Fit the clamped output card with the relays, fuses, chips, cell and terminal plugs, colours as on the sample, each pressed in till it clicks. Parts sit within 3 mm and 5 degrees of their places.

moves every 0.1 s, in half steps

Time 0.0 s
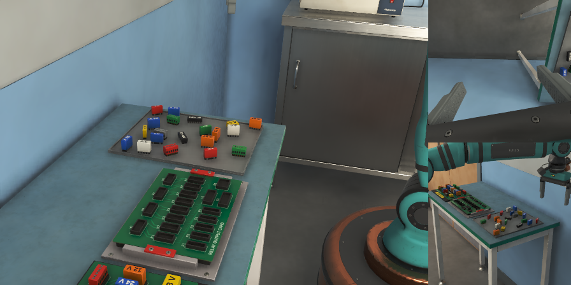C527 R515562578500600500500500400110

R502498498500500500460
R500500486500498500460
R499506468500496500460
R499514439500492500460
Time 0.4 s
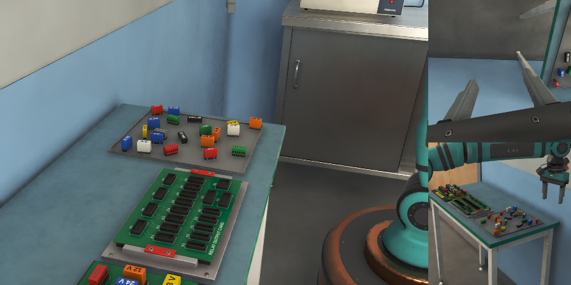C527 R514563575500600500502500400057

R497524413500488500471
R494528396500484500500
R492532386500480502500
R492532382500478502500
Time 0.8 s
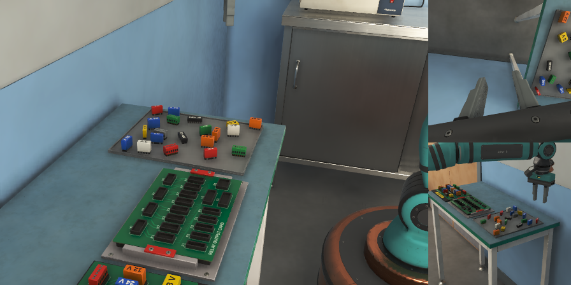C527 R512569557500600500512500401039

R494532382498476500500
R494532382498474500500
R492534382498474500500
R493534380500474500500
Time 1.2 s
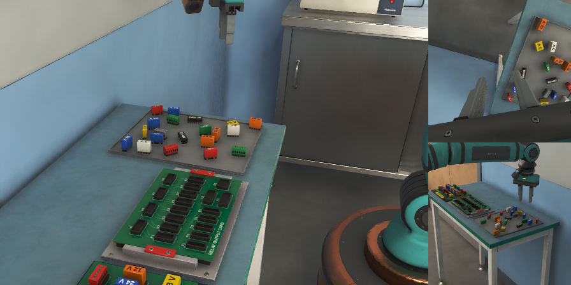C527 R511575535500600500528500404039

R491534380498472500500
R491534380498472500500
R492534382498474502500
R492534382498476502500
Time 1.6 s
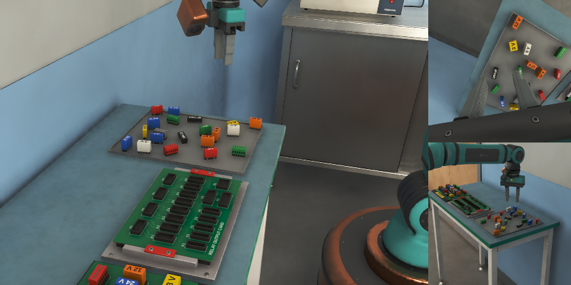C527 R509582513500600501544501410039

R494532384498478500500
R493530390498480500500
R493528402498484500500
R494522422498488500500
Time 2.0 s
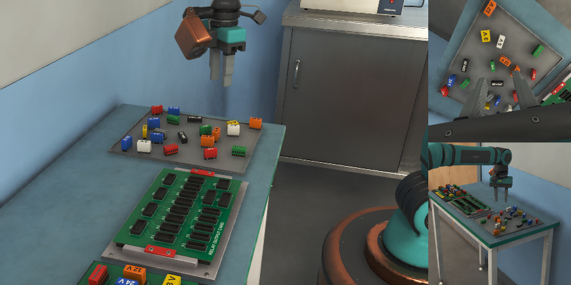C527 R507588494500600500555500416039

R497516442
R498508464498496500500
R501502482
hold
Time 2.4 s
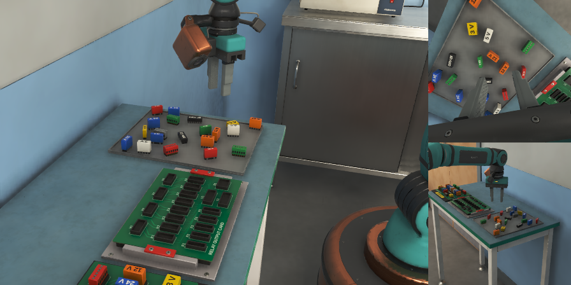C527 R507590488500600500557500418039

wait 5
R502496502
hold
hold
hold
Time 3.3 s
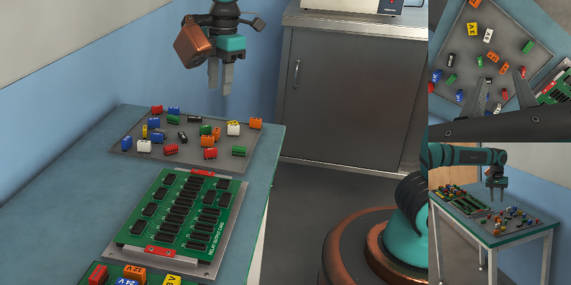C527 R507590488500600500557500418039

R499512496500488500500
R495530493500476500500
R490548489500458500500
R488554488500444500500
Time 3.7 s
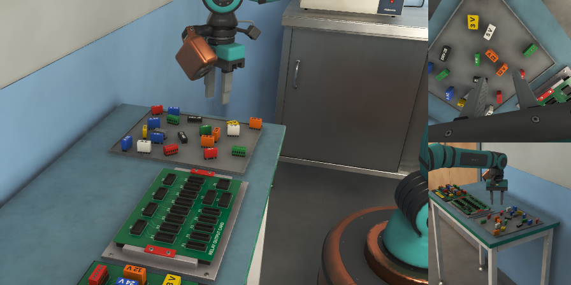C527 R505596487500600500570500429039

R488558486500434500500
R488558486500432500500
R488554488500436502500
R488550488500444500500
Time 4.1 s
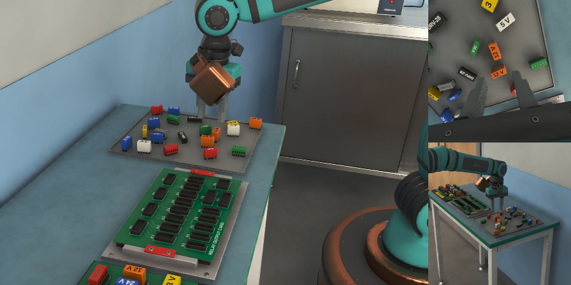C527 R503606484500600500593500464039

R490544489500458500500
R491536491500472500500
R497522496500484500500
R500508498
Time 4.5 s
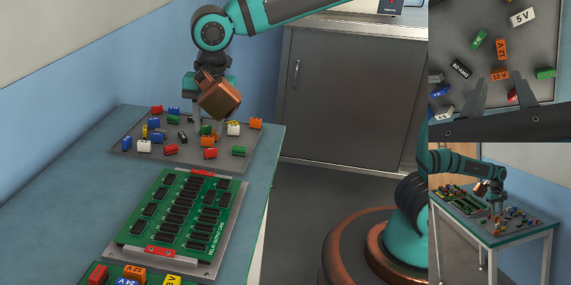C527 R501613483500600500598500481039

hold
hold
hold
R502516502500502500500
R502530502
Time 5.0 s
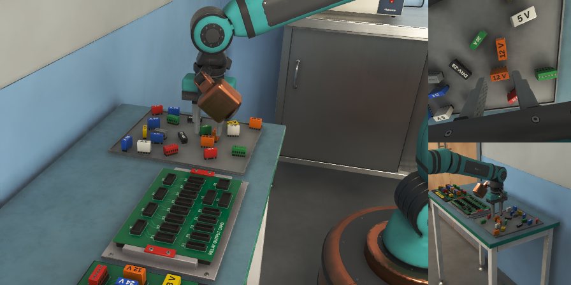C527 R501614483500600500598500480039

R502536500500502500500
R502526500
R502514500
hold
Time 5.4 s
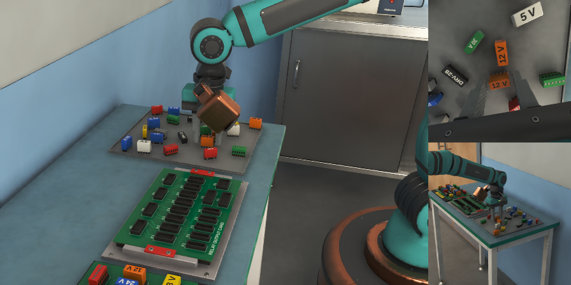C527 R501619483500600500598500480039

hold
R502498500500500500461
hold
hold
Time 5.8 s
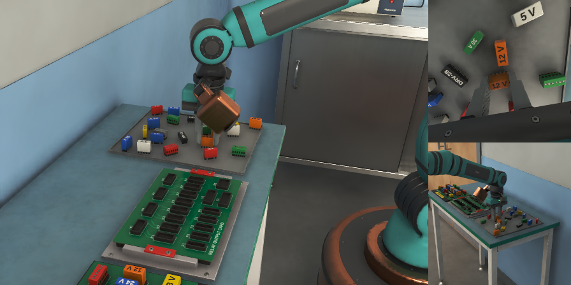C527 R501619483500600500598500480027

hold
R502494502
R502478502
R502458498
R499434482
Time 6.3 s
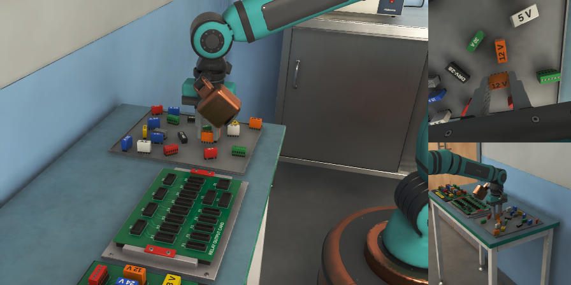C527 R501615482500600500598500480027

R494424460500502502500
R487436429
R483460402
R480482386
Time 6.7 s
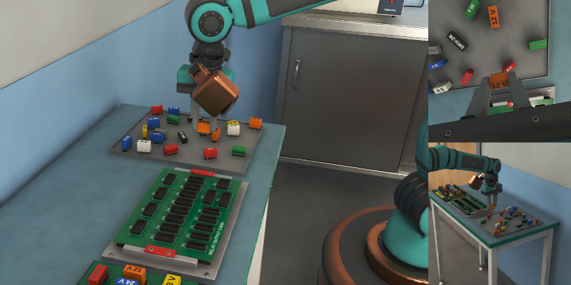C527 R498605469500600501598500479027

R480494382498502498500
R481496379
R481498379498502500500
R479498380
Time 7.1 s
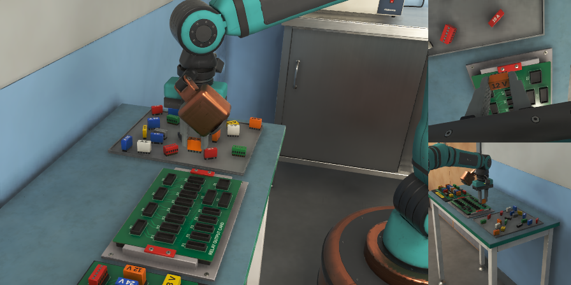C527 R494604447500600501597500478027

R480500382498502500500
R480498382498502500500
R480498382
R481498381
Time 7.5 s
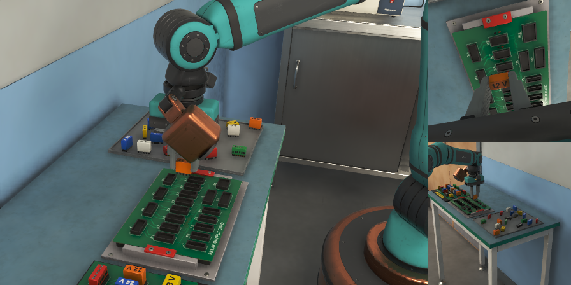C527 R490604425500600500597500477027

R480498382498502500500
R480500384
R480502386
R484514399
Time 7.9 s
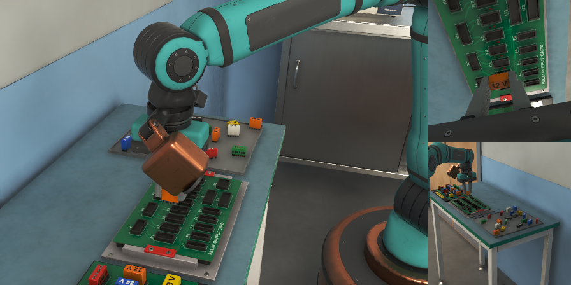C527 R486605404500600500597500476027

R487524419
R493532453
R497534478
R501522496
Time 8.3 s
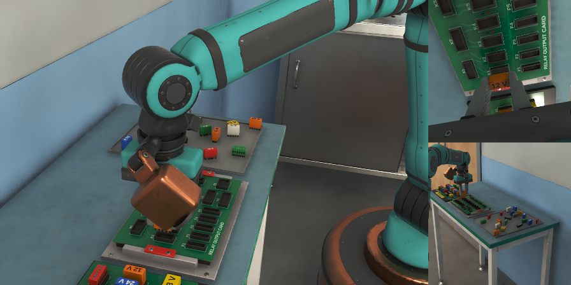C527 R484611395500600500597500476027

hold
hold
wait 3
R501496504
hold
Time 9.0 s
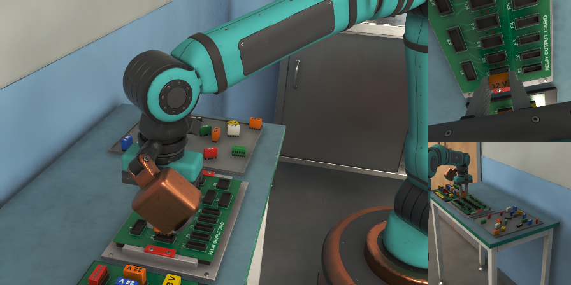C527 R484612395500600500597500476027

hold
hold
R502502502500502500500
R504508501
R504514501
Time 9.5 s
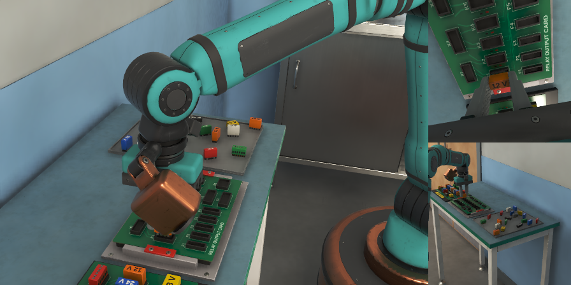C527 R485613395500600500597500475027

R504518501
R502528502
R502538502
R500538502
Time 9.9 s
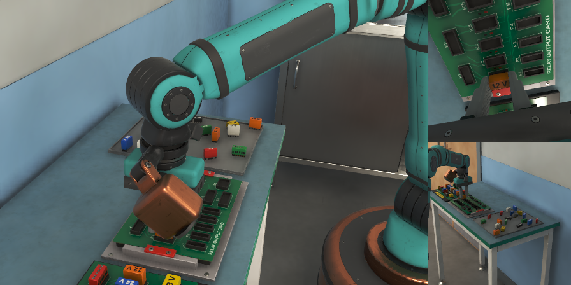C527 R485615395499600499597501475027

R500534502
R502514502
R502494502
R502490502
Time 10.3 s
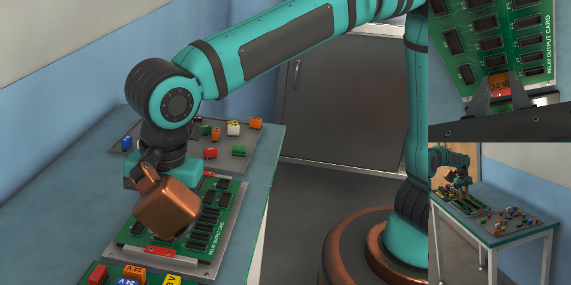C527 R485615395500600500597500475027

hold
R502488502
hold
hold
R502488502500500500515
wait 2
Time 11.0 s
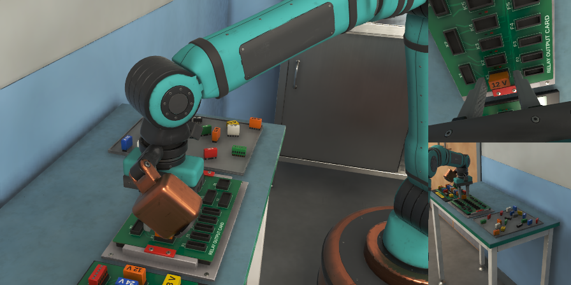C527 R485614395500600500597500475042

hold
R501490504
R501468506
R500456528
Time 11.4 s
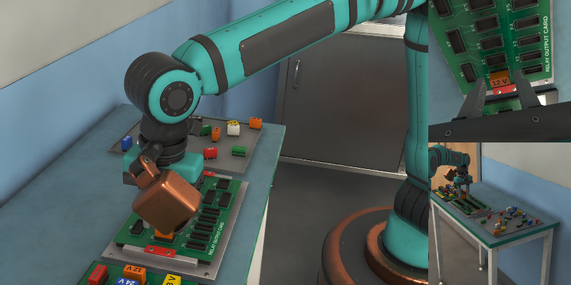C527 R485612395500600500597500475042

R498460567500498500500
R496476604500496500500
R495488624500496500500
R496496630500494500500
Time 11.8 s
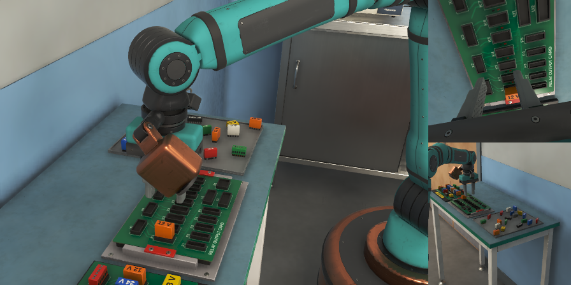C527 R484607411500600500597500477042

R494496630500494500500
R494496630500494500497
R494496632502494500500
R494498632502492500500
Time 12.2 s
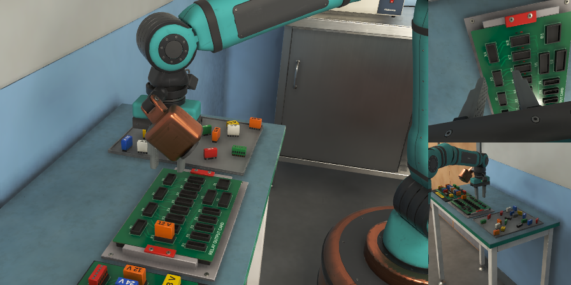C527 R483607434500600499598500481039

R496498632502492500500
R494498630500492502500
R494496630502492502500
R494496632502492500500
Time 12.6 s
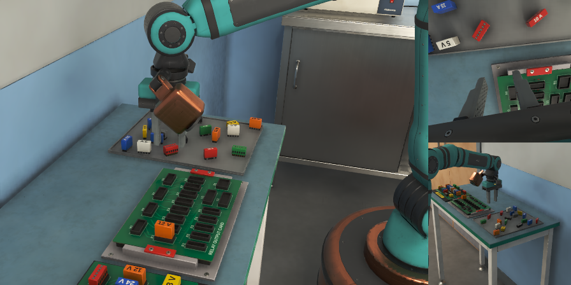C527 R482607458500600499599500486039

R494496630502492500500
R494498630500492500500
R496498630500492500500
R494498632502492500500
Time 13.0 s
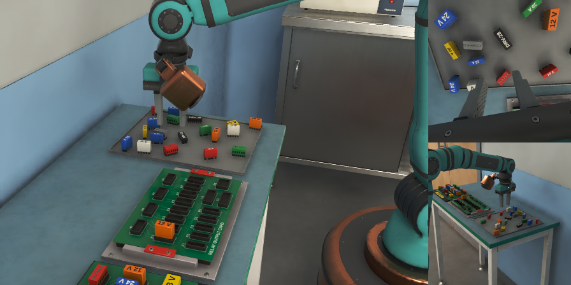C527 R481607482500600499600500491039

R494498630502492500500
R494500630502494502500
R494504629502494502500
R495510622
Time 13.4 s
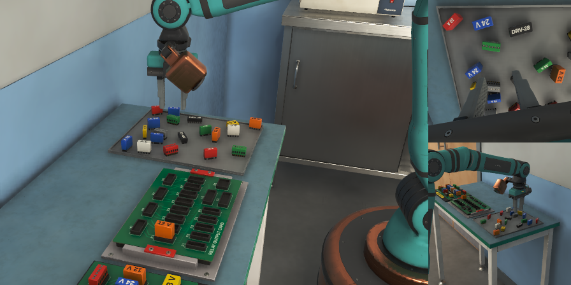C527 R480607506500600499600500496039

R495518608502496500500
R497526583
R498532553502498500500
R500528526
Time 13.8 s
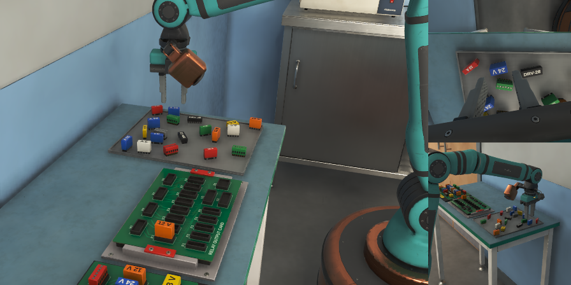C527 R479612522500600499600500498039

hold
hold
R502498498
hold
hold
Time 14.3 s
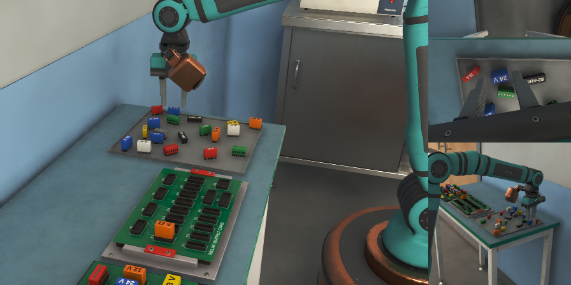C527 R479614524500600500600500498039

hold
hold
R502498498
hold
R502498498
R502498498
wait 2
R502510498
R502522498500498500500
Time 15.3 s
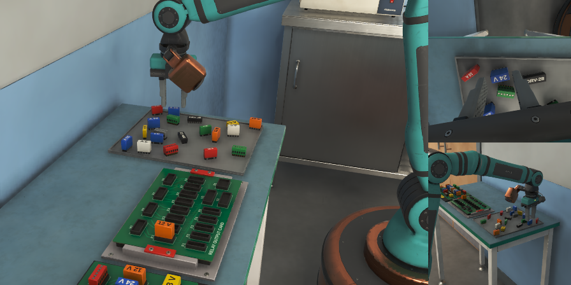C527 R479615523500600500600500498039

R502526498
R502520500
R504512499
hold
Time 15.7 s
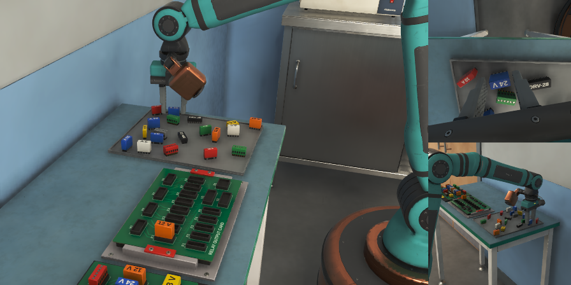C527 R479619523500600500600500499039

hold
hold
R500496498500500500461
hold
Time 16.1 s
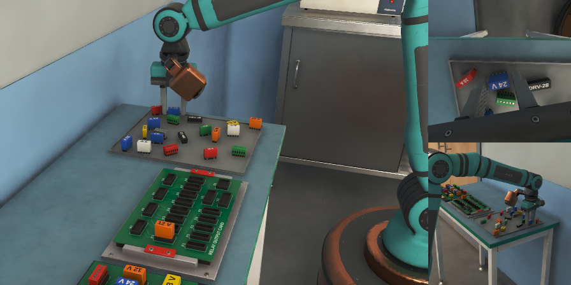C527 R479619523500600500600500499028

hold
R502498500
R504486499
R502464500
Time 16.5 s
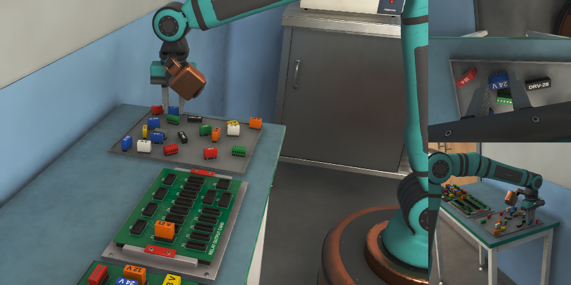C527 R479618523500600500600500499027

R504440487
R504424463500502500500
R505428430500504500500
R509450399500504500500
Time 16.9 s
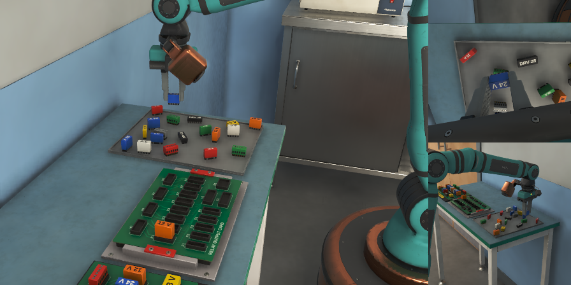C527 R479606515500600500600500497027

R510474381500506500500
R510490371500506500500
R510496369498506500500
R510498369498506500500
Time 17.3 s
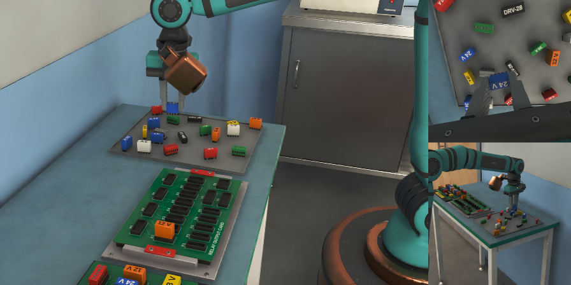C527 R481604492500600501600500493027

R512498369498508500500
R512498369498508500500
R512498369498508500500
R510498371498508500500
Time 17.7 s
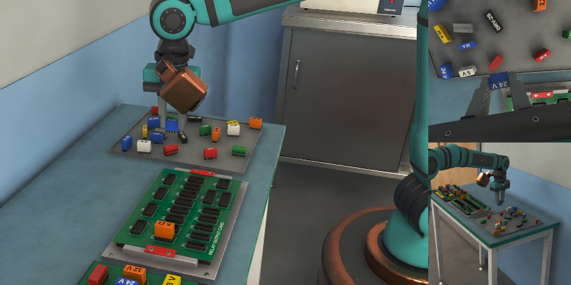C527 R482604468500600500599500488027

R510498371498508500500
R510498371498508500500
R510500369498508500500
R510500369498508500500
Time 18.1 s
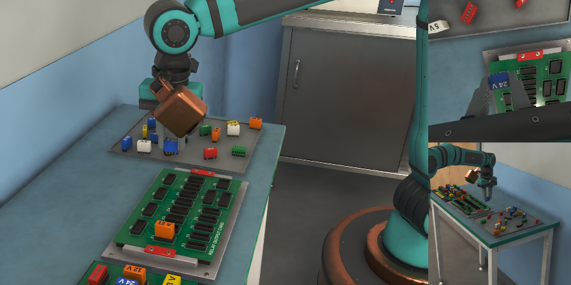C527 R484604444500600500599500483027

R510500371498508500500
R512496371498508500500
R512498371498508500500
R510500371500506500500
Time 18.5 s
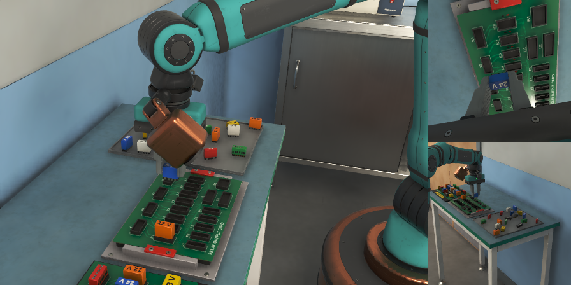C527 R485604420500600500598500478027

R510506381500506500500
R508518396498504500500
R506528424
R503536457
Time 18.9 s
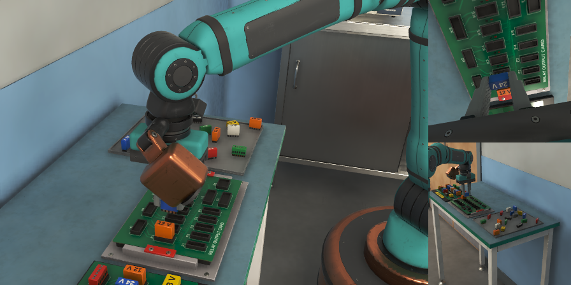C527 R486608402500600500597500476027

R503532483
hold
R502504502
hold
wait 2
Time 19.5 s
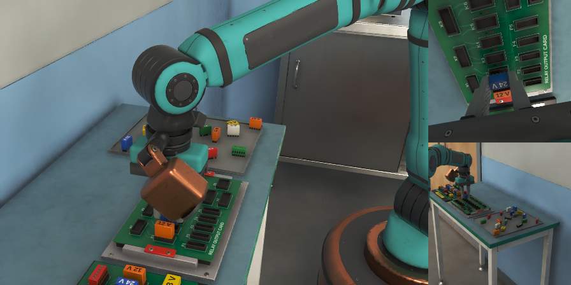C527 R486612401500600500597500476027

hold
R503496504
R501496506
hold
hold
R502498502
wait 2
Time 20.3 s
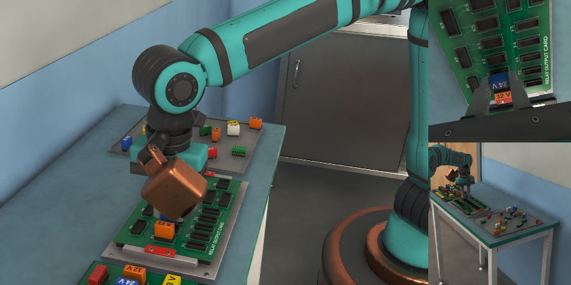C527 R486612402500600500597500476027

R502502502500502500500
R502506500
R502512500
R502518500
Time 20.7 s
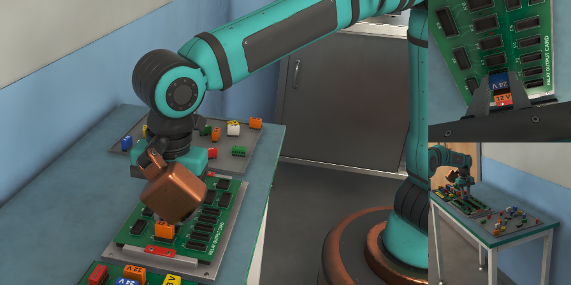C527 R486614401500600500597500475027

R502528502
R502534502
R502538502
R502534502
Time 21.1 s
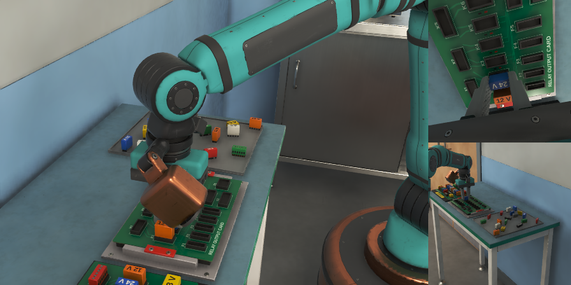C527 R486615401500600500597500475027

R502514502
R502494502
R502490502
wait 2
R502488502500500500515
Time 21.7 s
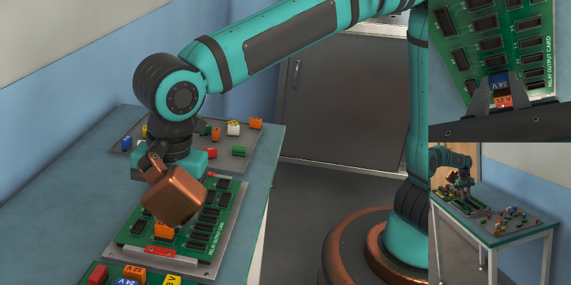C527 R486615401500600500597500475027

hold
hold
R502498502
R502496502
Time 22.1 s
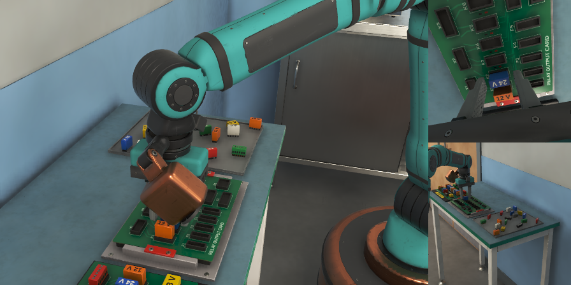C527 R486614401500600500597500475042

R503478504
R500460510
R490458542500498500500
R479468576
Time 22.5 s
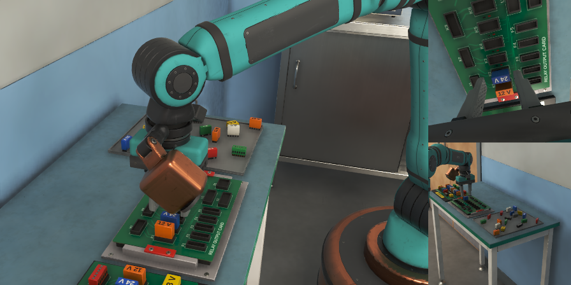C527 R486609404500600500597500475042

R470482606500496500500
R468490616500494500500
R468496618500492500500
R468498618500492500497
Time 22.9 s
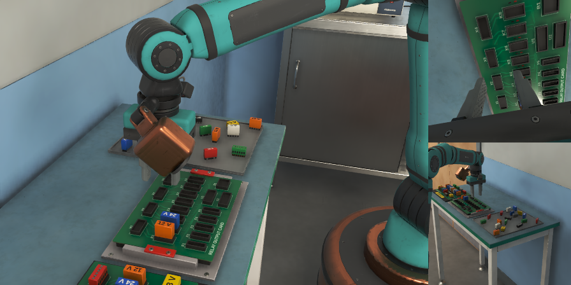C527 R480607423500600500598500479042

R468498620500492502500
R468496620500492502500
R468496620502494500500
R468498620502494500500
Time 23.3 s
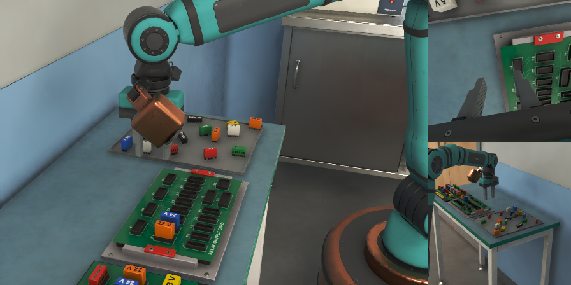C527 R474607445500600499599500483042

R466502619502494500500
R468504616500494502500
R472514604500494502500
R477522587
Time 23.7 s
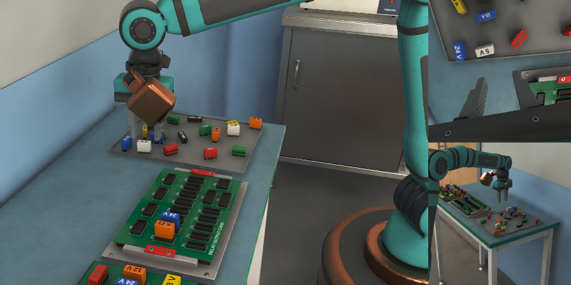C527 R468608466500600499599500487039

R485530559502498500500
R491530534
R498522514
hold
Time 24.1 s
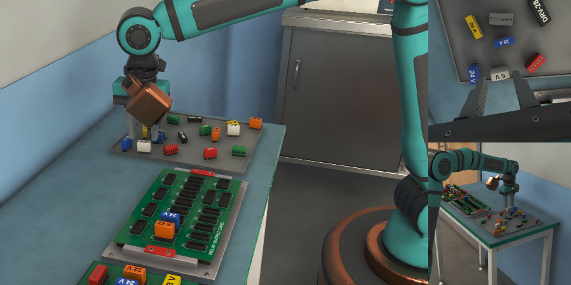C527 R466614474500600500599500488039

hold
hold
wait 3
R502496498
hold
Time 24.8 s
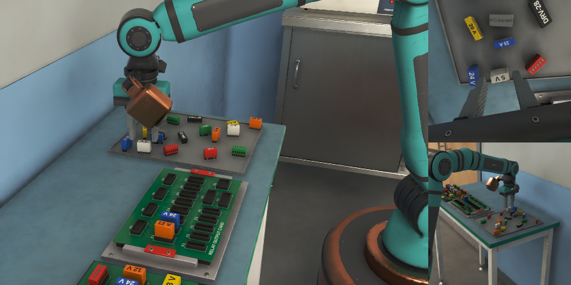C527 R466614474500600500599500488039

hold
hold
R502512502
R502524502
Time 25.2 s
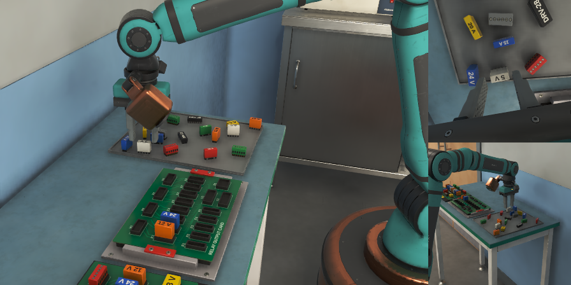C527 R466615474500600500599500488039

R502528502
R502522502
hold
hold
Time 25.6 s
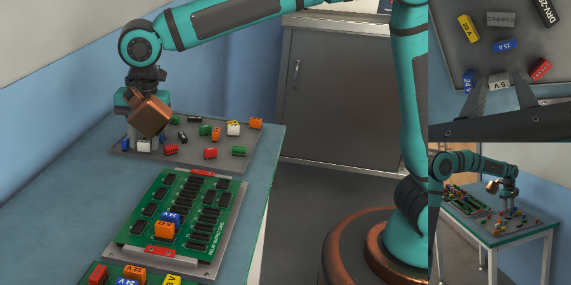C527 R466619474500600500599500488039

hold
R502498500500500500461
hold
hold
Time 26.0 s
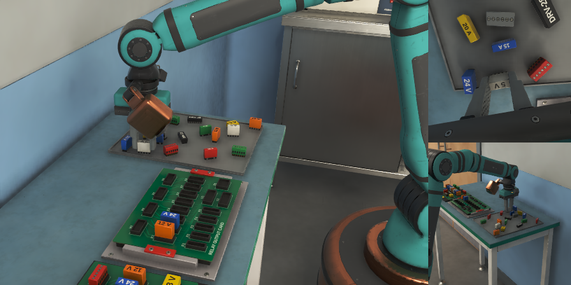C527 R466619474500600500599500488027

hold
R502488502
R502470502
R505446493
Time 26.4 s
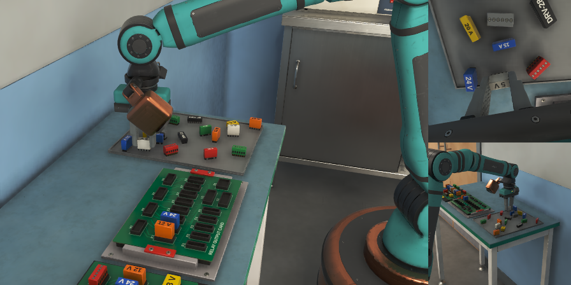C527 R466616474500600500599500488027

R511426478
R521426452500502500500
R533446424500504500500
R539470401500506500500
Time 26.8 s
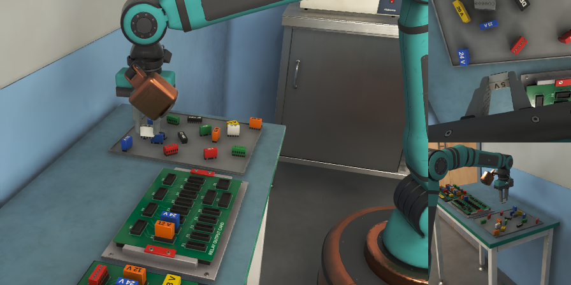C527 R470605464500600500599500486027

R544486392500508500500
R546494390498508500500
R546498392498508500500
R546498392498508500500
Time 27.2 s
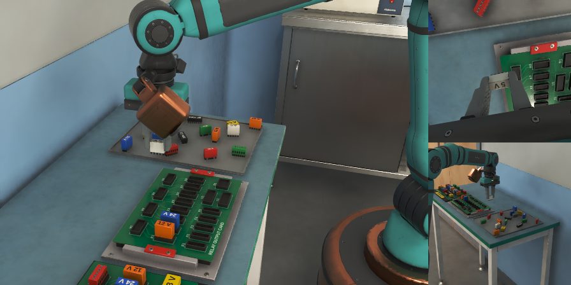C527 R478604444500600500598500481027

R546498392498508500500
R546498392498508500500
R544500394498506500500
R541508402500504500500
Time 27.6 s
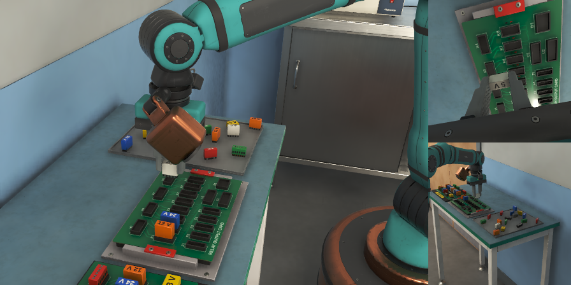C527 R486605424500600500597500477027

R536520418500504500500
R526530443
R515534469
R507528491
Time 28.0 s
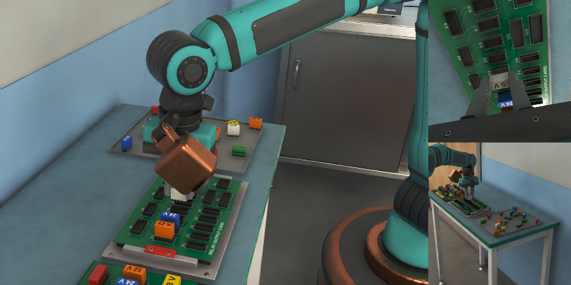C527 R490611414500600501597500475027

hold
hold
R502498502
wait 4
R501496504
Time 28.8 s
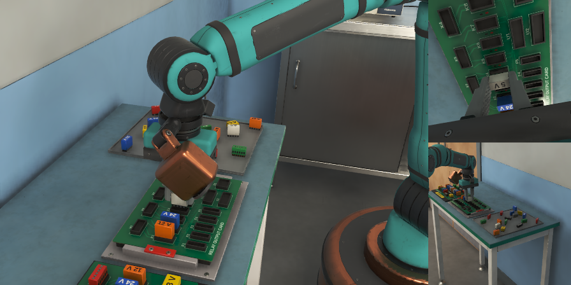C527 R490612414500600500597500476027

hold
hold
hold
R502502502
R502508502
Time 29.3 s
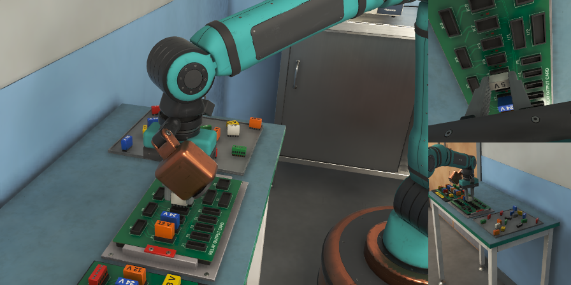C527 R490612414500600500597500476027

R502514502498502500500
R502518502
R502528502
R502538502
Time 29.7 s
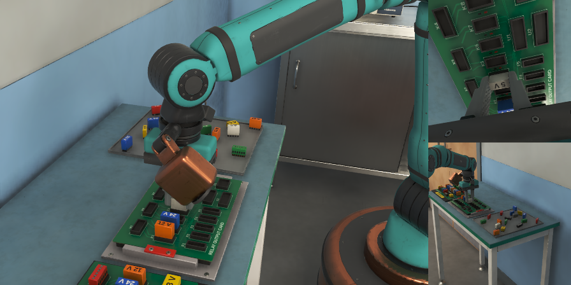C527 R490615414500600499597500475027

R502536502
R502532502
R502514502
R502494502
R502490502
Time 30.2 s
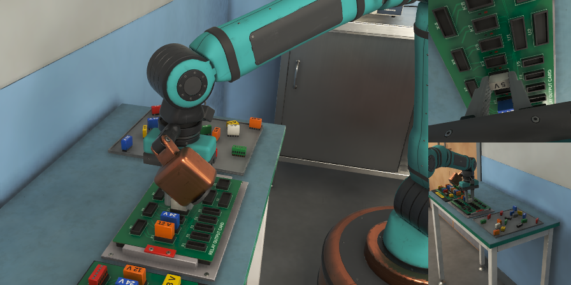C527 R489615414500600500597500475027

R502488502500500500500
hold
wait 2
R502488502500500500515
hold
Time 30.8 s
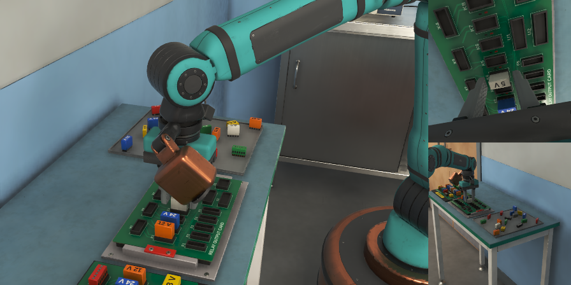C527 R490614414500600500597500475042

hold
R500500502
R500490502
R502470502
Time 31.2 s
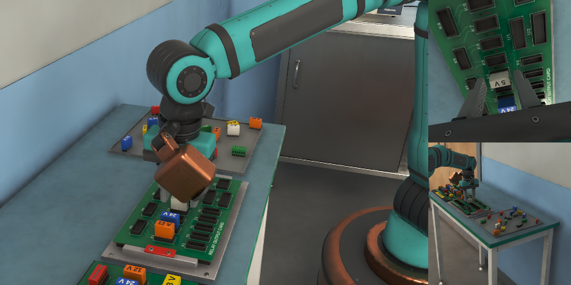C527 R489613414500600500597500475042

R497456521500498500500
R490454550500494500500
R481466584500488500500
R476480607500484500500
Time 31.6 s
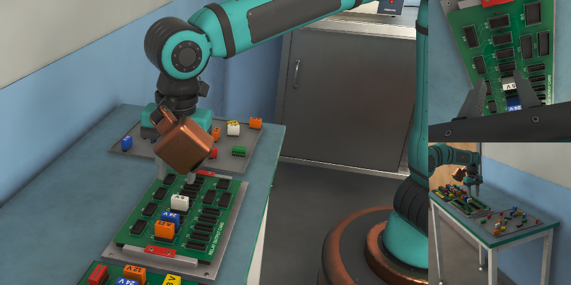C527 R487606424500600500598500480042

R474492615500482500500
R474496619500480500500
R472498620500478500497
R472496620500476500500
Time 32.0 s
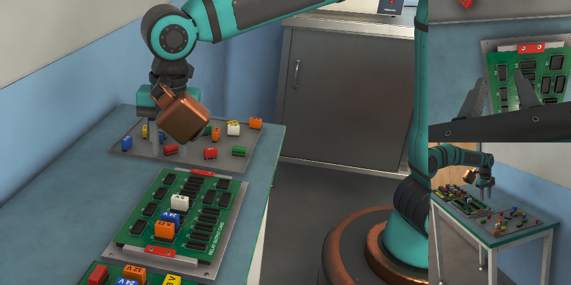C527 R482606445500600499600500493039

R472498618502476500500
R472498618502476500500
R472498620502474502500
R472496620500474502500
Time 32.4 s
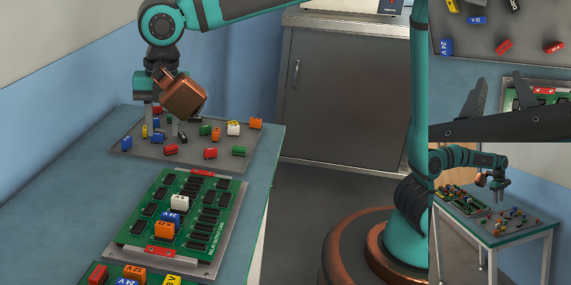C527 R477606467500600499600500509039

R474496619500476502500
R472498618502478500500
R472502618502478500500
R472506616502480500500
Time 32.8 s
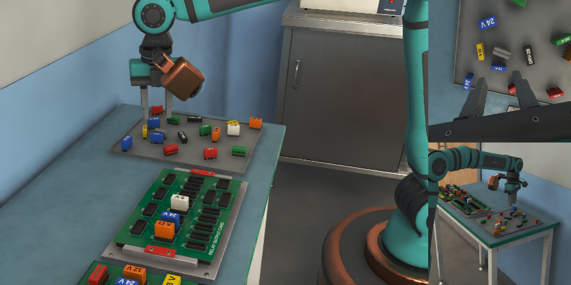C527 R471606488500600499597500523039

R476514607502484500500
R480524592502486500500
R486534567
R492536540
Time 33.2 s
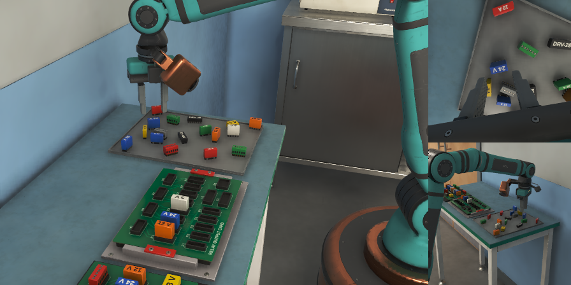C527 R468611504501600499595499531039

R497528519500498502500
hold
hold
hold
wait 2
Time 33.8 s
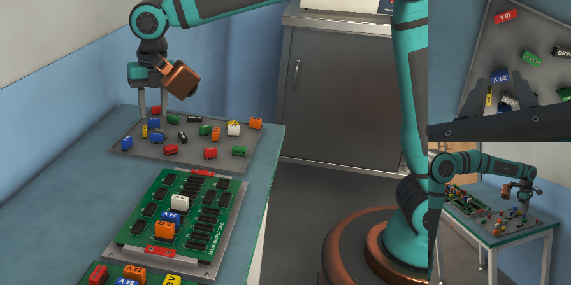C527 R467614506500600500595500532039

R502498498
R501498496
hold
hold
R502498500
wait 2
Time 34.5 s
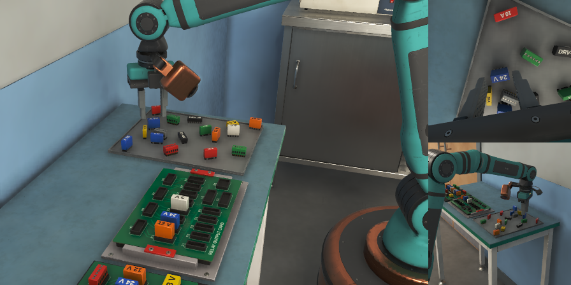C527 R467614505500600500595500532039

R502510500
R504522499500502500500
R504528499
R502522498
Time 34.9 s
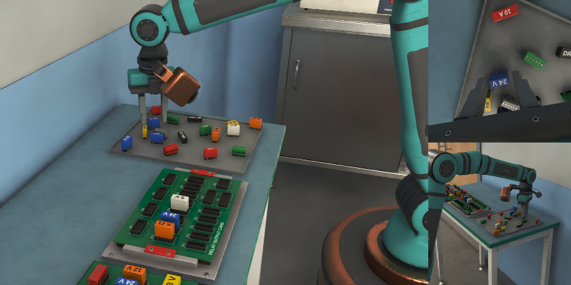C527 R468618505500600500595500531039

R502512498
hold
hold
R502496500500500500461
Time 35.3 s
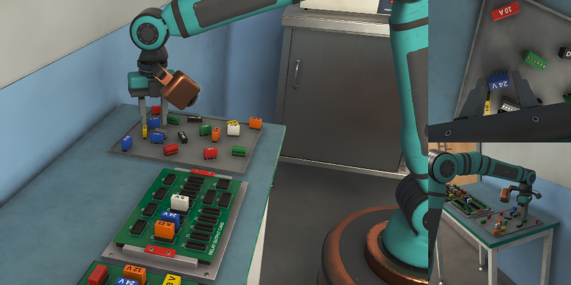C527 R468619505500600500595500531035

hold
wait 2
R500494500
R500478500
R502456498
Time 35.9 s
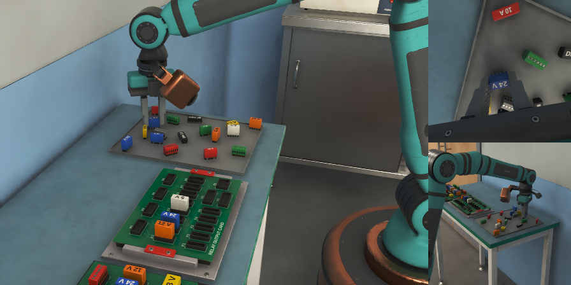C527 R468618505500600499595500531027

R506428485500502500500
R511414466500506500500
R518424432500510500500
R522448406500514500500
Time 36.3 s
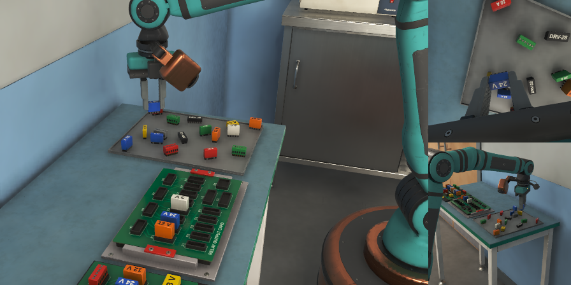C527 R469605499500600500596500528027

R526476385500518500500
R528490378500520500500
R529496376500520500500
R530496378498522500500
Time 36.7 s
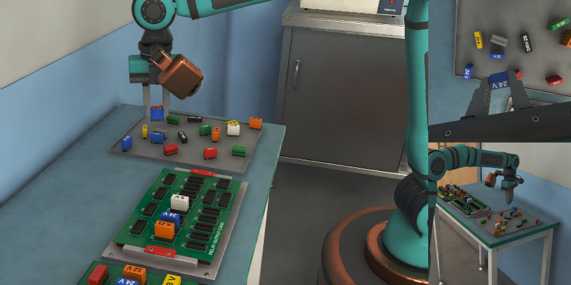C527 R473602478500600501599500516027

R528498378498522500500
R528498378498524500500
R528498378498522500500
R530498378498522500500
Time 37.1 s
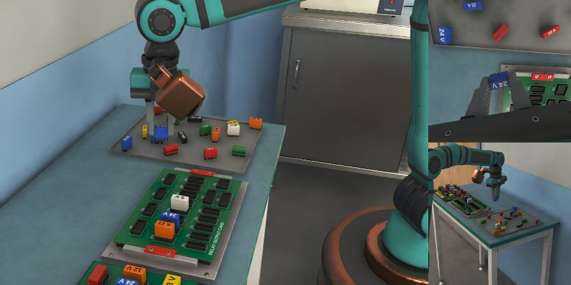C527 R478602455500600500600500501027

R530498378498522500500
R528498378498522500500
R528498378498522500500
R528498378498520500500
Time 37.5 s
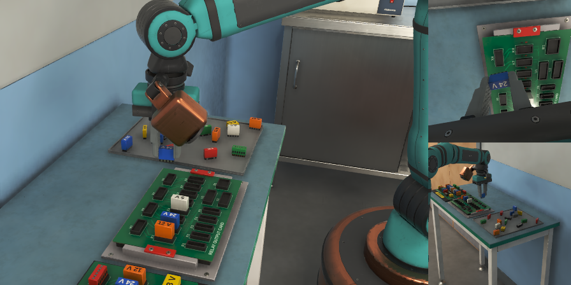C527 R483602433500600500599500487027

R528500378500518500500
R526504385500516500500
R522522407498512500500
R516538437498508500500
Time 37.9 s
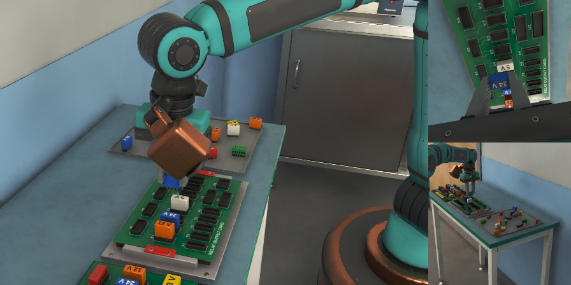C527 R487604412500600501597500477027

R509546468
R504540489
R502526500
hold
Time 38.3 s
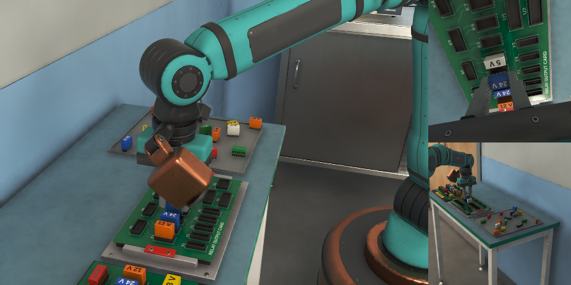C527 R488612408500600500597500475027

hold
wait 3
R503496504
hold
hold
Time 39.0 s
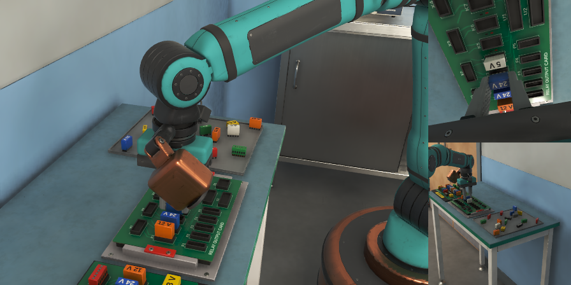C527 R488612408500600500597500475027

R501496504
hold
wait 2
R502502500
R502508500
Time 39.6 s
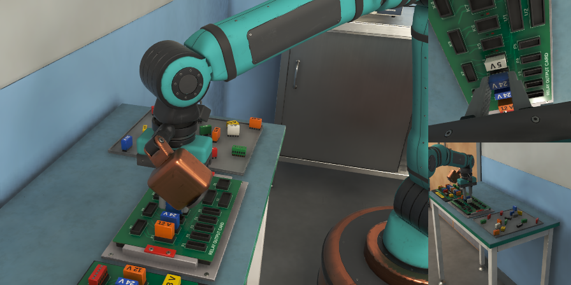C527 R488612408500600500597500475027

R502514500
R502518502
R502526502
R502538502
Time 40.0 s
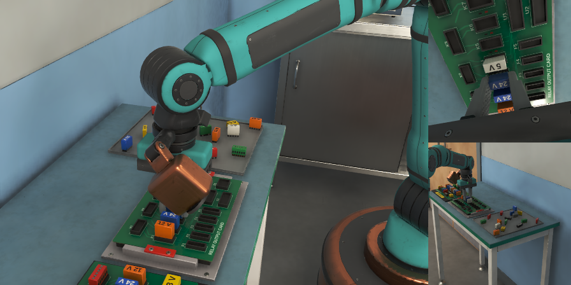C527 R488615408500600500597500475027

R502538502
R502532502
R502512502
R502492502
R503488504
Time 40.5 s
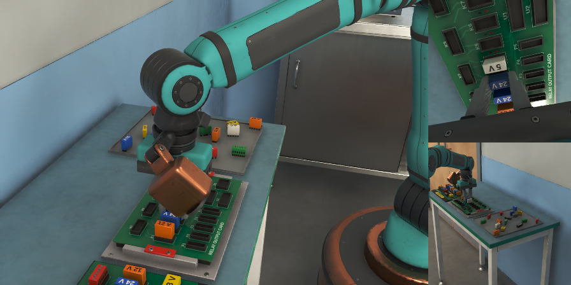C527 R488615408500600500597500475027

hold
hold
R503488504500500500515
hold
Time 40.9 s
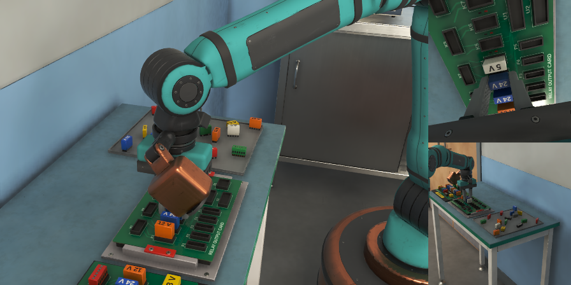C527 R488614408500600499597500475040

hold
hold
R502496502
R505482507
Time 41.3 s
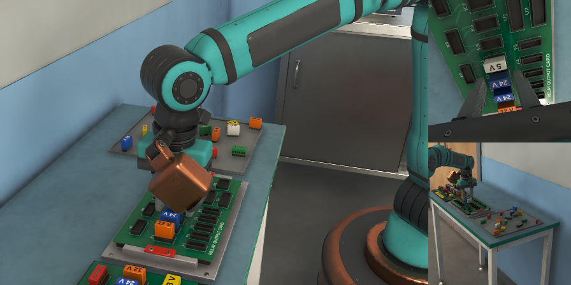C527 R488613408500600500597500475042

R509468519500502500500
R520464550
R533472580500504500500
R544482602500504500500
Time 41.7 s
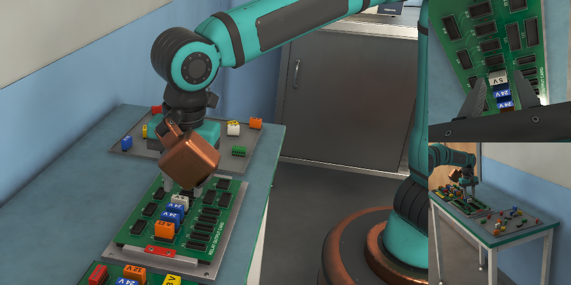C527 R492608418500600500596500473042

R548492610500506500500
R548496614500506500500
R548498616500506500497
R548498616502506500500
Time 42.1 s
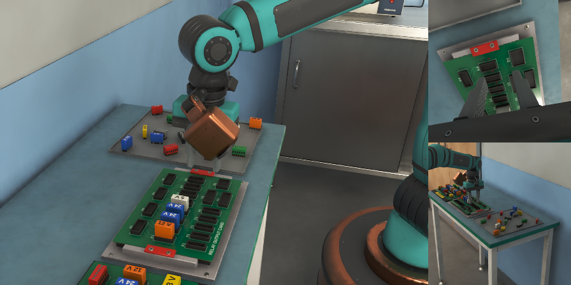C527 R501608438500600499595500470039

R548498614502508500500
R548498614502508500500
R548498614500508500500
R548496614500508500500
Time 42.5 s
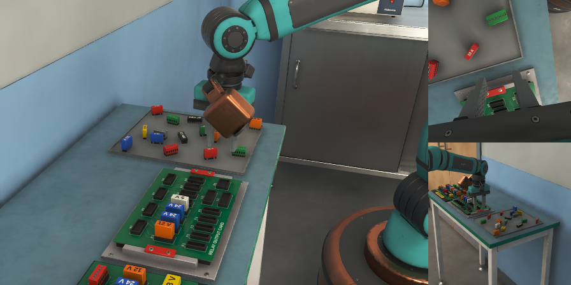C527 R509608459500600499594500465039

R548496614502508500500
R548496614502506500500
R548498614502506500500
R548498614502506500500
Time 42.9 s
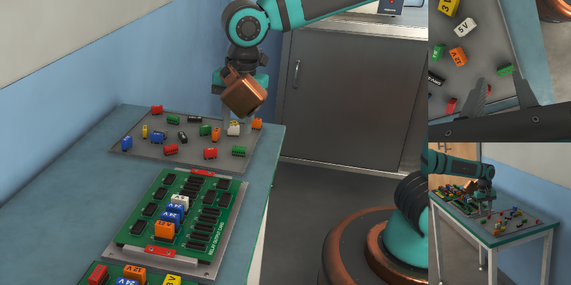C527 R518608479500600499592500461039

R548498614502508500500
R546500614
R546504610500506500500
R542512601
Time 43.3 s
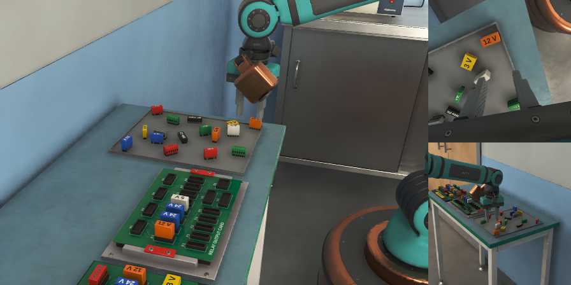C527 R526609499500600499591500458039

R536516586502504500500
R525524559
R514526536
R506518515
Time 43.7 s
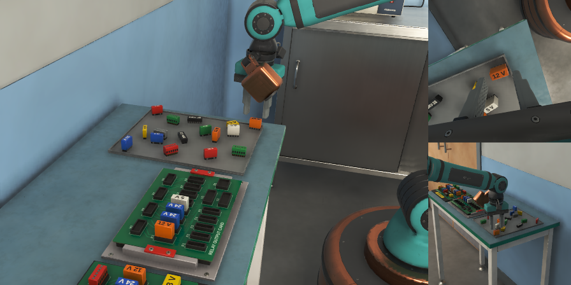C527 R531613510500600499590500457039

R503508506
hold
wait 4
R502498498
hold
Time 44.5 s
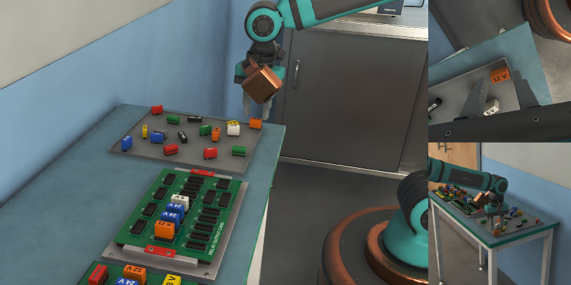C527 R531614510500600500590500457039

hold
hold
R502512502500486500500
R502524502500472500500
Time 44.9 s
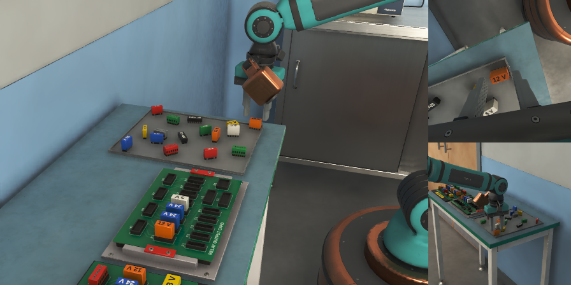C527 R531615510500600500592500461039

R502528502500474500500
R502522500500486500500
R502512500
hold
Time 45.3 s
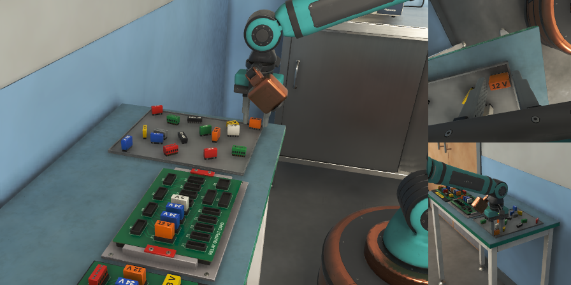C527 R531619510500600500595500470039

hold
R502498500500500500461
hold
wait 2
R502494500
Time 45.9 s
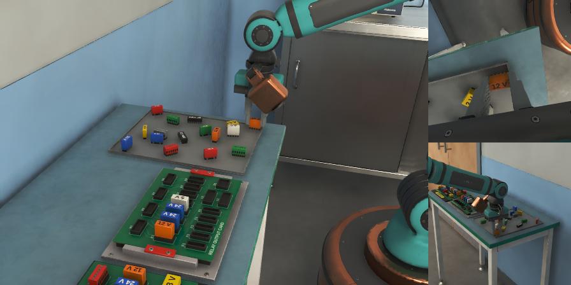C527 R531619510500600500595500470027

R502476500
R501454496
R492432477
R480422452
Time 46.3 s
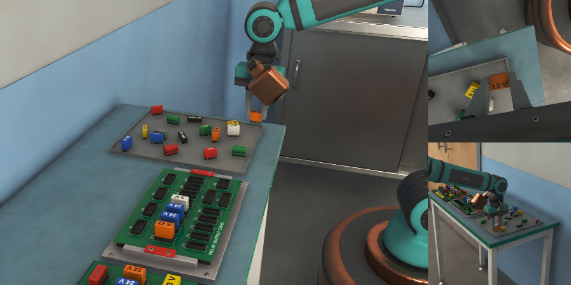C527 R531613509500600500595500470027

R466438422500498500500
R458464399
R452486384
R449496380498498500500
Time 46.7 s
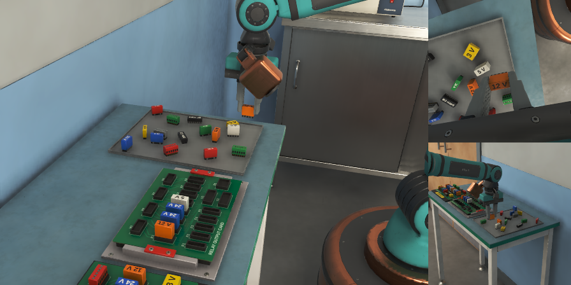C527 R523604493501600501596500470027

R449498378
R451500378498496502500
R449498378
R449500378498496500500
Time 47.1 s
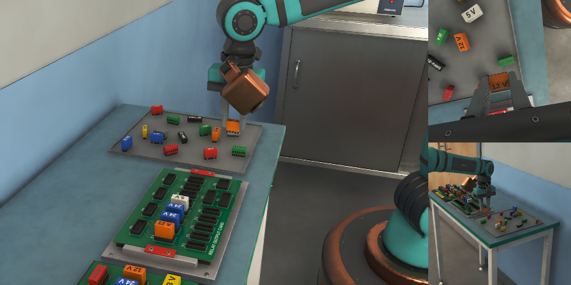C527 R514604471500600501596500472027

R449500380
R449500380498498500500
R449498380498498502500
R449500378
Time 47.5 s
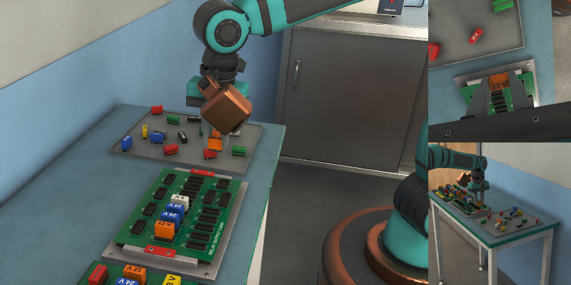C527 R504604449500600500596500473027

R449500380498496500500
R451504382
R455514396
R464524412
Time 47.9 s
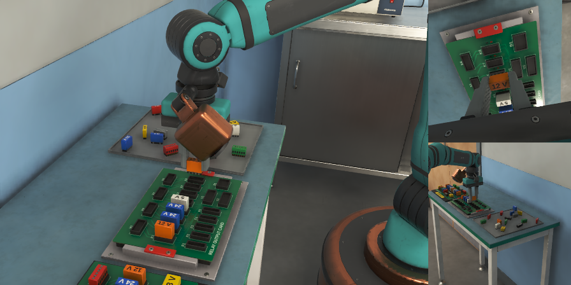C527 R494605428500600500597500475027

R477534445
R490536473
R499524494
R500510500
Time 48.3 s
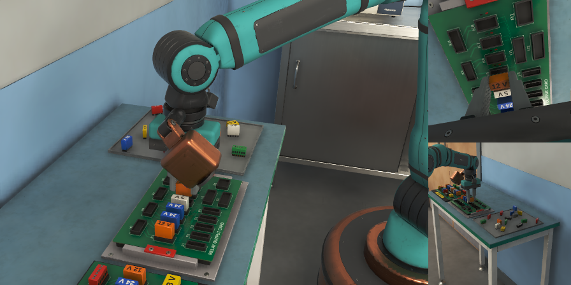C527 R491612420500600500597500475027

R500500502
hold
R502498502
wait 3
R503496504
hold
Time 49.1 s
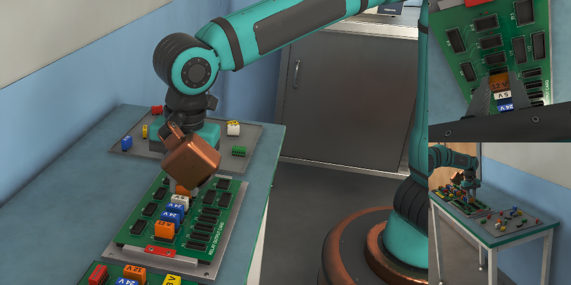C527 R491612420500600500597500475027

hold
hold
R500502502
R500508502
R502514502
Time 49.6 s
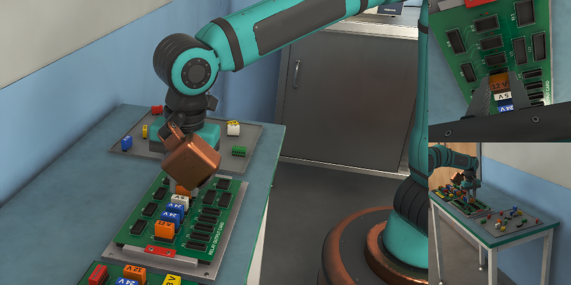C527 R491613420500600500597500475027

R502518502
R502528502
R502536502
R502538502
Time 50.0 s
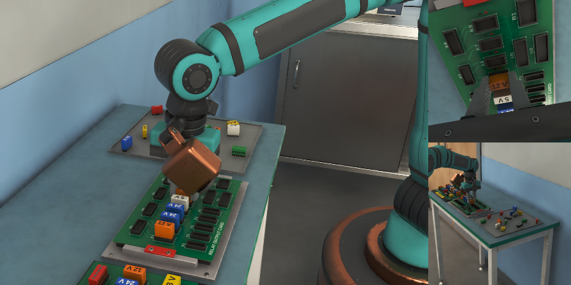C527 R491615421499600499597500475027

R502534502
R502514502
R502494502
R502490502
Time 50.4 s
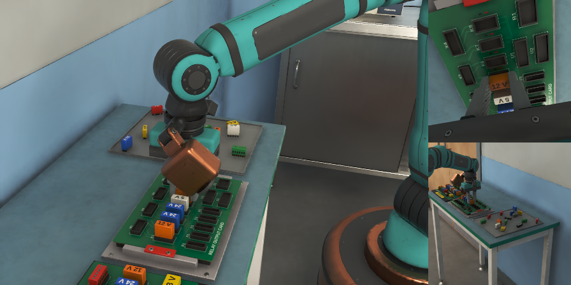C527 R491615421500600500597500475027

hold
hold
R502490502500500500515
hold
hold
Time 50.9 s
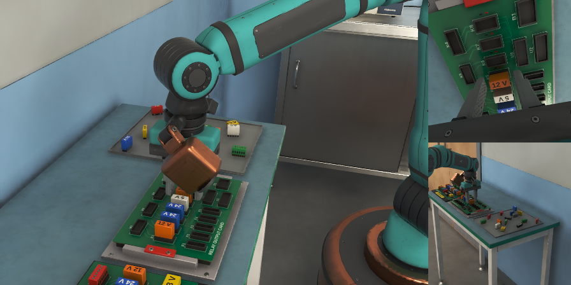C527 R491614421500600500597500475042

hold
R503494504
R506480511
R510466525500498500500
R519464556500496500500
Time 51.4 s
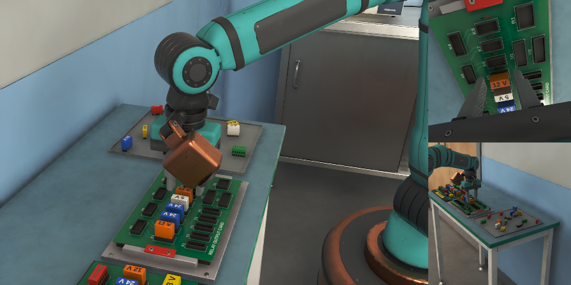C527 R492611422500600500597500475042

R528474587500494500500
R536484612500490500500
R539492621500488500500
R541496623500488500500
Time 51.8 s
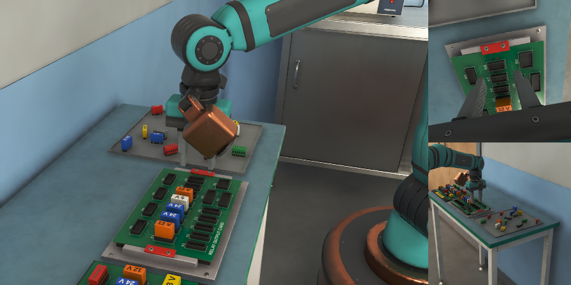C527 R497608440500600499598500481042

R542498625500488500497
R540498625502488500500
R540498625502486500500
R540498623502486500500
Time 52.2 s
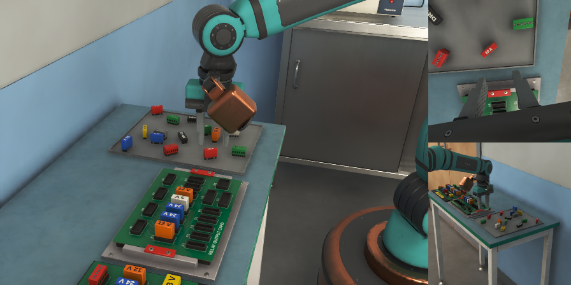C527 R505608462500600499599500489039

R540498623502488500500
R540500623502488500500
R539502621502490500500
R535510610502490500500
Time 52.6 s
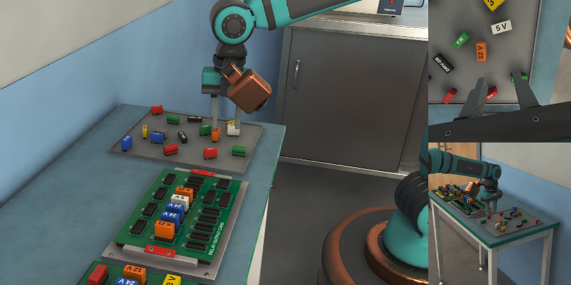C527 R512609484500600499600500497039

R531516594
R523524567502496500500
R515526542
R507520519
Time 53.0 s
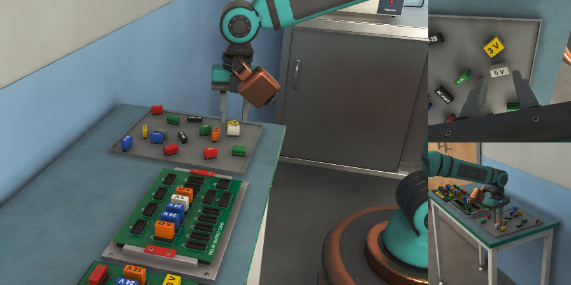C527 R517613498500600500600500500039

hold
hold
hold
hold
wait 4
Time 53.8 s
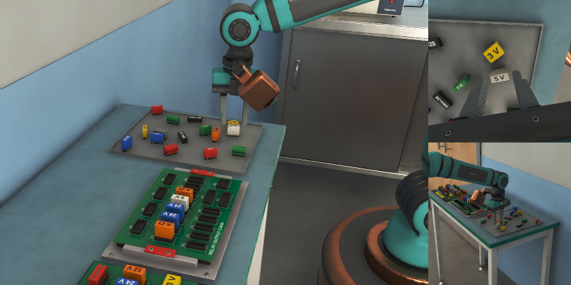C527 R517614499500600500600500500039

R502512500
R502524500500502502500
R502528500
R502522500
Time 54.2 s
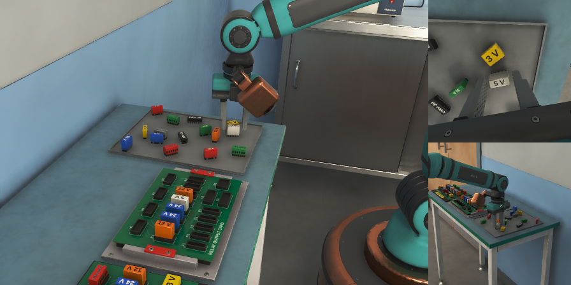C527 R517618499500600500600500499039

hold
R502504500
hold
R500498500498500500461
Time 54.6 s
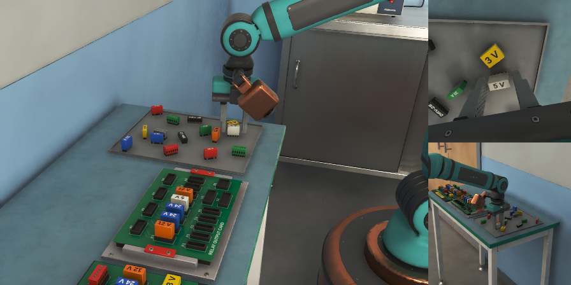C527 R517619499500600500600500499039

R500498500
hold
hold
R502486500
R502466500
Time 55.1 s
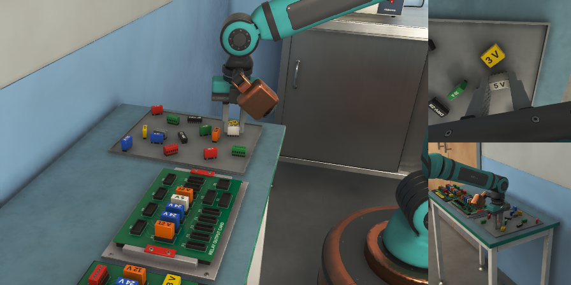C527 R516619499500600499600500499027

R498440486500502500500
R490422463
R479428432502506500500
R471452403500508500500
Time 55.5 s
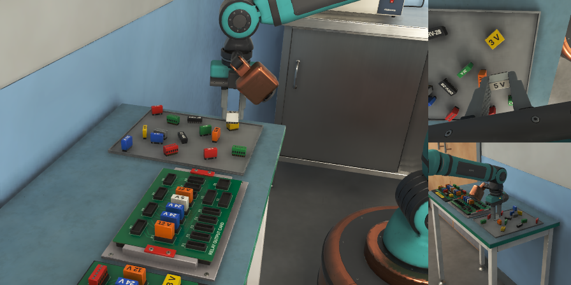C527 R515607493500600500600500497027

R463478382500510500500
R462492374498512500500
R460498373498514500500
R460498373498514500500
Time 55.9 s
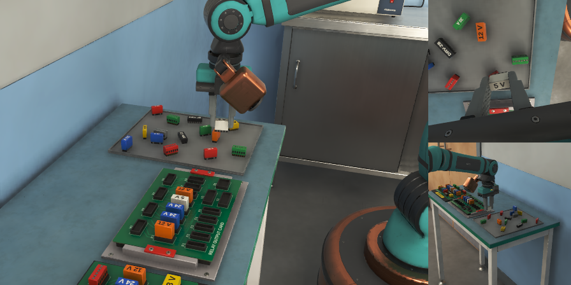C527 R507604472500600500599500490027

R462500372498514500500
R462498372498512500500
R462500372498512500500
R460502373498512500500
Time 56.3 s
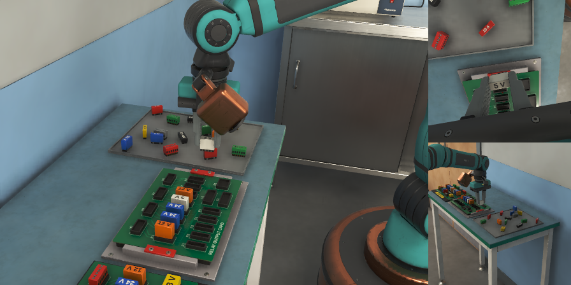C527 R500604448500600500598500482027

R463508380498510500500
R468518396498508500500
R476530423498506500500
R487538455
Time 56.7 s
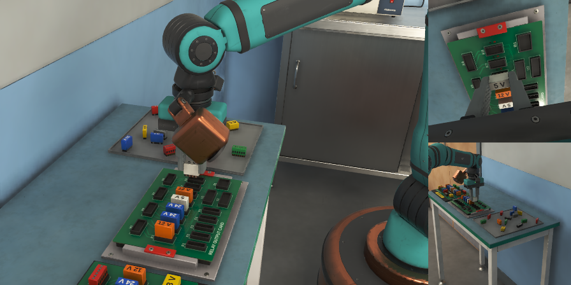C527 R494608429501600500597499476027

R495532483
R502518498
hold
hold
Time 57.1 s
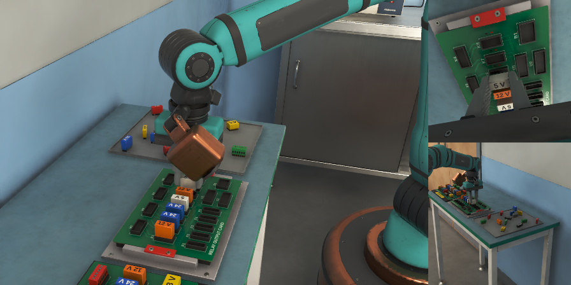C527 R493612426500600500597500475027

hold
R500498502
hold
R501498504
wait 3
R500502502
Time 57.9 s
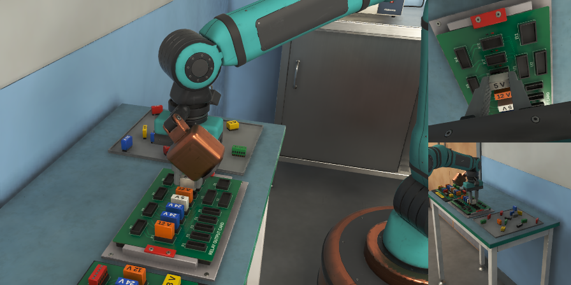C527 R493612427500600500597500475027

R502506502
R502512502
R502518502
R502528502
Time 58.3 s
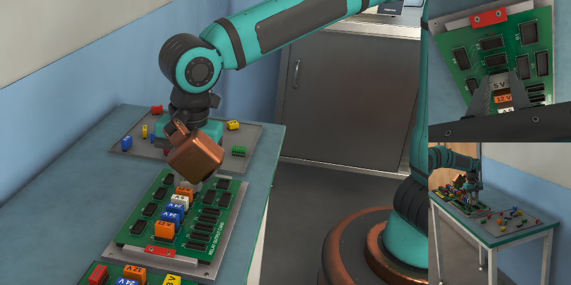C527 R493614427500600500597500475027

R502540502
R500538502
R500534502
R500514502
R500496502
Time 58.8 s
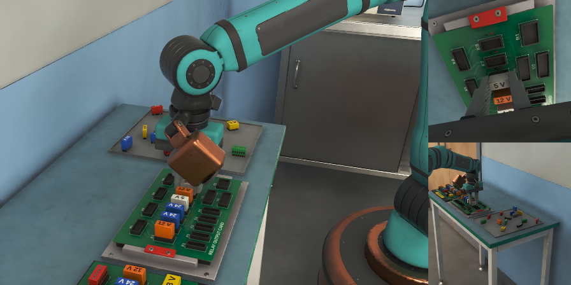C527 R493615427500600500597500476027

R500490502
R502490502500500500500
hold
hold
R500490502500500500515
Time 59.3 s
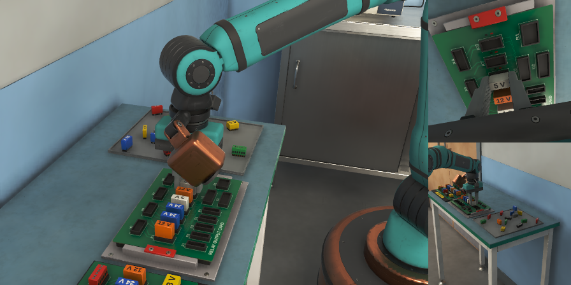C527 R493615427500600500597500476027

hold
hold
hold
R502486502
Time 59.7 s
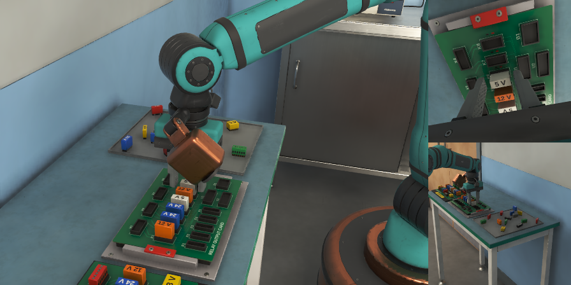C527 R492614427500600500597500476042

R502466502
R492454515500510500500
R472456543498528500500
R454470566498548500500
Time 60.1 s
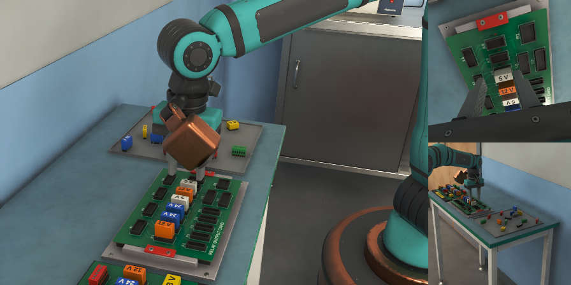C527 R491607429500600499595500469042

R445484577498560500500
R447492575498566502500
R453496572498568502500
R454496568499568504497
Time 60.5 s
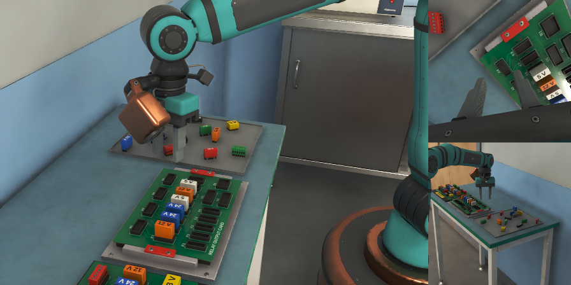C527 R481606443499600498576499434042

R456496566499568504500
R455498564499568504500
R457498563499568504500
R455498564499568504500
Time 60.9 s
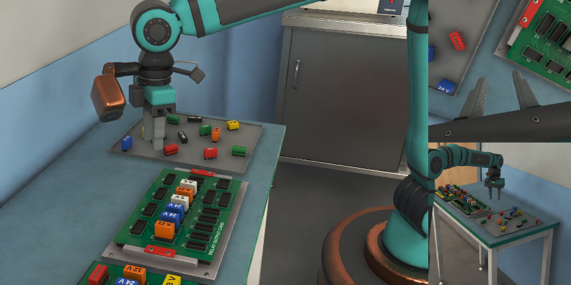C527 R473606454496600498540499409039

R456498566501568504500
R454500568501568504500
R452506570501566504500
R450512571501562504500
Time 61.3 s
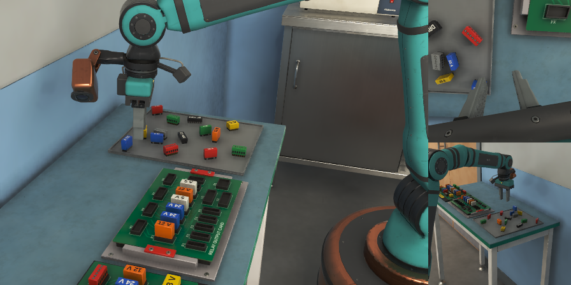C527 R464606467494600500498500400039

R454522566503556504500
R464530554503542504500
R477534534
R491528518500508502500
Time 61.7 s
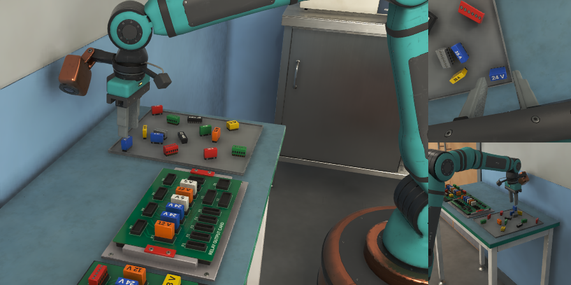C527 R457611477492600502470500405039

R497516507
hold
hold
hold
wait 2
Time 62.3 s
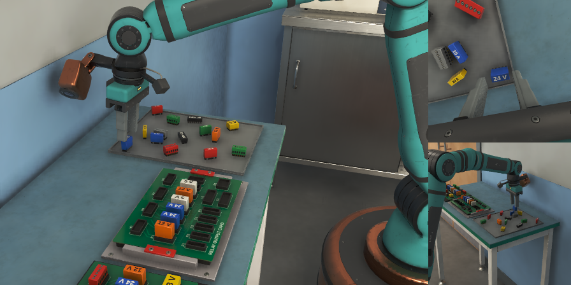C527 R456614478492600502470500405039

hold
R502498498
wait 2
R502496502
hold
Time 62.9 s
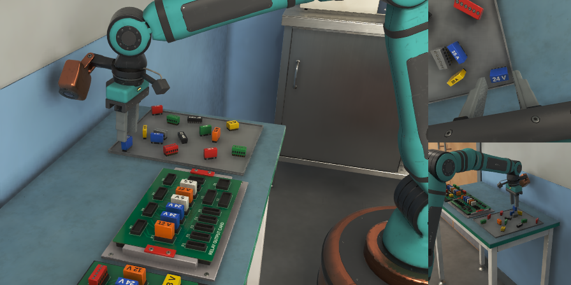C527 R456614477492600502470500405039

R502498502
R502512500500504500500
R500524500500506500500
R498528500
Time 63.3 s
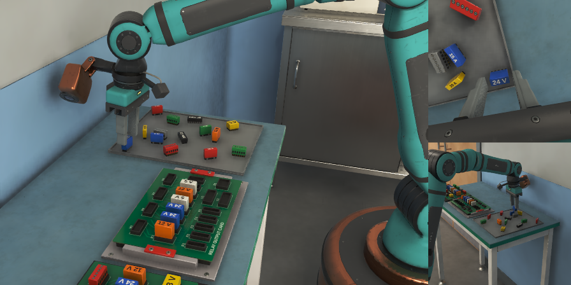C527 R456617477492600503468500405039

R498522502
hold
R502502502500500500461
hold
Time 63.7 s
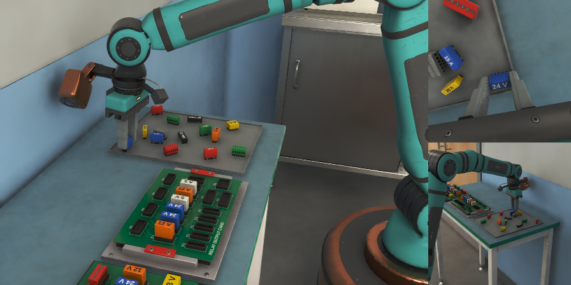C527 R456619478492600503467500406028

R502498500
hold
R502494500
R502476500
R504452497500502500500
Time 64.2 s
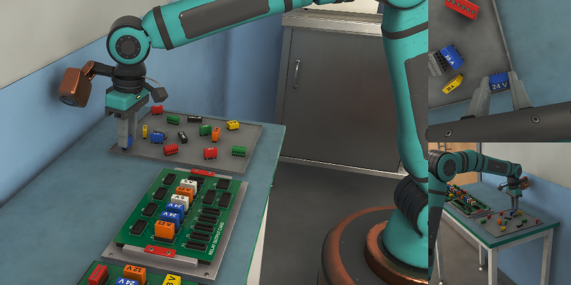C527 R456617477492600503467500406027

R519428481500518500500
R537420462500536500500
R556438441500554500500
R564464431500564500500
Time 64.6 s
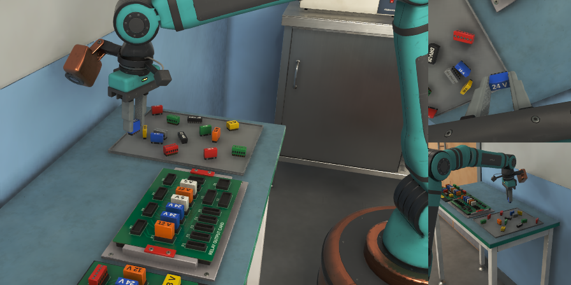C527 R463605470493600504445500416027

R566486427500570500500
R564496429500572500500
R561498434500574500500
R559498434500574500500
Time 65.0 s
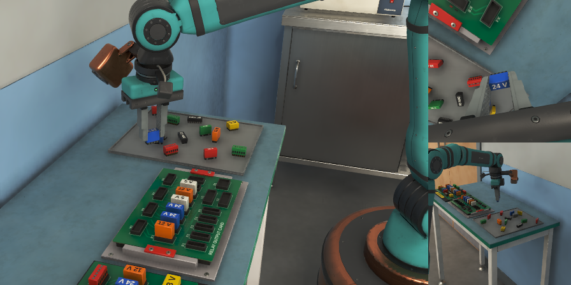C527 R474605457495600507414500449027

R561498434500574498500
R562496434500572498500
R564498431500572498500
R566502427500572500500
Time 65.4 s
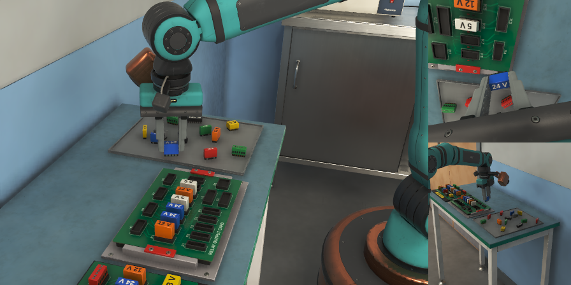C527 R485605444499600509400500493027

R566510429498566500500
R561522436498556500500
R542532457498534498500
R521538479500516498500
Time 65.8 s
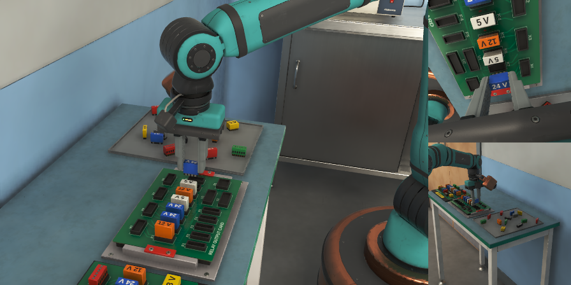C527 R494609433502600508403500524027

R507528495
hold
hold
hold
hold
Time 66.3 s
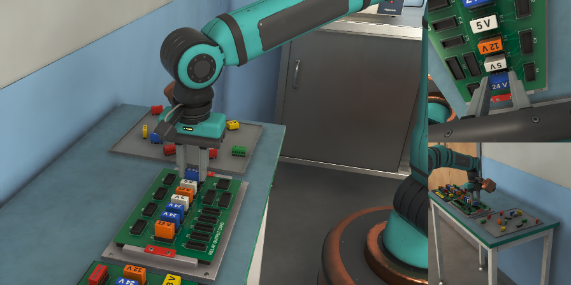C527 R494612433502600508403500525027

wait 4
R501496504
hold
hold
R502498502
hold
R502500502
R502504502
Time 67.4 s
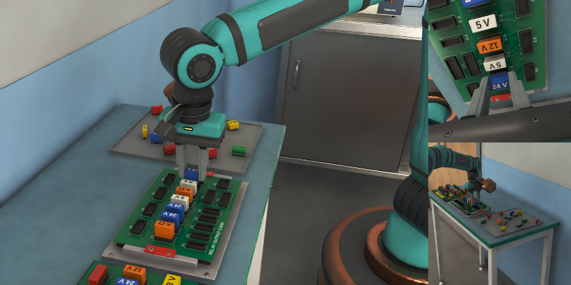C527 R494612433502600508403500525027

R502510502
R502516502
R502524502
R502536502
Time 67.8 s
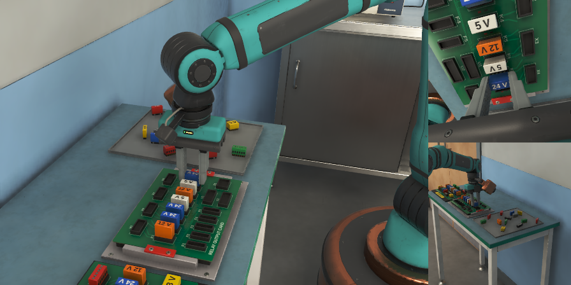C527 R494614433502600508403500525027

R502544502
hold
R502524502
R502502502
R502490502
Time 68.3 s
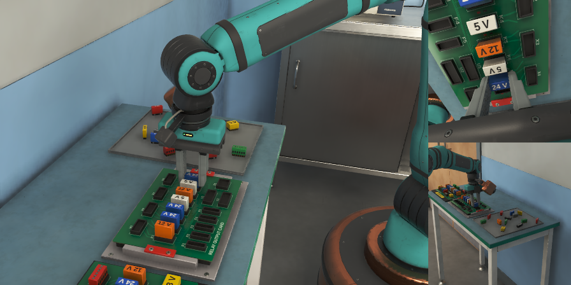C527 R494615433502600508403500525027

R503488504
hold
hold
R502488502500500500512
hold
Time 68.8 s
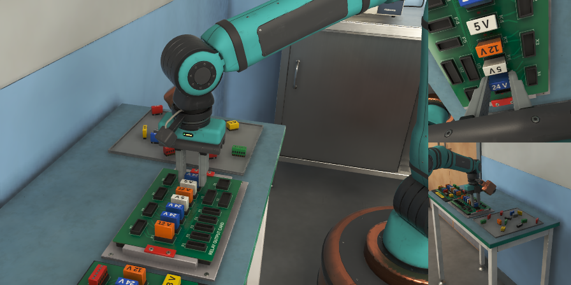C527 R494615433502600508403500525038

hold
hold
R503496504
R504480512500496500500
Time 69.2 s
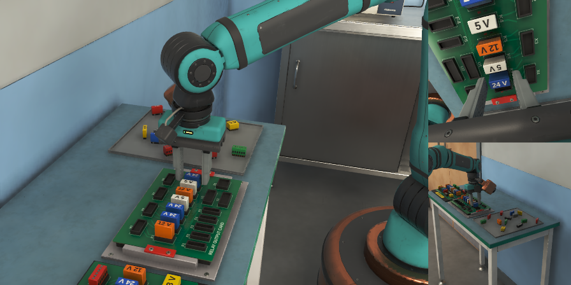C527 R494614433502600508403500525039

R506466523500488500500
R510464551498470500500
R516472578498452500500
R521484594496438501500
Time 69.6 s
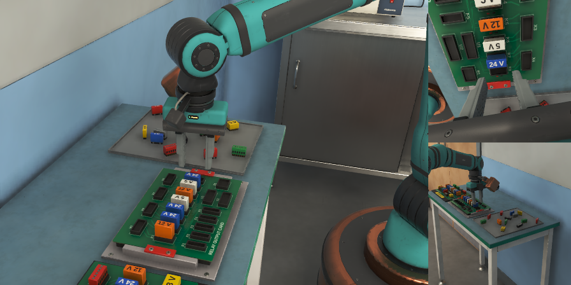C527 R496609441501600507400500509039

R520492592496432501500
R518496586496430499500
R517498584498430498500
R517496582498430500500
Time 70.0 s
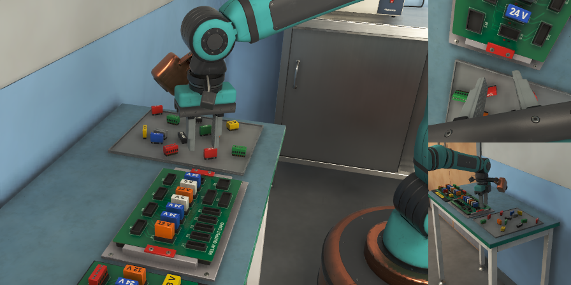C527 R499608457499600504406500466039

R517498580498430500500
R517496580498430498500
R517498580498430498500
R519502584498430498500
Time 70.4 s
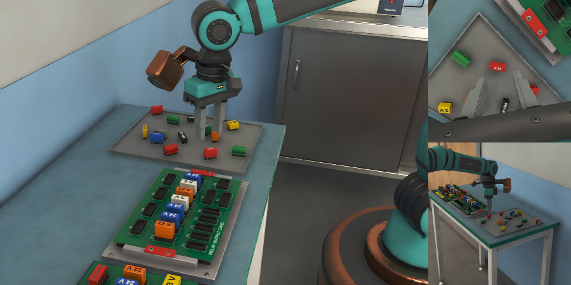C527 R502608472498600502430500428039

R520504588498430498500
R518510588500436498500
R517516580500446498500
R514524561500464498500
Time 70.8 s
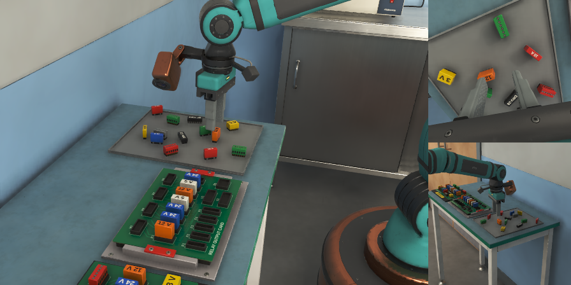C527 R505610487499600500464500407039

R510526539500480498500
R505520517
hold
R502500502
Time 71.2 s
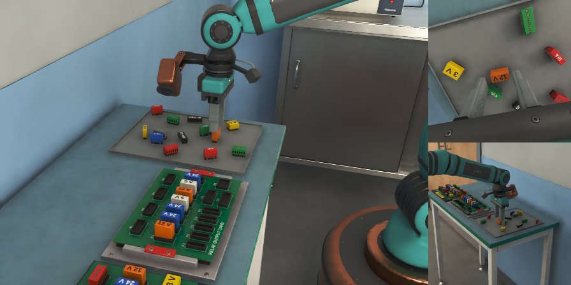C527 R506614492500600500473500404039

hold
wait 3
R502498498
hold
hold
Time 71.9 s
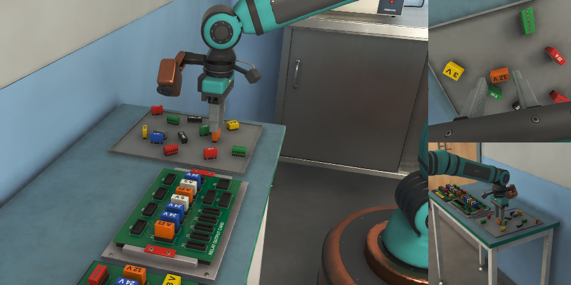C527 R506614492500600500473500404039

hold
R500510500
R500524500
R500528500
R502522500
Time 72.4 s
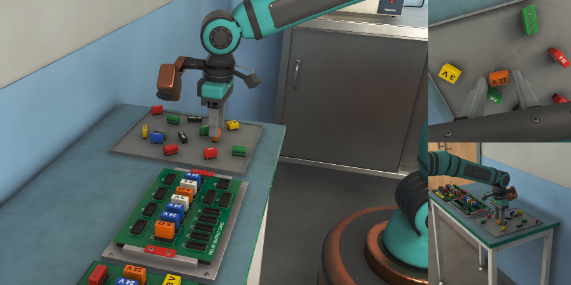C527 R506617492500600500473500404039

R502512500
R502504500500500500461
hold
hold
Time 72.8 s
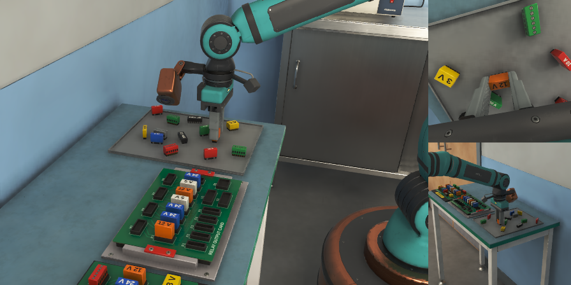C527 R506619492500600500473500404028

hold
R502494500
R502474500
R501450496500504502500
R498430476500520502500
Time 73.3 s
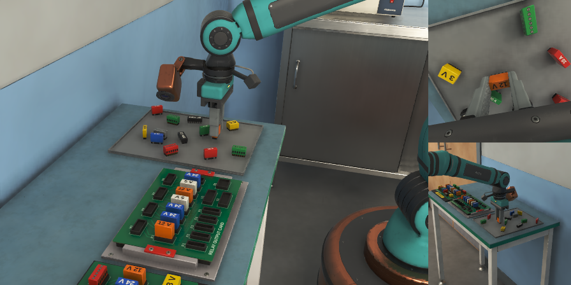C527 R506615492500600500472500404027

R492424451500540500500
R489440429500558500500
R487466417500568500500
R487486415500572500500
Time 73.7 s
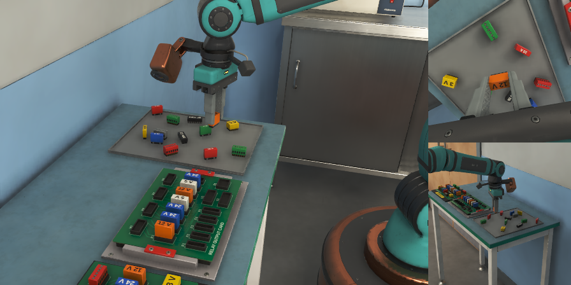C527 R504605481500600500443500418027

R485494415500574500500
R485498419500574500500
R488498421498574500500
R488498423498574500500
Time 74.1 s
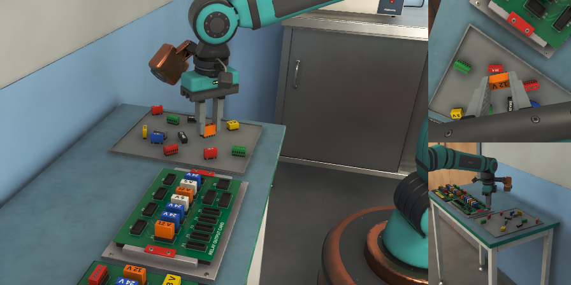C527 R501604466500600501412500452027

R488498421498574500500
R487500417500574500500
R486502413500574500500
R487510415500568500500
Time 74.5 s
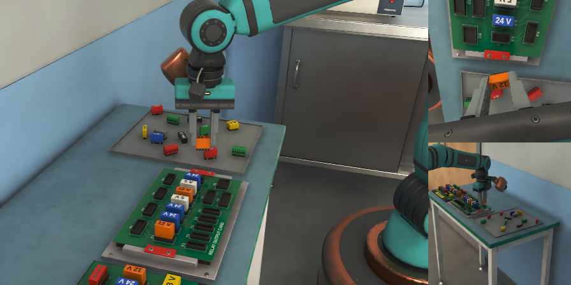C527 R498605451500600501400500497027

R486522421498558500500
R491532445498538500500
R497538470
R501526492
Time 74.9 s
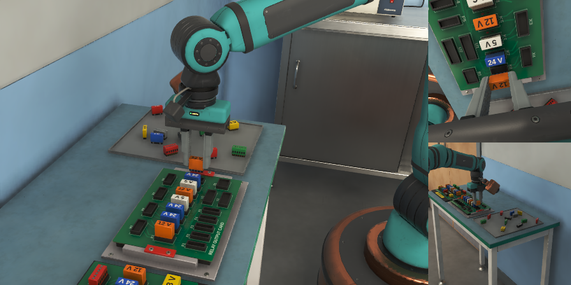C527 R496610439500600501403500525027

hold
hold
R502498502
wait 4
R503496504
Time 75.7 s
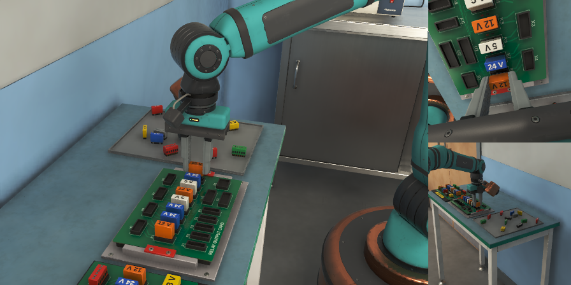C527 R496612439500600500403500525027

hold
hold
hold
R500502502
R500508502
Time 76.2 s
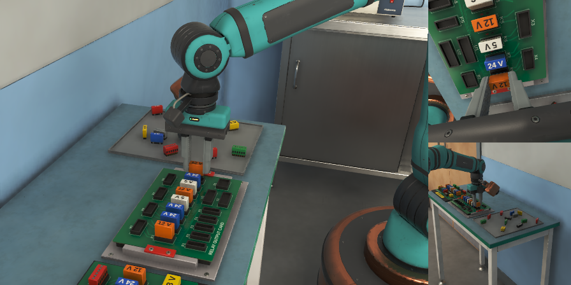C527 R496612439500600500403500525027

R500514502
R502518502
R502528502
R502538502
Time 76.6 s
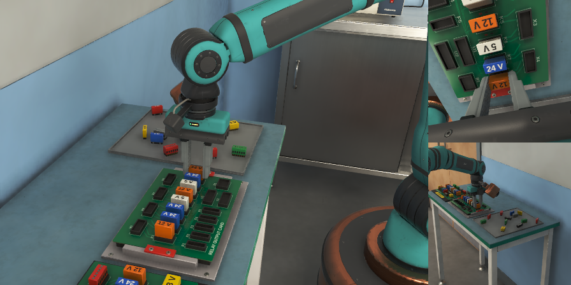C527 R496614439500600500403500525027

R500538502
R500534502
R500514502
R502494502
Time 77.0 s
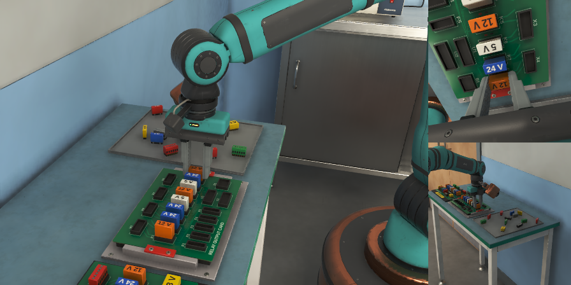C527 R496615439500600500403500525027

R502490502
hold
hold
R502488502500500500515
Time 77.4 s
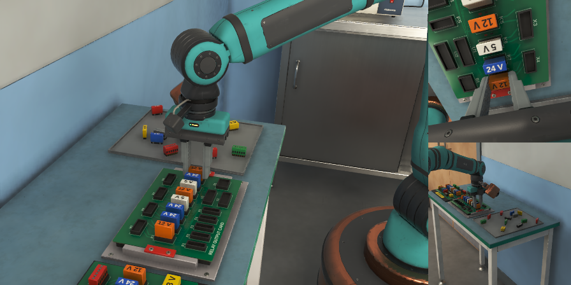C527 R496615439500600500403500525027

hold
hold
hold
R501498504
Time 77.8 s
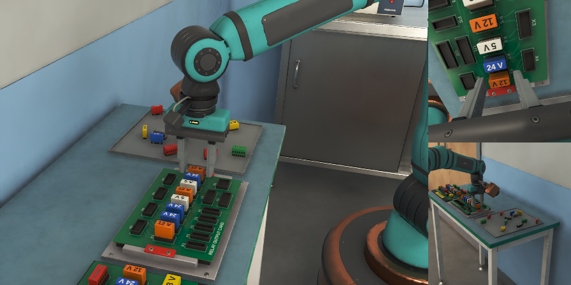C527 R496614439500600500403500525042

R504482510500496500500
R505468521500492500500
R511464543500480500500
R516474564500468500500
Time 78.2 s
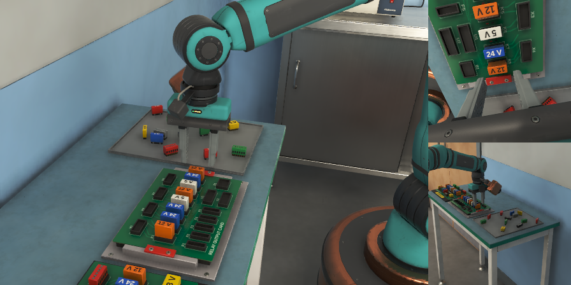C527 R497609444500600500401500517042

R518486576500460500500
R518494576500456500500
R518498574500456500500
R517502572502456500497
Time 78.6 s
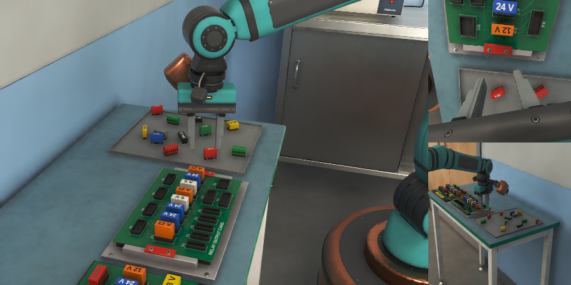C527 R500608458500600500401500489042

R517508570502460500500
R516514564500466502500
R514522550500478502500
R509528533500488500500
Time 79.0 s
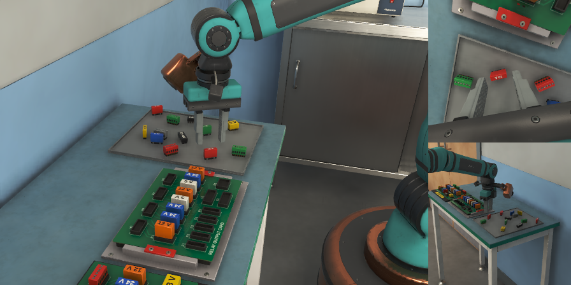C527 R503612469500600500405500470039

R504520515502494500500
R503510506
R502500502
hold
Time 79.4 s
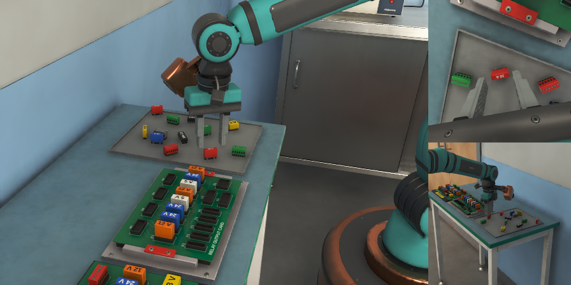C527 R503614470500600501405500468039

hold
R500512500
R500526500500502500500
R502530500
R502524500
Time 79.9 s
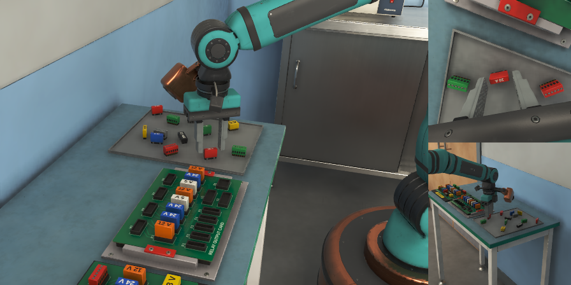C527 R503618470500600501405500469039

R502512500
hold
hold
R502498502498500500461
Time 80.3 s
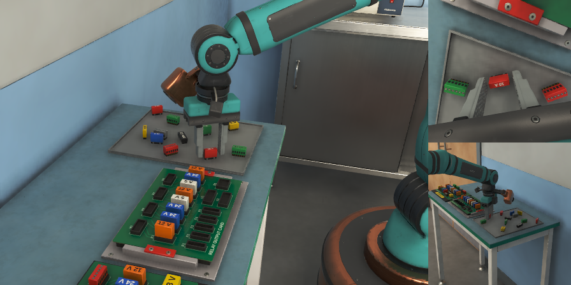C527 R503620470500600501405500469039

hold
hold
hold
R502494500
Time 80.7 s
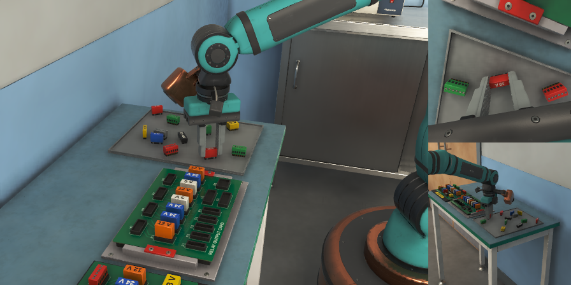C527 R503620470500600500405500469027

R502476500
R501454496
R501432478500504500500
R499424452500510500500
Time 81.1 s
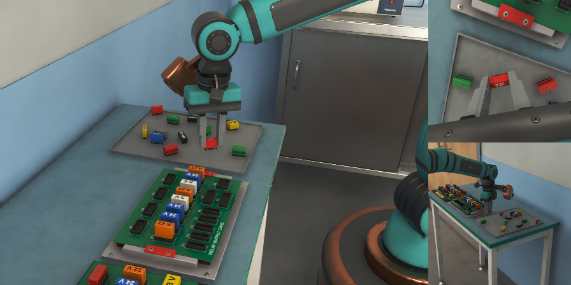C527 R503611467500600500404500471027

R497438417500518500500
R497462391500522500500
R497484375500526500500
R496494371500530500500
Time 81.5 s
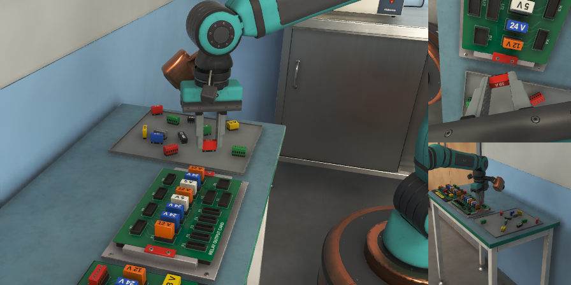C527 R502605448500600501401500485027

R496498371498532500500
R496498371498532500500
R496498371498532500500
R496498373498532500500
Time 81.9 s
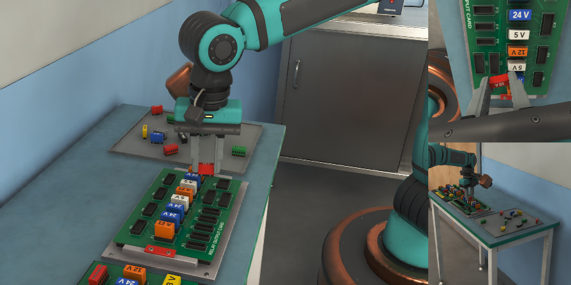C527 R500605424500600501400500505027

R496500373498530500500
R495504375498528498500
R497514389498522498500
R498524409498518500500
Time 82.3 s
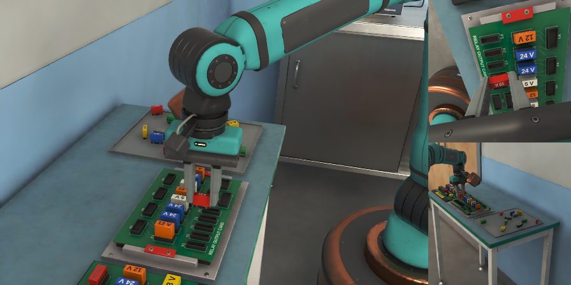C527 R499607402500600501402500522027

R499532443
R500534472
R501524494
hold
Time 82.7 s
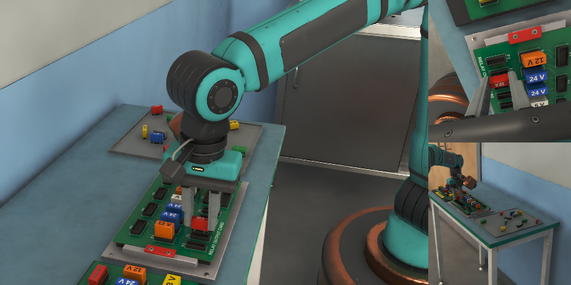C527 R499612397500600500403500525027

R502500502500500500500
hold
hold
R500502502
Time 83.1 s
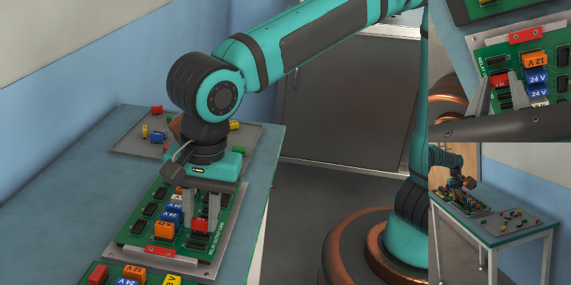C527 R499612396500600500403500525027

R500508502
R500514502
R502518502
R502528502
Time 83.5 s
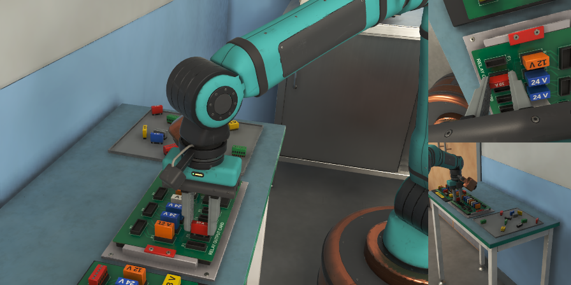C527 R499615397500600500403500525027

R500540502
R500538502
R500534502
R500514502
R500494502
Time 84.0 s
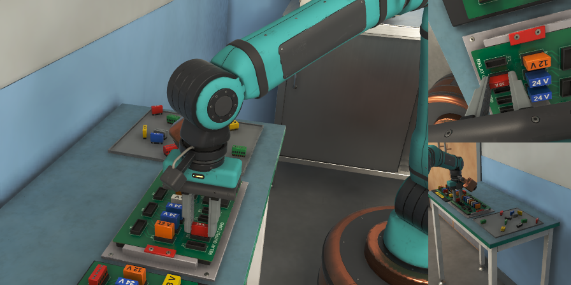C527 R499615397500600500403500525027

R500490502
hold
hold
R500490502500502500515
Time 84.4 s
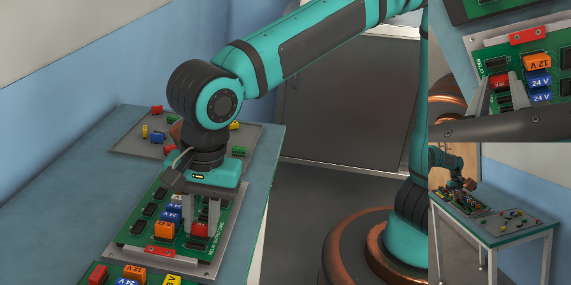C527 R499615397500600500403500525028

hold
hold
hold
R502492502
R502476502
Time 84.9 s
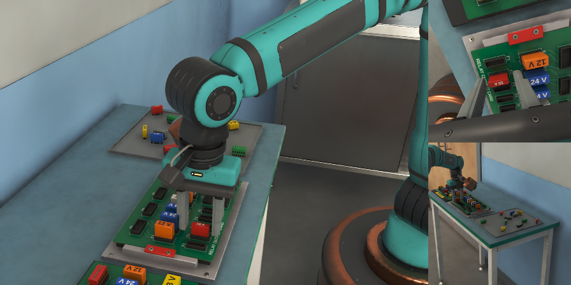C527 R499614397500600500403500525042

R502458510500498500500
R503456544500494500500
R503466585500488500500
R502482615500482500500
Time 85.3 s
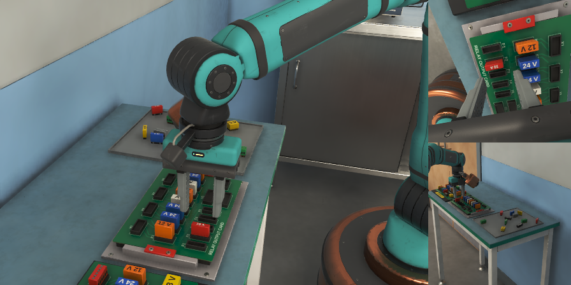C527 R499608403500600500402500522042

R501488625500478500500
R502496627500476500500
R502496627500474500497
R502498629500474500500
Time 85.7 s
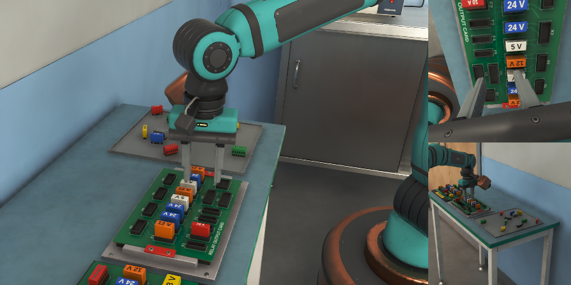C527 R499607426500600500400500507042

R502498629502472502500
R502498629502472502500
R502498629502470502500
R502498629500470500500
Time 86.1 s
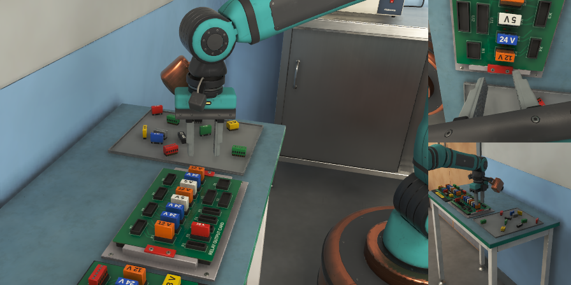C527 R499607449500600500401500489039

R502496629500470500500
R502496629502472500500
R502498629502474502500
R502502629502476502500
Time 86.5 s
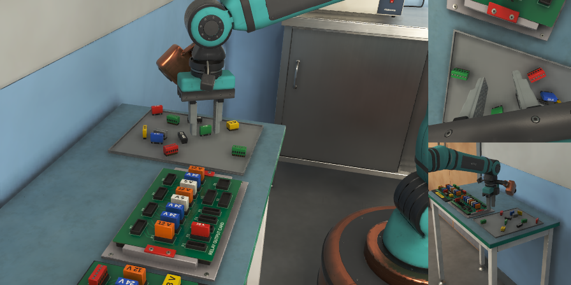C527 R499607473500600500404500471039

R501506625502478500500
R501514613502480500500
R501522595502484500500
R500530567
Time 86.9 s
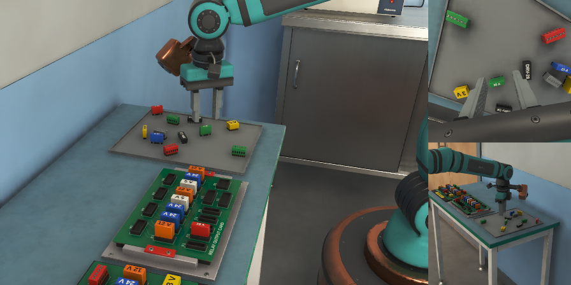C527 R500609494500600500409500459039

R500532538
R500522516500498500500
hold
hold
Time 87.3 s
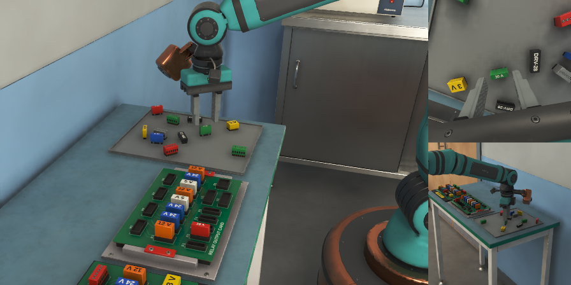C527 R499614499500600500410500457039

R502498500
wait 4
R502498498
hold
hold
hold
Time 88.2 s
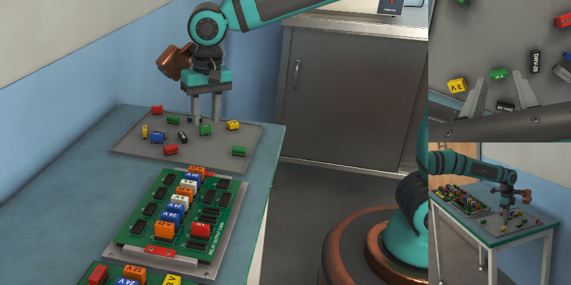C527 R499614499500600500410500457039

R502512500500502502500
R504526499
R504530497
R502522498
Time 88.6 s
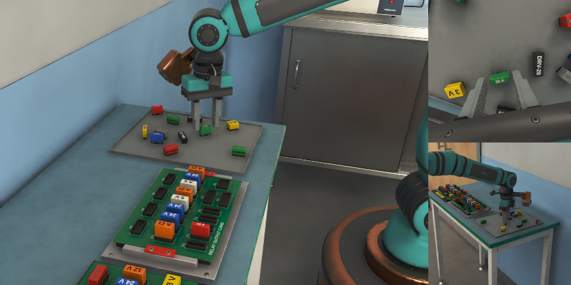C527 R500618498500600500409500458039

R502512500
hold
hold
hold
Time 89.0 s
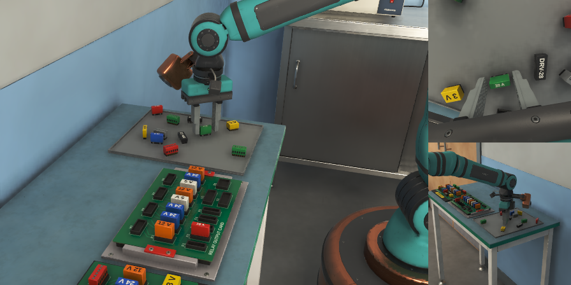C527 R500620498500600500409500458039

R500498500500500500461
hold
hold
hold
R502486500
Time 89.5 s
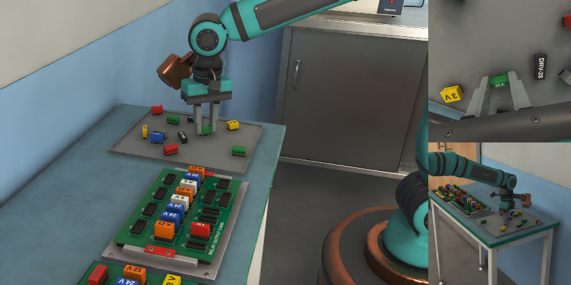C527 R499620498500600500409500458027

R502466500
R502442488500502500500
R503424465500506500500
R504428433500512500500
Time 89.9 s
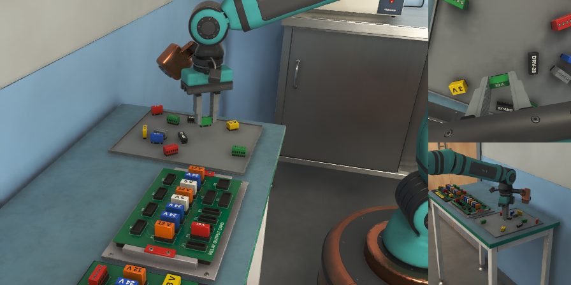C527 R500611496500600500409500459027

R503450402500518500500
R504474382500522500500
R503490374500524498500
R504496372498526498500
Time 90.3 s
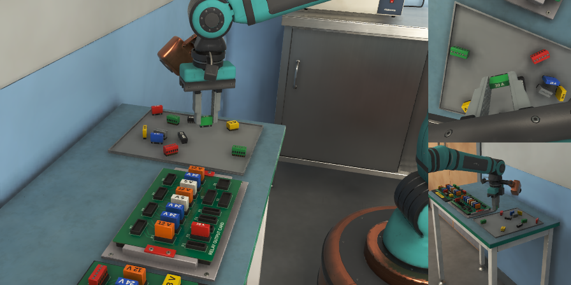C527 R500605477500600501404500471027

R504498372498528500500
R504500372498530500500
R504500372498530500500
R502500370498530500500
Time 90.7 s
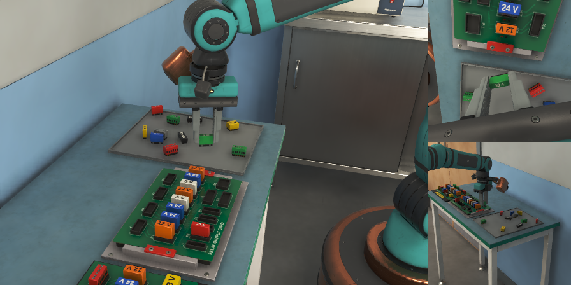C527 R500605453500600501401500489027

R502498372498530500500
R504498372498530500500
R504498372498528500500
R504498372498526500500
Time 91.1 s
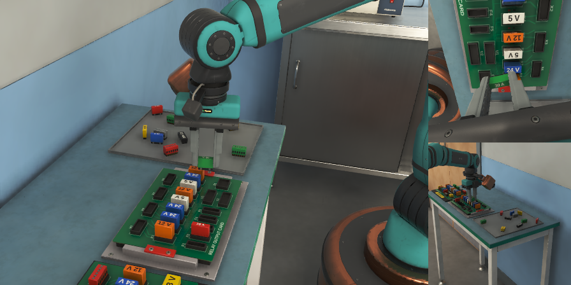C527 R500605430500600501400500508027

R502502372500524498500
R504508382500522498500
R502520396498518500500
R502528425498512500500
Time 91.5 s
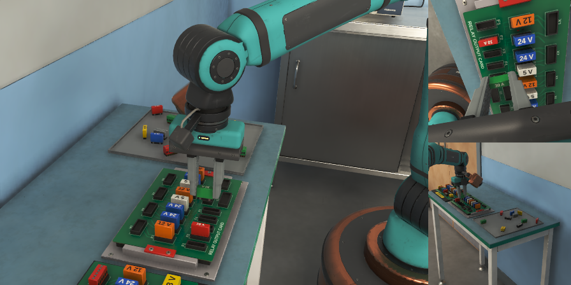C527 R500607408500600501402500522027

R502536459
R502530486
R502518498
hold
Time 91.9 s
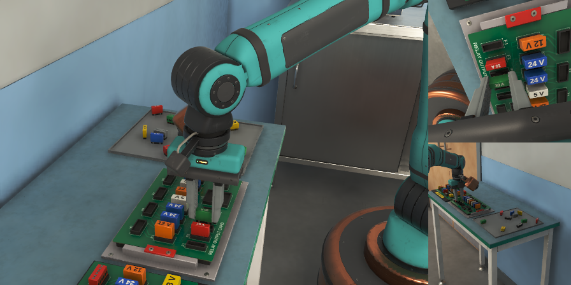C527 R500612402500600500403500525027

hold
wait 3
R501496504
hold
hold
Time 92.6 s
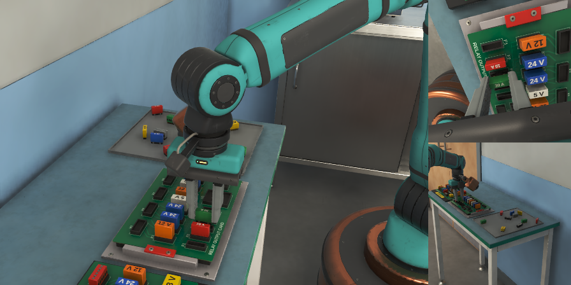C527 R500612402500600500403500525027

hold
R502502502
R502508502500502500500
R502514502
R502518502
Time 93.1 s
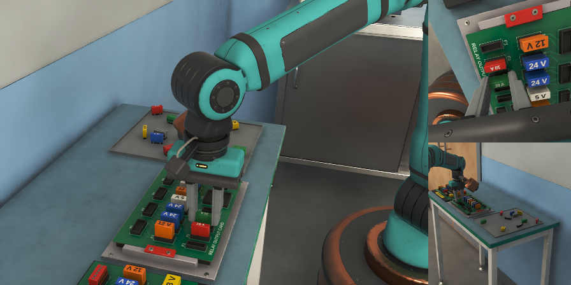C527 R500614402500600501403500525027

R502528502
R502536502
R500538502
R500534502
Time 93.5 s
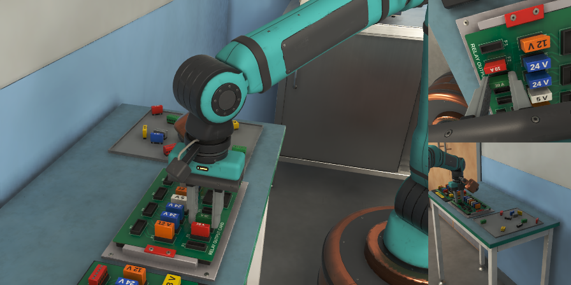C527 R500615402500600500403500525027

R500514502
R502494502
R502488502500500500500
hold
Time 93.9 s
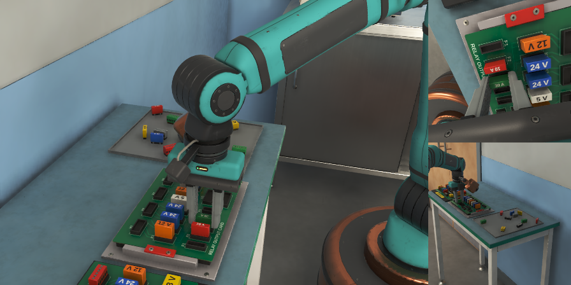C527 R500615402500600500403500525027

hold
R502488502500500500515
hold
hold
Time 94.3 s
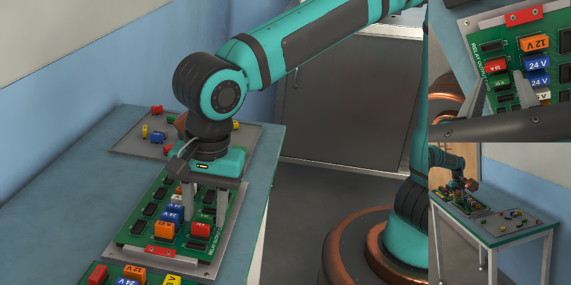C527 R500614402500600500403500525042

hold
R500494502
R500476502
R499458508
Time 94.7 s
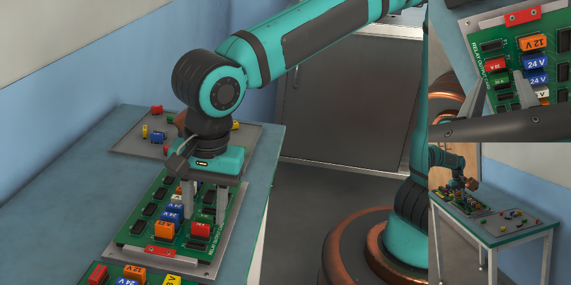C527 R500612402500600500403500525042

R489452536
R479458570500498500500
R467474602500496500500
R461486615500494500500
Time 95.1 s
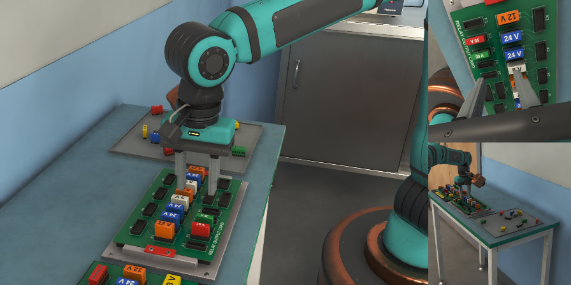C527 R496606415500600500403500524042

R460494622500494500500
R460498622500494500497
R460498622500494500500
R458498622500494502500
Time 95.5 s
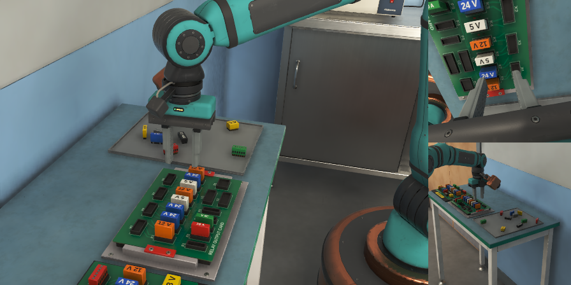C527 R488605437501600499402501520039

R459498624502494502500
R461498624502494502500
R461498624502492500500
R458498622
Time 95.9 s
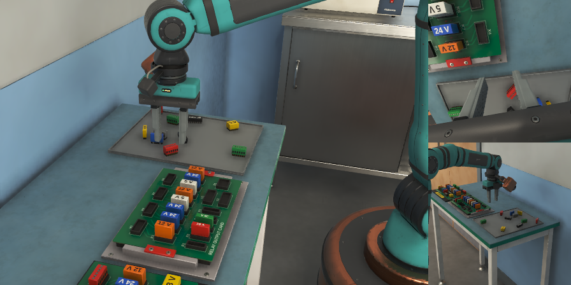C527 R481605459501600500401501515039

R458502622500494500500
R460508618500494502500
R466518605
R471528587502496502500
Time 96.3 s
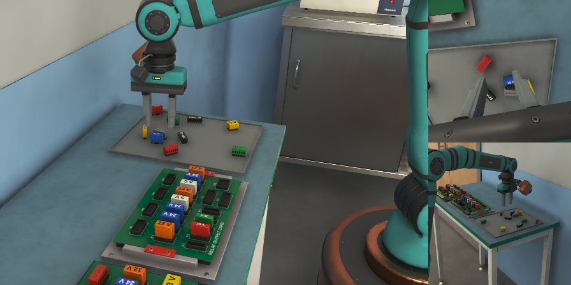C527 R474608480500600499401500512039

R481536560
R489536534
R498522512
hold
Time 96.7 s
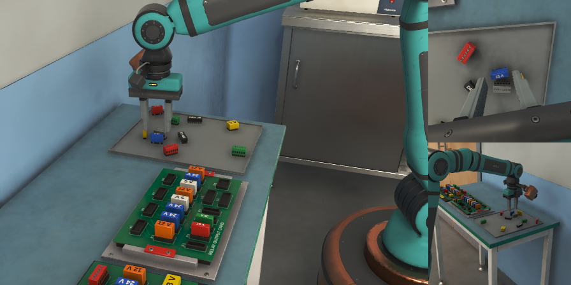C527 R472614486500600500401500511039

hold
R502498500
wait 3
R502498500
R502498498
hold
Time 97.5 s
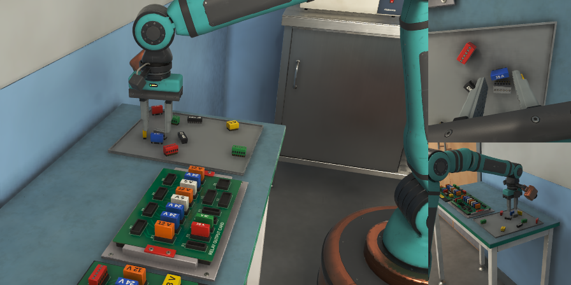C527 R472614486500600500401500512039

hold
hold
R500512500
R500526502
R500532502
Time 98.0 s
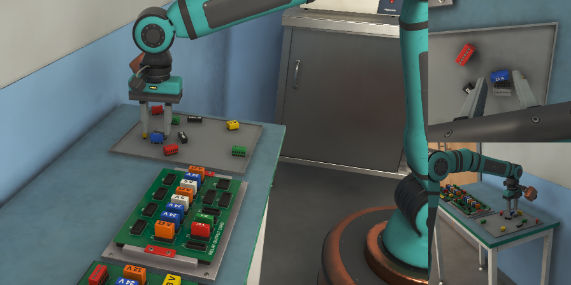C527 R472616486500600500401500512039

R502524502
R502512500
hold
hold
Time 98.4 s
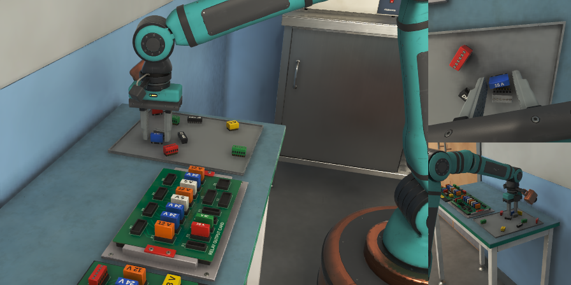C527 R472620486500600500401500512039

R502498500500500500461
hold
hold
hold
R502494500
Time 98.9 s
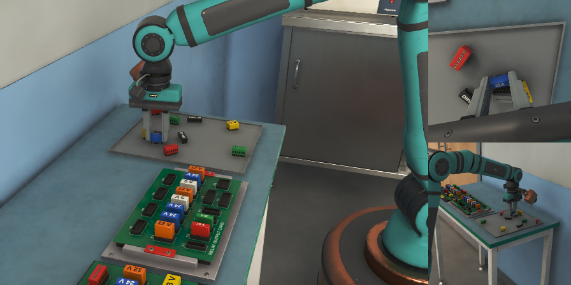C527 R472620486500600500401500512027

R502476500
R504454497
R509430480
R520422456500502500500
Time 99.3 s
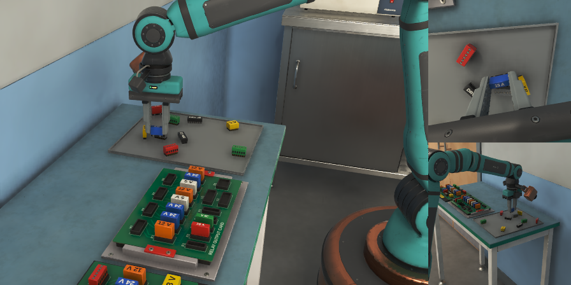C527 R472613485500600500401500512027

R531438424500504500500
R541462400500504500500
R547484387500504500500
R549494383498506500500
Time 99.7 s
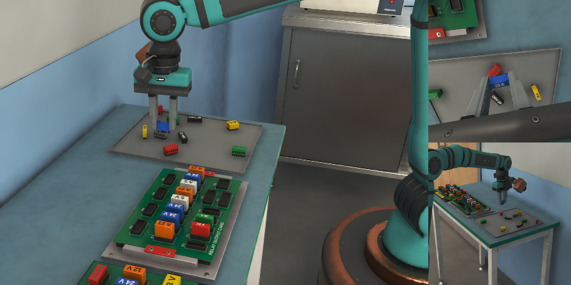C527 R478605469500600501401500514027

R551496383498506500500
R548498381498508498500
R548498381
R548498381500506498500
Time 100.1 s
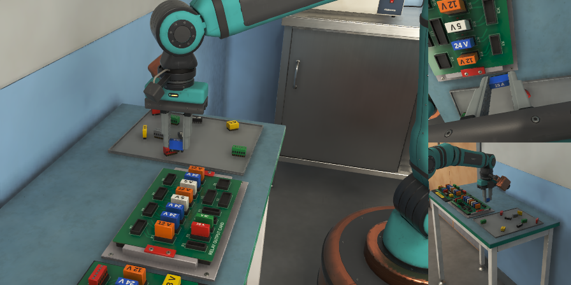C527 R487605447500600501402500518027

R551498383498506500500
R551498383498508500500
R549498383498506500500
R547502385500506500500
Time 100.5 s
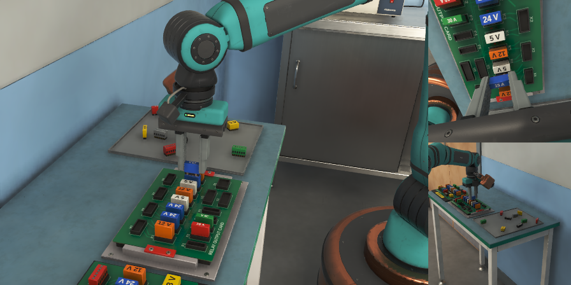C527 R495605425500600501403500522027

R543512398
R536524418498504498500
R523534450
R510536476
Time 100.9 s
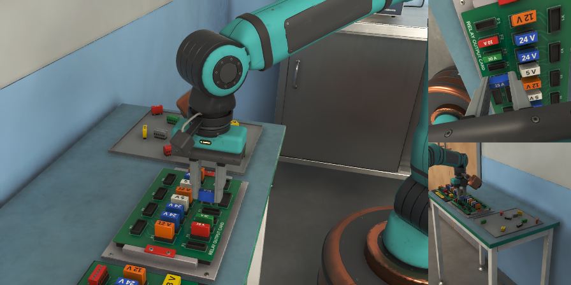C527 R502609409500600501403500525027

R505526493
hold
hold
hold
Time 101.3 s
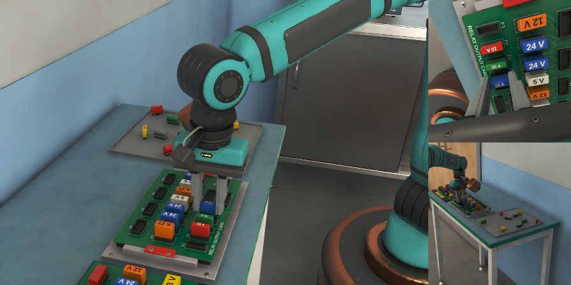C527 R502613408501600500403500525027

hold
hold
R501496504
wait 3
R502502502
R502508500
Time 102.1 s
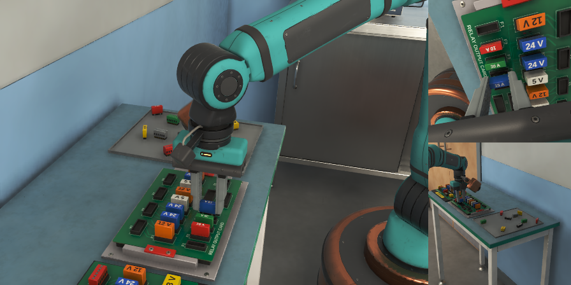C527 R502613408500600500403500525027

R500514500
R500518502
R503528504
R502540502
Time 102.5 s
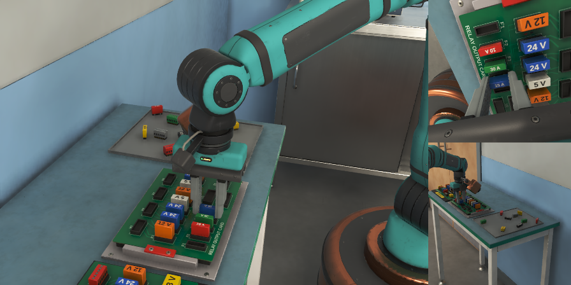C527 R502615408500600500403500525027

R500536502
R500532502
R500512502
R500492502
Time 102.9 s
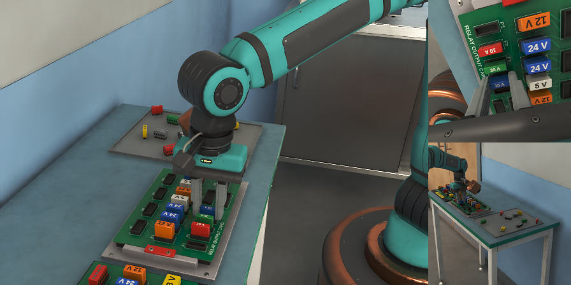C527 R502615408500600500403500525027

R502488502
hold
hold
R502488502500500500515
hold
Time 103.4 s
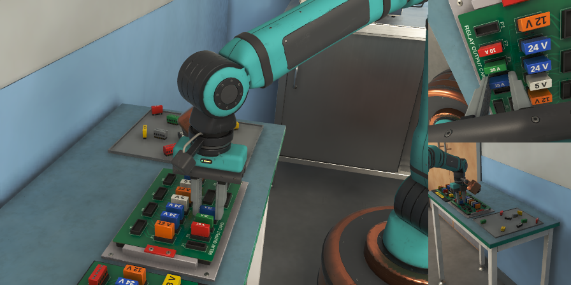C527 R502615408500600500403500525036

hold
R500496502
R500494502
R502476502
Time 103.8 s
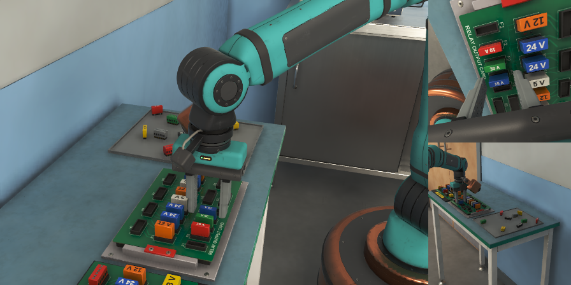C527 R502614408500600500403500525042

R501458508500498500500
R492450538500496500500
R479458572500492500500
R470474604500488500500
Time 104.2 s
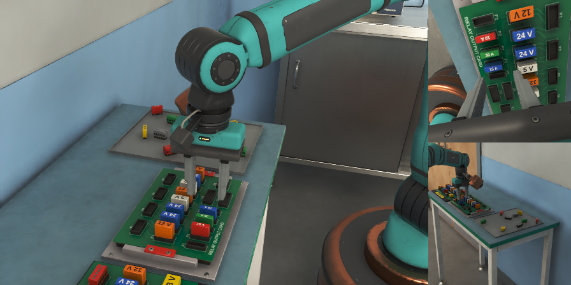C527 R500607414500600500403500523042

R468488618500486500500
R467496623500484500500
R467496625500482502497
R465496625500480502500
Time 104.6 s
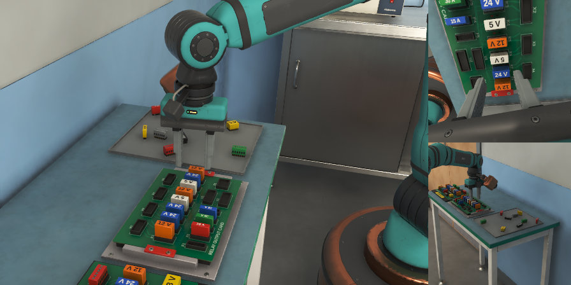C527 R494606435501600499401501513041

R465498625502480502500
R465498625502480500500
R465500625502478500500
R465498625500478502500
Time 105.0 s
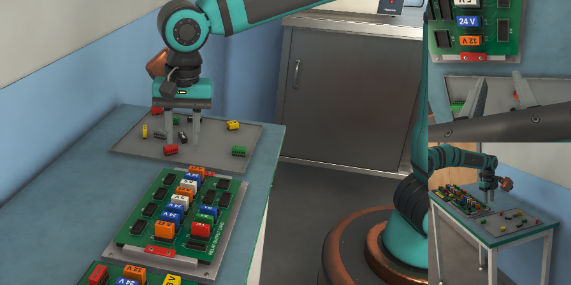C527 R487605458501600500400501499039

R465498625500478502500
R465498625502478502500
R465498625502478500500
R465498623502478500500
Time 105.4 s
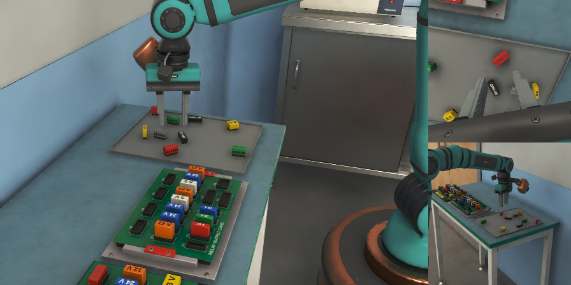C527 R481606480500600500401500485039

R465498623500478502500
R465498623500480502500
R465498625502482502500
R467502623502482500500
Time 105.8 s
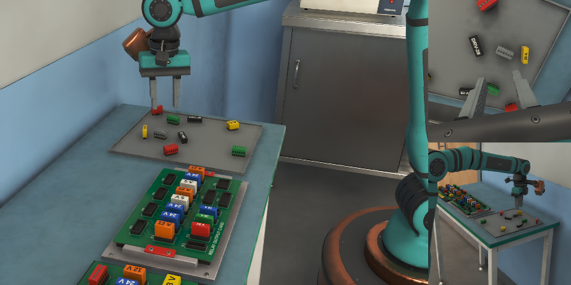C527 R474606503500600499404500472039

R466508621502484500500
R470520606502486500500
R475528589502490502500
R485536559
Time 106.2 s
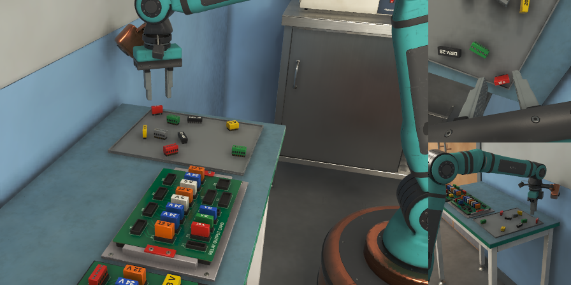C527 R469609523500600500407500464039

R491534532
R498524512500498500500
R500510502
hold
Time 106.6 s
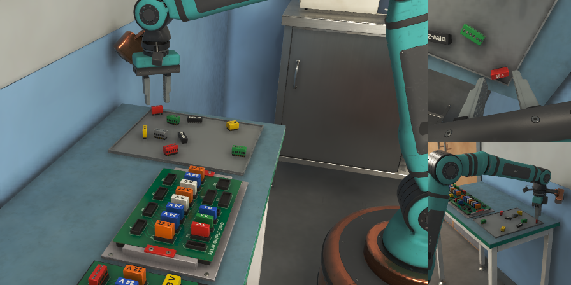C527 R467614528500600500407500462039

hold
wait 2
R502496498
R501498496
hold
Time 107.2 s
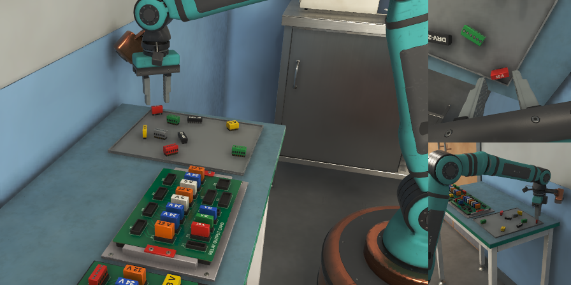C527 R467614527500600500407500462039

hold
hold
R502510498
R502524498
R502528498
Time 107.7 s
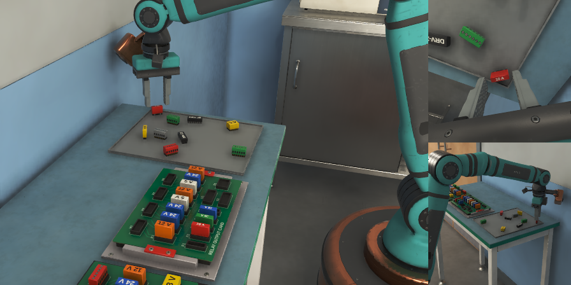C527 R467616527500600500407500462039

R502522498
R502512500
hold
hold
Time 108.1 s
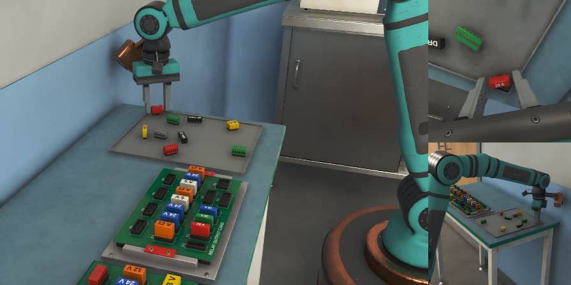C527 R467620527500600500407500462039

R502498498500502500461
hold
hold
hold
R502494500
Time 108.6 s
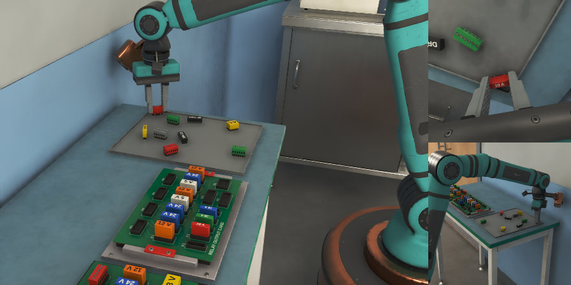C527 R467620527500600500407500463027

R502476500
R503454495
R509430478500502502500
R515420453500506502500
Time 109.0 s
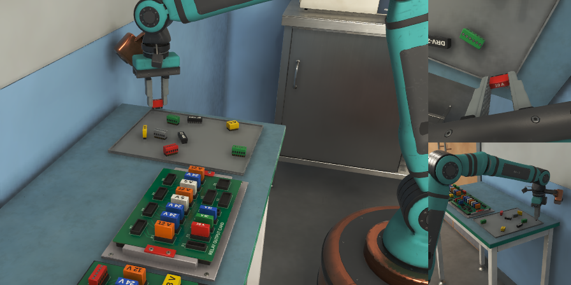C527 R468613526500600500407500463027

R526436421500510500500
R535462397500514500500
R540484382500516500500
R542494378500518500500
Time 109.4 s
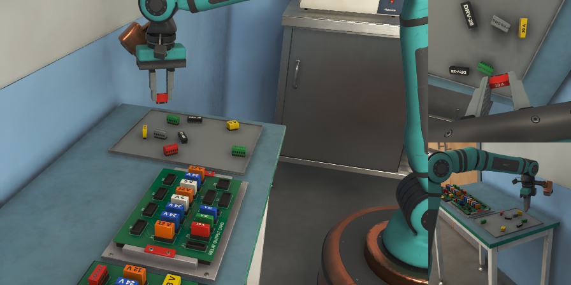C527 R473605509500600501404500471027

R542496378500520500500
R542498378498520498500
R542498378498520498500
R542498378498522500500
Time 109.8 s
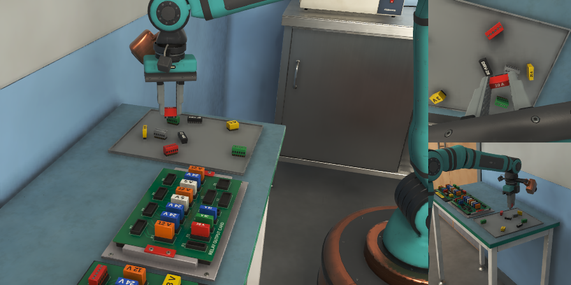C527 R480605487500600501401500483027

R542498378500522500500
R542498380500522500500
R540498380498522500500
R540498380498524500500
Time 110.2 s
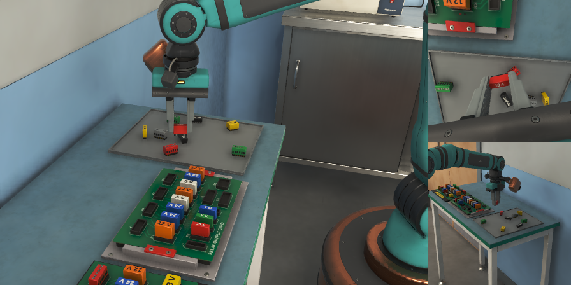C527 R487605465500600501400500497027

R542498378498522500500
R542498378498522498500
R542498378498520498500
R540496380498520498500
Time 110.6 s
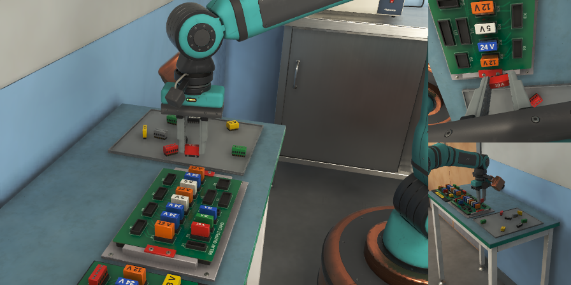C527 R494605442500600501401500512027

R540498380500518500500
R541502384500516500500
R536512395498512500500
R529524414498510500500
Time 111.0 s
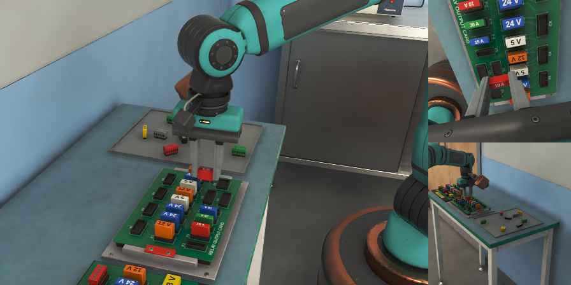C527 R501606421500600501402500522027

R518534447
R510536474
R505524493
hold
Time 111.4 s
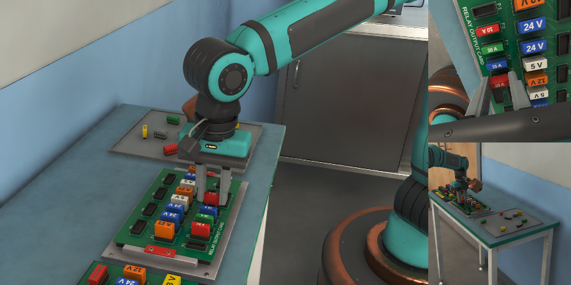C527 R504612413500600501403500525027

hold
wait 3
R501498504
R501498506
hold
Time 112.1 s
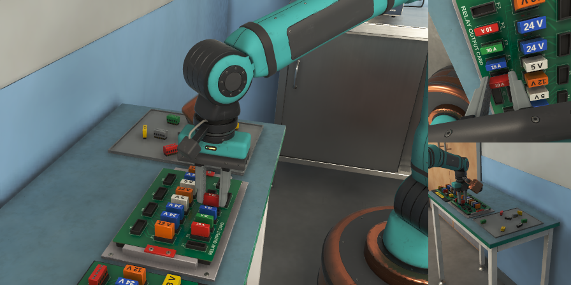C527 R503612414500600500403500524027

R501496504
hold
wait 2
R502502502
R502508502
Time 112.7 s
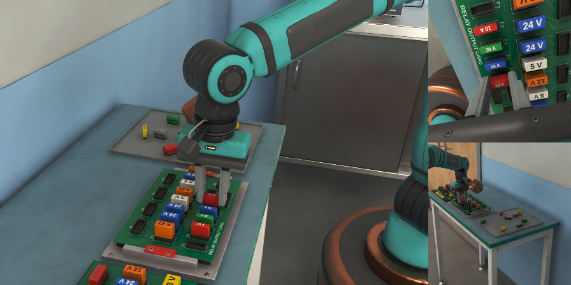C527 R503613414500600500403500524027

R502514502
R502518502
R502528502
R500538502
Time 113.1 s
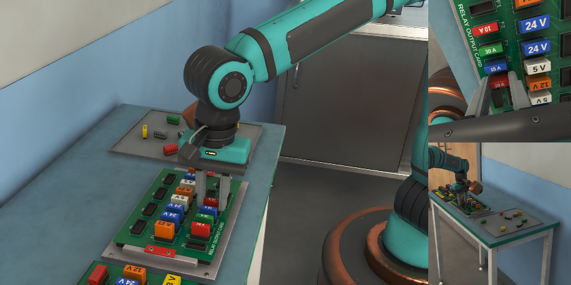C527 R503615414499600500403499524027

R500538502
R500534502
R502514502
R502494502
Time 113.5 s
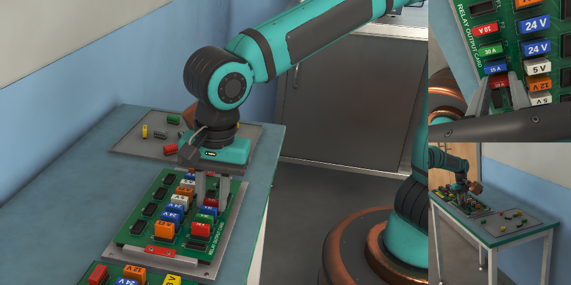C527 R503615414500600500403500524027

R502488502
hold
hold
hold
R502488502500502500515
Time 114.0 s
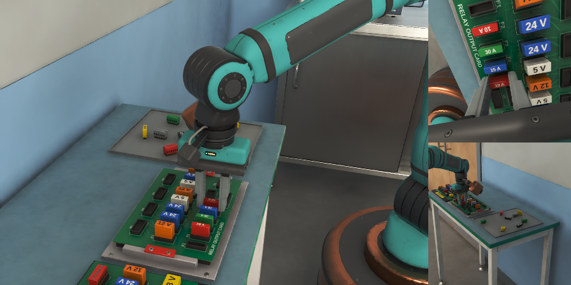C527 R503615414500600500403500524032

hold
hold
R500500502
R500488502
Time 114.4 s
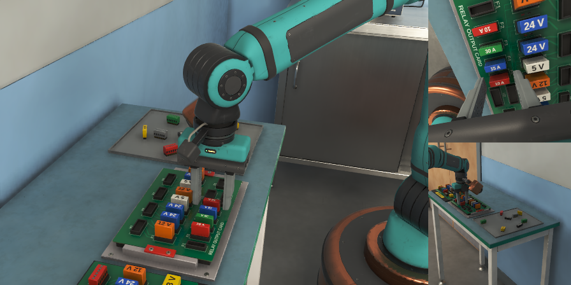C527 R503614414500600500403500525042

R500464502
R493450521500490500500
R476454556500472500500
R459468587500454500500
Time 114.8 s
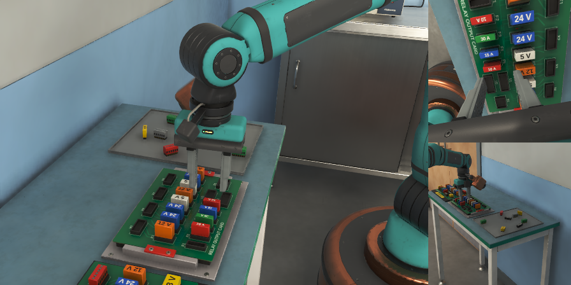C527 R501607420500600500401500515042

R448484605500440500500
R448492607500434500500
R450496605500430500500
R453498598500428500497
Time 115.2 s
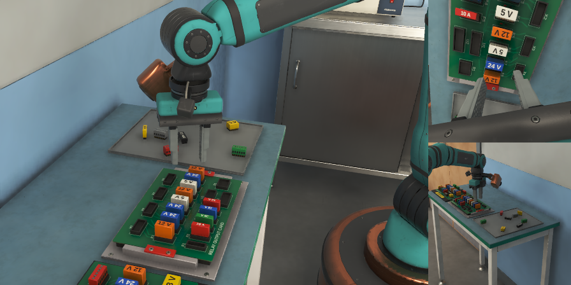C527 R491605439500600500404500473042

R454498594500428502500
R458498592500428502500
R459498589500428502500
R457498590500428502500
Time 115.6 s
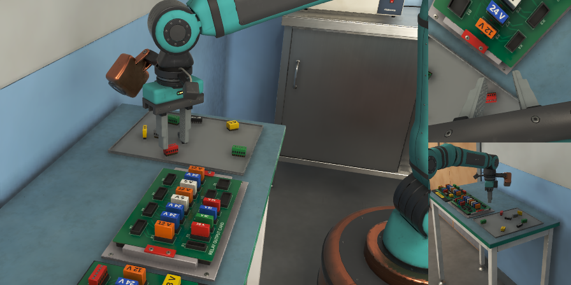C527 R483606455500600500426500433039

R457498590502430502500
R456498592502430500500
R456498594500428500500
R453500598500428500500
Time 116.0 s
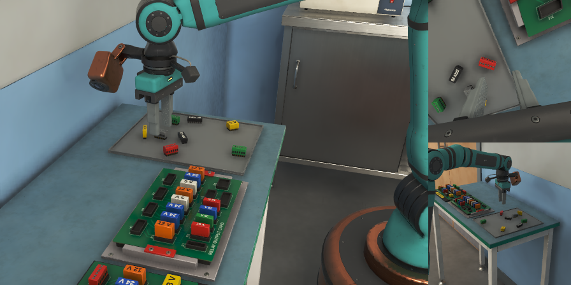C527 R475606472500600500462500407039

R449502603500430502500
R451512601500436502500
R456522592500444502500
R467534572500458500500
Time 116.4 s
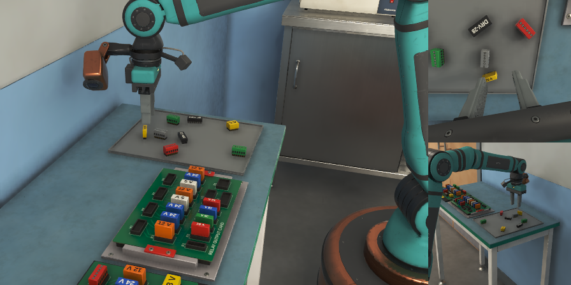C527 R466609490500600500501500400039

R479536546
R491530522502490500500
R497516507
hold
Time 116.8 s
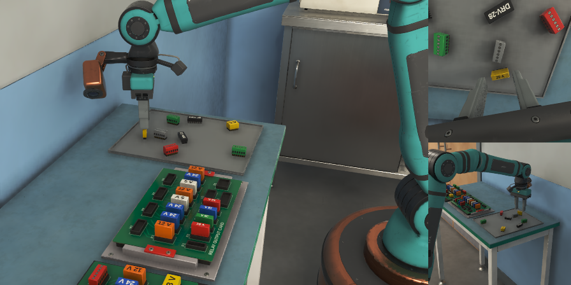C527 R464614494500600500508500400039

R502498500
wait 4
R504498497
hold
hold
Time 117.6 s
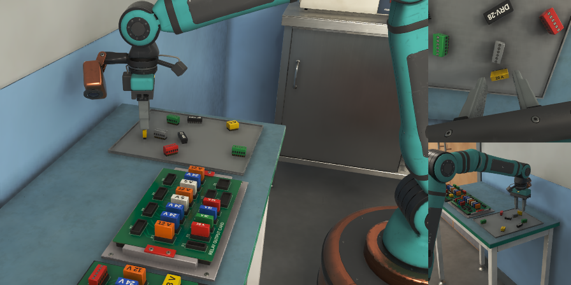C527 R464614494500600500508500400039

hold
R500512500
R500526500
R502530500
R502524500
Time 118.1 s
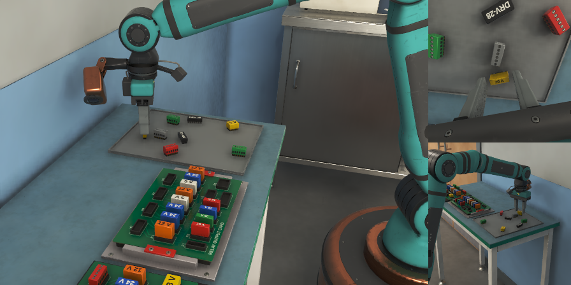C527 R464618494500600500508500400039

hold
hold
hold
R502498500498500500461
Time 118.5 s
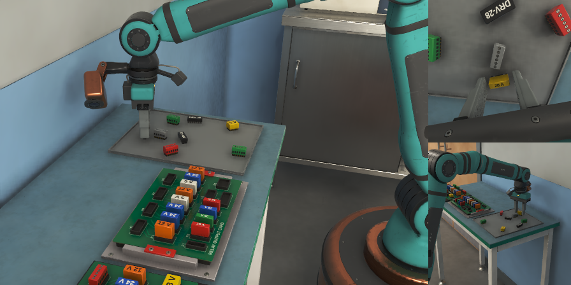C527 R464619494500600500508500400039

hold
hold
hold
R502488502
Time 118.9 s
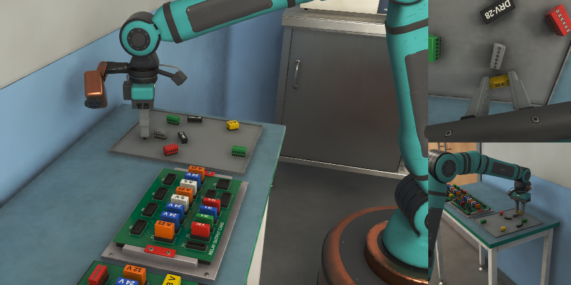C527 R464619493500600500508500400027

R502468502
R505444491500496500500
R510424472500492500500
R520426444500484502500
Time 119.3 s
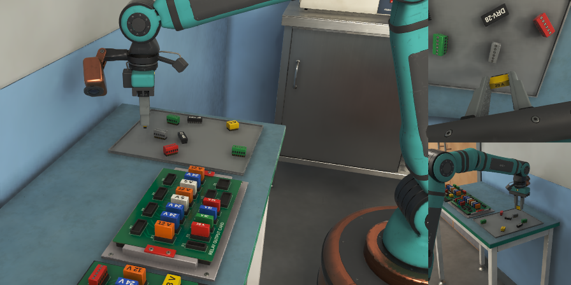C527 R465610491500600500511500401027

R529448414500476502500
R536472395500468500500
R539488385500464498500
R541496384500460498500
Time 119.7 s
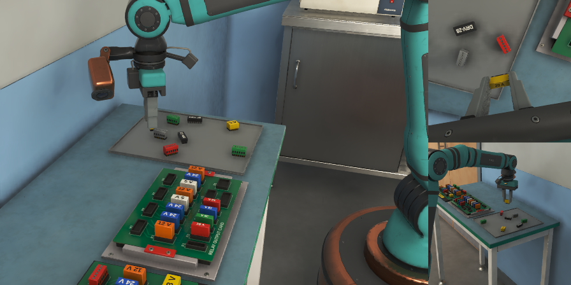C527 R471605472500600500531500405027

R541498386500460500500
R539498389498458500500
R538498393498458500500
R536498395498458500500
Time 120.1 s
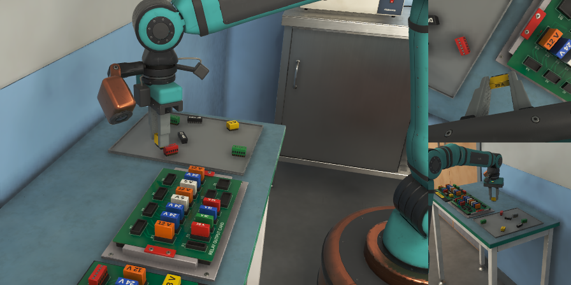C527 R478605452500600501555501416027

R537498397498458500500
R537498397498458500500
R539498397500458498500
R538498395500458498500
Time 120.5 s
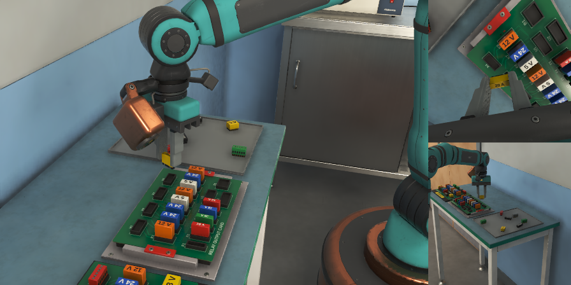C527 R484605432500600501575501434027

R538498391498458498500
R539498389498458500500
R539496389498460500500
R541496386498462500500
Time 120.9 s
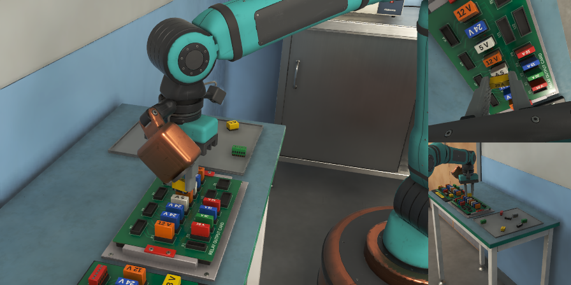C527 R491605412500600500590500456027

R539498387498464500500
R536508395500470500500
R533520412500476498500
R523530438498484498500
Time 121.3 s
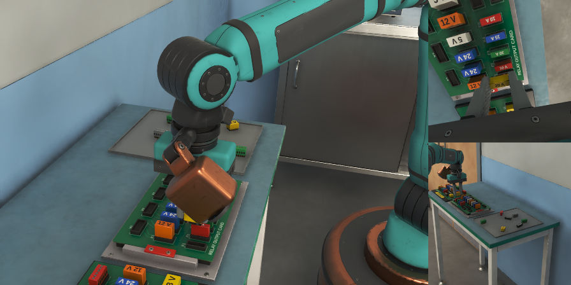C527 R497608393500600501596500473027

R513534470
R507528491498498500500
R502516502
hold
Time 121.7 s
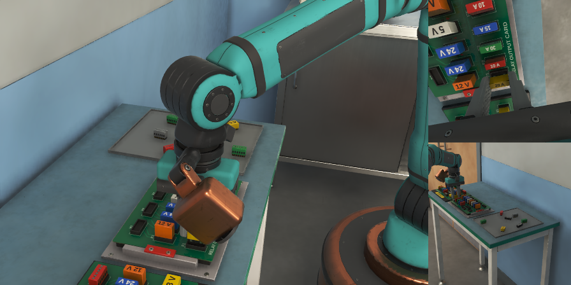C527 R498612390500600500597500475027

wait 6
R501496504
hold
hold
hold
R502502502
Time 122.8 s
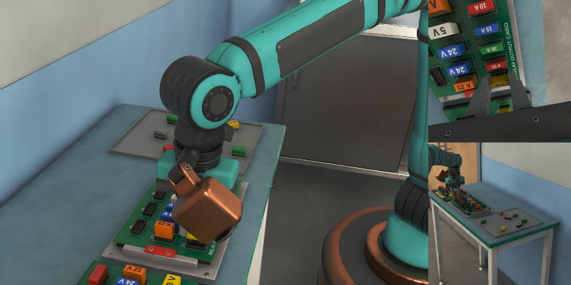C527 R497612391500600500597500475027

R504508501
R504514501
R502518502
R500526502
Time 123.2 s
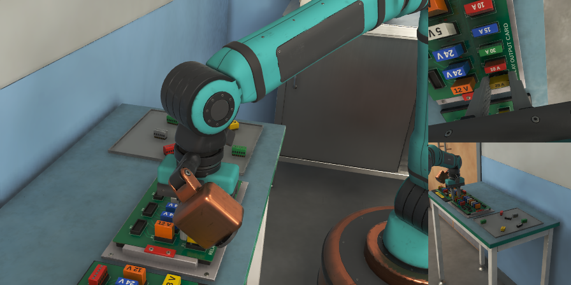C527 R498614391500600500597500475027

R502540502
R502538502
R502534502
R502514502
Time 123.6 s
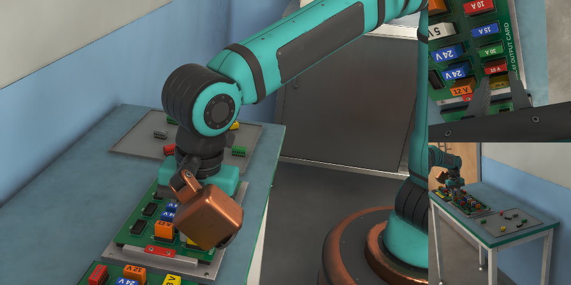C527 R498615391499600499597500475027

R502494502
R502490502
hold
hold
R502488502500500500515
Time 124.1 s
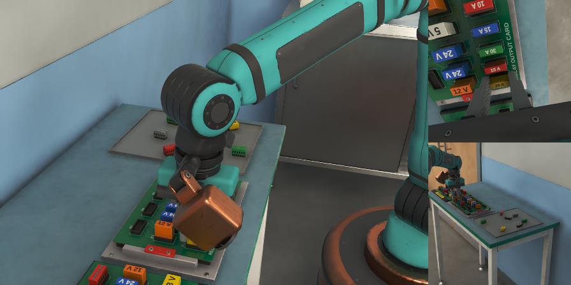C527 R498615391500600500597500475027

hold
hold
hold
R502496502
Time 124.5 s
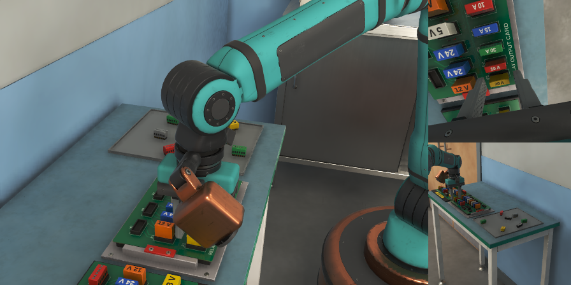C527 R498614391500600500597500475042

R502478502
R502460510500502500500
R497456543500508500500
R493466582500516500500
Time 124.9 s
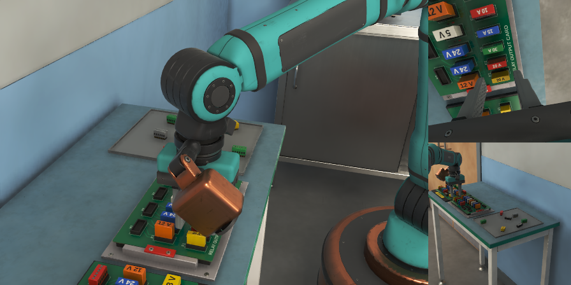C527 R497609393500600500596500474042

R489480611500526500500
R487490624500532500500
R485496626500536500500
R488498627500538500505
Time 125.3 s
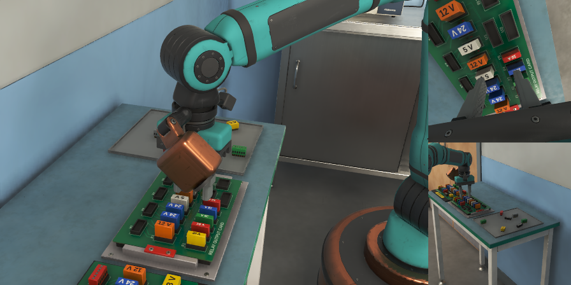C527 R495607414500600500590500457042

R488496627500540500500
R488496627502540500500
R485498626502542502500
R485498626502542502500
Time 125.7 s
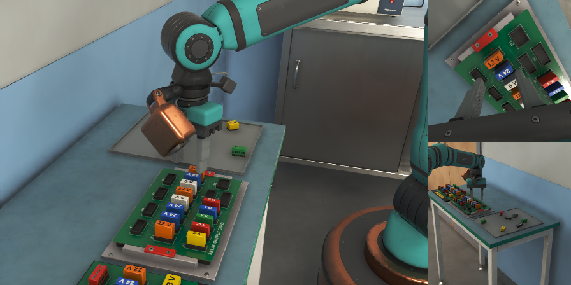C527 R492607437500600499576499435047

R488496627500542502500
R488498627500542500500
R488498627502542500500
R485498626502540500500
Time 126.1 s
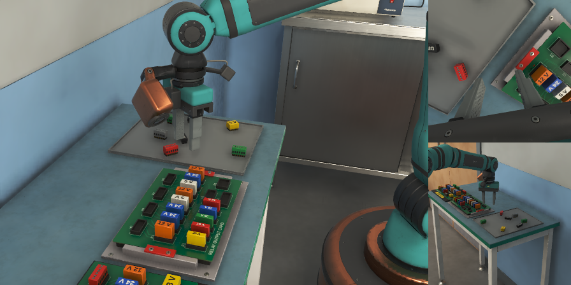C527 R490607460500600499556499417047

R485500626502536502500
R487504624502532502500
R489514611502528500500
R490522595502522500500
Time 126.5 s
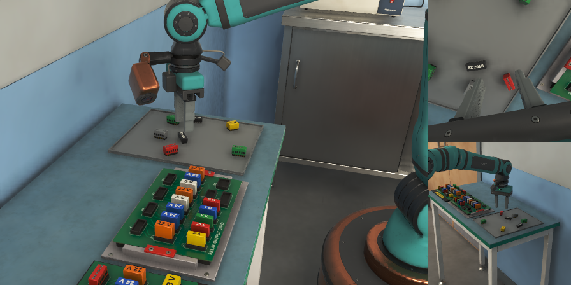C527 R487608482500600499537500407047

R494530564502514500500
R498530537
R500522514
R501510506
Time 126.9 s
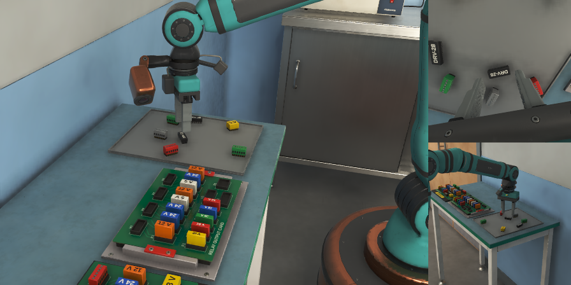C527 R486613491500600500531500405047

hold
hold
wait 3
R502498498
hold
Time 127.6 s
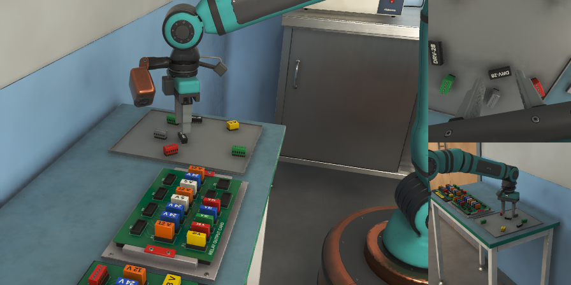C527 R486614491500600500531500405047

hold
hold
R502514500
R500530500
R500536500
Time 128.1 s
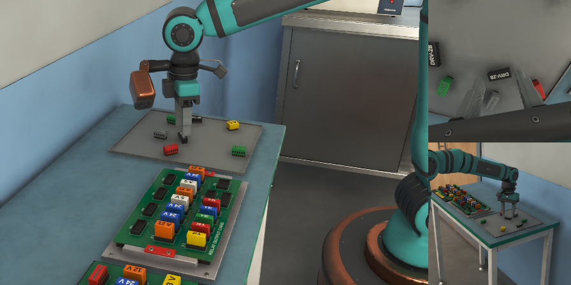C527 R486617491500600500531500405047

R502528500
R502514502
hold
hold
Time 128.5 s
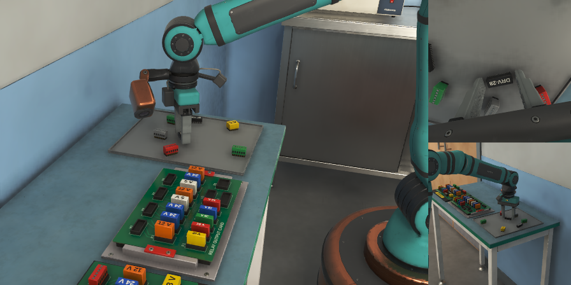C527 R486621491500600500531500405047

R502498500500500500460
R502498500500500500460
R502498500500500500460
hold
R502494500
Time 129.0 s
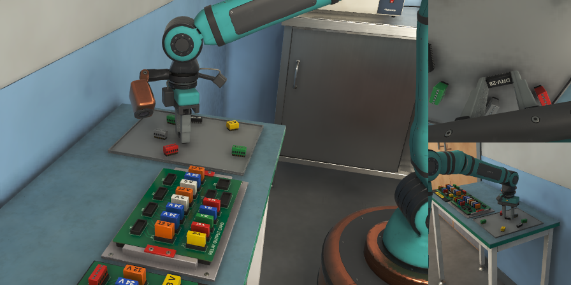C527 R486621491500600500531500405036

R502476500
R503454495
R509432478498504502500
R518422457500510500500
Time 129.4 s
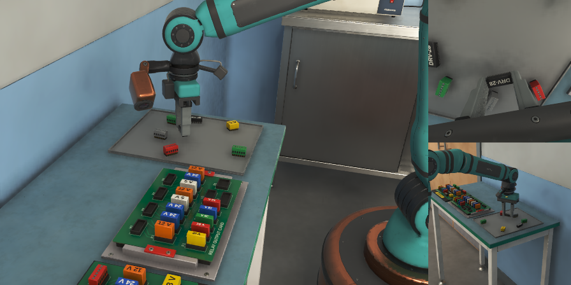C527 R487614490500600500530500405036

R529438425500516500500
R537462399500522500500
R541484384500526500500
R544494380498530500500
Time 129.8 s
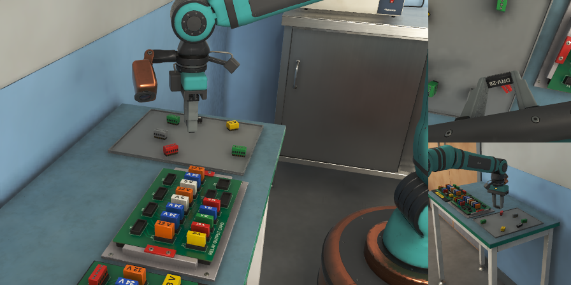C527 R492606473500600501518501402036

R544496380498532500500
R544498382498534500500
R544498382498534500500
R544500382498532500500
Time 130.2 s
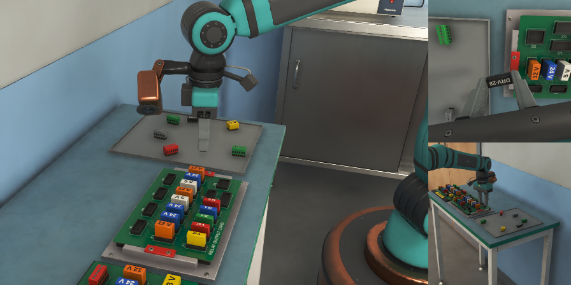C527 R500606451500600501497500400036

R544500382498530500500
R543502384500528498500
R539512397500522498500
R531524414498516500500
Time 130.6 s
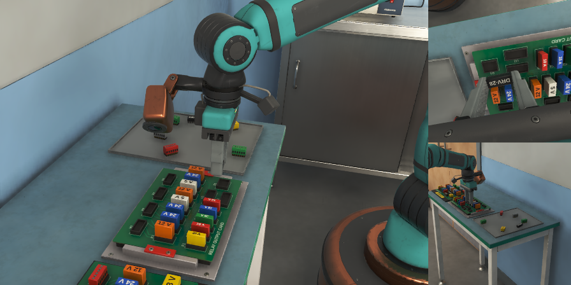C527 R507607430500600501480501402036

R520534448498510500500
R510534476
R505524493
hold
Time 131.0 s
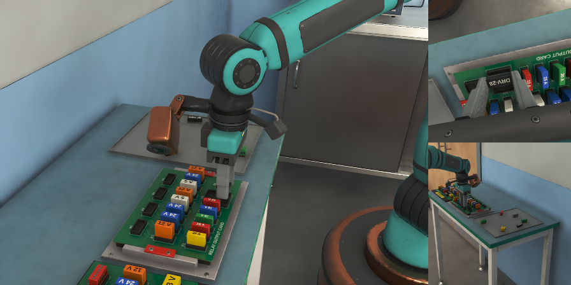C527 R510613423500600500475500403036

R502500502
hold
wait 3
R501496504
hold
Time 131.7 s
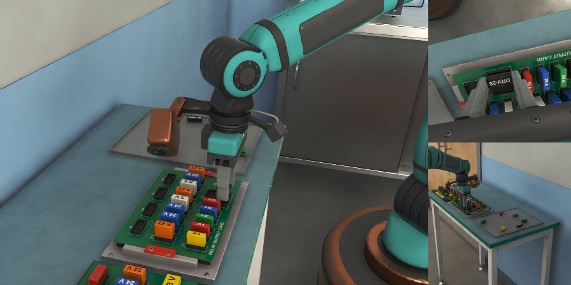C527 R510613423500600500475500403036

hold
hold
R502502502
R502508502
R502514502
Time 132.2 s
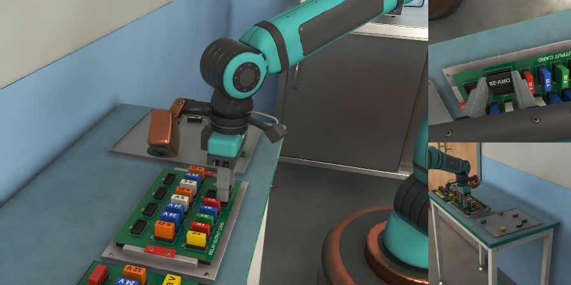C527 R510614423500600500475500403036

R502518502
R502524502
R502530502
R502532502
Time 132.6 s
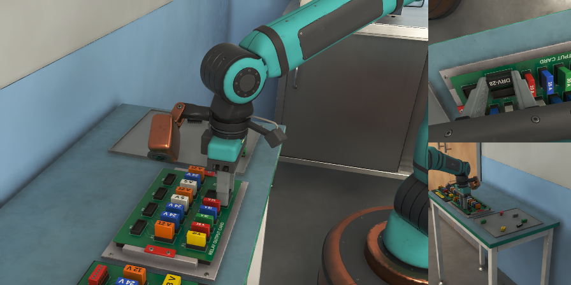C527 R510616423500600500475500403036

R502528502
R502510502
R502494502
R502490502
R502488502
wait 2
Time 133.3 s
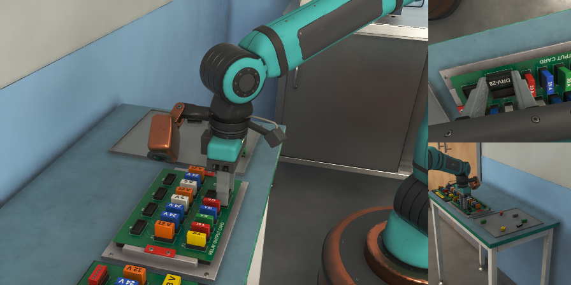C527 R510616423500600500475500403036

R502488502500500500512
hold
hold
hold
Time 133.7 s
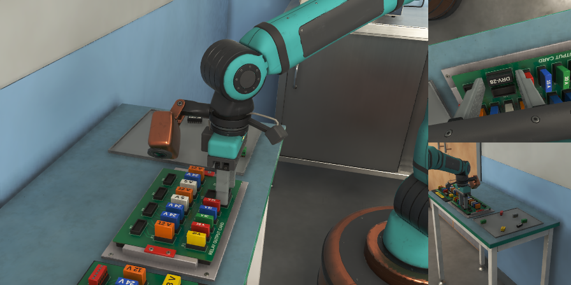C527 R510615423500600500475500403048

R501488504
R499470508500502500500
R495458533500510500500
R489462571500522500500
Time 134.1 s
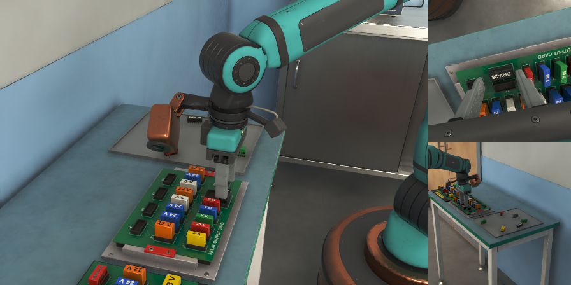C527 R509611425500600500473500404048

R484476604500534500500
R479488623500544500500
R478494629500552500500
R478496633500556502500
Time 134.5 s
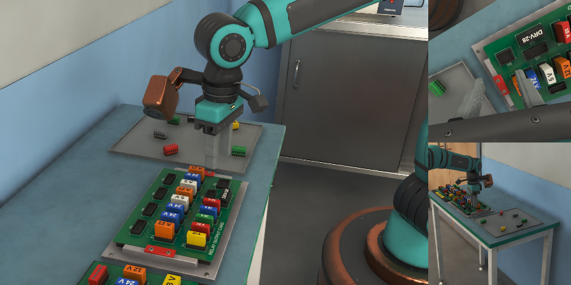C527 R506608445500600499450500413048

R478498633502560502500
R476498633502562500500
R476500633502564500500
R476500633502564500500
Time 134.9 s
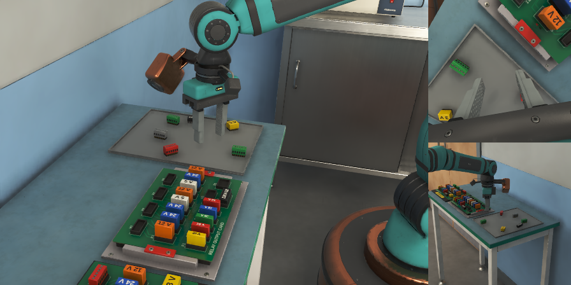C527 R501608469500600499421500439048

R478500633502564500500
R476498633502562500500
R476500631502560500500
R476502631502556500500
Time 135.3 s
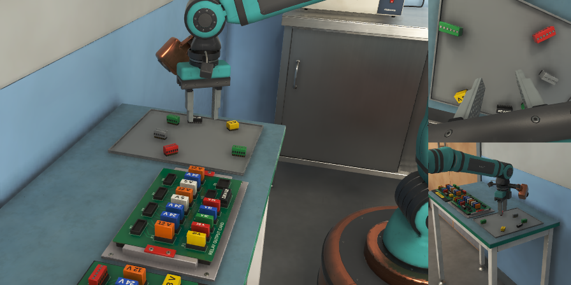C527 R497608493500600499403500474048

R479508623502548500500
R481514610502538502500
R485522585502528502500
R491528556502516500500
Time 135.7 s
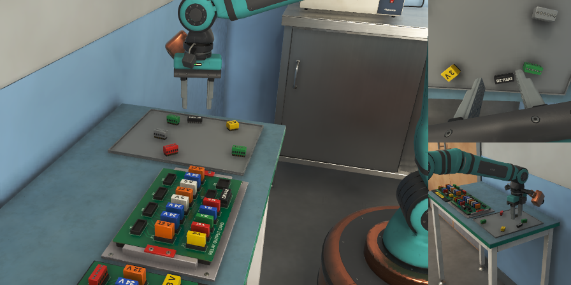C527 R493610513500600499400500500048

R496526529502508500500
R500514512
hold
hold
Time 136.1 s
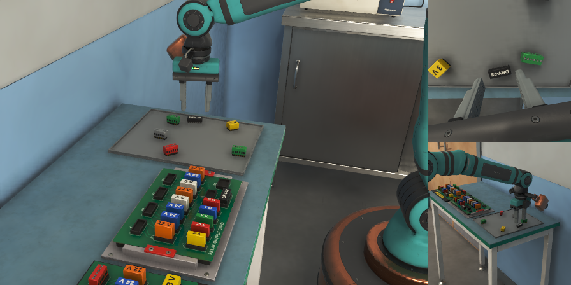C527 R493614517500600500400500503048

hold
hold
hold
R501500496
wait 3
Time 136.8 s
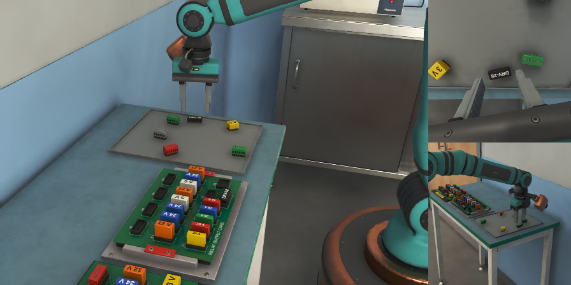C527 R493614517500600500400500503048

R502514500
R502528500
R500534500
R500526500
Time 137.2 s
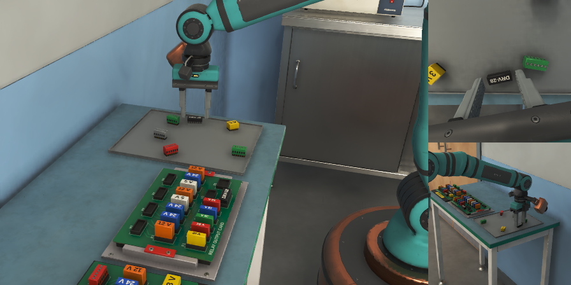C527 R493619517500600500400500503048

R502516500
R504506499500500500460
R502500500500500500460
R502496500500500500460
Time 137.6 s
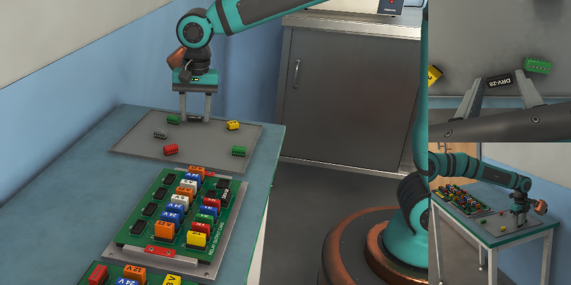C527 R493621517500600500400500503048

hold
hold
R502498500500500500490
R502494500500500500490
R502474500500500500490
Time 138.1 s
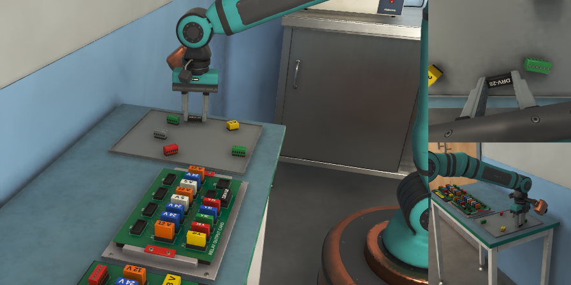C527 R493620517500600500400500503036

R501450494500498500500
R504428471500490500500
R507422442500478500500
R512440407500464500500
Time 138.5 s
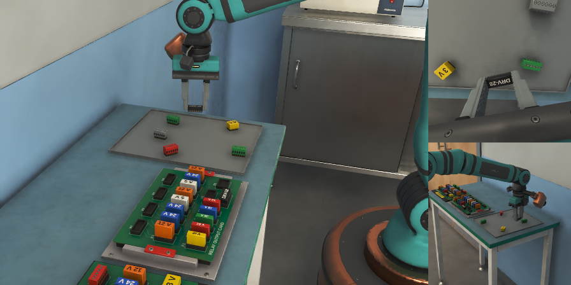C527 R493610512500600500400500497036

R516466380500454500500
R517488366500446500500
R519496361498442500500
R517498362498436500500
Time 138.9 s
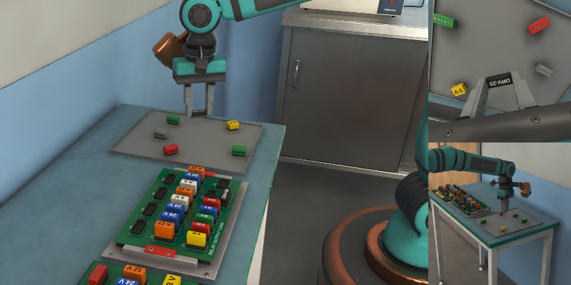C527 R496606490500600501406501466036

R517498362498434500500
R517498362498432500500
R519498361498434500500
R519498361498434500500
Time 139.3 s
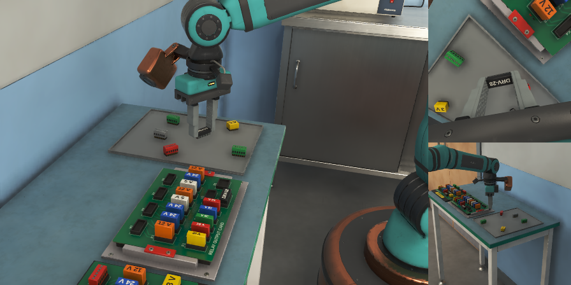C527 R498606464500600501428501430036

R519500361498436500500
R517500362498440500500
R516502366498446500500
R515512378498456498500
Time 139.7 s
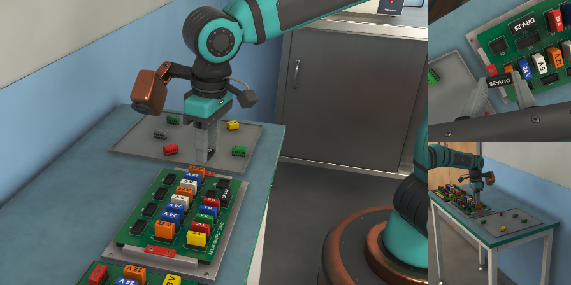C527 R501606439500600501460501408036

R513524399498464498500
R508534434
R505538467498490500500
R503528491
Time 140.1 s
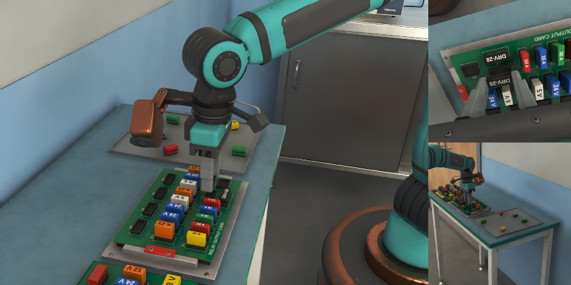C527 R503611425500600501475501403036

R502512500
hold
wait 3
R501498504
hold
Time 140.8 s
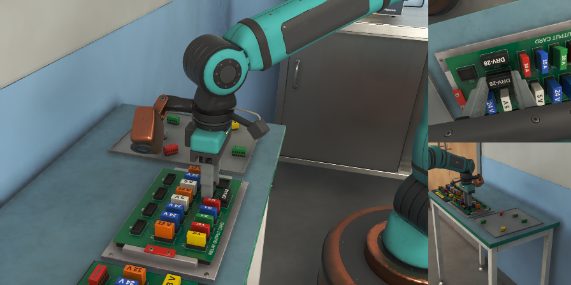C527 R503613425500600500475500403036

hold
R503496504
hold
hold
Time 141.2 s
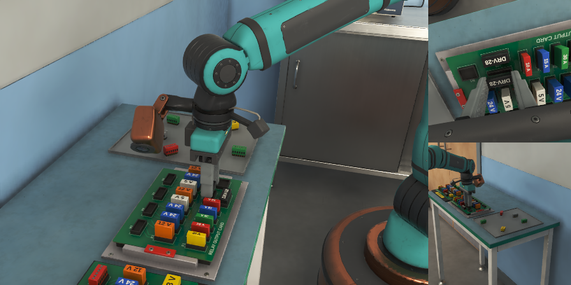C527 R503613425500600500475500403036

hold
R502502500
R502508500500502500500
R502514502
R502518502
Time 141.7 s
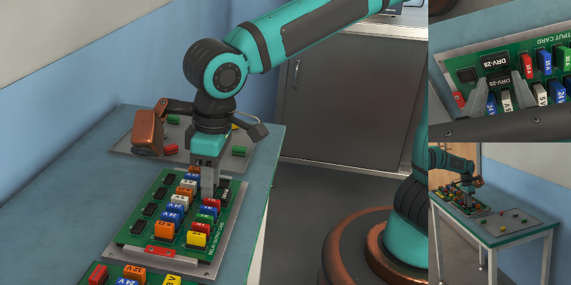C527 R503615425500600500475500403036

R502524502
R502532502
R502530502
R502528502
R502510502
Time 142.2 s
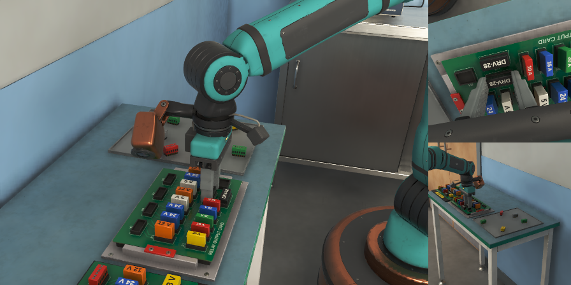C527 R503616425500600500475500403036

R502494502
R502490502
hold
R502488502
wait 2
R502488502500500500512
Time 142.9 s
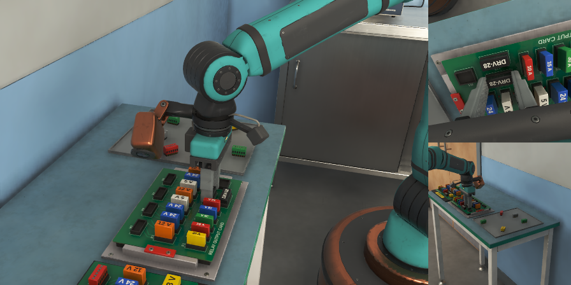C527 R503616425500600500475500403036

hold
hold
hold
R501490504
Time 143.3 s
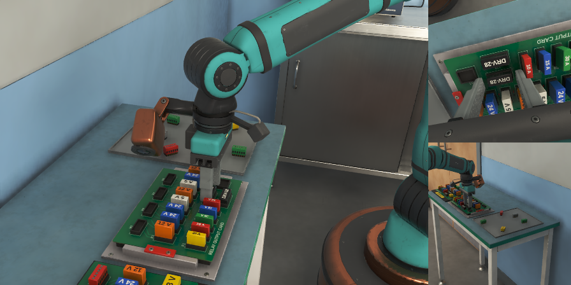C527 R503615425500600500475500403048

R503472506
R506460527500506500500
R512462561500514500500
R516474593500522500500
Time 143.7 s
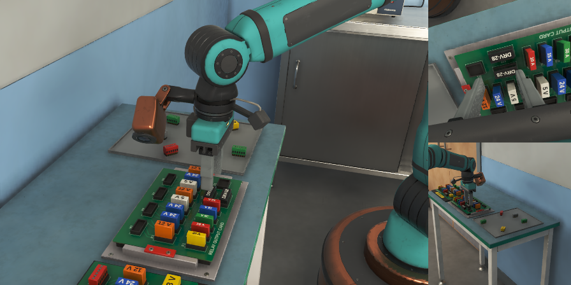C527 R503610429500600500471500404048

R519486610500528500500
R520492618500534500500
R521498620500538500500
R519498621500540500500
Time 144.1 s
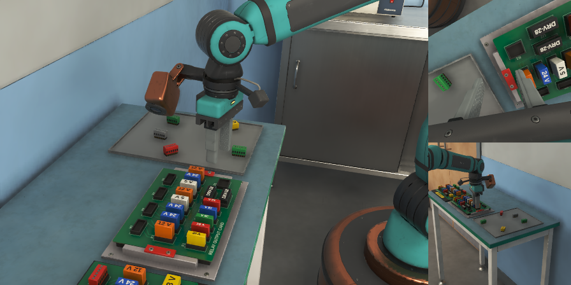C527 R507608450500600499453500412048

R520498618502540500500
R520498616502542500488
R520498616502542502500
R519498619502542502500
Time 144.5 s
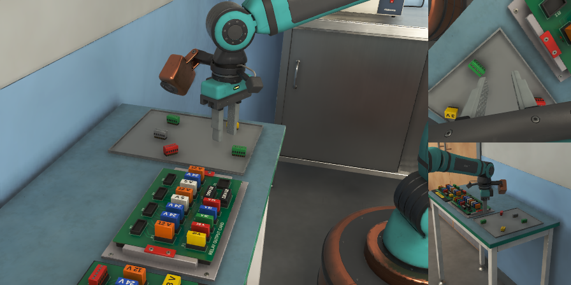C527 R510608471500600499431499427036

R519498621502540500500
R519500619502538500500
R520502618502536500500
R519508610502532500500
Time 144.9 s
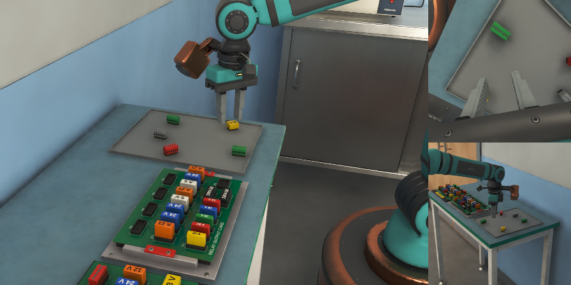C527 R514608492500600499416500446036

R517514598502526500500
R514522575502518500500
R510526549
R506524525502504500500
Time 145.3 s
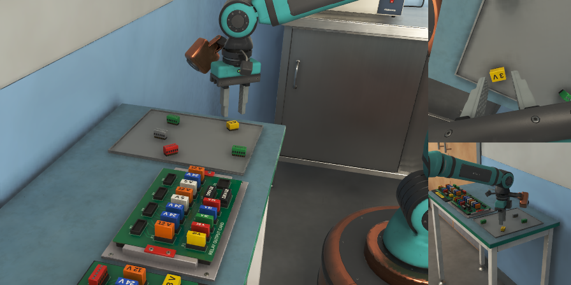C527 R516612507500600499409500458036

R502514510
hold
hold
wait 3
R502498498
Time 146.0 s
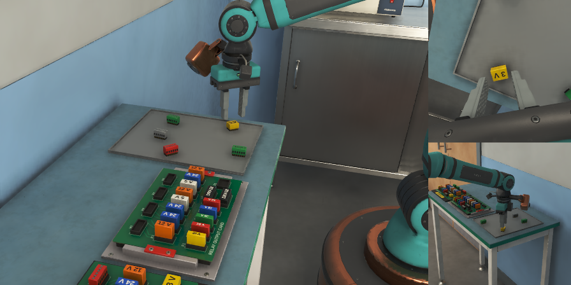C527 R516614508500600500409500458036

hold
hold
hold
R502512500
R504528499
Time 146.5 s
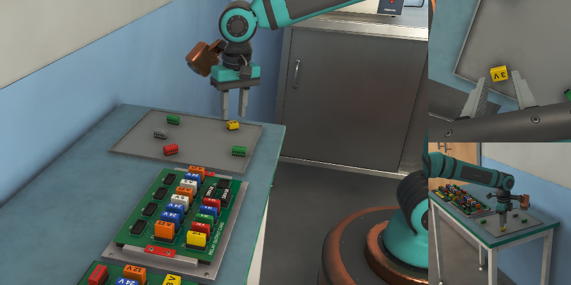C527 R516614508500600500409500458036

R504534499
R502528500
hold
hold
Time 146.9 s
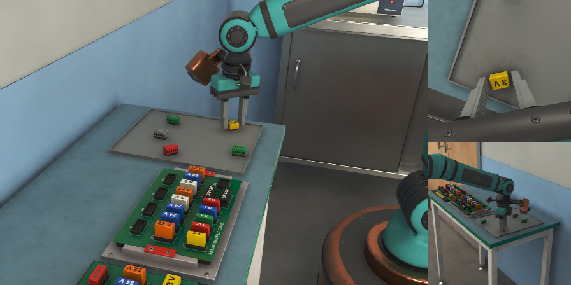C527 R517620508500600500409500458036

R502500500
R502498500500500500464
hold
hold
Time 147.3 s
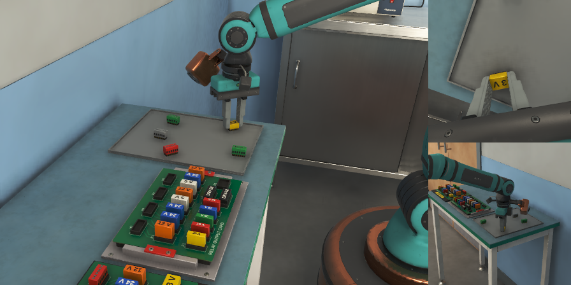C527 R517620508500600500409500458025

hold
R502488500
R502470500
R500446490500496502500
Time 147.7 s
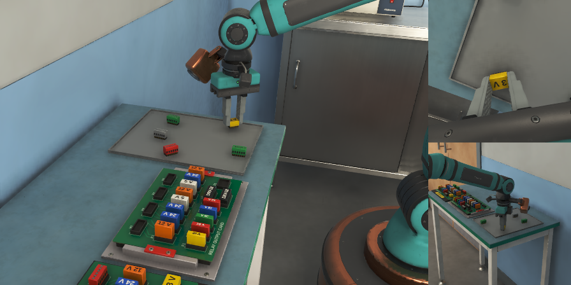C527 R517617508500600500409500458024

R500426474500490500500
R495428444500482500500
R493446414500472500500
R492472394500466500500
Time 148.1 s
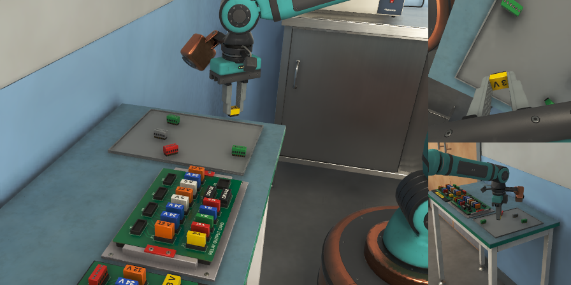C527 R515606497500600501415500447024

R491488388498462500500
R491496388498460500500
R491498392498458500500
R494498394498458500500
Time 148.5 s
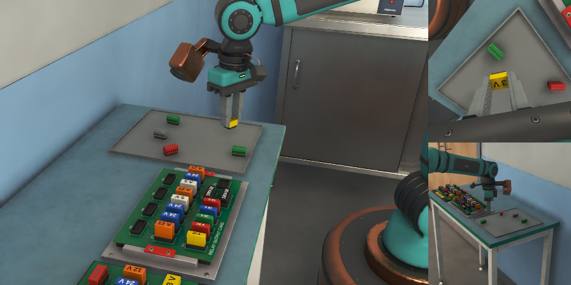C527 R513605477500600501432501427024

R494500396498458500500
R492500396498458500500
R492500394498458500500
R491500390498458500500
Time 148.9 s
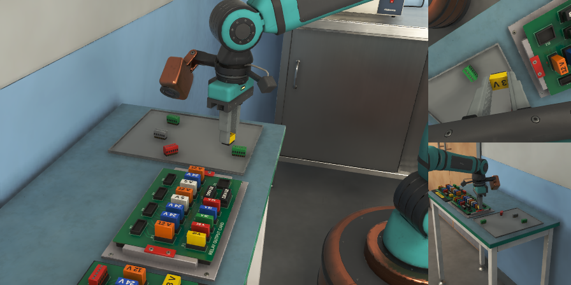C527 R511605458500600501453500412024

R490502386498460500500
R491510392500466498500
R491522406500472498500
R495532432498482500500
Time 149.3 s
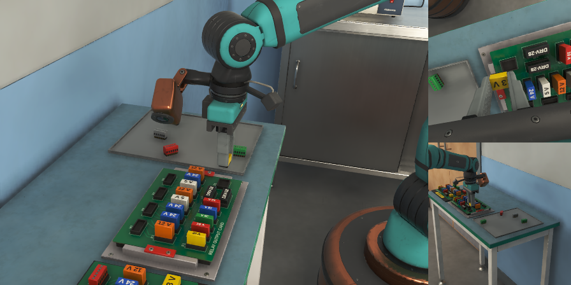C527 R509608439500600501473501404024

R498536464498490500500
R500530488
hold
hold
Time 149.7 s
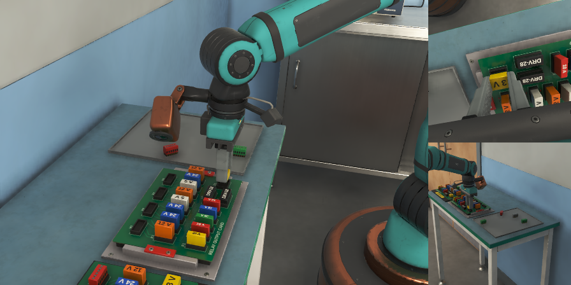C527 R509613436500600500475500403024

R502498502
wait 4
R501496504
hold
hold
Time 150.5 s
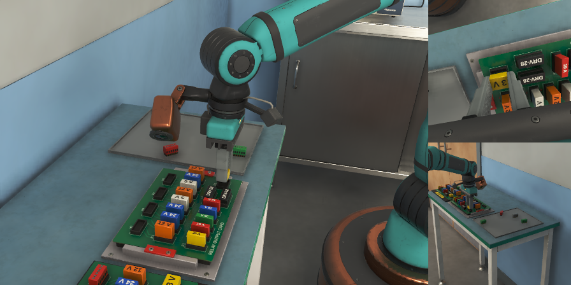C527 R509613436500600500475500403024

hold
R502502502
R504508501
R502514502
R502518500
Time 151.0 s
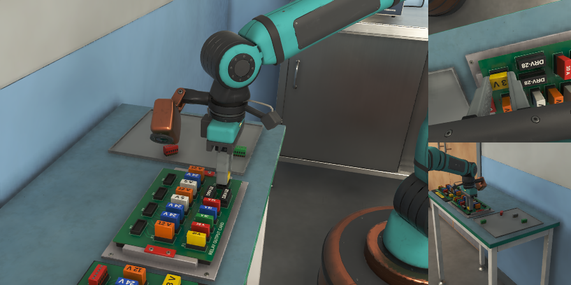C527 R509615436500600500475500403024

R502526502
R502534502
R502530502
R502528502
R502510502
R502494502
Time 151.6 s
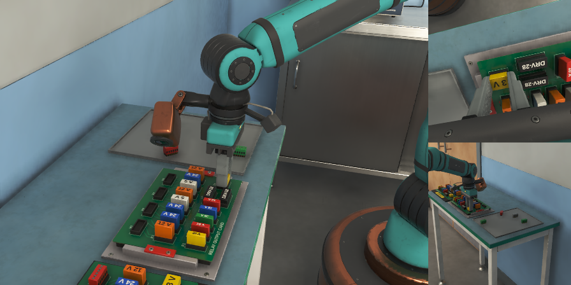C527 R509616436500600500475500403024

R502490502
R502488502
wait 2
R502488502500500500512
hold
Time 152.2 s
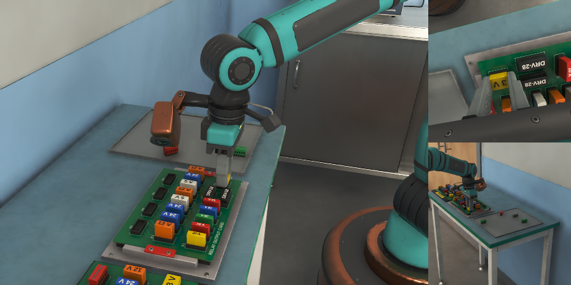C527 R509616436500600500475500403029

hold
hold
R500488502
R503464504
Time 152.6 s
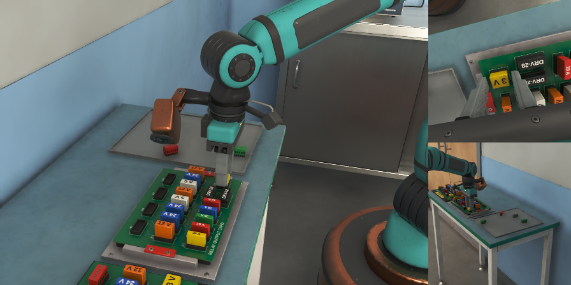C527 R509614436500600500475500403036

R507452517500488500500
R512458541498464500500
R515476558500442500500
R516488564500430500500
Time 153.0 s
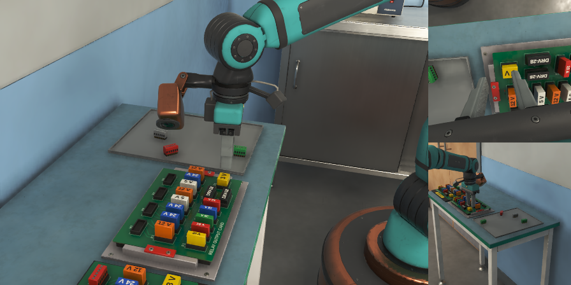C527 R511607442500600500494500400036

R515492560500426500500
R515496558500426500500
R515498556500426500505
R515498554500426500500
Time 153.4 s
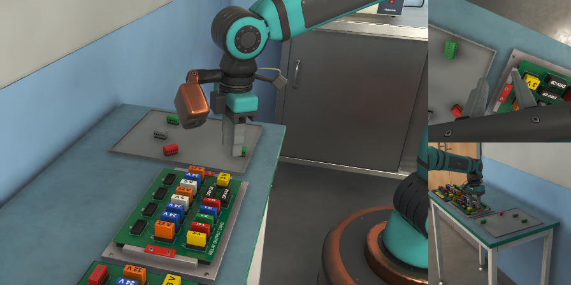C527 R513607453500600500540500408041

R514498552500426500500
R514500552500426500500
R517502554500426500500
R515504556500426500500
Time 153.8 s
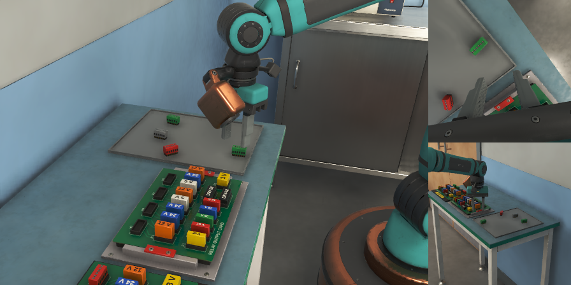C527 R516607462500600500577500436041

R515510556500430500500
R515516554500436500500
R513522546502452500500
R511528535502470500500
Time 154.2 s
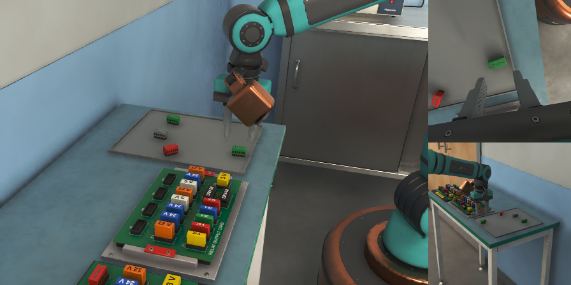C527 R518610472500600499596500472041

R507528521502486500500
hold
hold
R502498500500500500500
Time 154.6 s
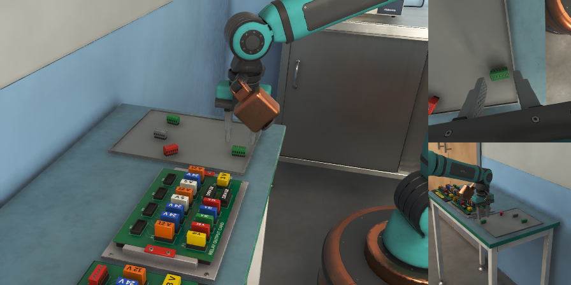C527 R519614474500600500598500478041

R502498500
hold
R502506500
R500522500
R500530500
R500530500
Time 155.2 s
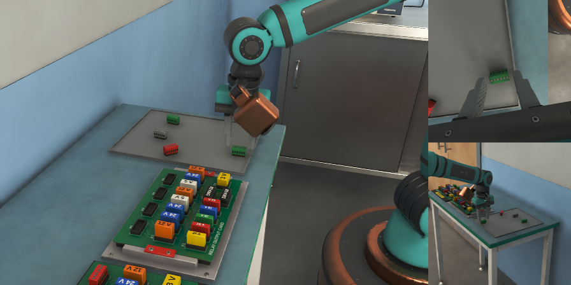C527 R519617474500600500598500478041

R502518500
hold
R502502502500500500460
hold
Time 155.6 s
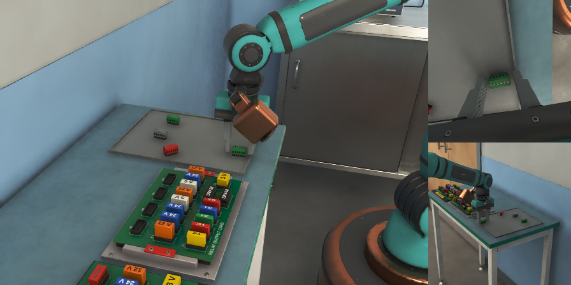C527 R519620474500600500598500478035

hold
hold
R502486500
R502464500
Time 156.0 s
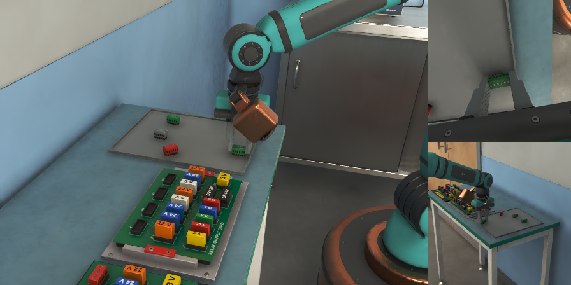C527 R519619474500600500598500478029

R494440487500506500500
R480422465500518500500
R460428435500536500500
R443452410500552500500
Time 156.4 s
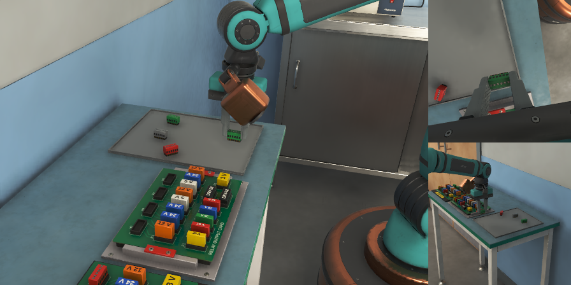C527 R514606467500600500593500464029

R435478393500564500500
R434494389498570500500
R436498391498572502500
R439498396498572502500
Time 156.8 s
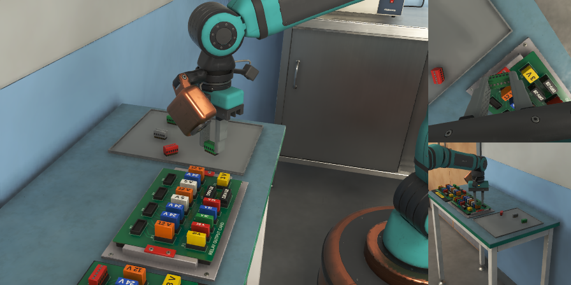C527 R502605447501600500569500428029

R440498398500572502500
R440498400498574502500
R440500400498574502500
R440498398498574500500
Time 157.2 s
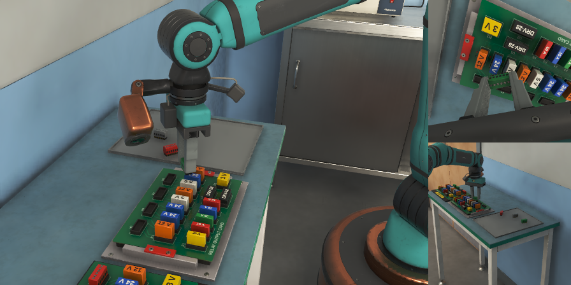C527 R490605429500600500529500404029

R437498392500572500500
R432500389500570500500
R435506395500562502500
R443516406498552502500
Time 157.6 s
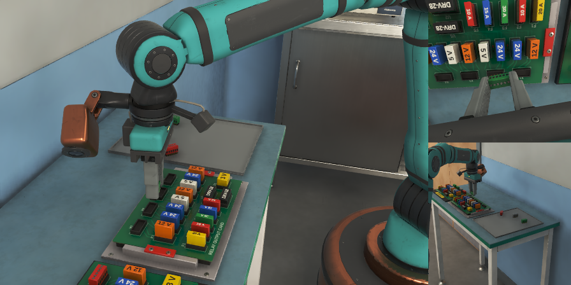C527 R478606409500600501487501401029

R459528432498536502500
R478536461
R492532485500506500500
R500516498
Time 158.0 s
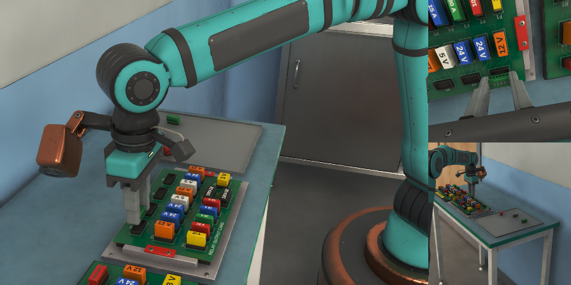C527 R473612401500600500475500403029

hold
hold
hold
R502502502
R502508502
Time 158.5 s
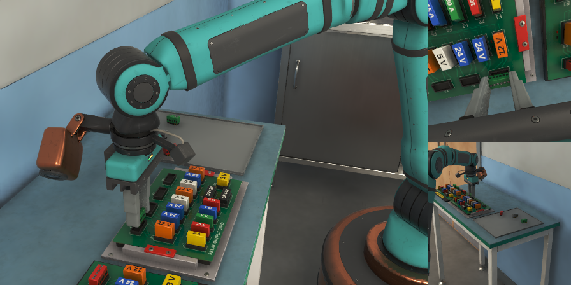C527 R473613401500600500475500403029

R502514502
R500518502
R500528502
R500538502
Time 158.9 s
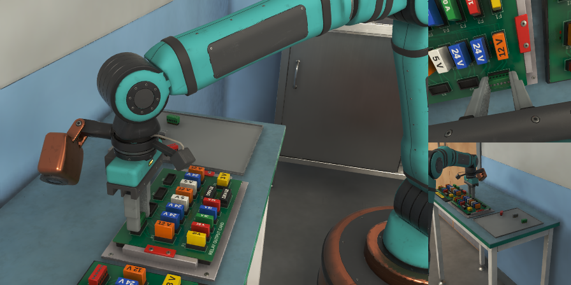C527 R473615401499600500475500403029

R500540502
R500536502
R500516502
R500496502
R502492502
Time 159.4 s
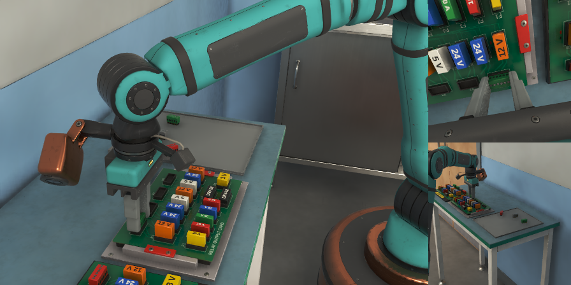C527 R473615401500600500475500403029

R502490502
hold
hold
R502490502500500500515
hold
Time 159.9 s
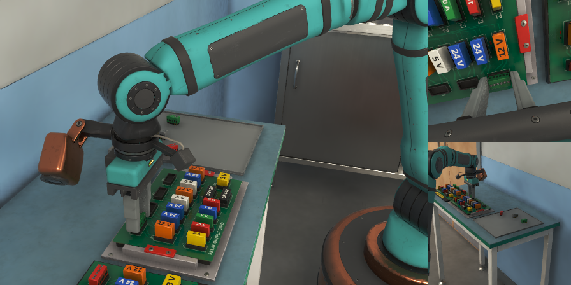C527 R473615401499600500475500403043

hold
hold
R500486502
R501464504
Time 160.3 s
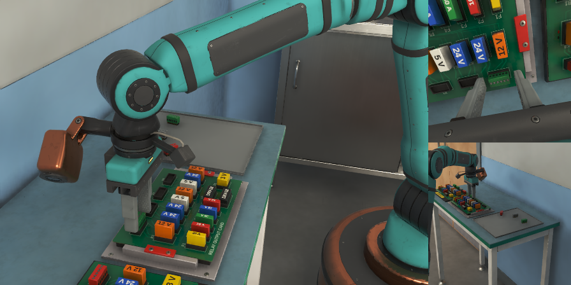C527 R473613401500600500475500403044

R503452530500494500500
R505458572500482500500
R505474613500470500500
R509486632500460500500
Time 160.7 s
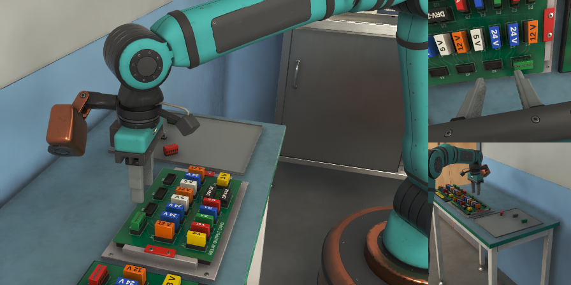C527 R474607415500600500488500401044

R508494640500454500500
R508496640500450500500
R508498640500448500497
R508496640500444500500
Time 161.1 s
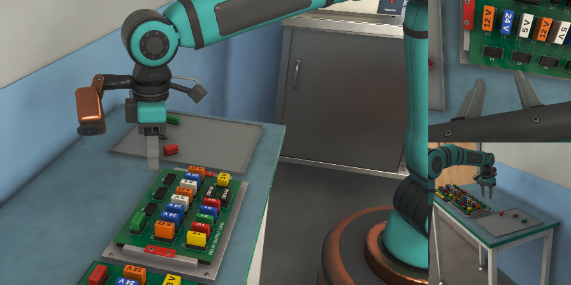C527 R475607440500600499520499402041

R508496642502442500500
R508496642502440500500
R508498640502442500500
R508498640500442500500
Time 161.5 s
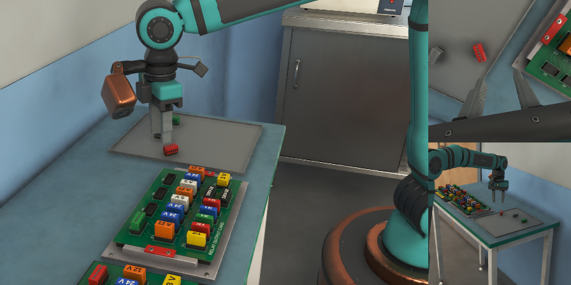C527 R477607466500600500554500416041

R508498640500442500500
R508498640500444500500
R508498640502448500500
R508500640502452502500
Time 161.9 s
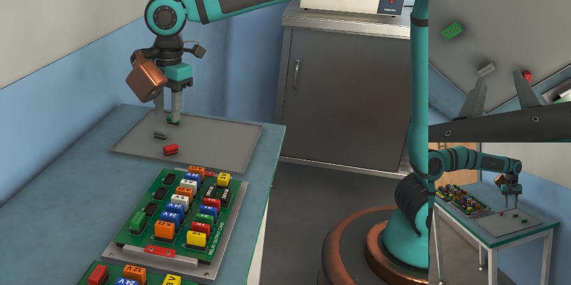C527 R478607491500600499580499439041

R506506631502456502500
R506516616502464500500
R504526590502474500500
R503534558502486500500
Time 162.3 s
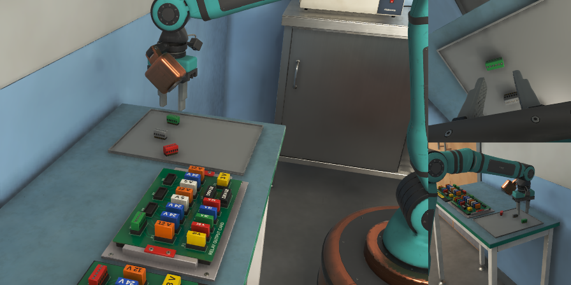C527 R479611512500600499591500458041

R503530530
R502516510502498500500
R502504502
hold
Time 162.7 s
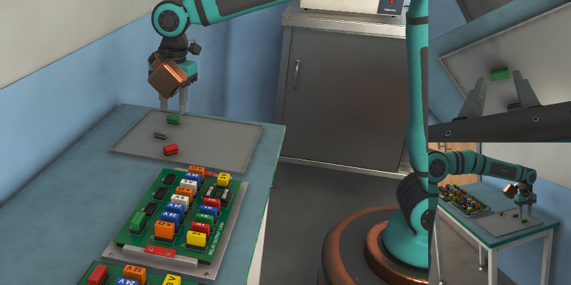C527 R479614514500600500591500459041

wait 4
R502498498
hold
hold
hold
R502512500
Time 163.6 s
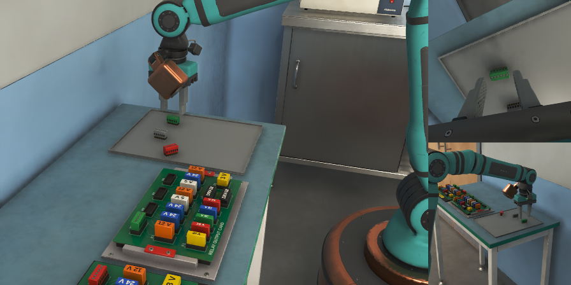C527 R479614514500600500591500459041

R502526500
R500532500
R500526500
hold
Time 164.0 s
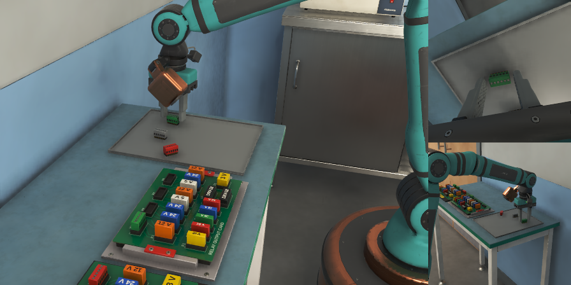C527 R479619514500600500591500459041

R502504498498500500460
hold
R502498500
hold
R502494500
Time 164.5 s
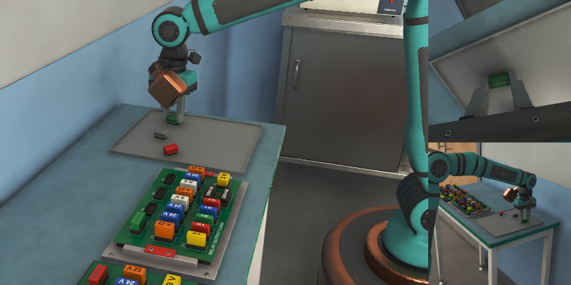C527 R479620514500600499591500459029

R502476500
R501454496
R502430475502508500500
R500422447502518500500
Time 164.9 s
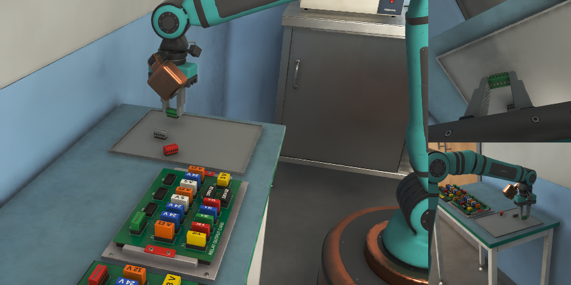C527 R479613513500600499591500458029

R501438413500530500500
R500464387500540500500
R500486370500548500500
R499494366500554500500
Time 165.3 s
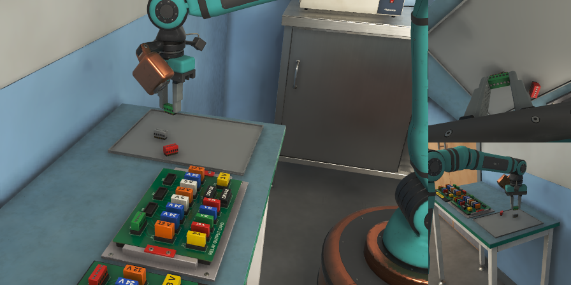C527 R478605494501600501579500438029

R499496366498556502500
R499498366498560502500
R499498366498560502500
R499498366498562500500
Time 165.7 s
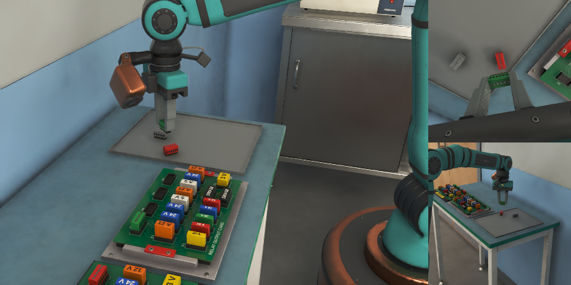C527 R478605470500600501551501414029

R499498366498562500500
R499498366498562500500
R499498366500560500500
R500498368500558500500
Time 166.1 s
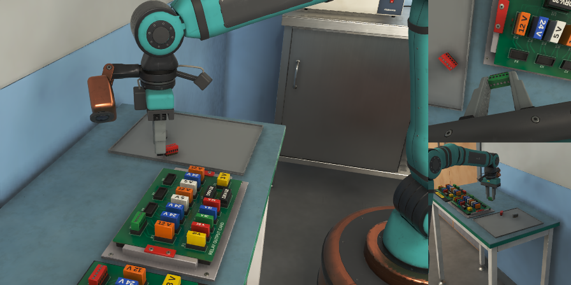C527 R477605445500600501514500401029

R500498368498552500500
R500504372498548500500
R500512387498540500500
R502522407500530500500
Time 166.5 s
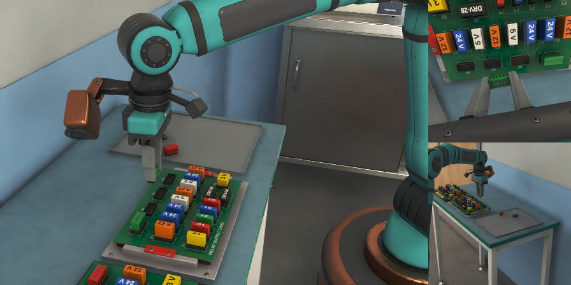C527 R477606422500600500483500401029

R501532443498518500500
R502536473
R501524494
R502510500
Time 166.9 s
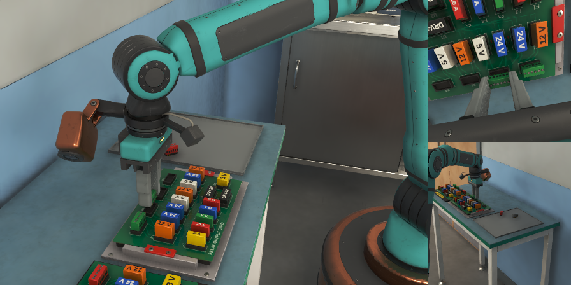C527 R477613414500600500475500403029

hold
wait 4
R503496504
hold
hold
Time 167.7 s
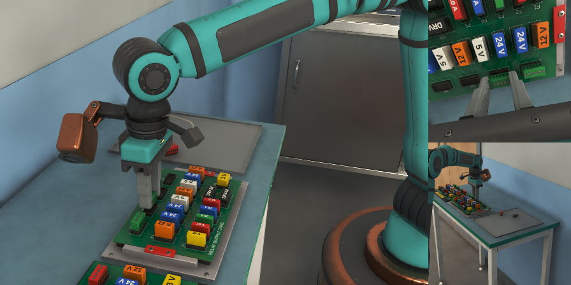C527 R477613414500600500475500403029

hold
R500502502
R500506502
R500512502
R502518502
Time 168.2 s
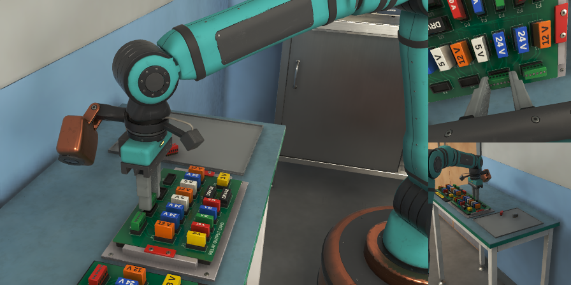C527 R476614414500600500475500403029

R502528502
R502540502
R500538502
R500534502
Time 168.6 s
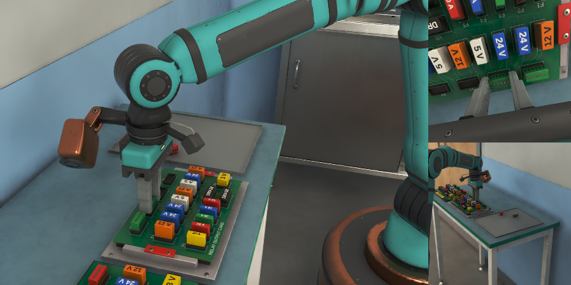C527 R477615414500600500475500403029

R500514502
R500494502
R502490502
hold
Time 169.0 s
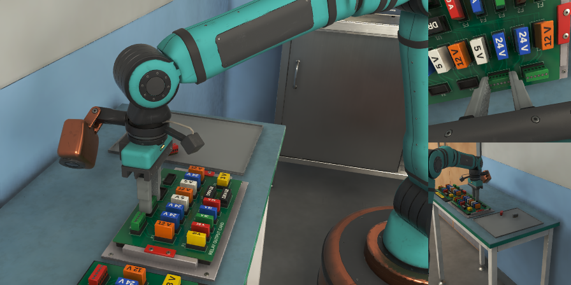C527 R477615414500600500475500403029

hold
R500490502500500500515
hold
hold
hold
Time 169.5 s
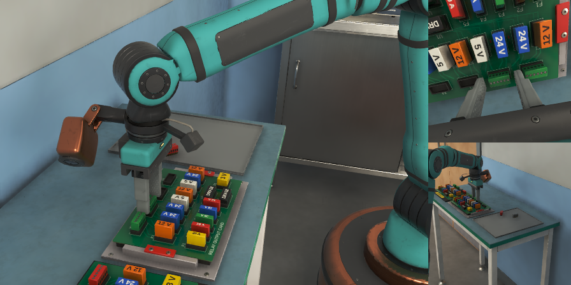C527 R476615414500600500475500403044

R502492502
R502474502
R504456510500502500500
R505454542500512500500
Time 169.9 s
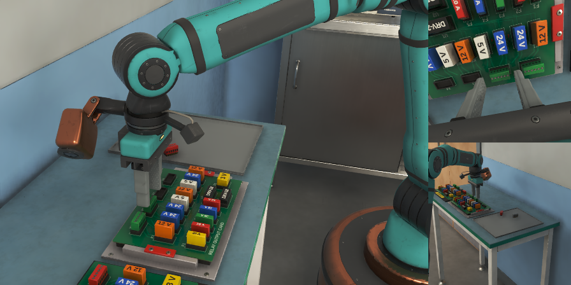C527 R476610415500600500474500403044

R507464582500524500500
R509480608500534500500
R510490614500540500500
R509496610502542500500
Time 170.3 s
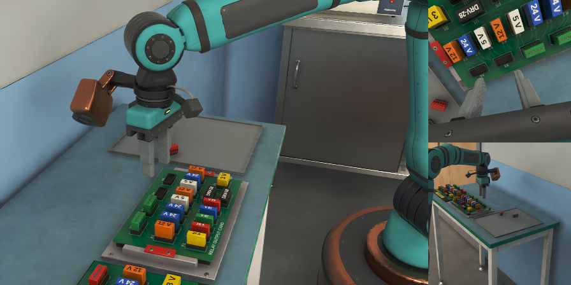C527 R478607433500600499454500411044

R508498606502544500497
R508498604502544500500
R508498604500544500500
R509500608500544500500
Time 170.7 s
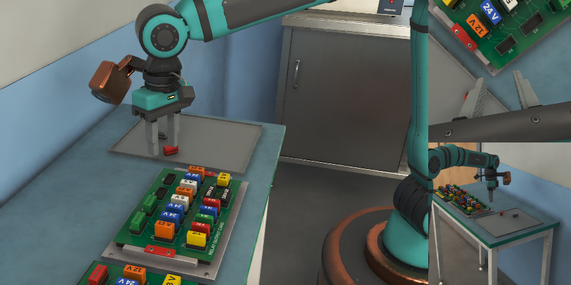C527 R479607452500600499431500427041

R509504610502544502500
R508514604502538502500
R508522592502530500500
R506528564500518500500
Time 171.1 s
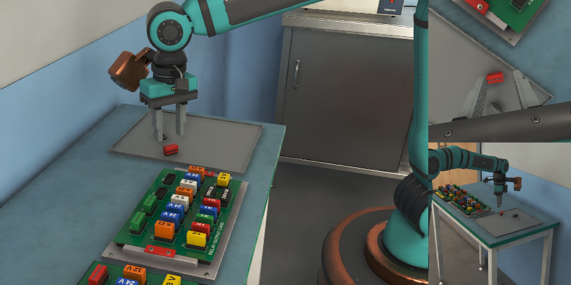C527 R481610470500600500417500445041

R504532538502510500500
R503522518
hold
hold
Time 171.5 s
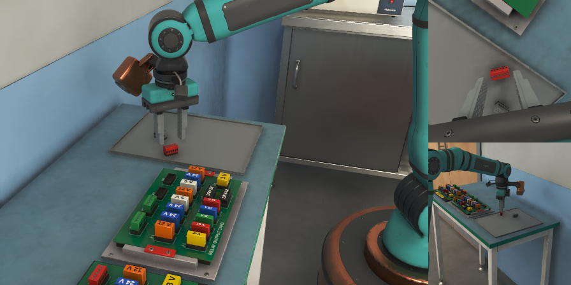C527 R481614474500600500415500447041

hold
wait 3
R500498498
hold
hold
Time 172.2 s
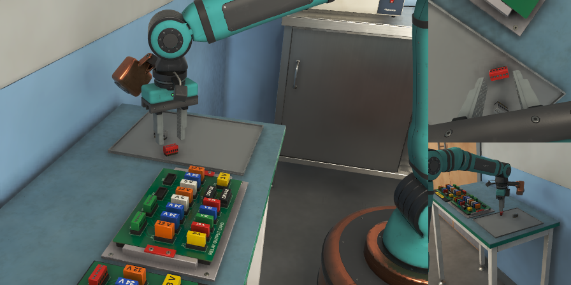C527 R481614473500600501415500447041

hold
R502512502
R502526502
R502532502
R502526500
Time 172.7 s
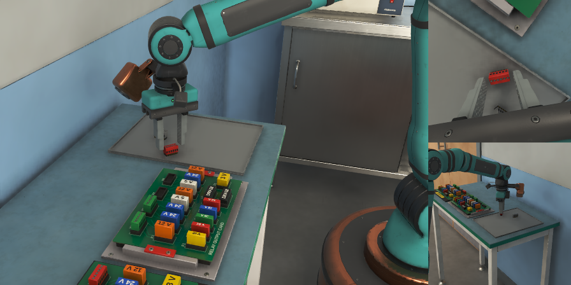C527 R481618473500600501415500447041

hold
R502504500498500500460
hold
hold
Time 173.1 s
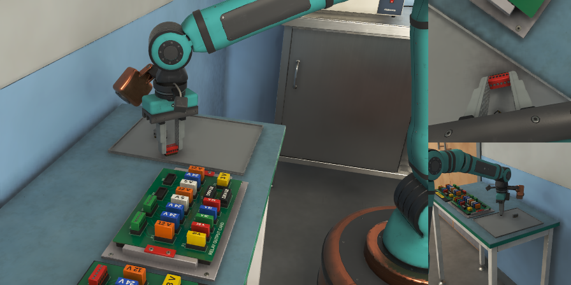C527 R481620473500600500415500447030

hold
R502494500
R502476500
R501452496500496500500
R504430475500482500500
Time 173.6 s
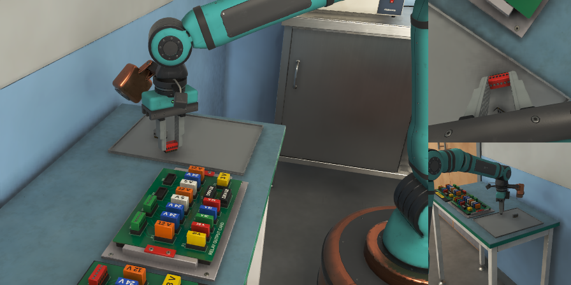C527 R481616473500600500415500447029

R506422450500466500500
R508438424500448500500
R508464408500438500500
R508488397500430500500
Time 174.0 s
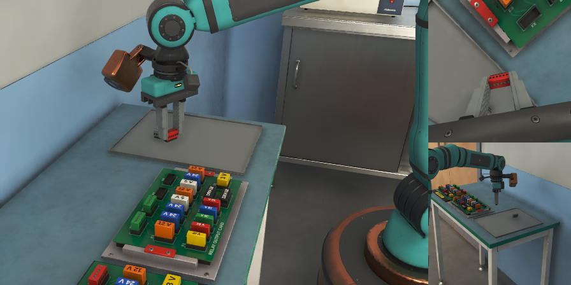C527 R482605461500600500434500425029

R510500397500430500500
R511512403498436500500
R509522414498448500500
R507532442498468500500
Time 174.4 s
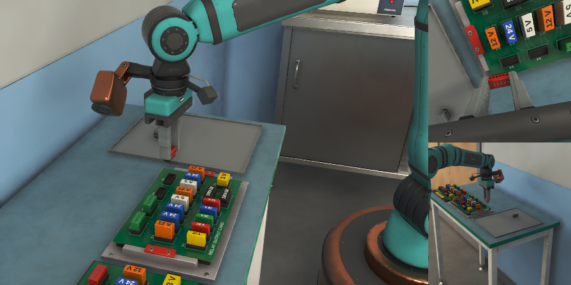C527 R483607443500600501469501405029

R504536471
R503526491
R502512500
hold
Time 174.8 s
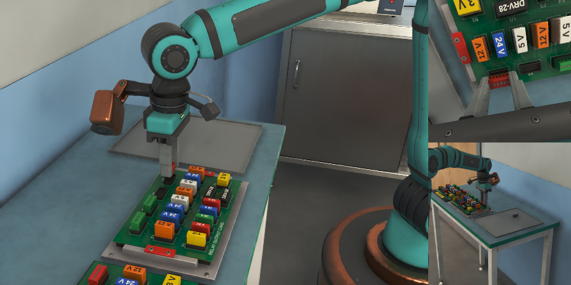C527 R483613439500600500475500403029

hold
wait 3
R501496504
hold
hold
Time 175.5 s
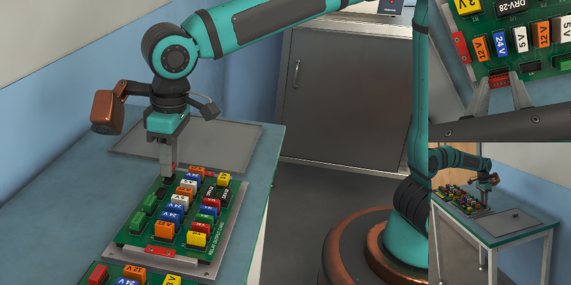C527 R483613439500600500475500403029

hold
R502502502
R502508502500498500500
R502514502
R502520500
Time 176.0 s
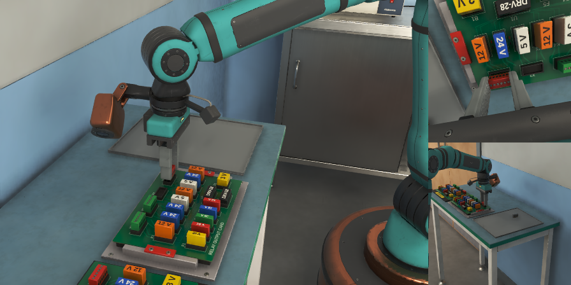C527 R483615439500600500476500403029

R502528500
R502540502
R500538502
R500534502
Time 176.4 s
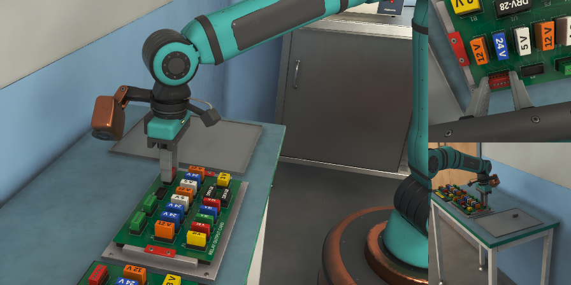C527 R483615439499600500476500403029

R500514502
R502494502
R502490502
hold
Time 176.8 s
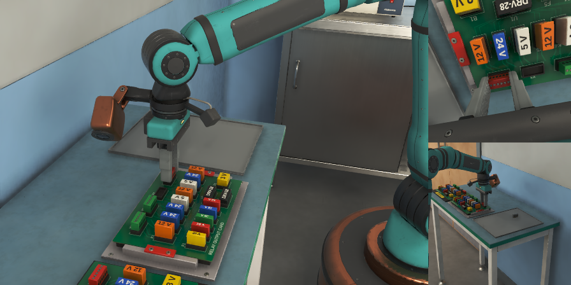C527 R483615439500600500476500403029

hold
R502490502500500500515
hold
hold
hold
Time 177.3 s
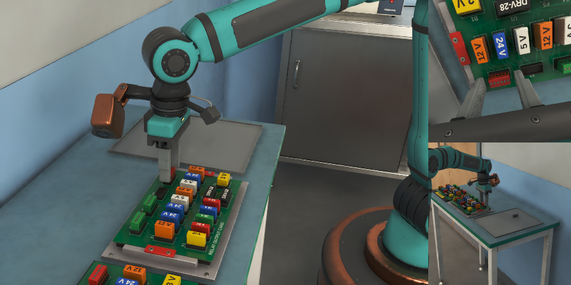C527 R483614439499600500476500403044

R500494502
R501478504
R500462512500496500500
R494462541500478500500
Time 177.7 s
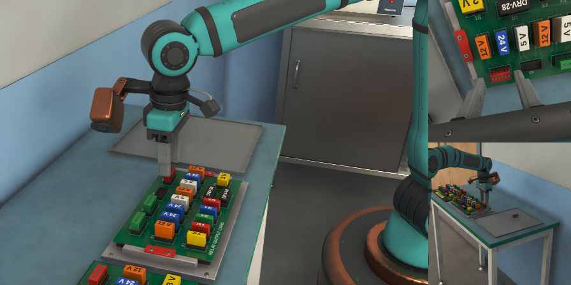C527 R483610440500600500478500403044

R489472571500456500500
R485486587500442500500
R485492587500436500500
R487496583500434500500
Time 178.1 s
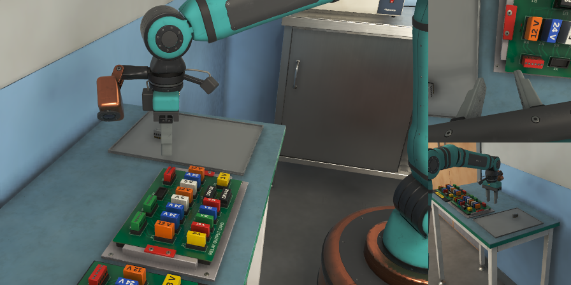C527 R480608455500600500513500401044

R488496579500432500497
R488496577500432500500
R487496575500432500500
R487498575500432500500
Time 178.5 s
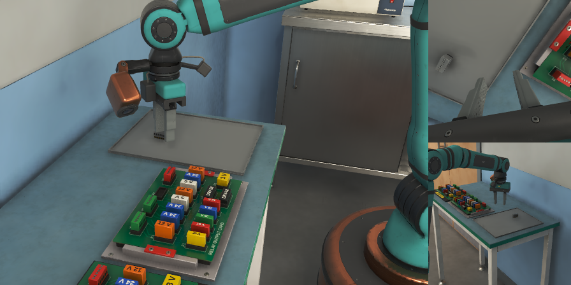C527 R478608469500600499554500416041

R487500575500432500500
R488502579500434500500
R486504581500436500500
R486510579502442502500
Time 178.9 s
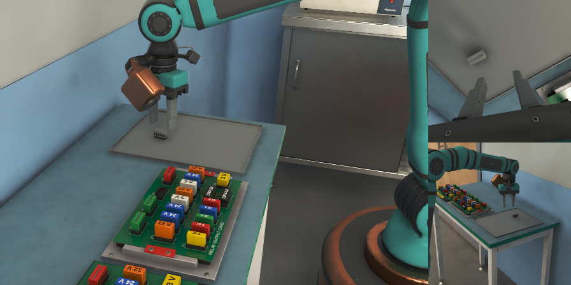C527 R475609483500600499583499445041

R487516573502450502500
R492522554502466500500
R495526535500482500500
R499518516500494500500
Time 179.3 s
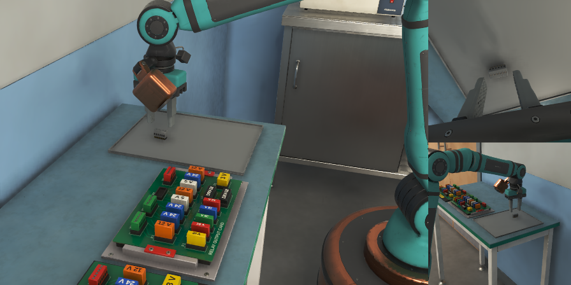C527 R473613493500600500593500463041

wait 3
R502498500
hold
R502498498
hold
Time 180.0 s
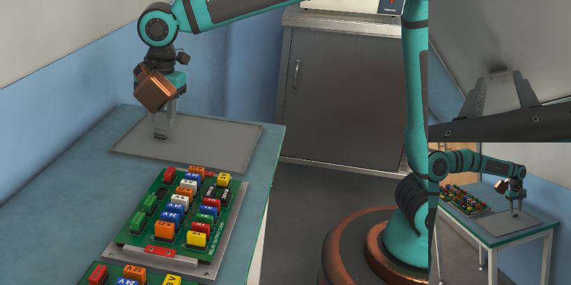C527 R473614493500600500593500463041

hold
R502498500
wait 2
R502512500
R502526500
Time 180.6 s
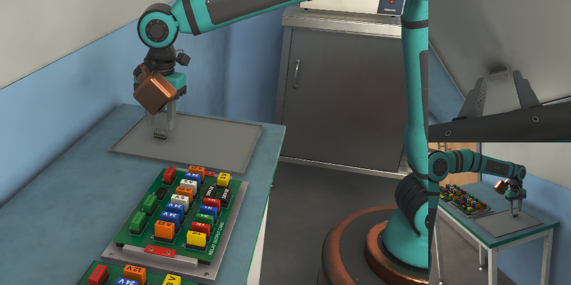C527 R473615493500600500593500463041

R502532500
R502526500
R502514500
R502504500500500500460
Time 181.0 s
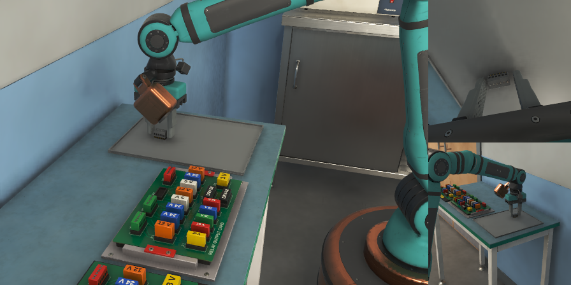C527 R473620493500600500593500463041

hold
hold
hold
R500494502
R500476502
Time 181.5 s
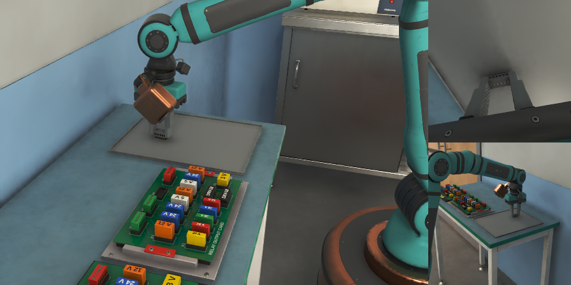C527 R473620493500600500593500463029

R501452496500502500500
R506428473500514500500
R509422444500532500500
R511438413500550500500
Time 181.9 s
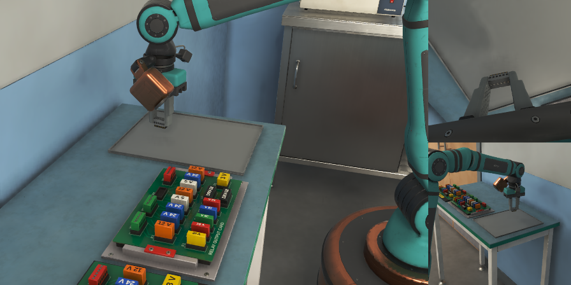C527 R474609489500600500589500455029

R512466395500564500500
R513486389500570500500
R513496391500572500500
R514498395498572500500
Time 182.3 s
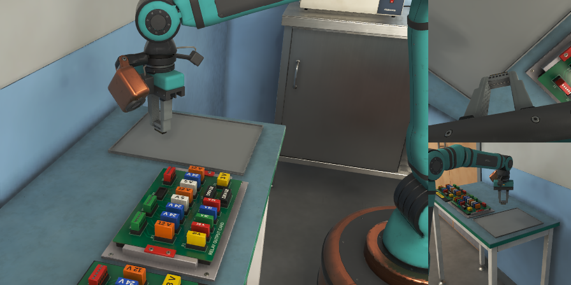C527 R476605469500600501563500422029

R513498399498572502500
R513498399498572502500
R514498397500572500500
R514498393500574500500
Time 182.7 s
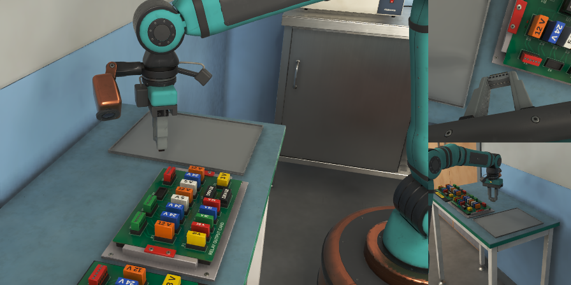C527 R477605450500600500522500402029

R513500389500572500500
R514510393498564500500
R513522405498550500500
R509534438498530500500
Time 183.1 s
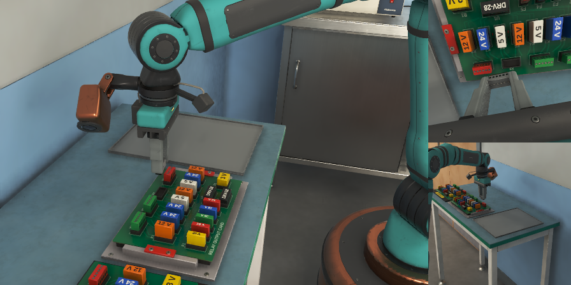C527 R479607431500600500481500402029

R506536471500514500500
R503526493
hold
hold
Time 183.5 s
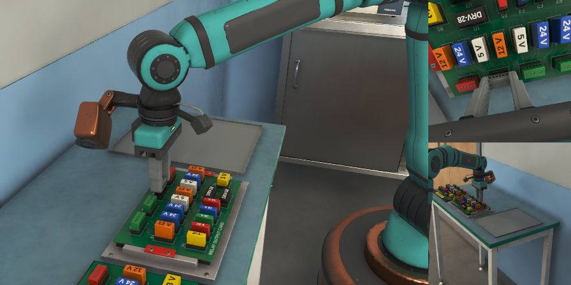C527 R480613426500600500475500403029

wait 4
R501496504
hold
hold
R502496502
hold
hold
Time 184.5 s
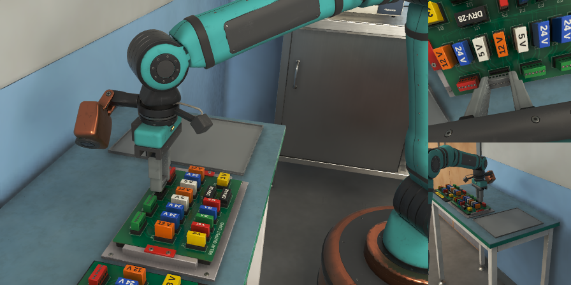C527 R480613427500600500475500403029

R502502502
R502508502
R502514502
R502518502
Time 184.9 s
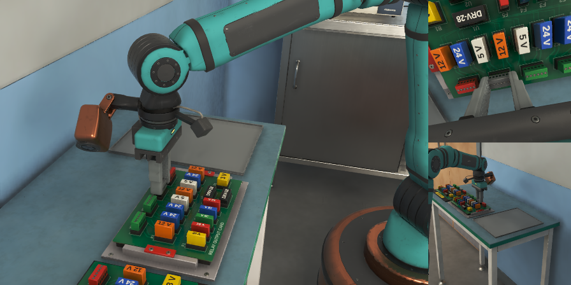C527 R480615427500600500475500403029

R502528502
R502540502
R502544502
R502540502
R502520502
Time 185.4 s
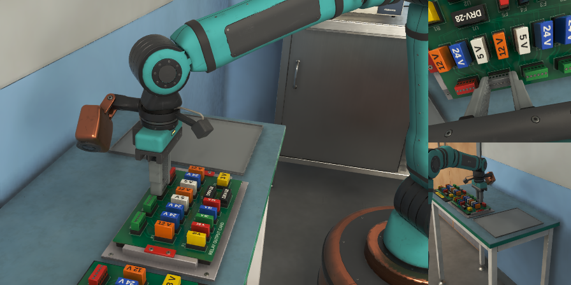C527 R480615427499600500475500403029

R502500502
R502494502
hold
hold
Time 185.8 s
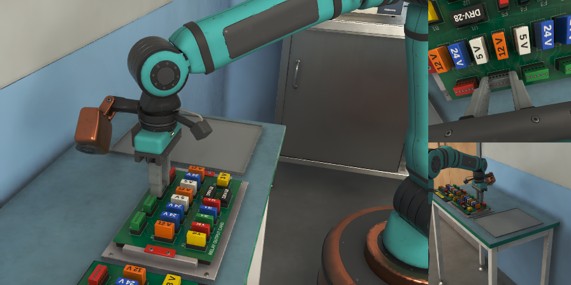C527 R480616427500600500475500403029

hold
R502488502500500500515
hold
hold
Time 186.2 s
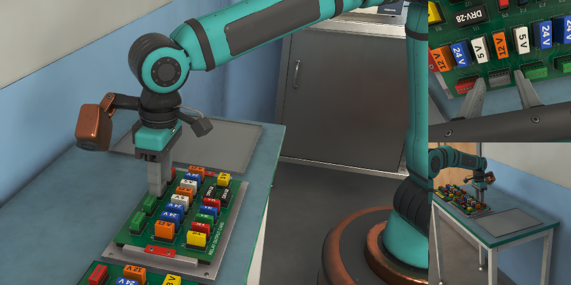C527 R480614427500600500475500403044

hold
R502488502
R502468502
R502440502
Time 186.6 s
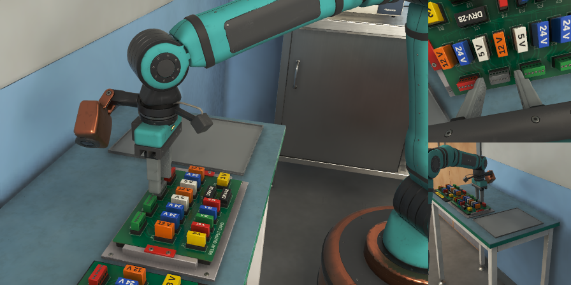C527 R480611427500600500475500403044

R502412502
R507392503
R509380505
R520390509
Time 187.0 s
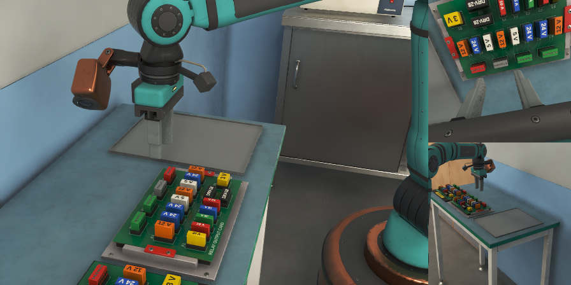C527 R481592427500600500475500403044

R533412515
R544442520500500500540
R544468520500500500540
R535490515500500500540
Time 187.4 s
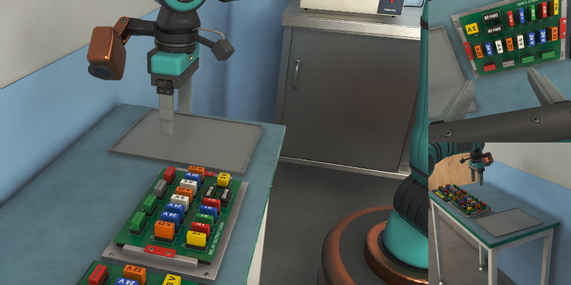C527 R488583430500600500475500403084

R520498509500500500529
hold
hold
hold
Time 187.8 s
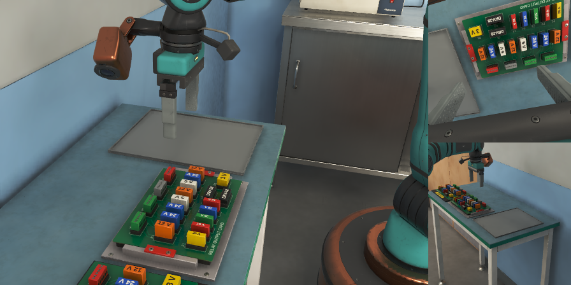C527 R489583430500600500475500403110

hold
hold
hold
hold
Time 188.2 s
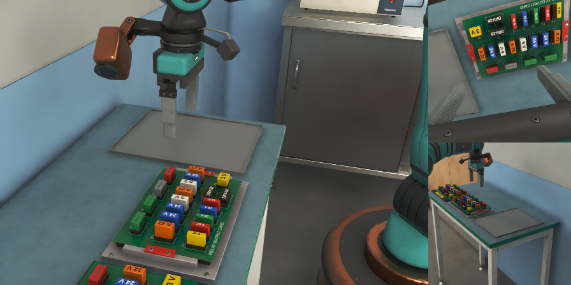C527 R489583430500600500475500403110

hold
hold
hold
hold
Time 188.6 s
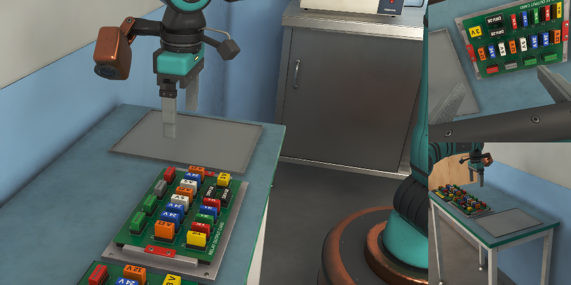C527 R489583430500600500475500403110

done
